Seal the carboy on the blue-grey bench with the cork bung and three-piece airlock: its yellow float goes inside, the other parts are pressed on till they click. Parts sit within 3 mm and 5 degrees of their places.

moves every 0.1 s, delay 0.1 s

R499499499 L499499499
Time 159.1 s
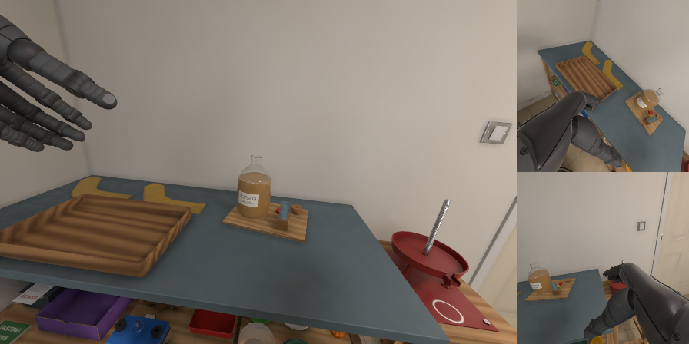C519 R595523295451567555555475579096t515488623i521606624m504606625r487607622l472604602e639562220 L455507306564561548575467442096t515512623i521394624m504394625r487393622l472396602e392518233

B503502502
B512506505
B524512511
B535518516
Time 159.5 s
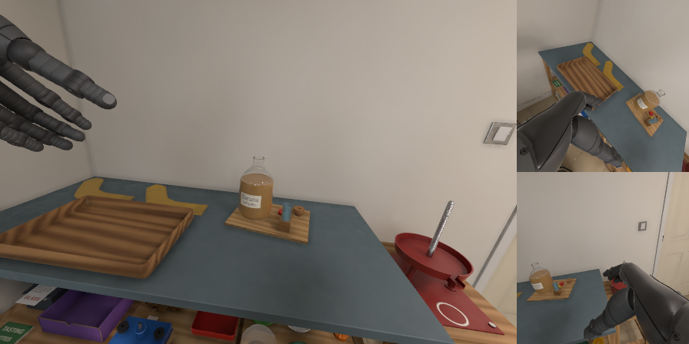C518 R594523295451567556555475579096t515488623i521606624m504606625r487607622l472604602e639562220 L454506306563561548575467442096t515512623i521394624m504394625r487393622l472396602e392519234

B544524521
B552528524
B556530526
B558531527
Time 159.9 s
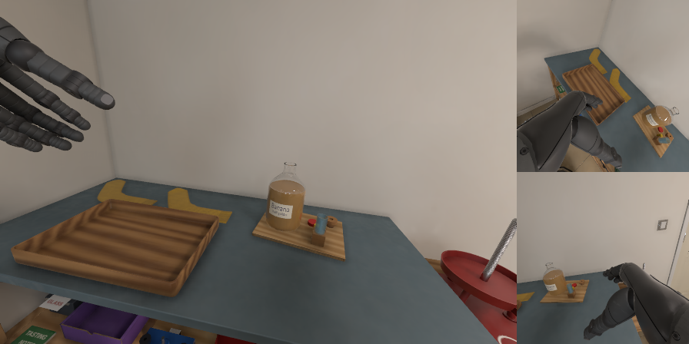C519 R594523295451567555555475580096t515488623i521606624m504606625r487607622l472604602e642561217 L454507306564561548575467442096t515512623i521394624m504394625r487393622l472396602e394519232

B556531526
B553529525
B547525522
B538520518
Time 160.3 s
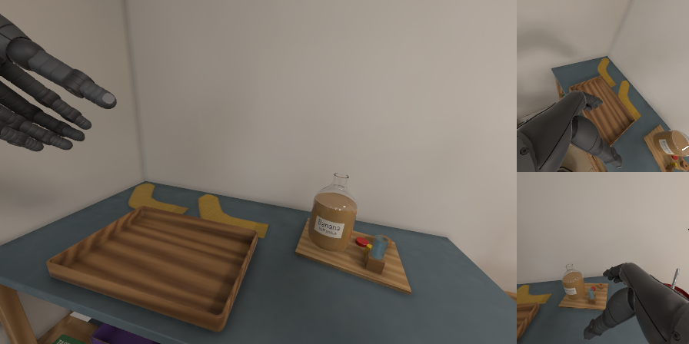C519 R595523295451567555555475580096t515488623i521606624m504606625r487607622l472604602e642561216 L455507306564561547575467442096t515512623i521394624m504394625r487393622l472396602e395518232

B527514513
B516508507
hold
hold
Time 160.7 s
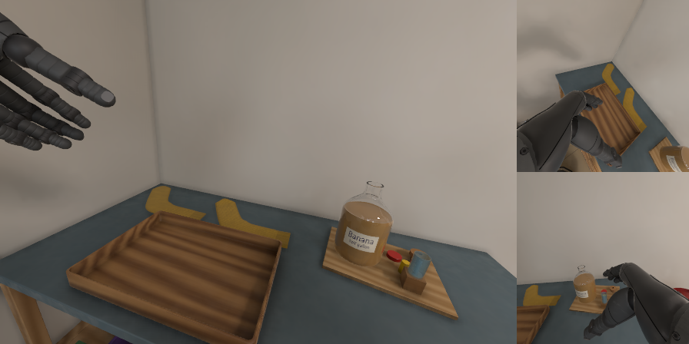C519 R595522294451567555555475579096t515488623i521606624m504606625r487607622l472604602e640562218 L455506305564560547574467442096t515512623i521394624m504394625r487393622l472396602e394518232

hold
hold
hold
hold
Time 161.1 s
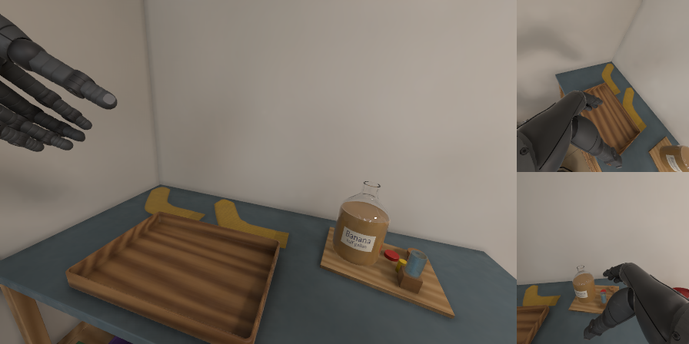C519 R595523295451567555555475579096t515488623i521606624m504606625r487607622l472604602e639562220 L455507306564561548575467442096t515512623i521394624m504394625r487393622l472396602e392518233

hold
hold
hold
Ri499500500m500495500r500499500
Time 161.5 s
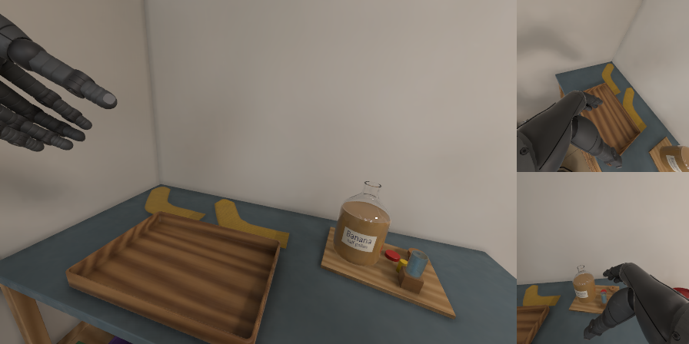C519 R595523295451567555555475579096t515488623i521606624m504606625r487607622l472604602e639562220 L455507306564561547575467442096t515512623i521394624m504394625r487393622l472396602e392518233

Ri497500500m500471496r500482501l500495503
Ri495500500m501446477r501452490l503467506
Ri495500500m502447460r502437461l507440489
Rm502468455r502456449l507442460
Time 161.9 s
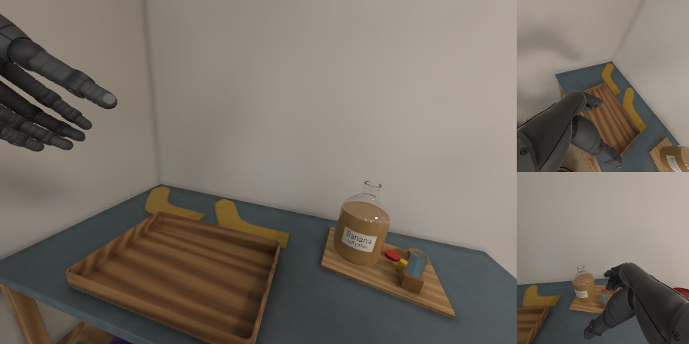C519 R595523295451567555555475579081t515488623i517605624m505563613r488572618l474583609e639562220 L455507306564561547575467442096t515512623i521394624m504394625r487393622l472396602e392518233

Rr501482461l502470454
Rr501498480l500494469
Rl501502489
Rm500500499r500500495l501500496
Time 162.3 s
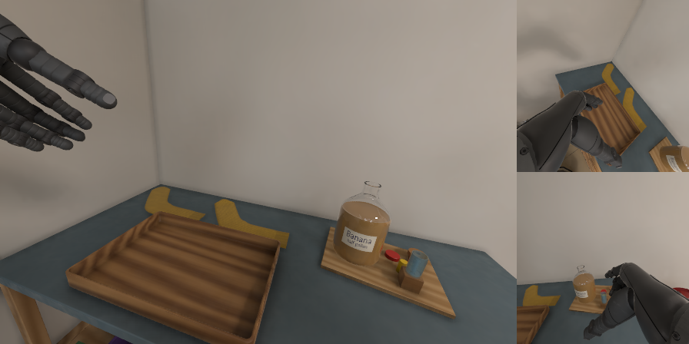C519 R595523295451567555555475579072t515488623i515605624m506544575r490540569l478539562e639562220 L455507306564561547575467442096t515512623i521394624m504394625r487393622l472396602e392518233

Rr500500498
Rl500500499
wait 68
R503506507499502500500t500502501i500494502
R508513515498505501500t500507502i500487502
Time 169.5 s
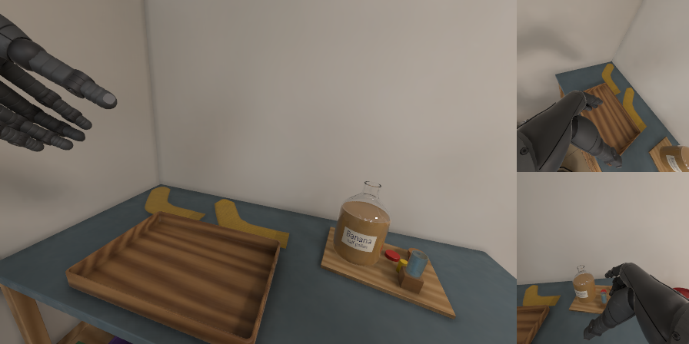C519 R595523295451567555555475579072t515488623i515605624m506544575r490540566l479539560e639562220 L455507306564561547575467442096t515512623i521394624m504394625r487393622l472396602e392518233

R512520524498507502500t500512501i500484501
R515523529498509502500t500513501i500488500
R518528534497511502500t500510500i500498500
R520531537496512502500i500498500
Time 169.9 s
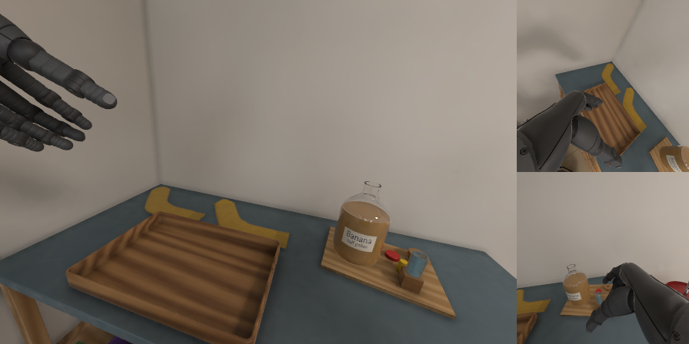C519 R600532306455568558564479574051t515500625i515588625m506544575r490540566l479539560e639563218 L455507306564561547575467442096t515512623i521394624m504394625r487393622l472396602e392518233

R521532539496512502500
R521532539497513502500t500501498
R522533540497513502500t500501500i500494500m500500499
R521533539496513502500t501516500i501480499m500500497r500500498l500501498e503495520
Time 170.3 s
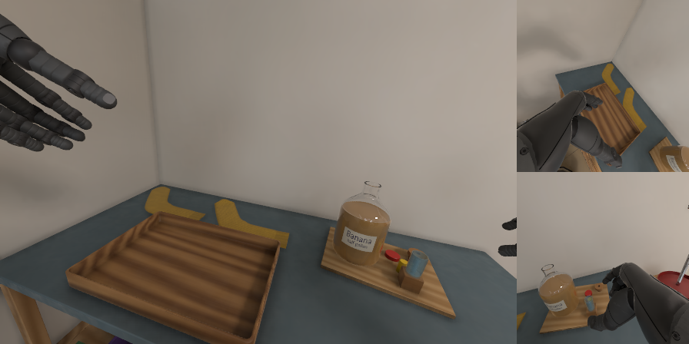C519 R609545322463570561576485563045t515505625i515587625m506544575r490540566l479539560e639560218 L455507306564561547575467442096t515512623i521394624m504394625r487393622l472396602e392518233

R521533540496513502500t500501500i500499500m500500499r500501500l501500500e503496526
R521533540497513503500t500499499i500507500m500500501
R521532540497513502500r500500501l500500501
R521532540496513502500
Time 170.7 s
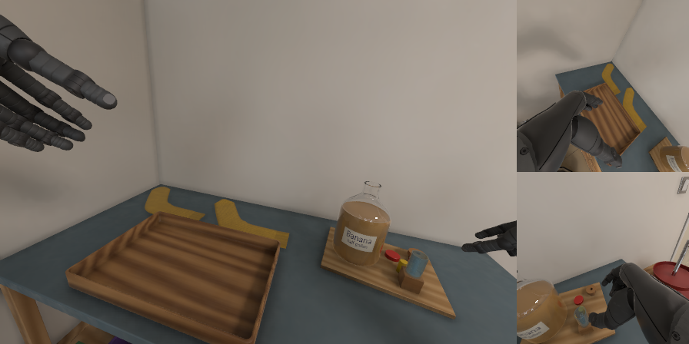C519 R618559339471572563586492550041t515508625i515584626m506544574r490541566l479539559e640558227 L455507306564561547575467442096t515512623i521394624m504394625r487393622l472396602e392518233

R521532540496512502500t500499500
R520531538497512503500
R517528533497511502500
R513526529498510501500
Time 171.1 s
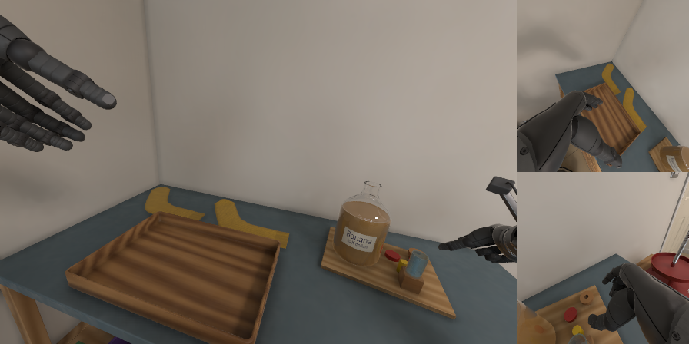C519 R627573354478575563593497536044t515507624i515587626m506544574r490540566l478539559e639558241 L455507306564561547575467442096t515512623i521394624m504394625r487393622l472396602e392518233

R509522524498508501500
R505519519498507501500
R501515513499505501500
R499511508
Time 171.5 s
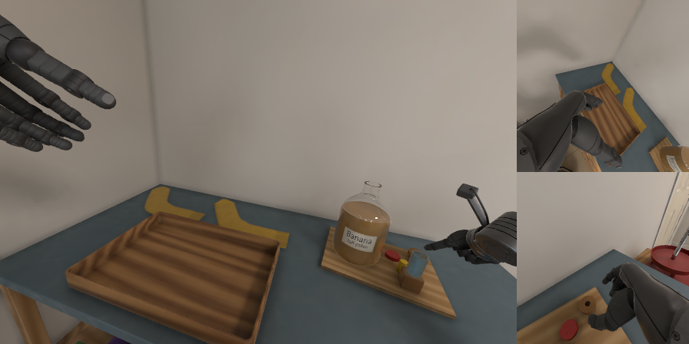C519 R631582364484577562597500526044t515507624i515587626m506544574r490540566l478539559e637560252 L455507306564561547575467442096t515512623i521394624m504394625r487393622l472396602e392518233

R498506504
R499502501
hold
hold
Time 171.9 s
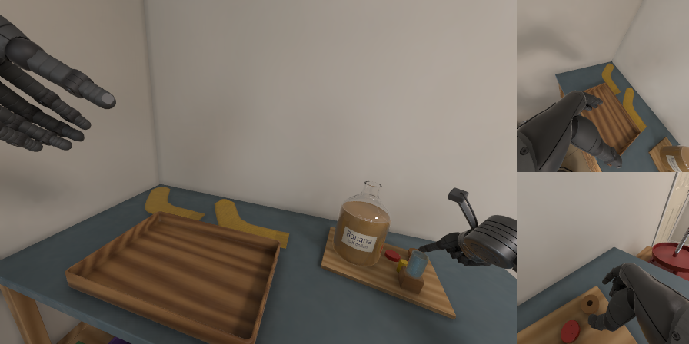C519 R630585366484577562597500525044t515507624i515587626m506544574r490540566l478539559e637560255 L455507306564561547575467442096t515512623i521394624m504394625r487393622l472396602e392518233

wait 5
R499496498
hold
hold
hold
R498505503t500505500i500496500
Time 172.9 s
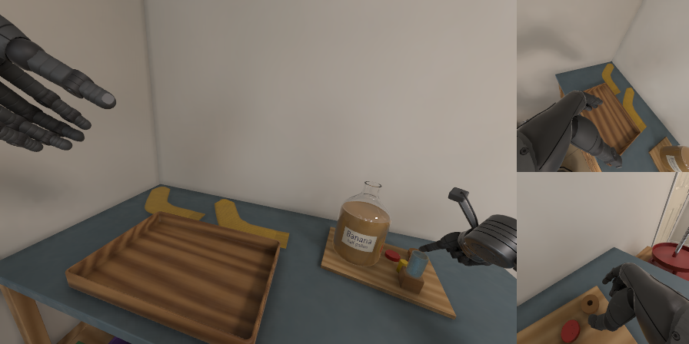C519 R630585366484577562597500525044t515507624i515587626m506544574r490540566l478539559e637560255 L455507306564561547575467442096t515512623i521394624m504394625r487393622l472396602e392518233

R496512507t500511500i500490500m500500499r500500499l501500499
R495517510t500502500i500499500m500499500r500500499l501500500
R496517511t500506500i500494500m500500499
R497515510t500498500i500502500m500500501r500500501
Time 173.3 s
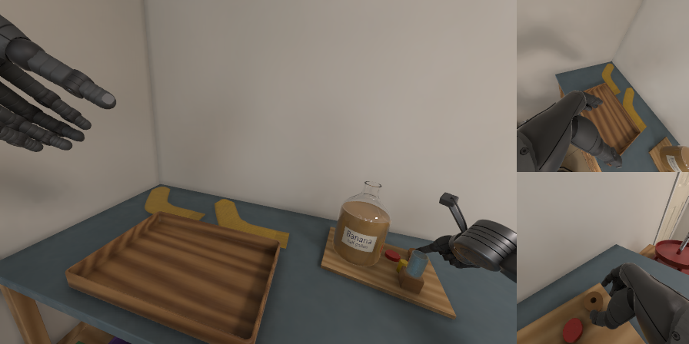C519 R629590369484577562597500525035t515513624i515582626m506543574r490540566l479539559e636561257 L455507306564561547575467442096t515512623i521394624m504394625r487393622l472396602e392518233

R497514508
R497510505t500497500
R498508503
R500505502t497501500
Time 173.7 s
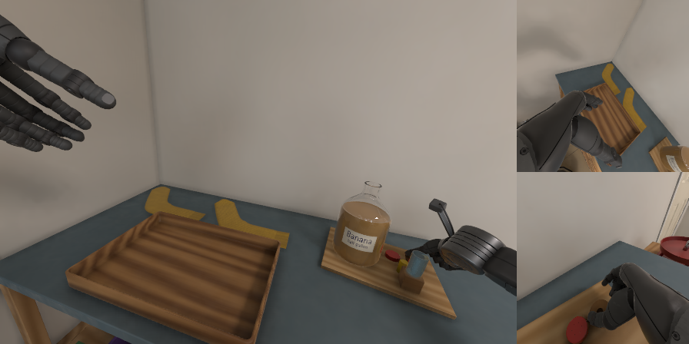C519 R628595373484576562597500525038t518510625i515582626m506543575r490540566l479539559e635563260 L455507306564561547575467442096t515512623i521394624m504394625r487393622l472396602e392518233

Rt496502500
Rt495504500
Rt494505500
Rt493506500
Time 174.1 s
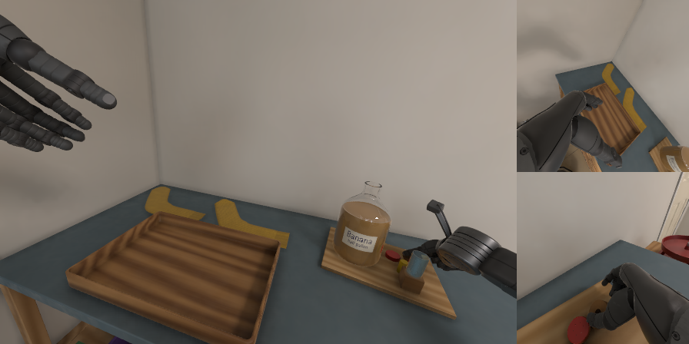C519 R628596373484576562597500525040t519508625i515582626m506543575r490540566l479539559e635563261 L455507306564561547575467442096t515512623i521394624m504394625r487393622l472396602e392518233

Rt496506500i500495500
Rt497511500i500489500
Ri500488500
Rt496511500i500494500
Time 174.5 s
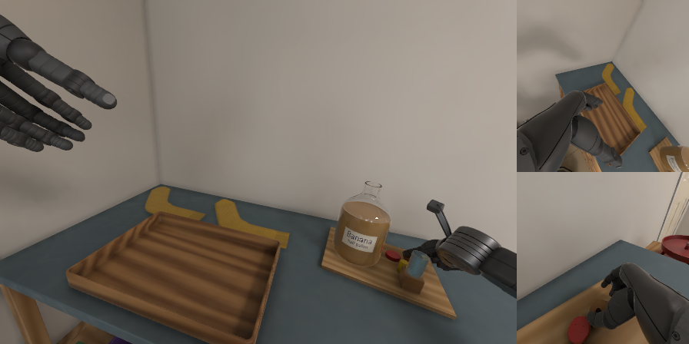C519 R628596373484576563597501525033t520511625i515575626m506543575r490540566l479539559e635563261 L455507306564561547575467442096t515512623i521394624m504394625r487393622l472396602e393518233

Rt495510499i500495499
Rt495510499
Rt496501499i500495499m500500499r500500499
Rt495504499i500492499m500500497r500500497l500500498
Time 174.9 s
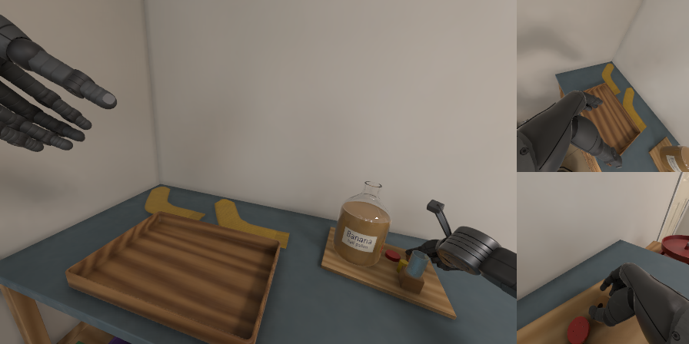C519 R628596373484576562597500525020t519521625i515569625m506543575r490540566l479539559e634563261 L455507306564561547575467442096t515512623i521394624m504394625r487393622l472396602e392518233

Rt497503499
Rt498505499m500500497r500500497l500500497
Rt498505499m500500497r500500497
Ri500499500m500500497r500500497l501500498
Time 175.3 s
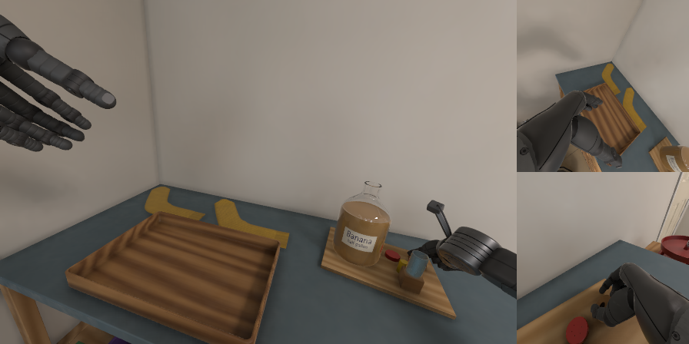C519 R628596373484577562597500524014t518524624i516562624m506543571r490540563l479540557e635563261 L455507306564561547575467442096t515512623i521394624m504394625r487393622l472396602e392518233

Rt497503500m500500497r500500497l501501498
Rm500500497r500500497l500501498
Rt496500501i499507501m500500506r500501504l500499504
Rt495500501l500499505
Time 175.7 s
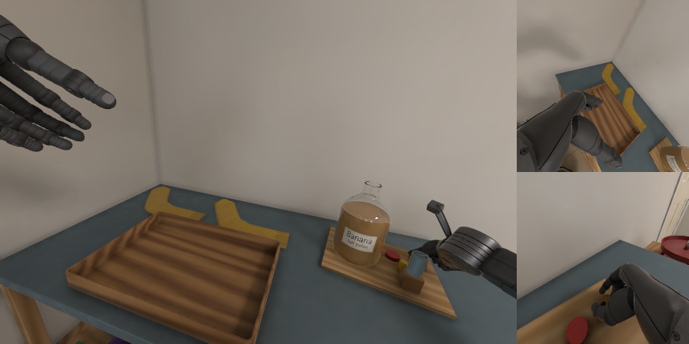C519 R628596373484577562597500524011t518526624i516561624m506544568r490540560l479540554e635563261 L455507306564561547575467442096t515512623i521394624m504394625r487393622l472396602e392518233

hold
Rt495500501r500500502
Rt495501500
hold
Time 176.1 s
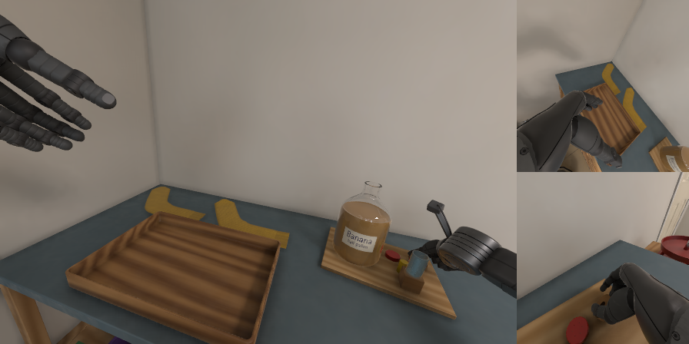C519 R628596373484577562597500524016t517525625i515568625m507543574r490540565l479539559e635563261 L455507306564561547575467442096t515512623i521394624m504394625r487393622l472396602e392518233

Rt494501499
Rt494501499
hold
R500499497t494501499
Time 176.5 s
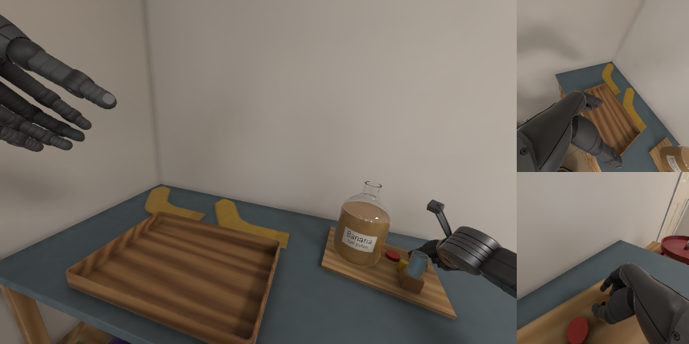C519 R628596373484577562597500524015t516525625i515568625m507543575r490540566l479539559e635563261 L455507306564561547575467442096t515512623i521394624m504394625r487393622l472396602e392518233

R500498496
R501497495
R500496495t496501500
R500495494t497501500
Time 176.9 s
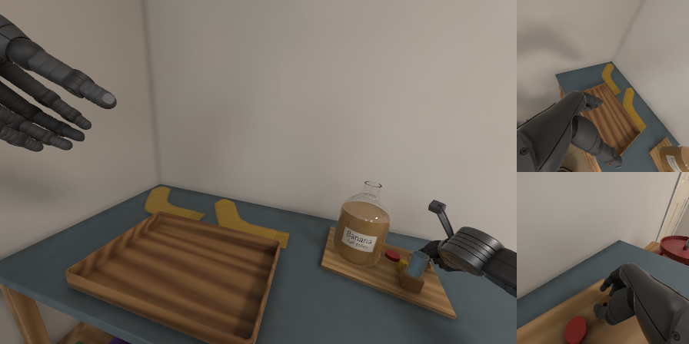C519 R628596372484577562597500524015t512526624i515568625m507543575r490540566l479539559e635563260 L455507306564561547575467442096t515512623i521394624m504394625r487393622l472396602e392518233

R500494494t499501500
R500494494t501500500
R500493494t503499500
R500493494t504499500
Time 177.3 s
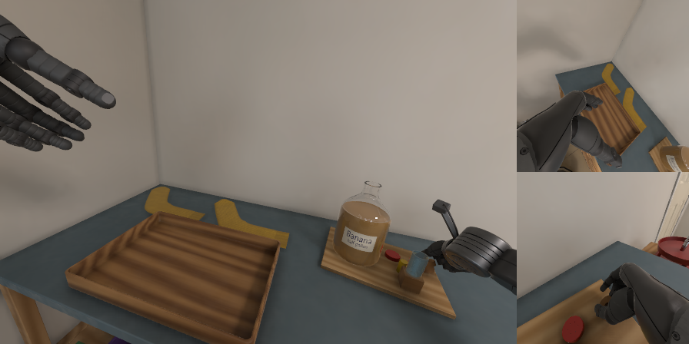C519 R629594370484577562597500524014t511527624i515568625m507543575r490540566l479539559e635562259 L455507306564561547575467442096t515512623i521394624m504394625r487393622l472396602e392518233

R500492494
R500493494
R500494494
R500496496
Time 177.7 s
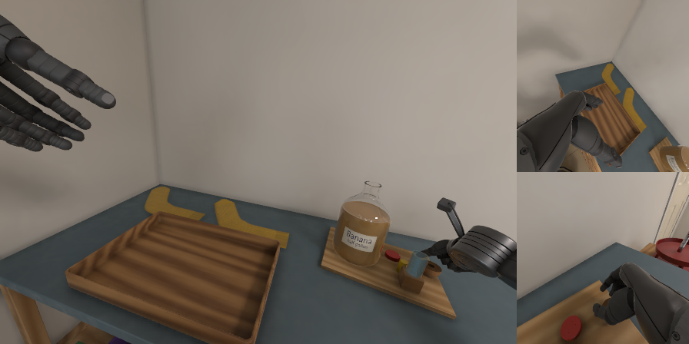C519 R629592368484577562597500524015t515526624i515568625m507543575r490540566l479539559e636561257 L455507306564561547575467442096t515512623i521394624m504394625r487393622l472396602e392518233

hold
hold
R500495492500501500500t500497500i500503500
R501491483t500491500i500509500
R501488476500502500500t500486500i500514500
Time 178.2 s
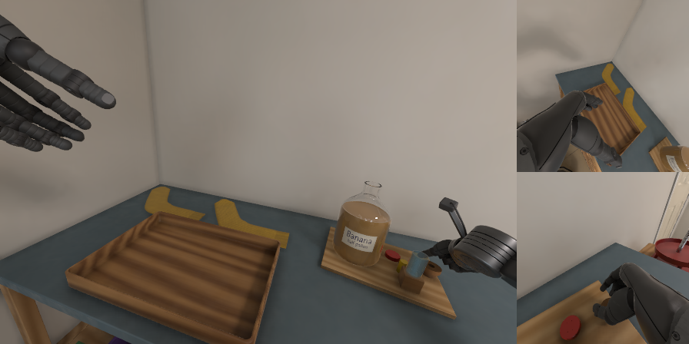C519 R629592367484577562597500524016t515525624i515568625m507543575r490540566l479539559e636561255 L455507306564561547575467442096t515512623i521394624m504394625r487393622l472396602e392518233

R501487475500502500500t500484500i500516500 L499499498
R501488477500502500500e504498482
R501490480
R501492485500501500500
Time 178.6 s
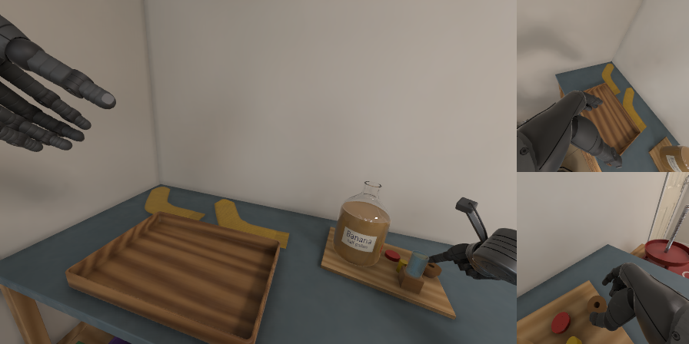C519 R630587358486577563598500521040t514509624i515585625m506544575r490540566l479539559e638558248 L455507306564561547575467442096t515512623i521394624m504394625r487393622l472396602e392518233

R501494488
R500495492
hold
R499498498
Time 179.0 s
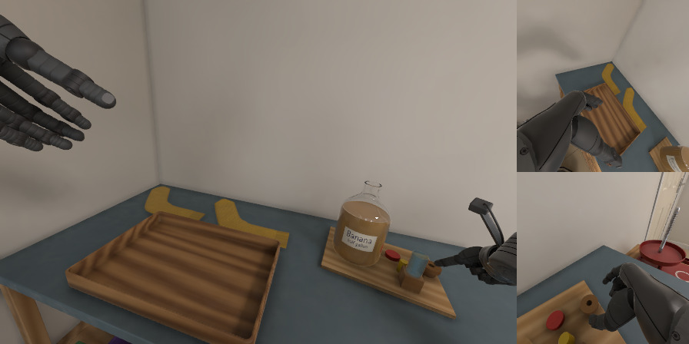C519 R630585353487577563598500521043t514507624i515587625m506544575r490540566l479539559e639558243 L455507306564561547575467442096t515512623i521394624m504394625r487393622l472396602e392518233

hold
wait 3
R498505503t501502500i500498500
R497512508t501513500i501488500m500500498r500500499l500500499
R496517512t500503500i500497500m500500499r500500501l500499500
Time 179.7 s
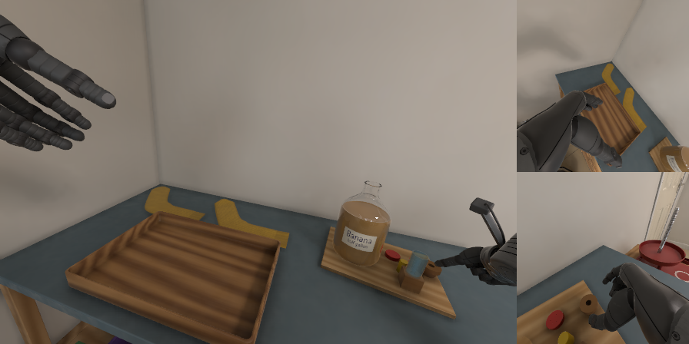C519 R630586353487577563598500521043t515507624i515587625m506544575r490540566l479539559e639558244 L455507306564561547575467442096t515512623i521394624m504394625r487393622l472396602e392518233

R497518512t500509500i500491500r499500500l500500499
R497517511t500497500i500503500m500500501r500500501l500500501
R497514509i500502500
R497510506
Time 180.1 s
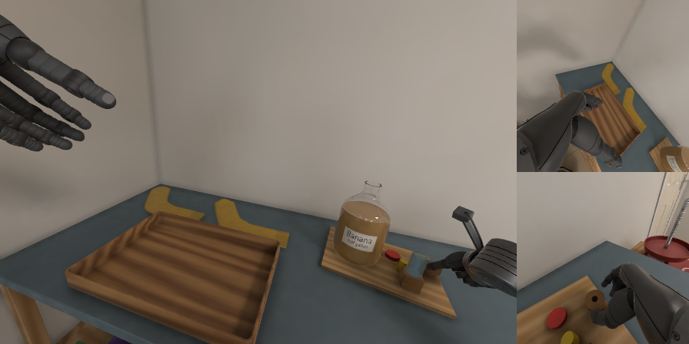C519 R629593358487577563598500521030t515516624i515578625m506544574r490540566l479539559e638559248 L455507306564561547575467442096t515512623i521394624m504394625r487393622l472396602e392518233

R498508504
hold
hold
R499498499
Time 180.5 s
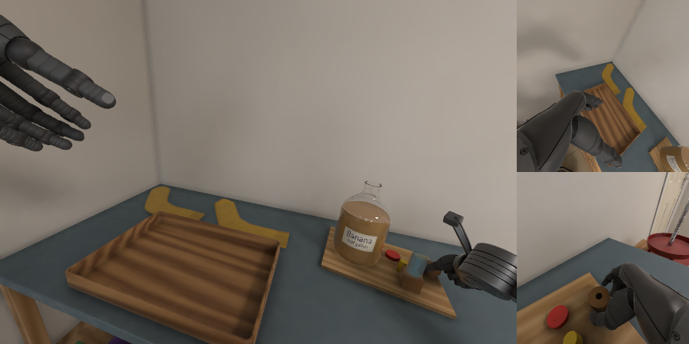C519 R629597360487577563598500521036t515512624i515582625m506544574r490540566l478539560e638560251 L455507306564561547575467442096t515512623i521394624m504394625r487393622l472396602e392518233

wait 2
Rt500506500i500494500
Rt500512500i500489500
Rt500512500i500488500
Rt500501500i500499500
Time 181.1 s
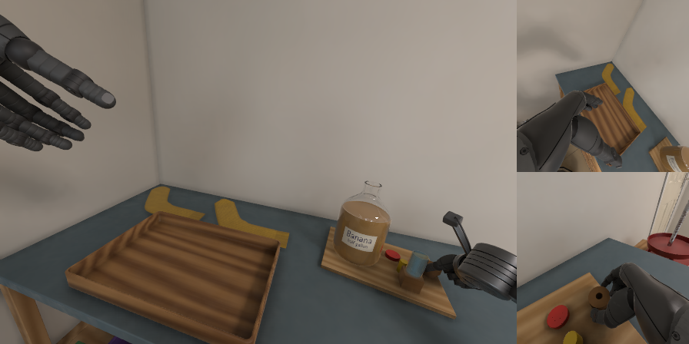C519 R628597360487577563598500521026t515519625i515575625m506544574r490540566l478539560e638560251 L455507306564561547575467442096t515512623i521394624m504394625r487393622l472396602e392518233

Rt500503499i500496499m500500498r500500498l500500498
Rt500505499i501494499m500500497r500500497l501500497
Rt501508499i501492499m500500497
Rt500507499m500500497r500500497l501501497
Rt500508499m500500497r500500497
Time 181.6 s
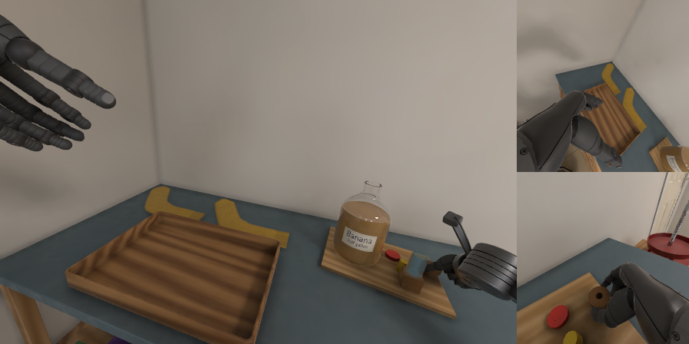C519 R628597360487577563598500521025t515519624i515574625m507544571r490540563l479539557e638560251 L455507306564561547575467442096t515512623i521394624m504394625r487393622l472396602e392518233

Rm500500497l500500498
Rm500500497r500500497l500500498
R500497499
R500489499m500500497l500501498
R499479499t501507499r499501498
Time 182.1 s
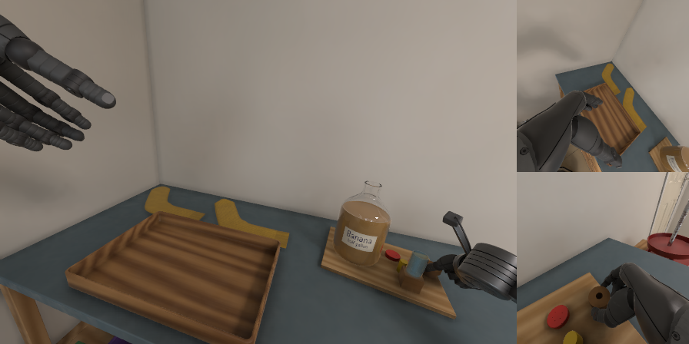C519 R628597360487577563598500521025t515519624i515574625m507544567r491540560l479540554e638560251 L455507306564561547575467442096t515512623i521394624m504394625r487393622l472396602e392518233

R497469499
R494463500500499500500
R487457502500496500500m500501499r500502499l500501499
R479452503500493500500
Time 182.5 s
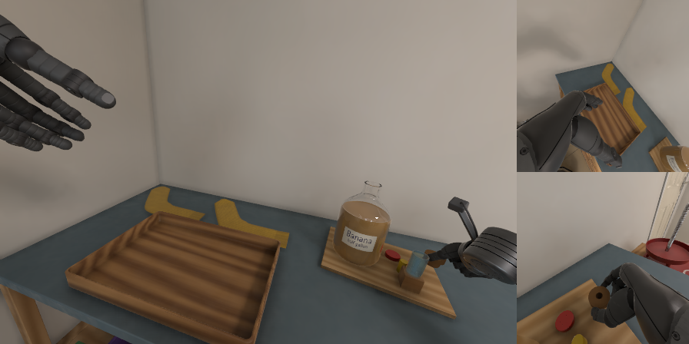C519 R628587360487577563598500521025t515519624i515574625m507544565r490541558l479541553e637560251 L455507306564561547575467442096t515512623i521394624m504394625r487393622l472396602e392518233

R473451504500492500500
R469452505500491499500
R466453506500491499500
R466454506501491500500
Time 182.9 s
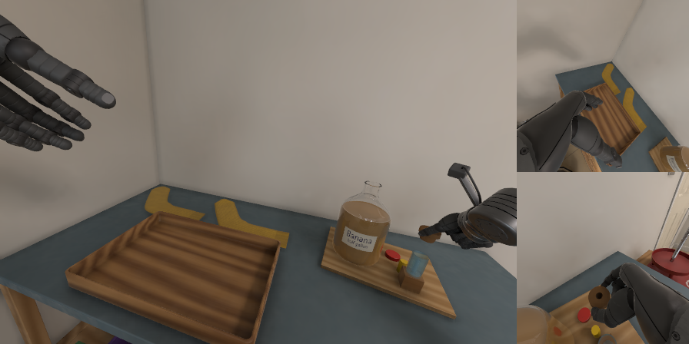C519 R618568362480577561595500531025t515519624i515574625m507545564r490543557l478542552e635561259 L455507306564561547575467442096t515512623i521394624m504394625r487393622l472396602e392518233

R467455505501492500500e486496532
R469456504500492500500
R471459504500493500500
R474464504500493500500
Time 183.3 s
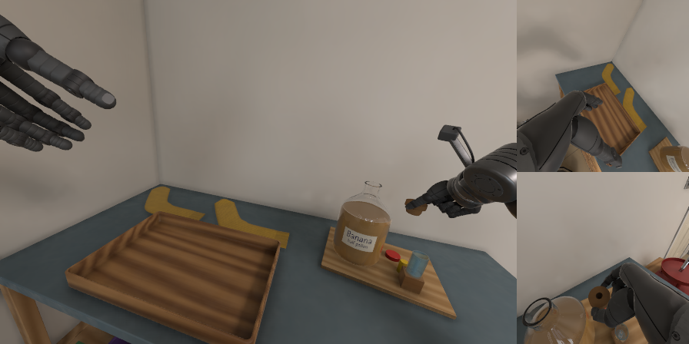C519 R604550364473577558591499542025t515519624i515574625m507545564r490543557l478542552e629560272 L455507306564561547575467442096t515512623i521394624m504394625r487393622l472396602e392518233

R479470503501494500500
R483474502501495500500
R487480501
R490486500
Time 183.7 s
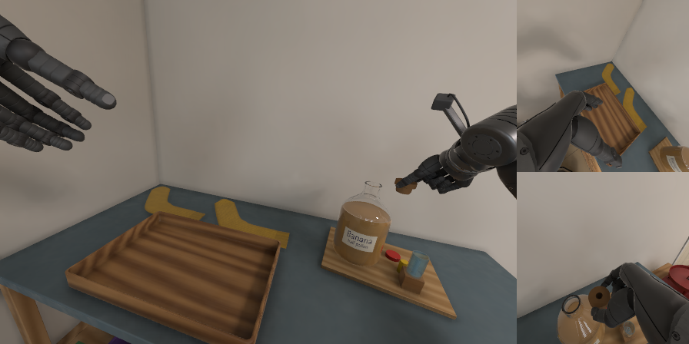C519 R595538366468577556587499550025t515519624i515574625m507545564r490543557l478542552e623556281 L455507306564561547575467442096t515512623i521394624m504394625r487393622l472396602e392518233

R493491500
hold
R499497499
hold
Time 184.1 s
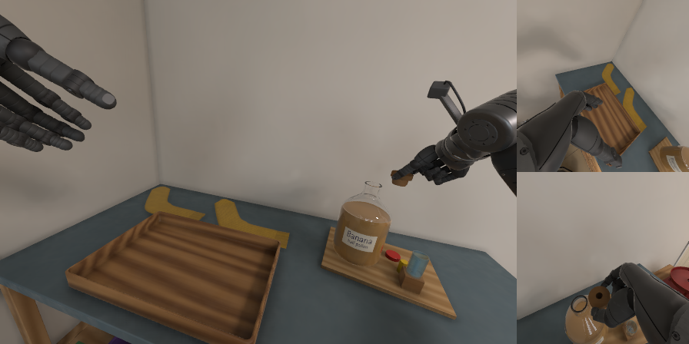C519 R592534367468577556586499550025t515519624i515574625m507545564r490543557l478542552e620555284 L455507306564561547575467442096t515512623i521394624m504394625r487393622l472396602e392518233

hold
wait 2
R493499507
R486499515
R481500521e484495517
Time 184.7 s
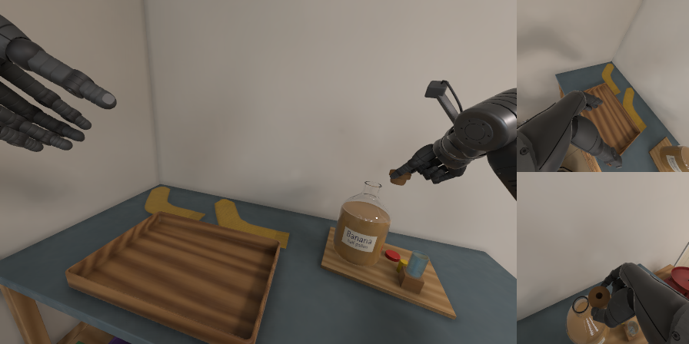C519 R591534369468576556586499550025t515519624i515574625m507545564r490543557l478542552e619555285 L455507306564561547575467442096t515512623i521394624m504394625r487393622l472396602e392518233

R482500521e485494514
R486503517
R490505510
R495510504
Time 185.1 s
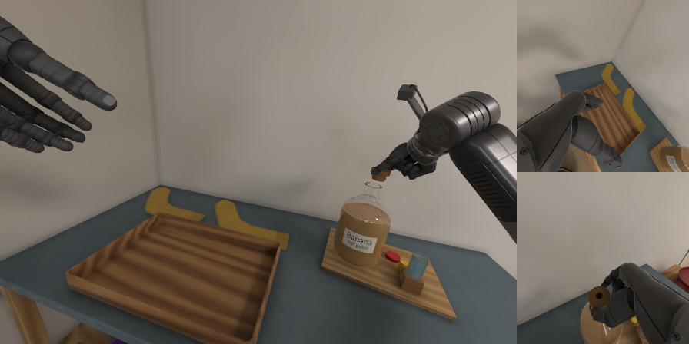C519 R585535376468577556586499551025t515519624i515574625m507545564r490543557l478542552e614553290 L455507306564561548575467442096t515512623i521394624m504394625r487393622l472396602e393518232

R498508501
hold
hold
R499498498
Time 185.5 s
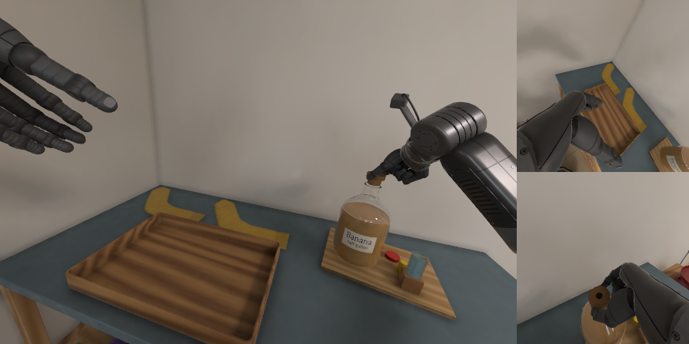C519 R584539378468577556586499550025t515519624i515574625m507545564r490543557l478542552e614555291 L455507306564561547575467442096t515512623i521394624m504394625r487393622l472396602e392519233

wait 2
R499499499
R499501499
R499503499
R500503499
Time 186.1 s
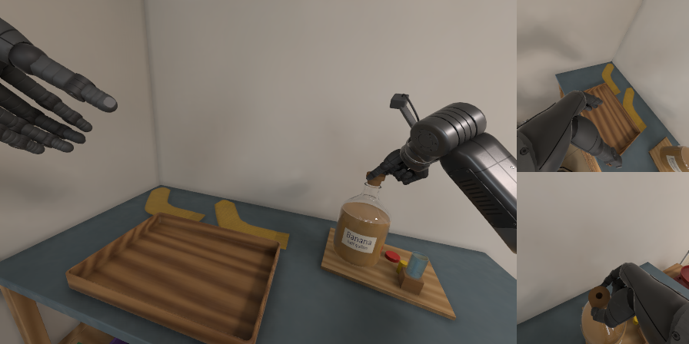C518 R584539378468577556586499550025t515519624i515574625m507545564r490543557l478542552e614555291 L455507306564561547575467442096t515512623i521394624m504394625r487393622l472396602e392519233

R499503498
R499502498
R499502498
R500502499
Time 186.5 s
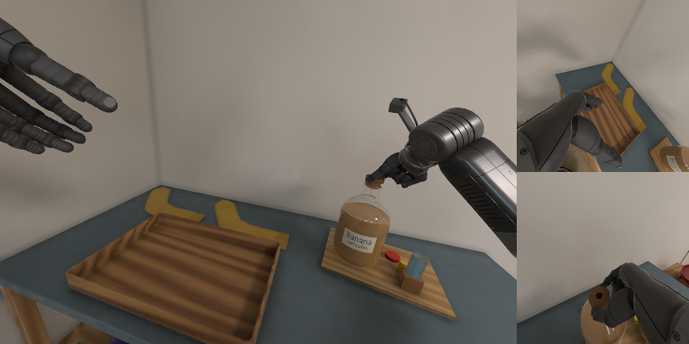C519 R584541378468577556586499550025t515519624i515574625m507545564r490543557l478542552e614556290 L455507306564561547575467442096t515512623i521394624m504394625r487393622l472396602e392519233

R499502499
hold
hold
hold
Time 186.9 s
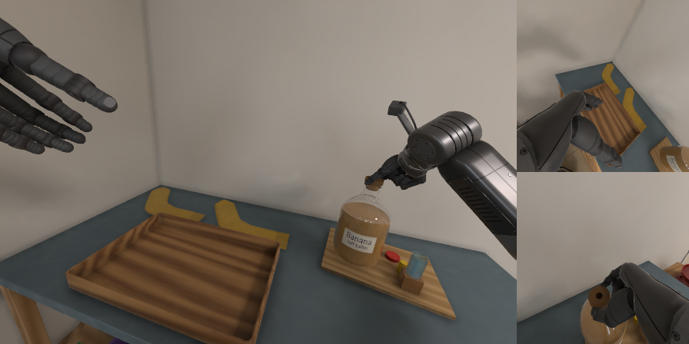C519 R584543378468577556586499550025t515519624i515574625m507545564r490543557l478542552e615557290 L455507306564561547575467442096t515512623i521394624m504394625r487393622l472396602e392519233

R500499498t501516497i501485497m500500501r500499501l500499501
R500500499t502527492i503473492
R500502499t503535489i505466488
R499504499m500500499r500501499l501501499
R499504498t503536488i502465487m500500498
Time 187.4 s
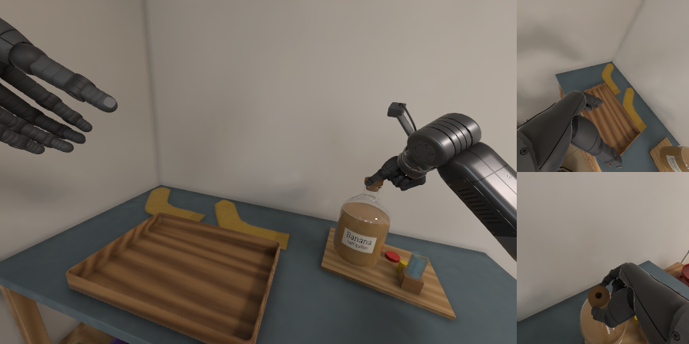C518 R584544378468577556586499551023t514520624i523571626m507545565r490542558l478541553e615557290 L455507306564561547575467442096t515512623i521394624m504394625r487393622l472396602e392519233

R500504499t506537487r500501498
R499506501t508537487l500500499
R499508500499500499500
R499509499
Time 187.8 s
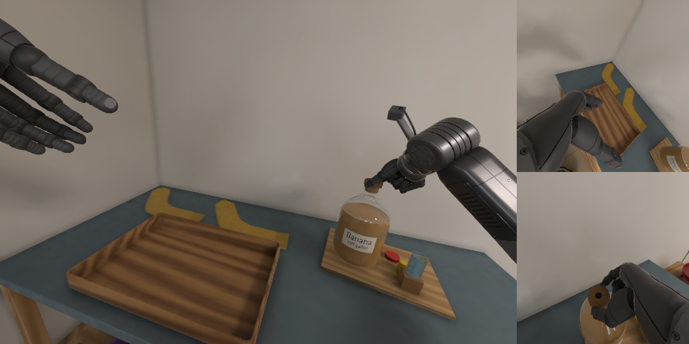C518 R584545378468576556586499550023t517520624i518572626m507545563r490543556l478542551e616558289 L455507306564561547575467442096t515512623i521394624m504394625r487393622l472396602e392519233

R499511500
R499512500t502536488
R499499500499500500500
Rt499535488
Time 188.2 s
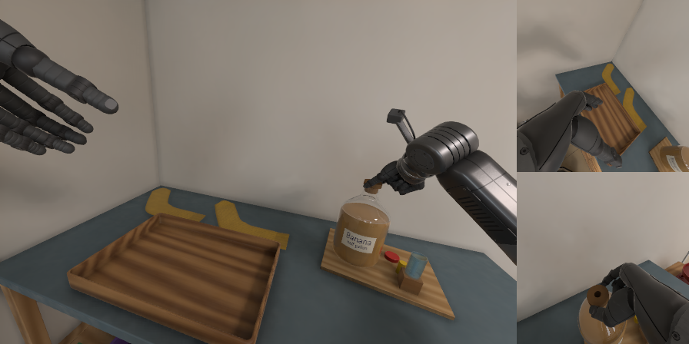C518 R584546378468576557586498550023t520521624i518572626m507545563r490543556l478542551e617559289 L454508307564561548575467442096t515512623i521394624m504394625r487393622l472396602e392519234

R499499501
hold
hold
hold
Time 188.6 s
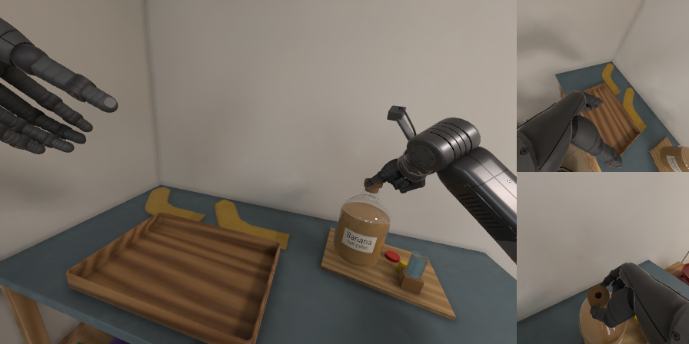C518 R584545378468576556586499550023t518520624i517572626m507545563r490543556l478542551e616558289 L455507306564561547575467442096t515512623i521394624m504394625r487393622l472396602e392519233

R499499499499500500500
R499497499
Rt502536488
R499497499
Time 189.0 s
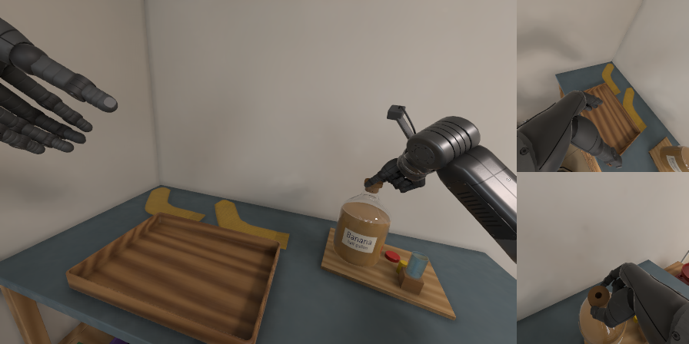C519 R584545378468577556586500550023t517520624i517572626m507545563r490543556l478542551e616558290 L455507306564561547575467442096t515512623i521394624m504394625r487393622l472396602e392519233

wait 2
R499498499t502519496i501482496
R499499499t501500500i500500501
Rt500499500i500501500
R499500499t500499500i501501500
R499500498t500499499i501501499
R500499496t500498500i500502500
R505496489t499492500i499508500m500499504r500500503l500500502
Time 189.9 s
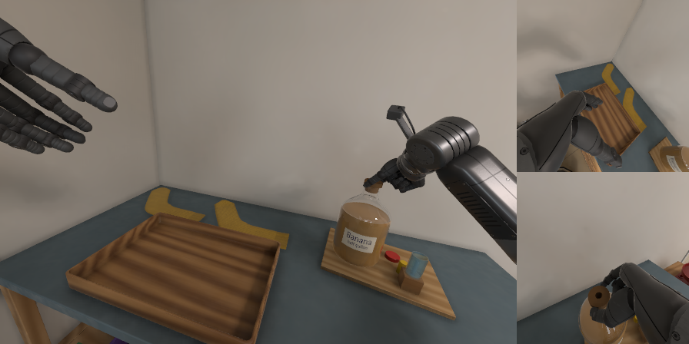C518 R584545378468577556586499550027t517518624i517575626m507545563r490543556l478542551e615558290 L455507306564561547575467442096t515512623i521394624m504394625r487393622l472396602e392519233

R510494481t499490500i499513500m500500506r500499504l500499503
R515495472500502500500t499493500i499509500m500500506r500498507l501498506
R517500466499504500500t499497500i499503500m500500506
R520509462498507500500m500499505r500500503l500500503
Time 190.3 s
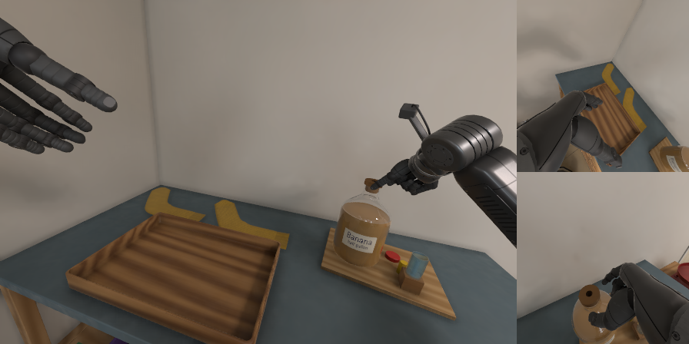C519 R587544371469577556587499550041t516509624i516586626m507544569r490541560l478540554e620558285 L455507306564561547575467442096t515512623i521394624m504394625r487393622l472396602e392519233

R521519461498510500500r500500502l500500502
R522527462498512499500m500500502r500500502l500500502
R521532464498512499500
R520533467497512500500r500500502
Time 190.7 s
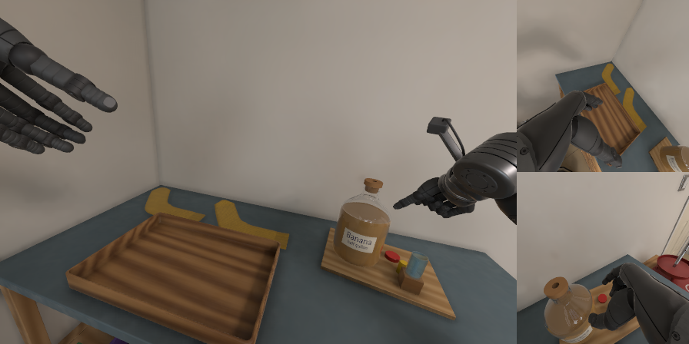C518 R596551357476578558593500538041t515508624i515585626m507543574r490541564l479540558e629560273 L455507306564561547575467442096t515512623i521394624m504394625r487393622l472396602e392519233

R518533470497511500500l500499501
R515530474498510500500
R513528479498509500500
R509525487498507500500
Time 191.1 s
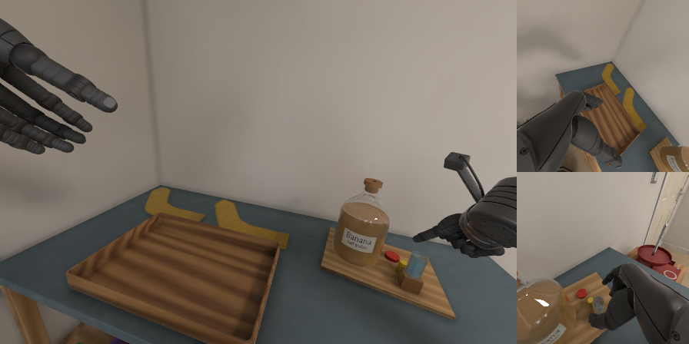C518 R604565345486579559597500523041t515508624i515585626m507544574r490541566l478539560e635560259 L454507306564561547575467442096t515512623i521394624m504394625r487393622l472396602e392519233

R506522494499506500500
R502517500
R500511503499502499500
R499505503
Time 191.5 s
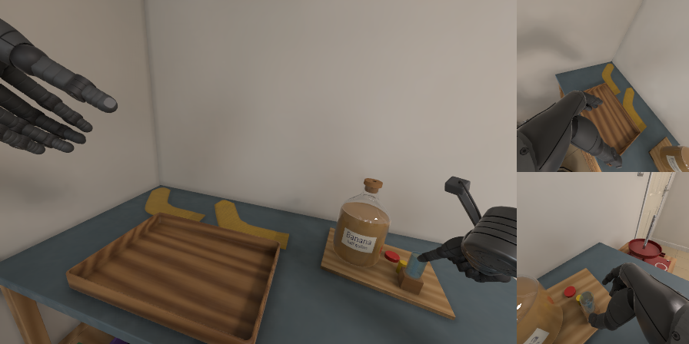C518 R608574342491580559599501514041t515508624i515585626m507544574r490541566l478539560e637559254 L454507306564561547575467442096t515512623i521394624m504394625r487393622l472396602e392519233

R499502501
R499500500
hold
R499499499
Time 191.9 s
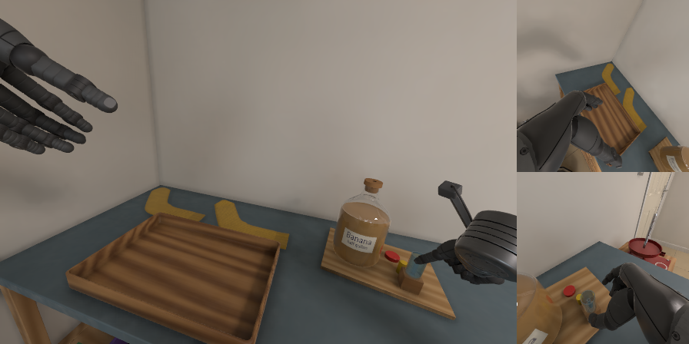C518 R608576343492581559599500514041t515508624i515585626m507544574r490541566l478539560e637560255 L454507306564561547575467442096t515512623i521394624m504394625r487393622l472396602e392519233

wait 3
R498505503t500504500i500497500
R497513507i500491500
R497518510t500504500
R498519510t500504500i500497500
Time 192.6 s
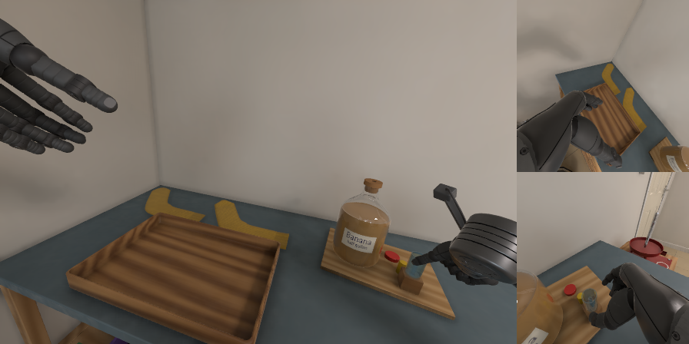C518 R607579345492581558599500514037t515511625i515582626m507544574r490541566l478539560e636560256 L454507306564561547575467442096t515512623i521394624m504394625r487393622l472396602e392519233

R498517510501500500500i500499500
R498514508t500503500
R498511506t500501500i500496499
R498508504t500502500i500499500
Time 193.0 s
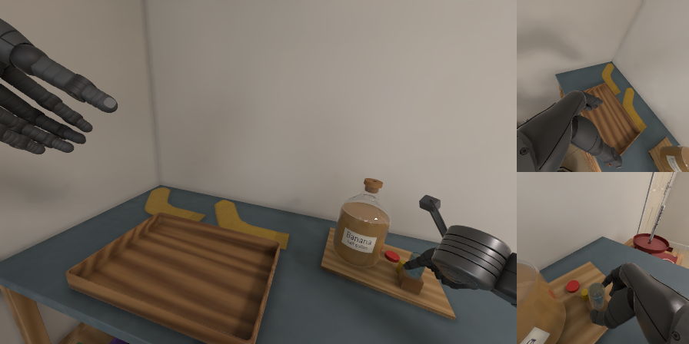C518 R606587349492580559599500514031t515515625i515578626m507544574r490541566l478539560e636561258 L454507306564561547575467442096t515512623i521394624m504394625r487393622l472396602e392519233

hold
R500500500i500501500
hold
hold
hold
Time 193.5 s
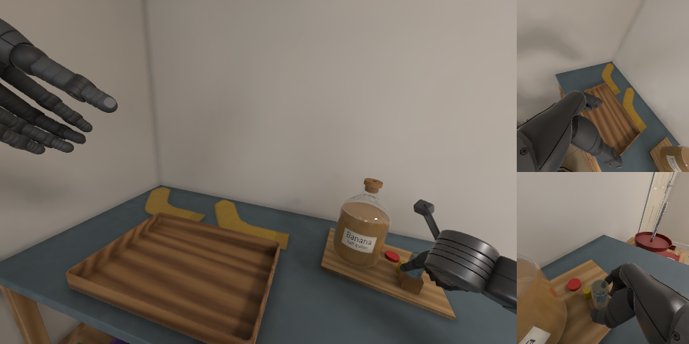C518 R606589350492580559599500514029t515516625i515576625m507544574r490541566l478539560e635562259 L454507306564561547575467442096t515512623i521394624m504394625r487393622l472396602e392519233

Rt500506500i500494500
Rt500511500i500488500
Rt500512500i500488500
Rt500502500i500498500
Rt500504498i501495498m500500499r500500499l501501499
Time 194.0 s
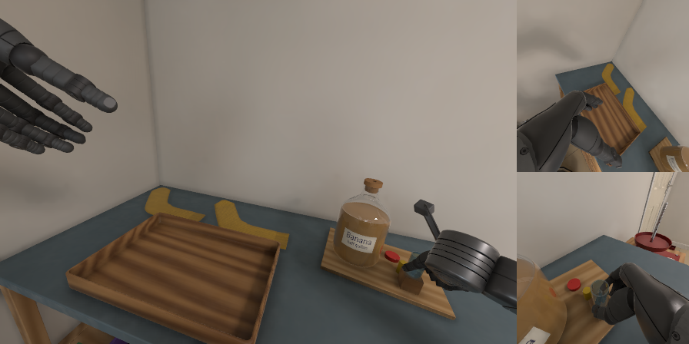C518 R606589350492580559599500514017t515524625i515569626m507544574r490541566l478539560e635562259 L454507306564561547575467442096t515512623i521394624m504394625r487393622l472396602e392519233

Rt500508497i501491497m500500497r500500497l501500497
Ri501492498
Rt501509499i501492499m500500497r500500497l501500497
Rm500500497r500500497l501500497
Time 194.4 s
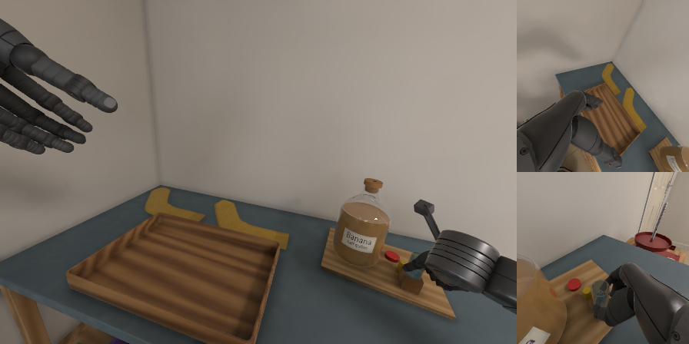C518 R606589350492580559599500514017t515524624i515568625m507544571r490541564l479539557e635562259 L454507306564561547575467442096t515512623i521394624m504394625r487393622l472396602e392519233

Ri501492498m500500497
Rm500500497r500500497l500500498
R499497498m500500497r499500497l500500498
R499490498
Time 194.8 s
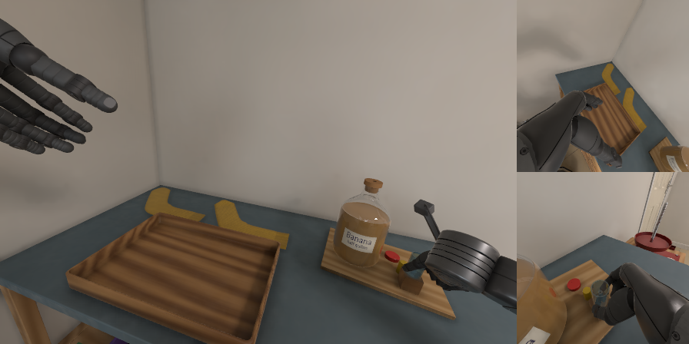C518 R606589350492580559599500514017t515524624i515568625m507544568r491540560l479539554e635562259 L454507306564561547575467442096t515512623i521394624m504394625r487393622l472396602e392519233

R499481499m500500497r500501497l500501498
R500471499
R499465500500499500500
R498457502500496500500m500501498r499501499l500501499
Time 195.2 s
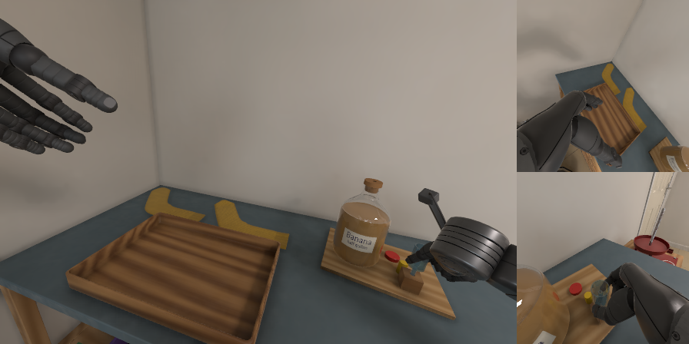C518 R606581350492580559599500514017t515524624i515568625m507544564r490541557l479540552e635562260 L454507306564561547575467442096t515512623i521394624m504394625r487393622l472396602e392519233

R495453504500492500500
R492449509500490500500e493497519
R488450514500489500500r500501499l500501499e489495526
R484450518501489500500
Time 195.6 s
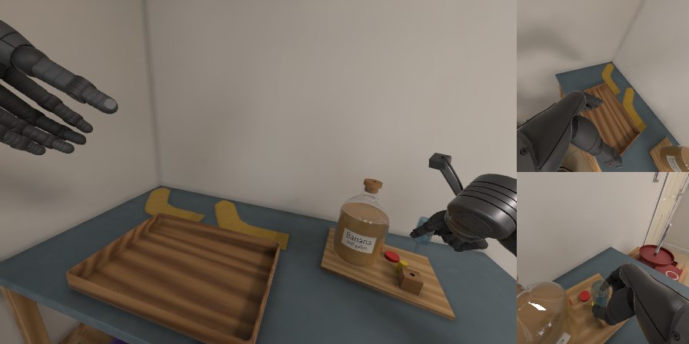C518 R604563354485581557597501525017t515524624i515568625m507545563r490542557l478541551e633562266 L454508306564561548575467442096t515512623i521394624m504394625r487393622l472396602e392519233

R483453520501489500500
R483454520501489500500
R485457517501490500500
R487459514501491500500
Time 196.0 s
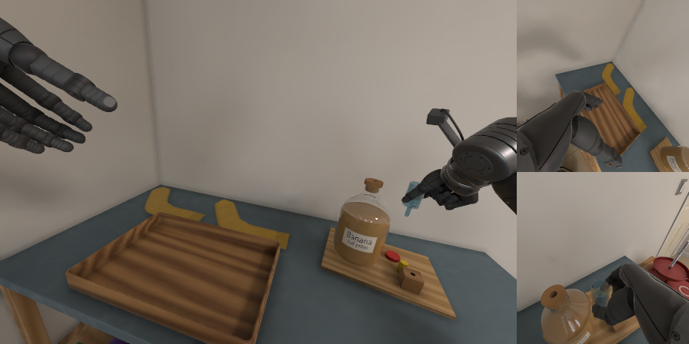C519 R597544361476580554592501540017t515524624i515568625m507545563r490543556l478542550e625558278 L454507306564561547575467442096t515512623i521394624m504394625r487393622l472396602e392519233

R489464512501492500500
R491469510501494500500
R492474508501495500500
R494480505
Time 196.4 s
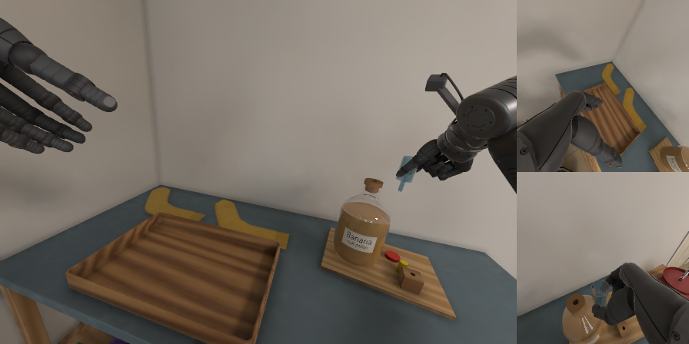C519 R593531366470580552587501549017t515524624i515568625m507545563r490543556l478542550e617552287 L455507306564561547575467442096t515512623i521394624m504394625r487393622l472396602e392519233

R496486503
R497491501
R498494500
hold
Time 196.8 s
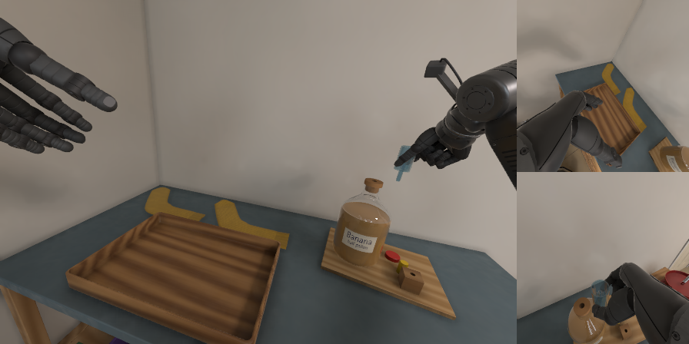C519 R591526368469580552586501551017t515524624i515568625m507545563r490543556l478542550e613549290 L455507306564561547575467442096t515512623i521394624m504394625r487393622l472396602e392518233

hold
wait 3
R493498507499499500500
R487498515
R482499521499500500500
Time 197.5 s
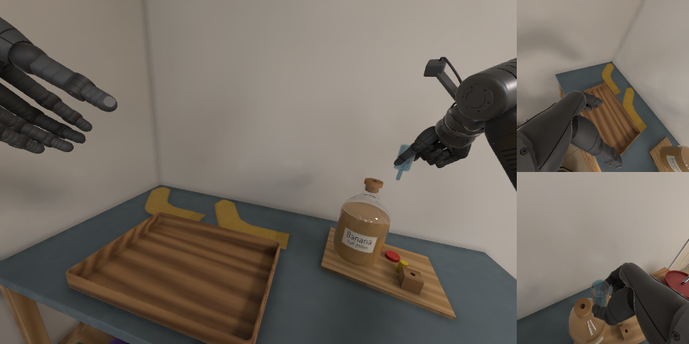C519 R591525369469580551586501551017t515524624i515568625m507545563r490543556l478542550e612549291 L455507306564561547575467442096t515512623i521394624m504394625r487393622l472396602e392519233

R483501520499501500500
R486504516499501500500e488496508
R491507510
R496508504500500500500
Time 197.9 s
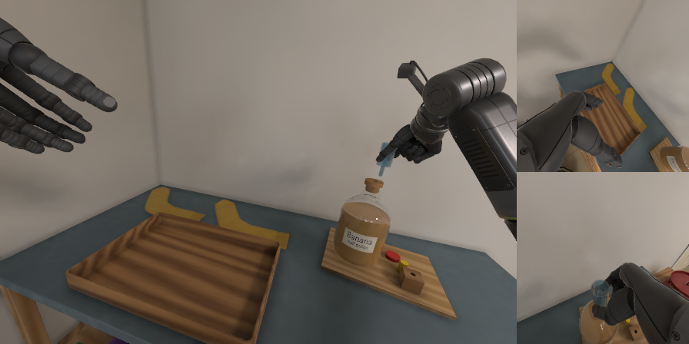C519 R584527377469581550586502550017t515524624i515568625m507545563r490543556l478542550e606546296 L455507306564561547575467442096t515512623i521394624m504394625r487393622l472396602e392518232

R498508500
hold
R499500499
hold
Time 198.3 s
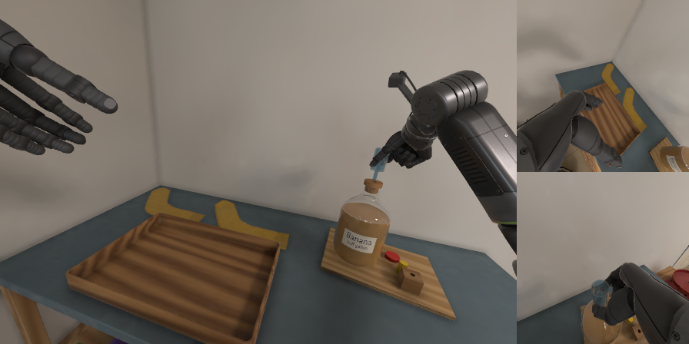C518 R583530379469581549586502550017t515524624i515568625m507545563r490543556l478542550e606548296 L455507306564561547575467442096t515512623i521394624m504394625r487393622l472396602e392519233

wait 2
R499499498
R500501498
R500503498
R500504498
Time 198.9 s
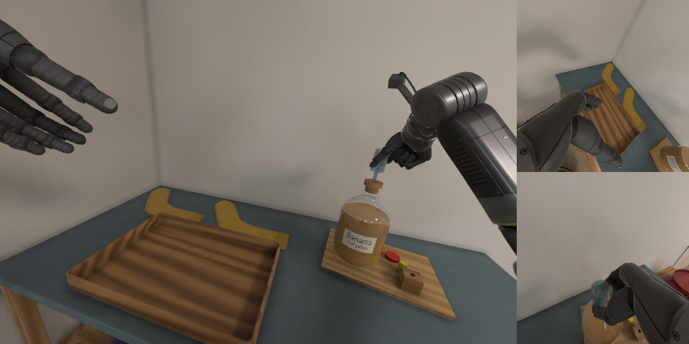C518 R583531379469581549586502550017t515524624i515568625m507545563r490543556l478542550e606548296 L455507306564561547575467442096t515512623i521394624m504394625r487393622l472396602e392519233

R499503498
R499503499
R499504499
R500505499
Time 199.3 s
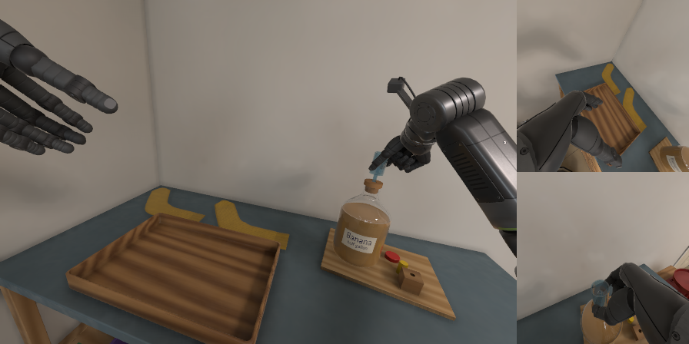C518 R583533379469581550586502551017t515524624i515568625m507545563r490543556l478542550e607550296 L455507306564561547575467442096t515512623i521394624m504394625r487393622l472396602e392519233

R500504498
R499503498
R499503498
R499504499
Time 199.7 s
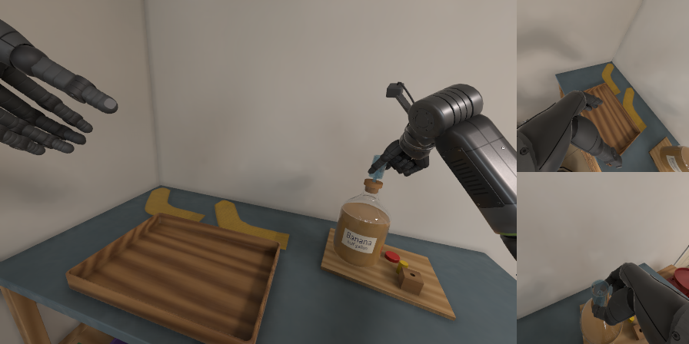C518 R583535379469581550586502550017t515524624i515568625m507545563r490543556l478542550e608551295 L455507306564561547575467442096t515512623i521394624m504394625r487393622l472396602e392519233

R500503499
R499501499
hold
hold
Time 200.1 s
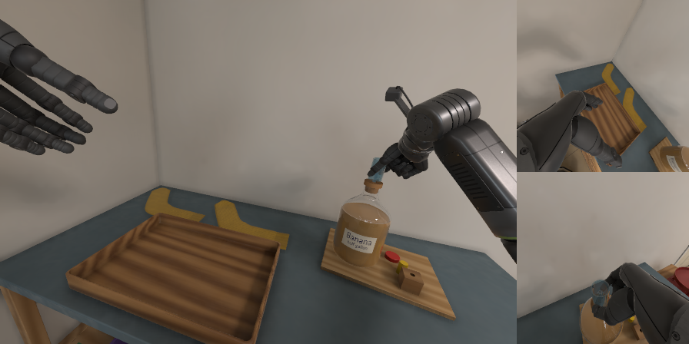C518 R583537379469581549586502550017t515524624i515568625m507545563r490543556l478542550e609552295 L455507306564561547575467442096t515512623i521394624m504394625r487393622l472396602e392519233

Rt502513497i502489498m500500501l500500501
R499500498t503525492i503478493m500500502r500500502l501499502
R499501498t505537485i506466485r500500501
R500503498t504537484i506464483m499500500
R500504499t504537484i507462483m500500499r500501499l500501499
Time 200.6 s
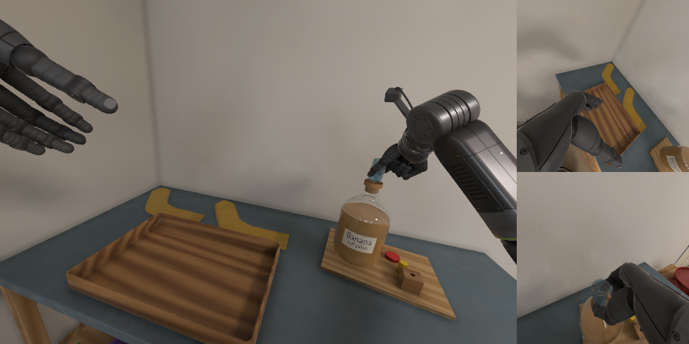C518 R583537379469581550586502550015t516526624i515568625m507545564r490542557l479541552e609553295 L455507306564561547575467442096t515512623i521394624m504394625r487393622l472396602e392519233

R499505499
R500505499t503537484m500500499
R500507499i506462482
R500509500
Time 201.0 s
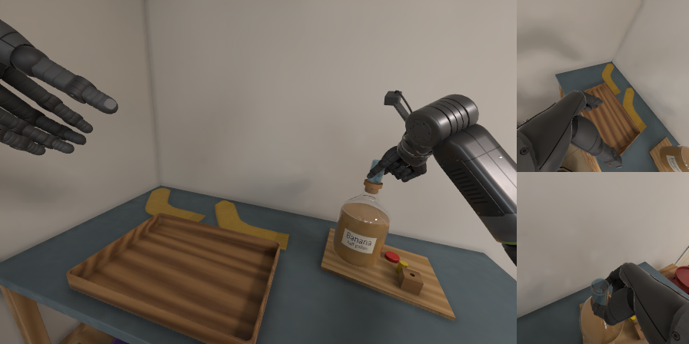C518 R583539379469581550586502551015t517527624i516568625m507545563r490543556l478542551e610554295 L455508306564561548575467442096t515512623i521394624m504394625r487393622l472396602e392519233

R500511500
R500513500
R500499500499500500500
hold
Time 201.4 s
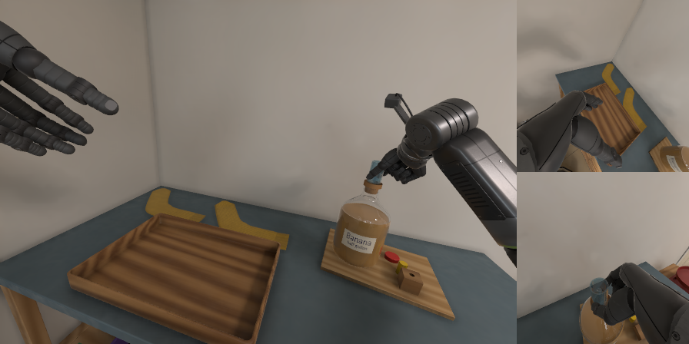C518 R583540379469580551586501551015t519527624i517568625m506545563r490543556l478542551e611555294 L454508307564561548575467442096t515512623i521394624m504394625r487393622l472396602e392519234

hold
hold
hold
hold
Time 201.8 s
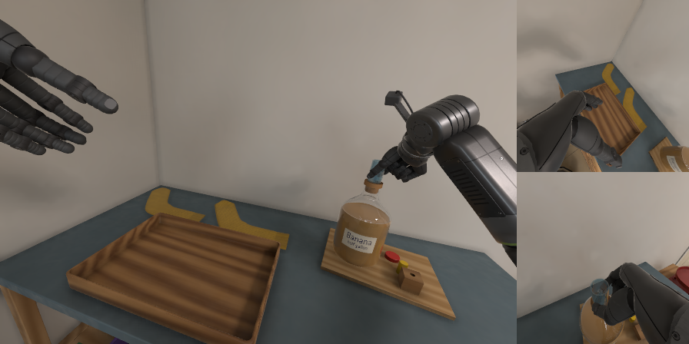C518 R583539379469580551586502551015t517526624i516568625m506545563r490543556l478542551e610554294 L454508306564561547575467442096t515512623i521394624m504394625r487393622l472396602e392519233

R500498500498500500500
R500496499
R500496499
Rt505538484r500500499
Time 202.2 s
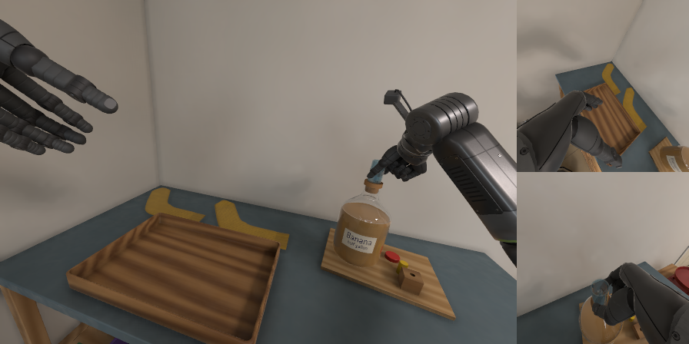C518 R583538379469582549586502551015t516526624i516568625m506545563r490543556l478542551e609553295 L455507306564561547575467442096t515512623i521394624m504394625r487393622l472396602e392519233

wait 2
Rt503530489i504471489
R500498499t501511498i501490498
Rt500499500i500501500
R500499498i501502500
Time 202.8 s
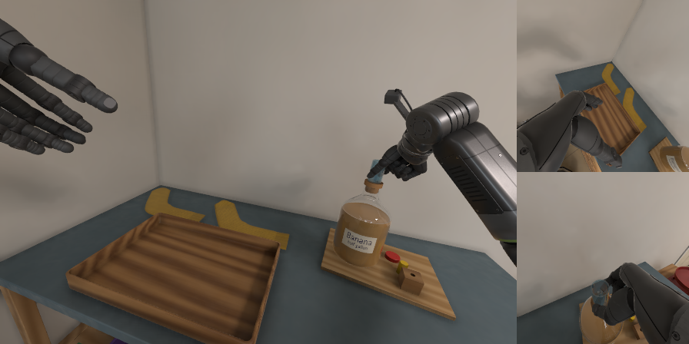C518 R583538379469581549586502551017t516524625i515568625m506545563r490543556l478542551e609553295 L455507306564561547575467442096t515512623i521394624m504394625r487393622l472396602e392519233

Rt501499499i501502500
R501498496t500499499i500502500
R505496488t500495499i500505500m500500502r500499502l500499501
R511495479500501500500t500489500i500511500m500499506
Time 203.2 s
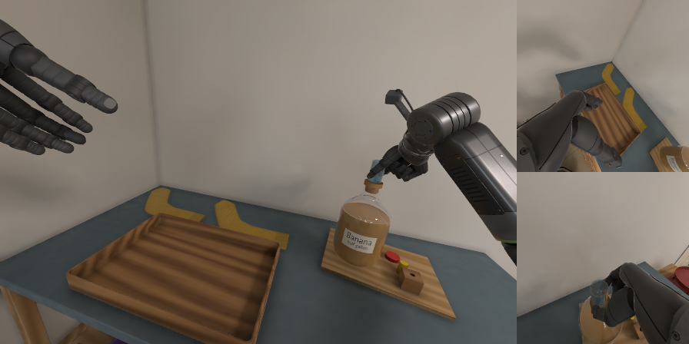C518 R584538378469581549586502551021t516522624i516570625m506545563r490543556l478542551e609553294 L455507306564561547575467442096t515512623i521394624m504394625r487393622l472396602e392519233

R517499471500503500500t499491500i500508500r500498506l501498505
R521505468500506499500t499496501m500500506r500499504l500499503
R523519469499510499500m500500506l501499506
R523534472498514499500r500500502e524512474
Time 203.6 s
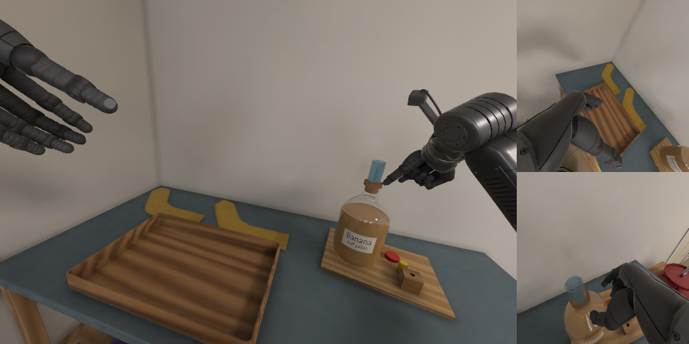C518 R591539367472581551589502545033t515513624i516579625m506544570r490541561l478540555e616555289 L455507306564561547575467442096t515512623i521394624m504394625r487393622l472396602e392519233

R523544476497516499500l501499504e524512471
R521546480497517499500m500500501r500500502
R520546482498517499500r500500502
R518545484498516499500r500500502
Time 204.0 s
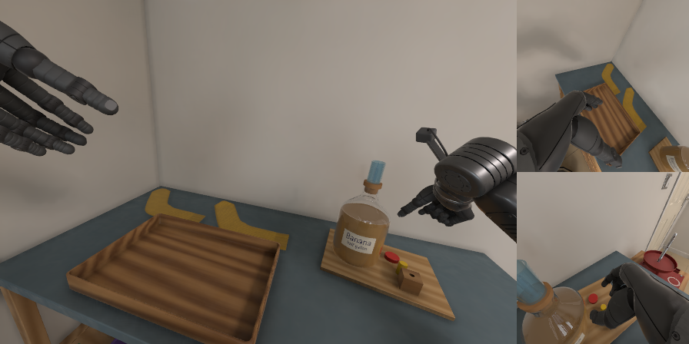C518 R601558359485583554597502524033t515514625i515579625m506544574r490541563l479539559e625561278 L454508306564561547575467442096t515512623i521394624m504394625r487393622l472396602e392519233

R516541487498514499500
R514537490498513500500r500499501
R511531494499511500500r500499501
R507526498499509499500
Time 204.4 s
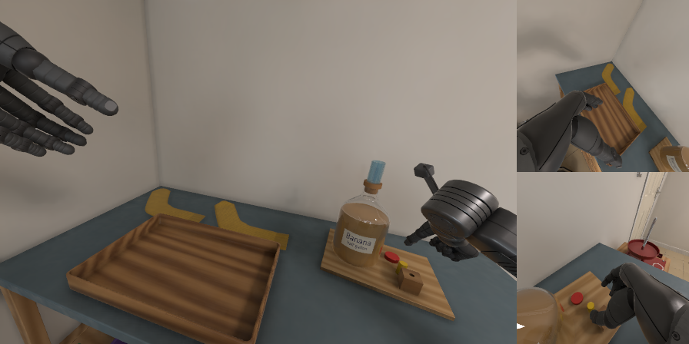C518 R608573355496584554600501506033t515514625i515579625m506544574r490541565l479539560e630563271 L454508307564561547575467442096t515512623i521394624m504394625r487393622l472396602e392519233

R503520502499506499500
R500513504
R499506503
R499502501
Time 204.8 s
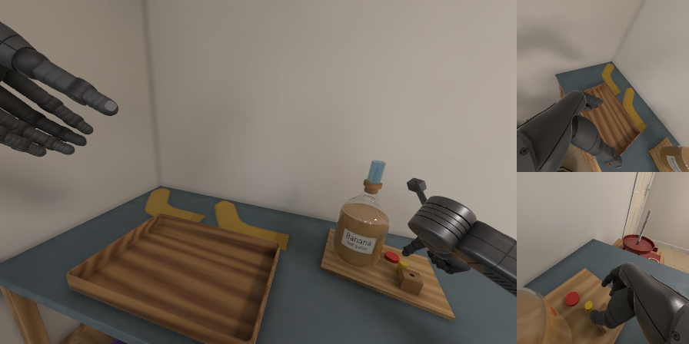C518 R610582355501585553600500497033t515514625i515579625m506544574r490540566l479539560e630565271 L454508307564561547575467442096t515512623i521394624m504394625r487393622l472396602e392519233

hold
hold
R499499499
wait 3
R499505502t500505500i500495500
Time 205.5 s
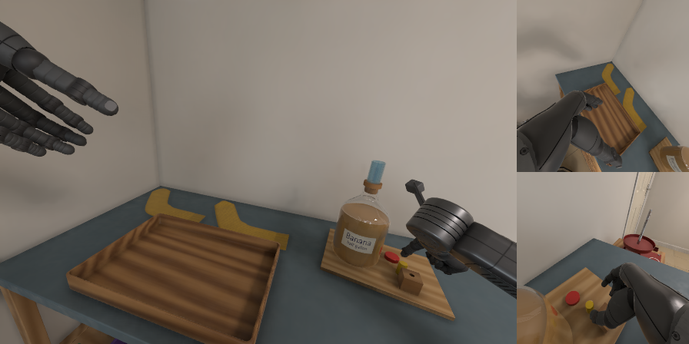C518 R610583356501585553600500497033t515514625i515579625m506544574r490540566l479539560e630565271 L454508307564561547575467442096t515512623i521394624m504394625r487393622l472396602e392519233

R498513506
R497519509t500505500
R498520509t500505500i500495500
R498518508t500505500
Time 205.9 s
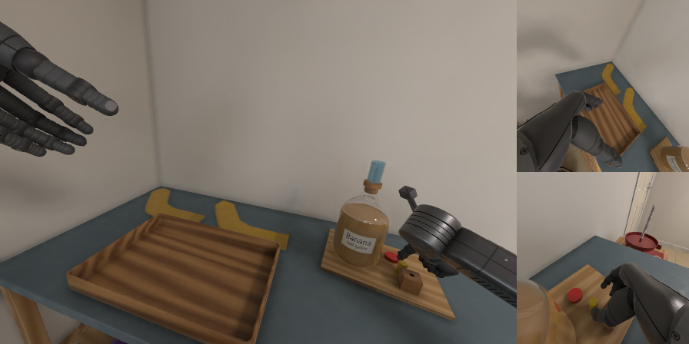C518 R609589359501585553600500498025t515519625i516575625m506544574r490540566l479539560e629566272 L454508307564561547575467442096t515512623i521394624m504394625r487393622l472396602e392519233

R499515506t501511498i501489498m500500499r500500499l500500499
R499511505t500502500i500498500m500500501r500500501l500501500
R500508504i499501500m500500501l500501500
Rm500500501r500500501l500500501
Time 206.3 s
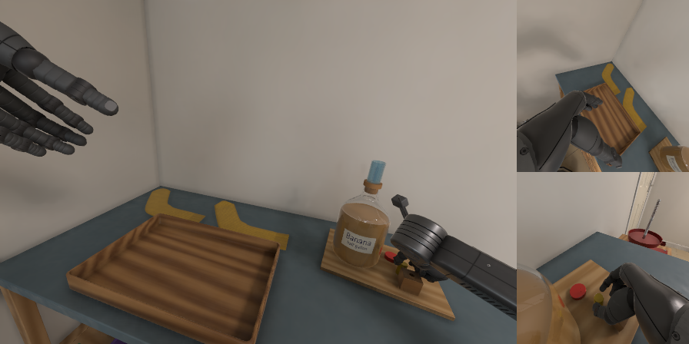C518 R609595362501585553600500497015t516526624i516568625m506544574r490540566l479539559e628568274 L454508306564561547575467442096t515512623i521394624m504394625r487393622l472396602e392519233

hold
hold
Rt500505499i500498500
Rt500507499i500492500
Ri501490500
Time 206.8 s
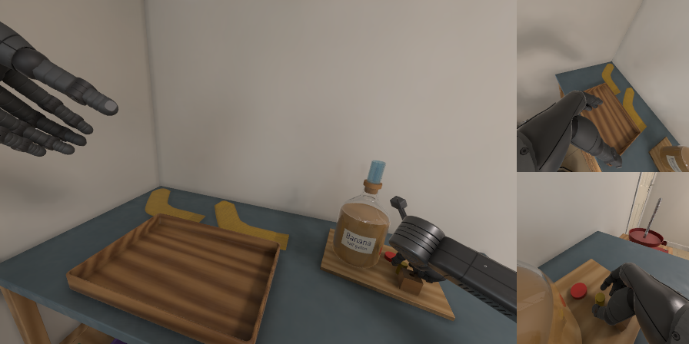C518 R609596362501585553600500497016t515526624i515570625m506544574r490540566l479539560e628569274 L454508306564561547575467442096t515512623i521394624m504394625r487393622l472396602e392519233

Rt500504500i500495500
Rt500503500i500496500
Rt500501499i500498499l500500499
Rt500503499i501494498m500500497r500500497l500500497
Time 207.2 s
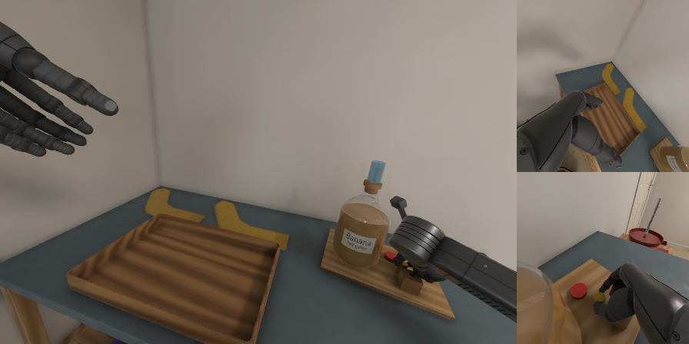C518 R609596362501585553600500497008t515530624i515563626m506544574r490540566l479539560e628568274 L454508307564561547575467442096t515512623i521394624m504394625r487393622l472396602e392519233

Rl501500497
Rt500505499m500500497r500500497
Rt500506499m500500497r500500497l501501497
Rm500500497
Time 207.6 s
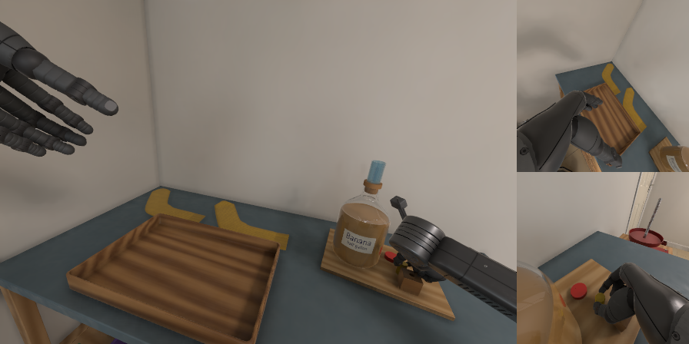C518 R609596362501585553600500497008t515529624i516561625m506544571r491540563l479539557e628568274 L454508307564561547575467442096t515512623i521394624m504394625r487393622l472396602e392519233

Rm500500497r500500497
R499494499t501505499m500500497r499501498l500501498
R499486499
R499475499
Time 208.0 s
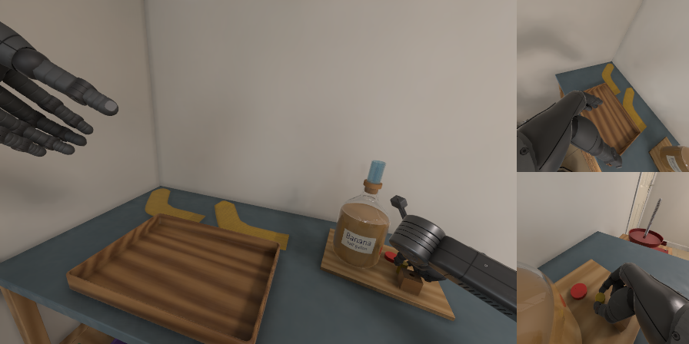C518 R609595362501585553600500497008t515530624i516561625m507544568r490540560l479541554e628568274 L454508307564561547575467442096t515512623i521394624m504394625r487393622l472396602e392519233

R499466499501499500500m500500499r500501499
R498458499501496500500e498491504
R497451500500492500500e498489504
R496446501500489500500e496489507
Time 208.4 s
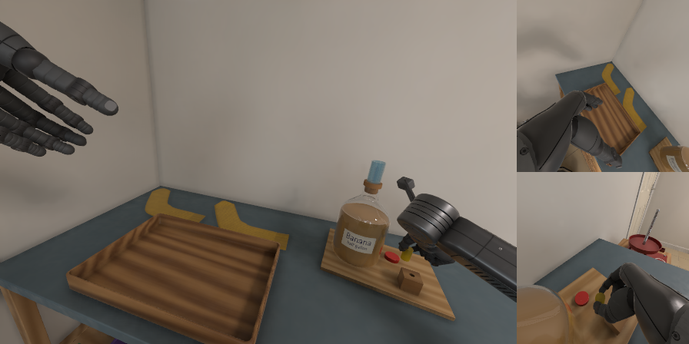C518 R608581362499584554600501501008t515530624i516561625m507544566r490541559l479541553e627566275 L454508306564561547575467442096t515512623i521394624m504394625r487393622l472396602e392519233

R495443502500488500500e495490508
R494444502501488500500
R493443502501487500500
R491444503501487500500
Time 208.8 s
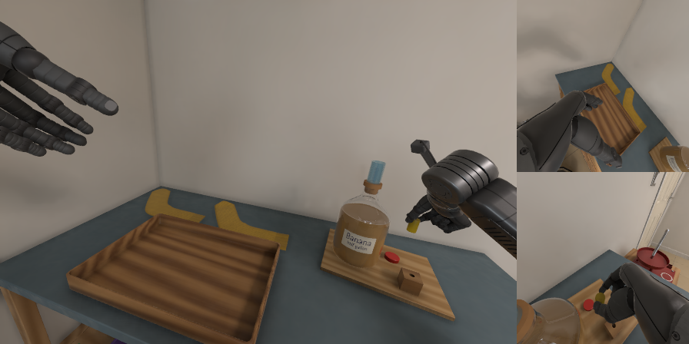C518 R606559363490584553598501518008t515530624i516561625m507544566r490541559l479541553e625562279 L454508307564561547575467442096t515512623i521394624m504394625r487393622l472396602e392519233

R490443504501487500500
R487445505501488499500
R485448506500488499500e478475521
R483454507500489500500e478473518
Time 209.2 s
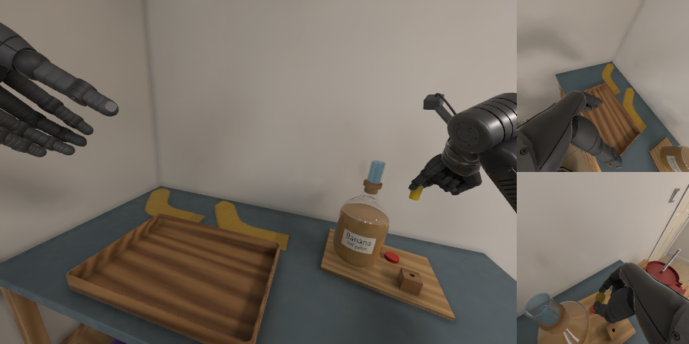C518 R602537365481584550594501535008t515530624i516561625m507544566r490541559l479541553e618555286 L454508307564561548575467442096t515512623i521394624m504394625r487393622l472396602e392519233

R481459507501490500500
R481465507501492500500
R483472506501493500500
R487478505501495500500
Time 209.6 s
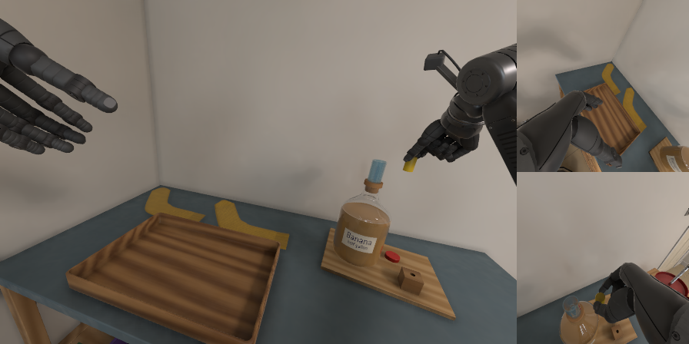C518 R595521368474584547588501547008t515530624i516561625m507544566r490541559l479541553e610545292 L455507306564561547575467442096t515512623i521394624m504394625r487393622l472396602e392519233

R490484503
R493489501
R496493500
R498496499
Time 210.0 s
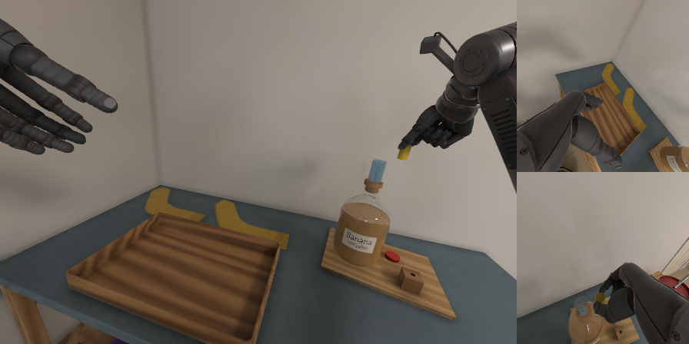C518 R591516370472584546586501551008t515530624i516561625m507544566r490541559l479541553e604540295 L455507306564561547575467442096t515512623i521394624m504394625r487393622l472396602e392519233

R499498499
hold
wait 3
R492498508
R485498517499500500500
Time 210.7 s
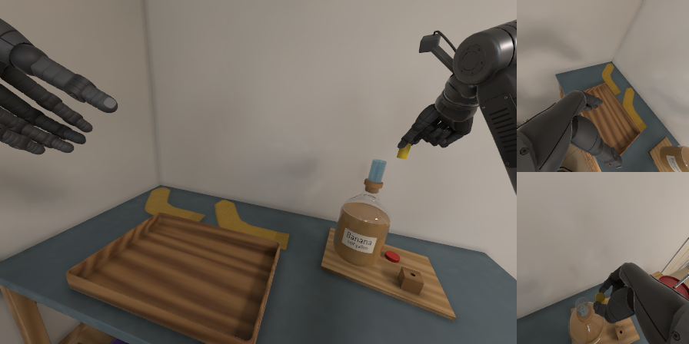C518 R591515370472584547586501550008t515530624i516561625m507544566r490541559l479541553e604539295 L455507306564561547575467442096t515512623i521394624m504394625r487393622l472396602e392519233

R480504521498500500500
R483512519498500501500
R490518511
R497520503
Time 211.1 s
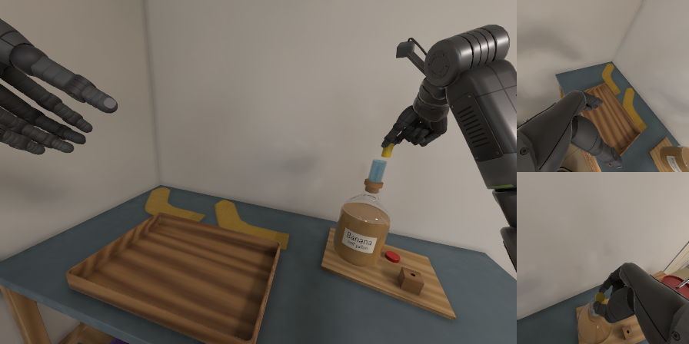C518 R584518378472585545586502550008t515530624i516561625m507544566r490541559l479541553e598538299 L455507306564561547575467442096t515512623i521394624m504394625r487393622l472396602e392519233

R500517498500500500500
R500512498e507508498 L500499498
Re504503498
hold
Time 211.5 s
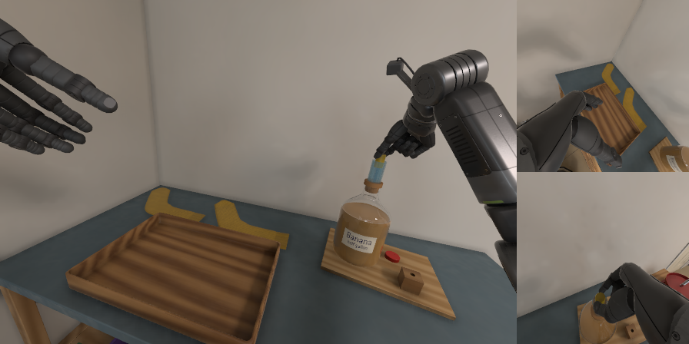C518 R583526379471585544586503550008t515530624i516561625m507544566r490541559l479541553e600544299 L455508306564561547575467442096t515512623i521394624m504394625r487393622l472396602e392519233

R499499499
hold
hold
Rt501503499i500498500
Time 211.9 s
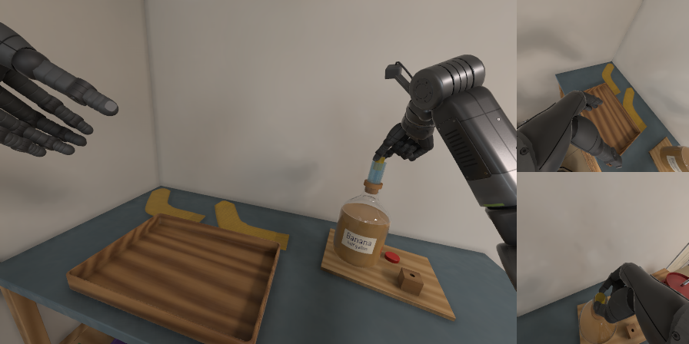C518 R583526379471585544586503551008t515530624i516561625m507544566r490541559l479541553e600544299 L454508306564561547575467442096t515512623i521394624m504394625r487393622l472396602e392519233

Rt500499500i500499500
Ri500501500
Rt500498500i500501499
Rt500498500i500503500
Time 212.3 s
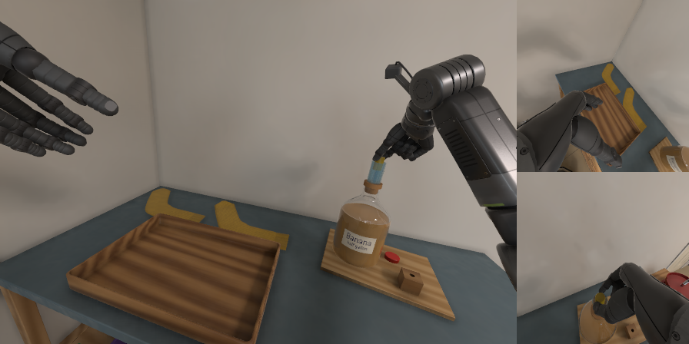C518 R583526379471585544586503551010t515529624i516562625m507544566r490541559l479541553e600544299 L454508306564561547575467442096t515512623i521394624m504394625r487393622l472396602e392519233

Rt500497500i500503500
Rt500492500i500509500m500500502r500500502l500500502
Rt500489500i500513500m500498504r500499505l500500503
Rm500498504
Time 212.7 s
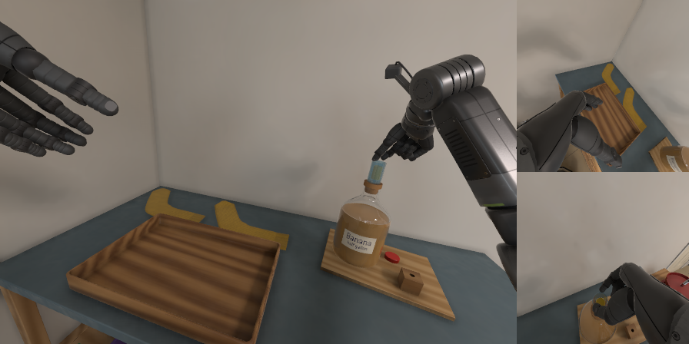C518 R583526379471585544586503551015t515525624i516567625m507544567r490541559l479541554e600544299 L454508306564561547575467442096t515512623i521394624m504394625r487393622l472396602e392519233

Rt500494500m500500505r500499504
Ri499502500m500501504r500500502l500500502
Rr500500502
hold
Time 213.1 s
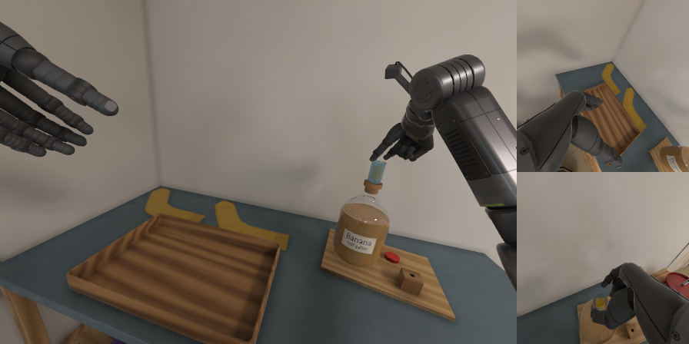C518 R583526379471585544586503551029t515516624i516577625m507543573r490540565l478541557e600544299 L454508306564561547575467442096t515512623i521394624m504394625r487393622l472396602e392519233

Rl500499501
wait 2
R505497490t500495500i500506500l500499501
R511496481
R518498473t500495500
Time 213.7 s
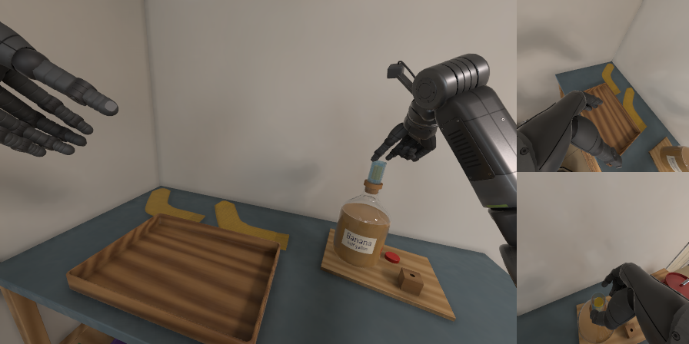C518 R585526377471585544586503551034t515513624i515580625m507543574r490540566l478539559e601544298 L454508306564561547575467442096t515512623i521394624m504394625r487393622l472396602e392519233

R522504471501501501500l501500501
R525520476
R526535484502502501500
R524545491503502501500e536529468
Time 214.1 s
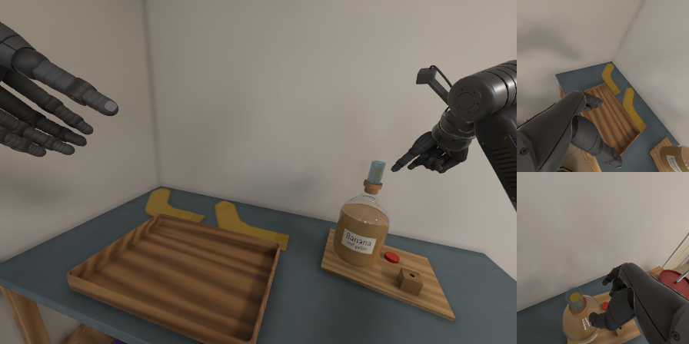C518 R594531368471584546587503549039t515510624i515583625m507543574r490540566l479539560e611550293 L454508306564561548575467442096t515512623i521394624m504394625r487393622l472396602e392519233

R522547494503502501500
R521547496503502501500
R521548497503502501500
R520548497503502501500
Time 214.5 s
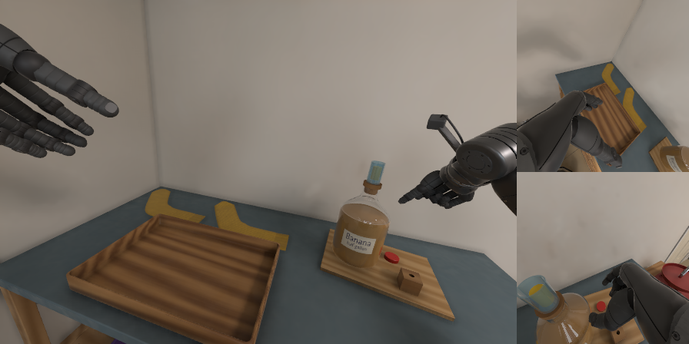C518 R603551366472582551588502547039t515509624i515583625m507543574r490540566l479539560e625560279 L454508307564561547575467442096t515512623i521394624m504394625r487393622l472396602e392519233

R520547497503502501500
R519546498503502501500
R519544498
R515540499502501501500
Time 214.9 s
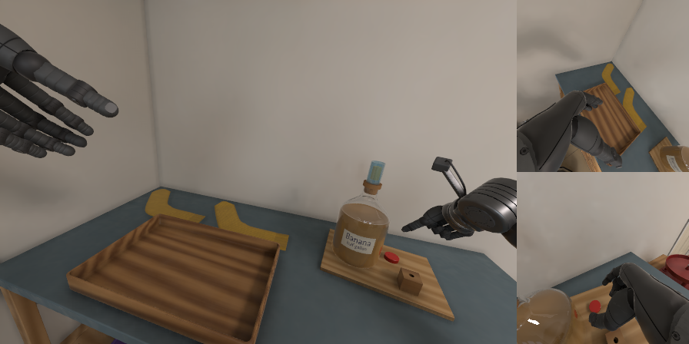C518 R611571366472579555590501544039t515509624i515583625m507543574r490540566l479539560e633562264 L454508307564561547575467442096t515512623i521394624m504394625r487393622l472396602e392519233

R512536500502502501500
R507530503502502500500
R504524504502501500500
R500517505
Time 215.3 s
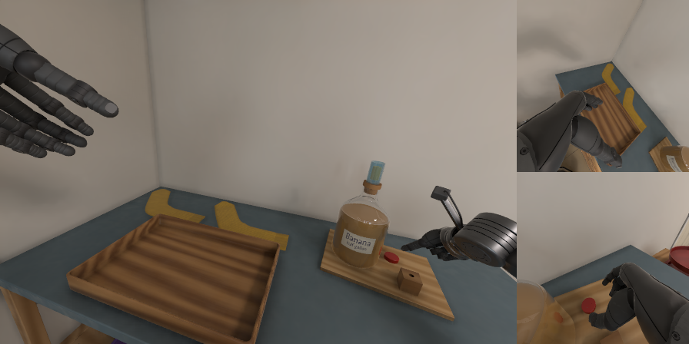C518 R616584367473578557591501542039t515509624i515583625m507543574r490540566l479539560e636560257 L454508307564561547575467442096t515512623i521394624m504394625r487393622l472396602e392519233

R498511504
R497504503
R499502501
hold
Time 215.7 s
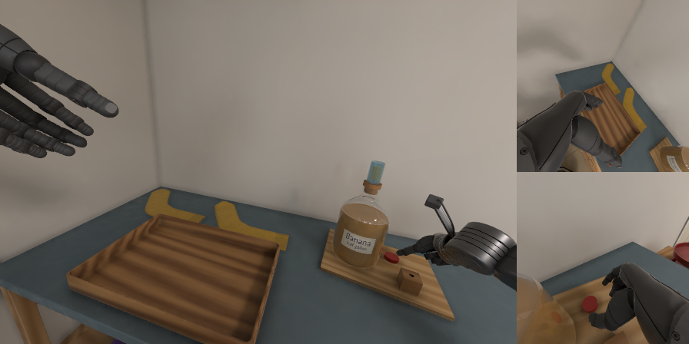C518 R615590369473577558591500542039t515509624i515583625m507543574r490540566l479539560e636561258 L454508307564561547575467442096t515512623i521394624m504394625r487393622l472396602e392519233

hold
R499498499
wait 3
R498505503t500502500i500498500
R496512507t500512500i501488500m500500499r500500499l500500499
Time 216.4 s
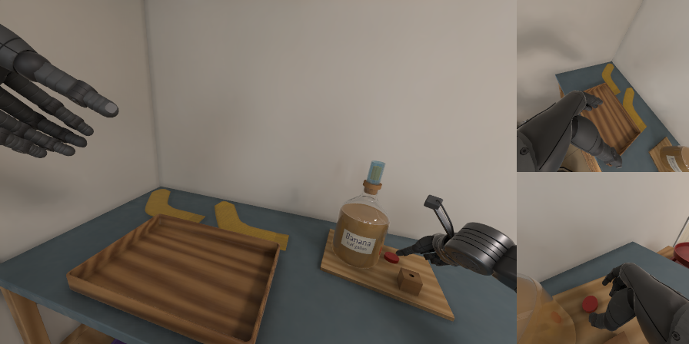C518 R615590370473577558591500542039t515509624i515583625m507543574r490540566l479539560e636561258 L454508307564561547575467442096t515512623i521394624m504394625r487393622l472396602e392519233

R494518510t500503500i500497500m500500501r499500500
R494519511t500509500i500492500m499500500r500500499
R495517510t500498500i500504500m500500501r500500501
R495514508t500498500
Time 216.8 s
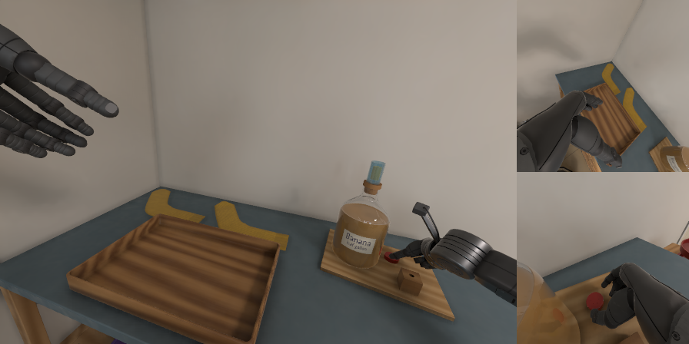C518 R613598374473577558591501542027t515517624i515576625m506543574r490540565l479539559e634563262 L454508307564561547575467442096t515512623i521394624m504394625r487393622l472396602e392519233

R496510506l500500501
R497507504
R499503502
R499500500
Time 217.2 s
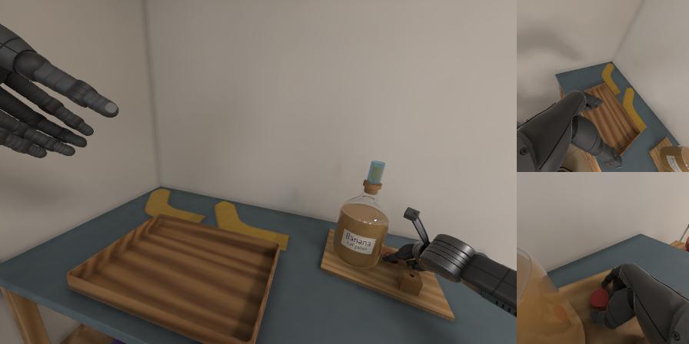C518 R612602377473577558591501542032t515514624i515580625m507543574r490540567l479539560e633566265 L454508307564561547575467442096t515512623i521394624m504394625r487393622l472396602e392519233

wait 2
Rt500507500i500495500
Rt500512500i500489500
Rt500513500i500488500
Rt500504500i500495500
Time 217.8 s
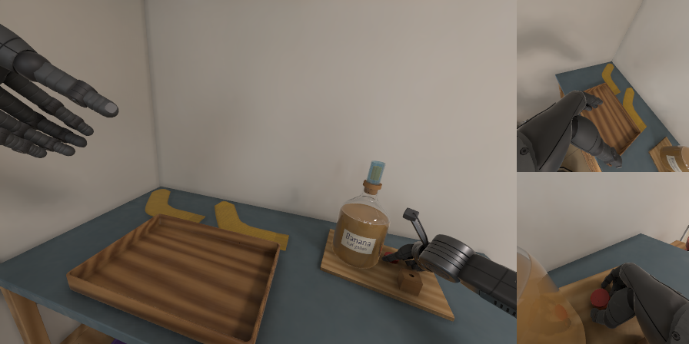C518 R612603377473577558591501542025t516519624i515575625m507543574r490540567l478539560e633566265 L454508307564561548575467442096t515512623i521394624m504394625r487393622l472396602e392519233

Rt499503499m500500499r500500498l500500499
Rt500503499i501497499m500500497r500500497l501500497
Rt500507499i501494499
Rm500500497r500500497l501500497
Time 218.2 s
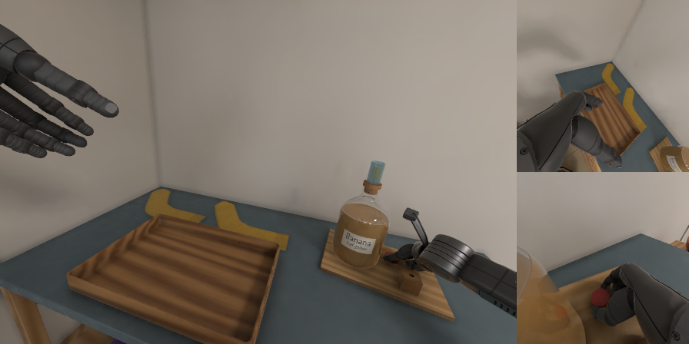C518 R612602377473577558591501542021t516521624i515572625m507543573r490540565l478539559e633566265 L454508307564561547575467442096t515512623i521394624m504394625r487393622l472396602e392519233

Rm500500497r500500497l500500498
hold
Rm500500497r500501498l500501498
R500497499
R501490499
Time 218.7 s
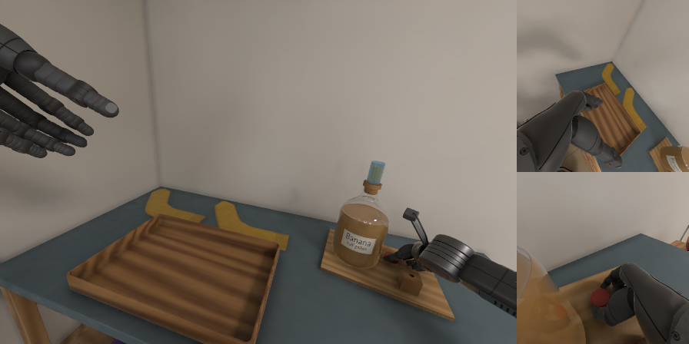C518 R612602377473577558591501542021t516522625i516572625m507543569r490540561l479540555e633566265 L454508307564561547575467442096t515512623i521394624m504394625r487393622l472396602e392519233

R503480499t500505499i500495499m500501499r500501499
R504468498
R503459497
R501451496501499500500m500500501
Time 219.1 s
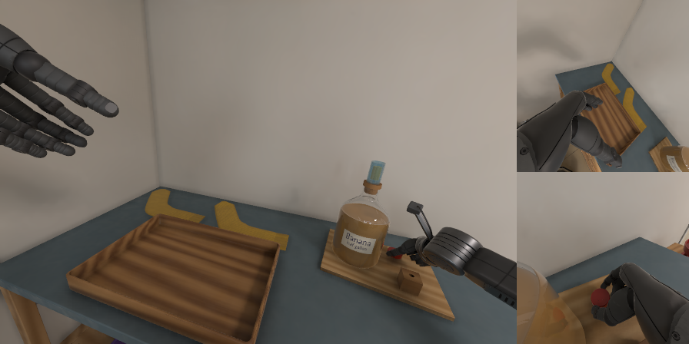C518 R613596377473577558591500542021t515522625i515572625m507544567r490541560l479540554e633565265 L454508307564561547575467442096t515512623i521394624m504394625r487393622l472396602e392519233

R499446495501498500500
R498443493500498500500
R496442493500498500500
R494441492500498500500e493495517
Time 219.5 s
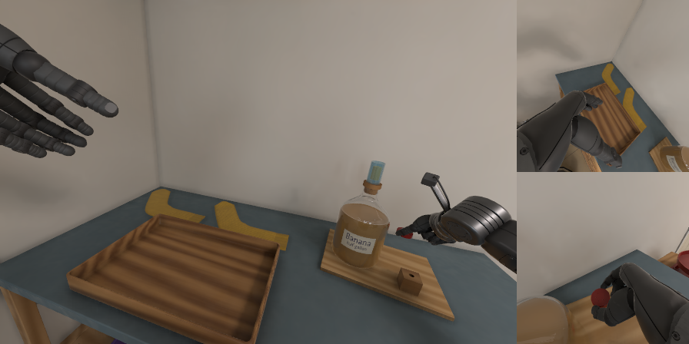C518 R614576375472577558590500544021t515522624i515572625m507544568r490541560l479540554e632564266 L454508307564561548575467442096t515512623i521394624m504394625r487393622l472396602e392519233

R492441492500497499500e491493518
R489441492
R486444493500498500500
R480447493500498500500
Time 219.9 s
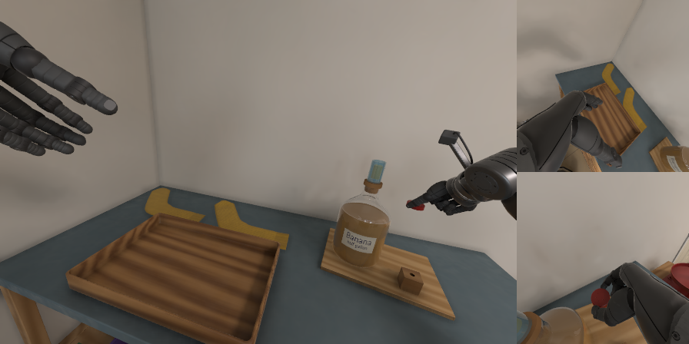C518 R611552372470577557588500547021t515522624i515572625m507544568r490541560l479540554e629561273 L454508306564561547575467442096t515512623i521394624m504394625r487393622l472396602e392519233

R476451494501498500500
R473458495501498500500
R473465495500498500500
R474471496
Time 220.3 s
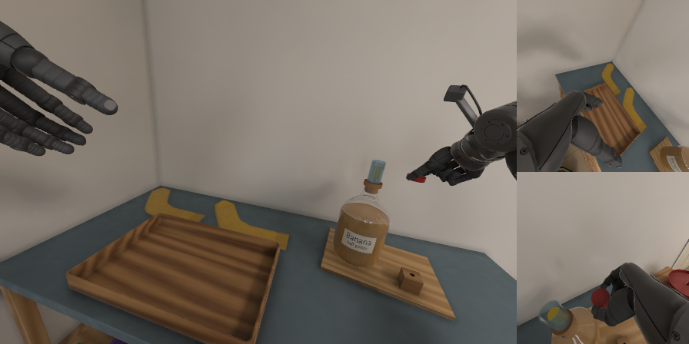C518 R602533370468577556587500549021t515522624i515572625m507544568r490541560l479540554e620555284 L454508306564561548575467442096t515512623i521394624m504394625r487393622l472396602e392519233

R478476496500499500500
R484483497
R489488498e494491504
R493492498
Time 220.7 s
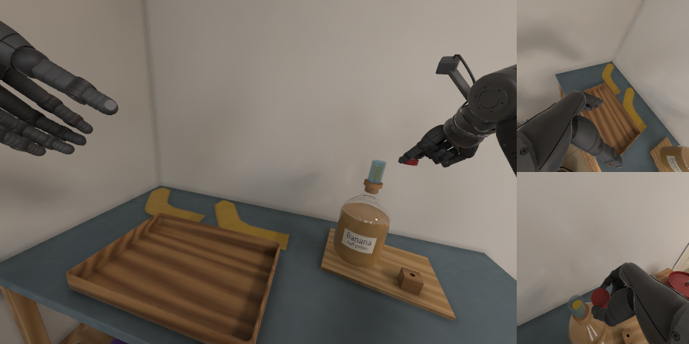C518 R593523368467577555586500551021t515522624i515572625m507544568r490541560l479540554e614550290 L454508306564561547575467442096t515512623i521394624m504394625r487393622l472396602e392519233

R496495498
R498497499
hold
hold
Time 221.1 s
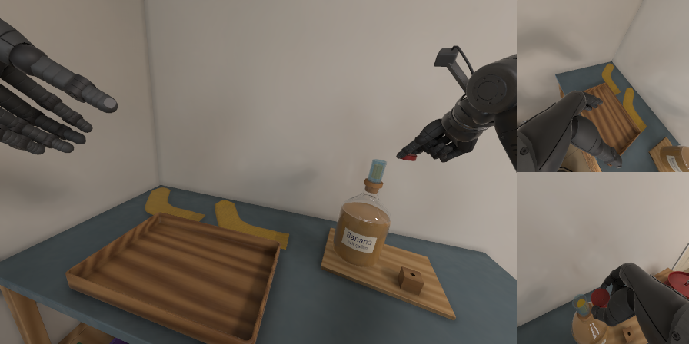C518 R592521368467577555586500551021t515522624i515572625m507544568r490541560l479540554e613548290 L455507306564561547575467442096t515512623i521394624m504394625r487393622l472396602e392519233

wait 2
R493498506
R486499514
R481499520
R482500520
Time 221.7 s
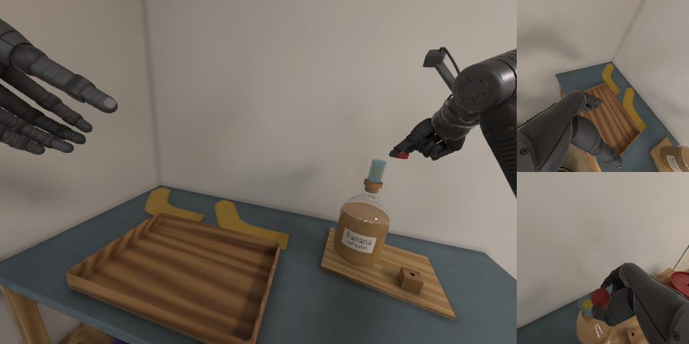C518 R588521372467577555586500551021t515522624i515572625m507544568r490541560l479540554e610547293 L455507306564561547575467442096t515512623i521394624m504394625r487393622l472396602e392519233

R486503515
R490507510
R495508504
R498507501
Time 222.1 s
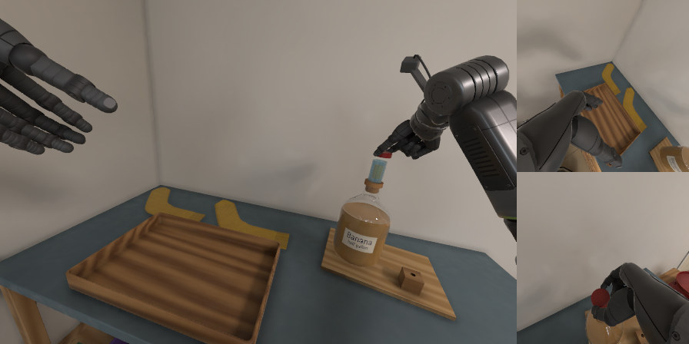C518 R583523378467577555586500551021t515522624i515572625m507544568r490541560l479540554e606547296 L455507306564561547575467442096t515512623i521394624m504394625r487393622l472396602e392519233

R500504498
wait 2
R499498499
hold
R499499499
R499501499
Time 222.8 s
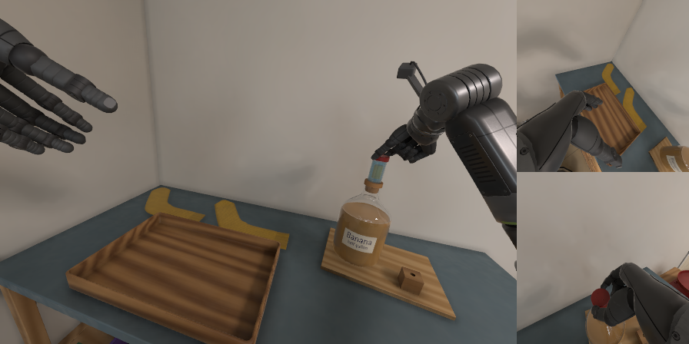C518 R583525378467577555586500551021t515522624i515572625m507544568r490541560l479540554e606548296 L455507306564561547575467442096t515512623i521394624m504394625r487393622l472396602e392519233

R499503498
R499503498
R499503499
R499503499
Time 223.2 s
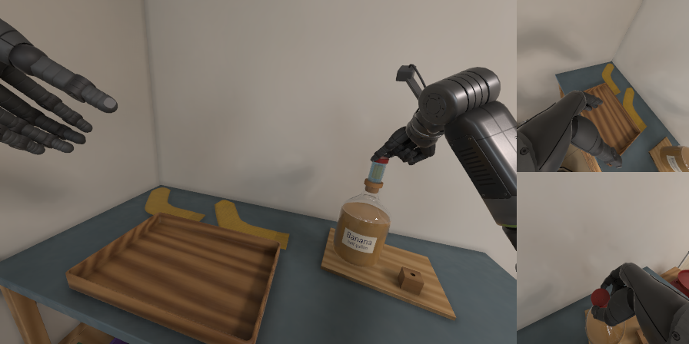C518 R583527378467577555586500551021t515522624i515572625m507544568r490541560l479540554e607549296 L455507306564561547575467442096t515512623i521394624m504394625r487393622l472396602e392519233

hold
R499500498
hold
hold
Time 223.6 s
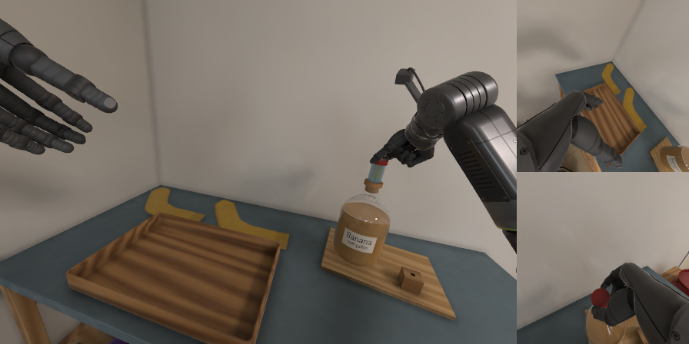C518 R583528378467577555586500551021t515522624i515572625m507544568r490541560l479540554e607550296 L455507306564561547575467442096t515512623i521394624m504394625r487393622l472396602e392519233

R500499499
Rt500504500i500497500
Rt500501500i500499500
R499500499t500499500i500501500
Rt500499500i500501500
R499498499t500498500i500502500
R500496499t500497500i500503500
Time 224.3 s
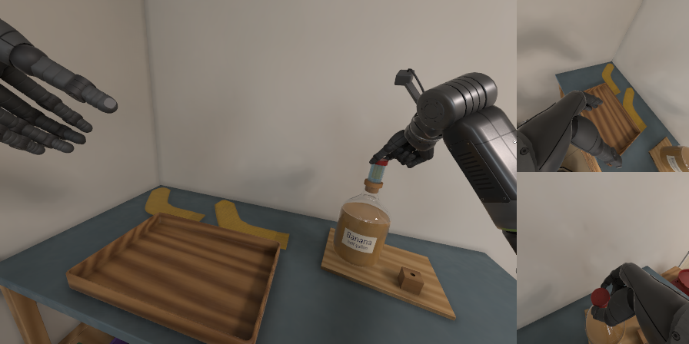C518 R583529379467577555586500551023t516521625i515573625m507544568r490541560l479540554e607550296 L455507306564561547575467442096t515512623i521394624m504394625r487393622l472396602e392519233

R499494498t500494500i500506500m500500501r500500501l500500501
R499489498t500494500m500499504r500499503l500500502
R498484497m500499505r500498503
R492485494r500498503l500500502
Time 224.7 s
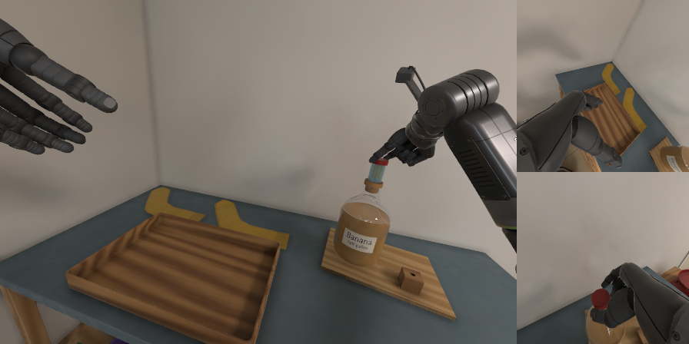C519 R583527378467577555586500551031t515516625i515578625m507544569r490541561l478540555e607549296 L455507306564561547575467442096t515512623i521394624m504394625r487393622l472396602e392519233

R485489490m500500503r500500502l500500502
R482494488r500500502
R484498489l500500502e499498500
R490502492500499500500r500500502
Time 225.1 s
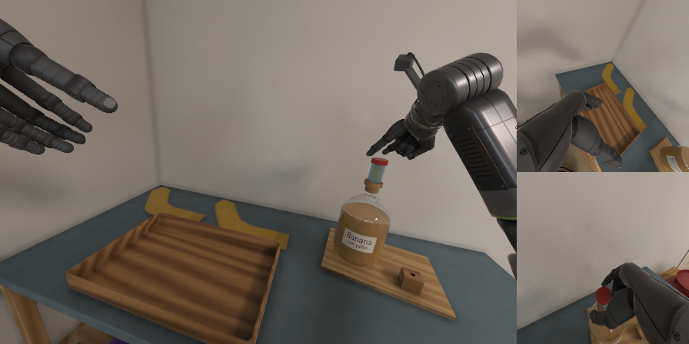C518 R579522376467577555586500551033t515514625i515579625m507543574r491540564l478540558e604547297 L455507306564561547575467442096t515512623i521394624m504394625r487393622l472396602e392519233

R495504495l501499502
R498504498
hold
hold
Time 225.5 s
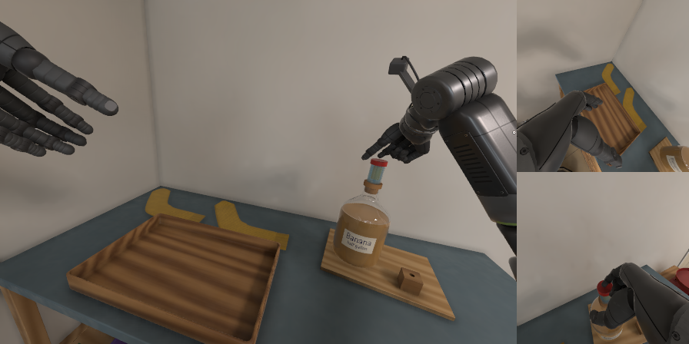C518 R576525374467577555586500551033t515514625i515579625m507543574r491540566l479539560e605548297 L454508306564561548575467442096t515512623i521394624m504394625r487393622l472396602e392519233

hold
R500500498
R500501499
R500502499
R499502499
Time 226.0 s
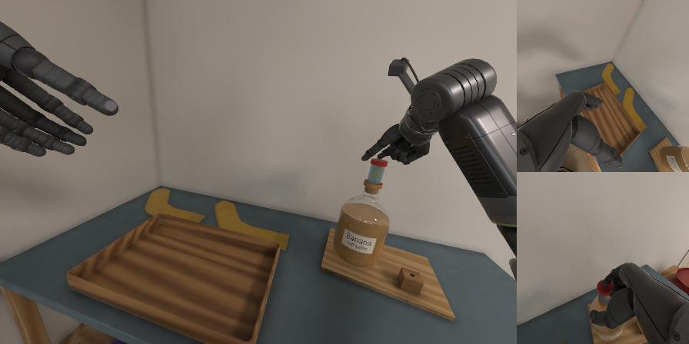C518 R576525374467577555586500552033t515514625i515579625m507543574r491540566l479539560e605548297 L454508306564561547575467442096t515512623i521394624m504394625r487393622l472396602e392519233

R499502499
R500503500
R500505500
R500505500
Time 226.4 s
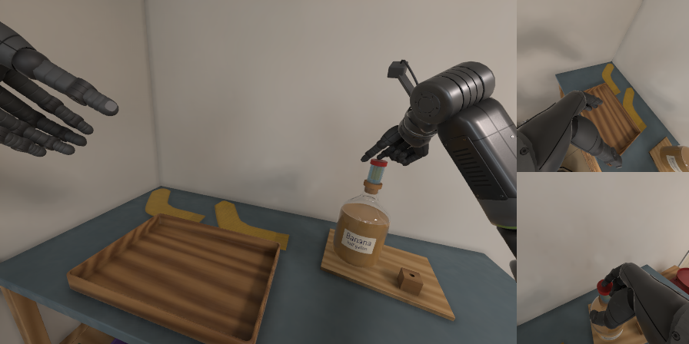C518 R576526374467576555586500552033t515514625i516580625m507543574r491540566l479539560e606549297 L454508306564561548575467442096t515512623i521394624m504394625r487393622l472396602e392519233

hold
R499505501i498500500
hold
hold
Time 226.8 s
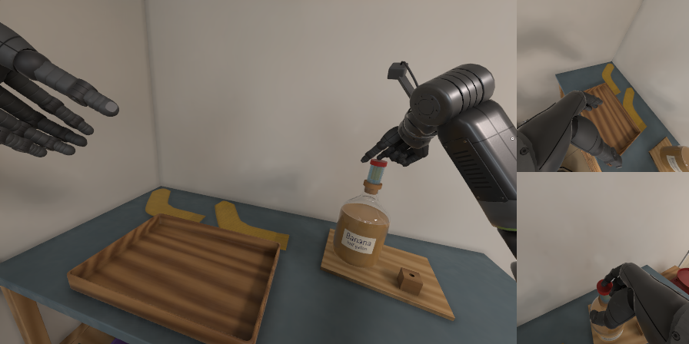C518 R576526374467576556586499551033t515514625i516580625m507543574r491540566l479539560e606550297 L454508307564561548575467442096t515512623i521394624m504394625r487393622l472396602e392519233

Ri498500500
R500503501
R500502500
R500501500i498500501
R500500500
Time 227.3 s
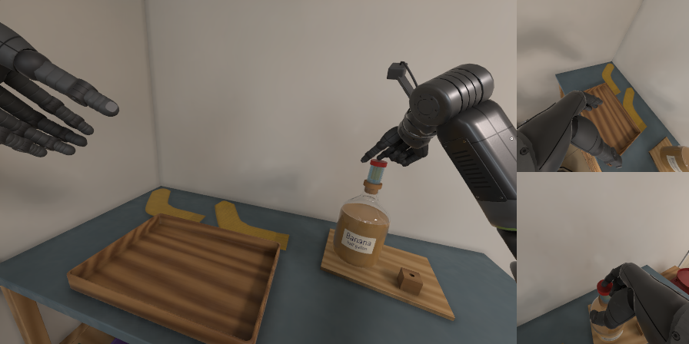C518 R576526374467576556586499551033t515514625i515579625m507543574r491540566l479539560e606549297 L454508307564561547575467442096t515512623i521394624m504394625r487393622l472396602e392519233

R500499499i498501500
R499498499
R499496499
R500493498
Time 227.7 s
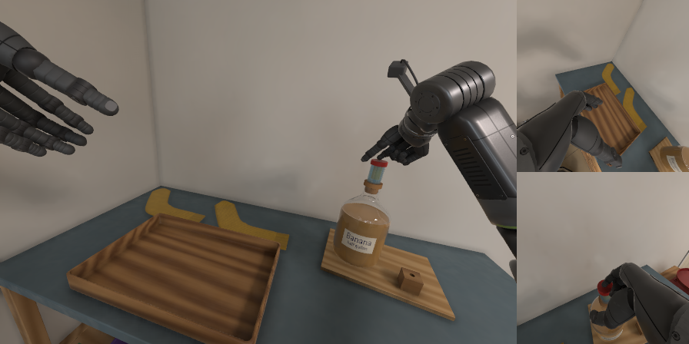C518 R576526374467577555586500552033t515514625i514579626m507543574r491540566l479539560e605549297 L454508307564561547575467442096t515512623i521394624m504394625r487393622l472396602e392519233

R503490493i501500500
R507488485
R513487476
R519486468i501500500
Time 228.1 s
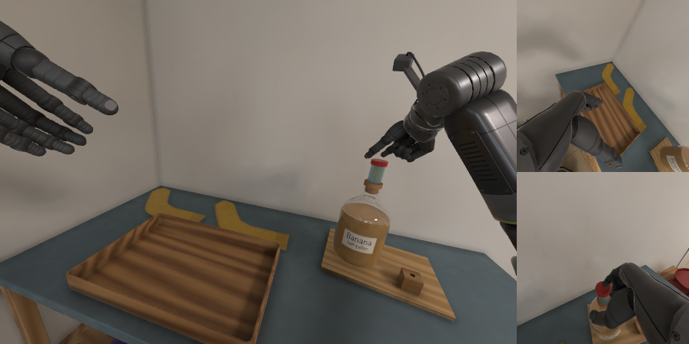C518 R577523372467577555586500551033t515514625i514580625m507543574r491540566l479539560e606547296 L455508306564561547575467442096t515512623i521394624m504394625r487393622l472396602e392519233

R526486464
R532487462e526498477
R533491464e528498472 Le500499500
R533494467
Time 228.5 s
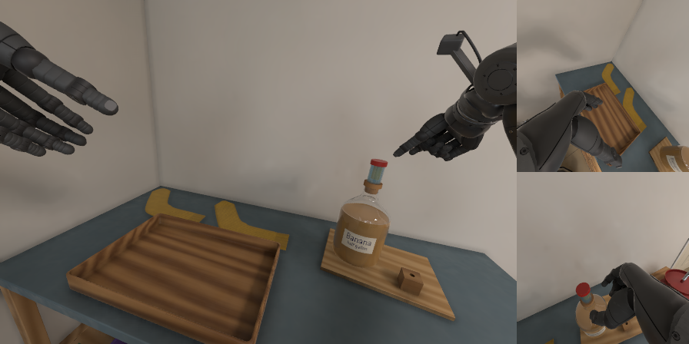C518 R587518359467577555586500552033t515514625i515580625m507543574r491540566l479539560e613547290 L454508306564561547575467442096t515512623i521394624m504394625r487393622l472396602e392519233

R528498473
R523497478e515503481
R515497484
R508498491
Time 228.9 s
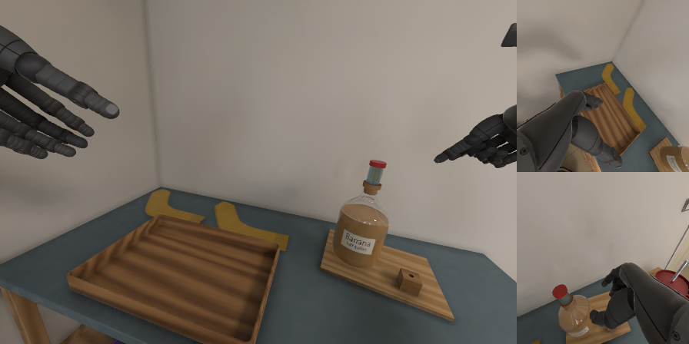C518 R599517348467577555586500552033t515514625i515580625m507543574r491540566l479539560e622548281 L454508307564561547575467442096t515512623i521394624m504394625r487393622l472396602e392519233

hold
hold
hold
hold
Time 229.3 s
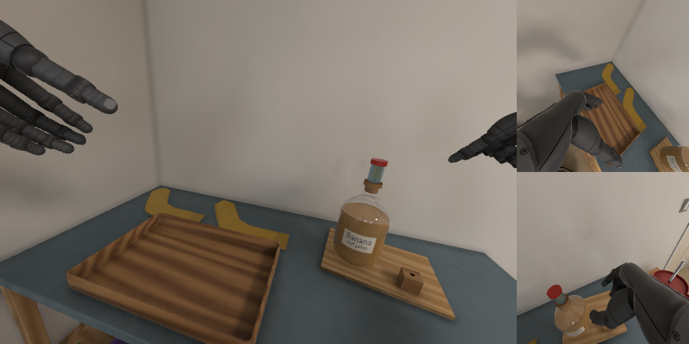C518 R602516346467577555586500552033t515514625i515580625m507543574r491540566l479539560e623548279 L454508306564561547575467442096t515512623i521394624m504394625r487393622l472396602e392519233

hold
hold
hold
hold
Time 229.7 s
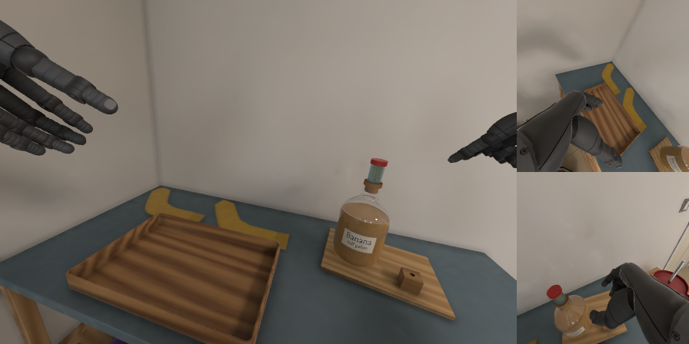C518 R602516346467577555586500552033t515514625i515580625m507543574r491540566l479539560e623548279 L454508306564561547575467442096t515512623i521394624m504394625r487393622l472396602e392519233

hold
hold
hold
hold
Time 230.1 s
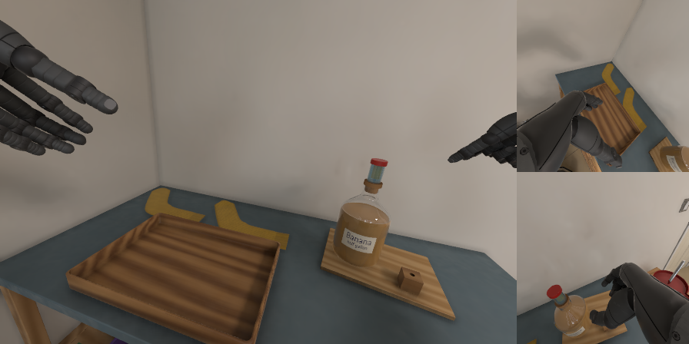C518 R602516346467577555586500552033t515514625i515580625m507543574r491540566l479539560e623548279 L454508306564561547575467442096t515512623i521394624m504394625r487393622l472396602e392519233

done
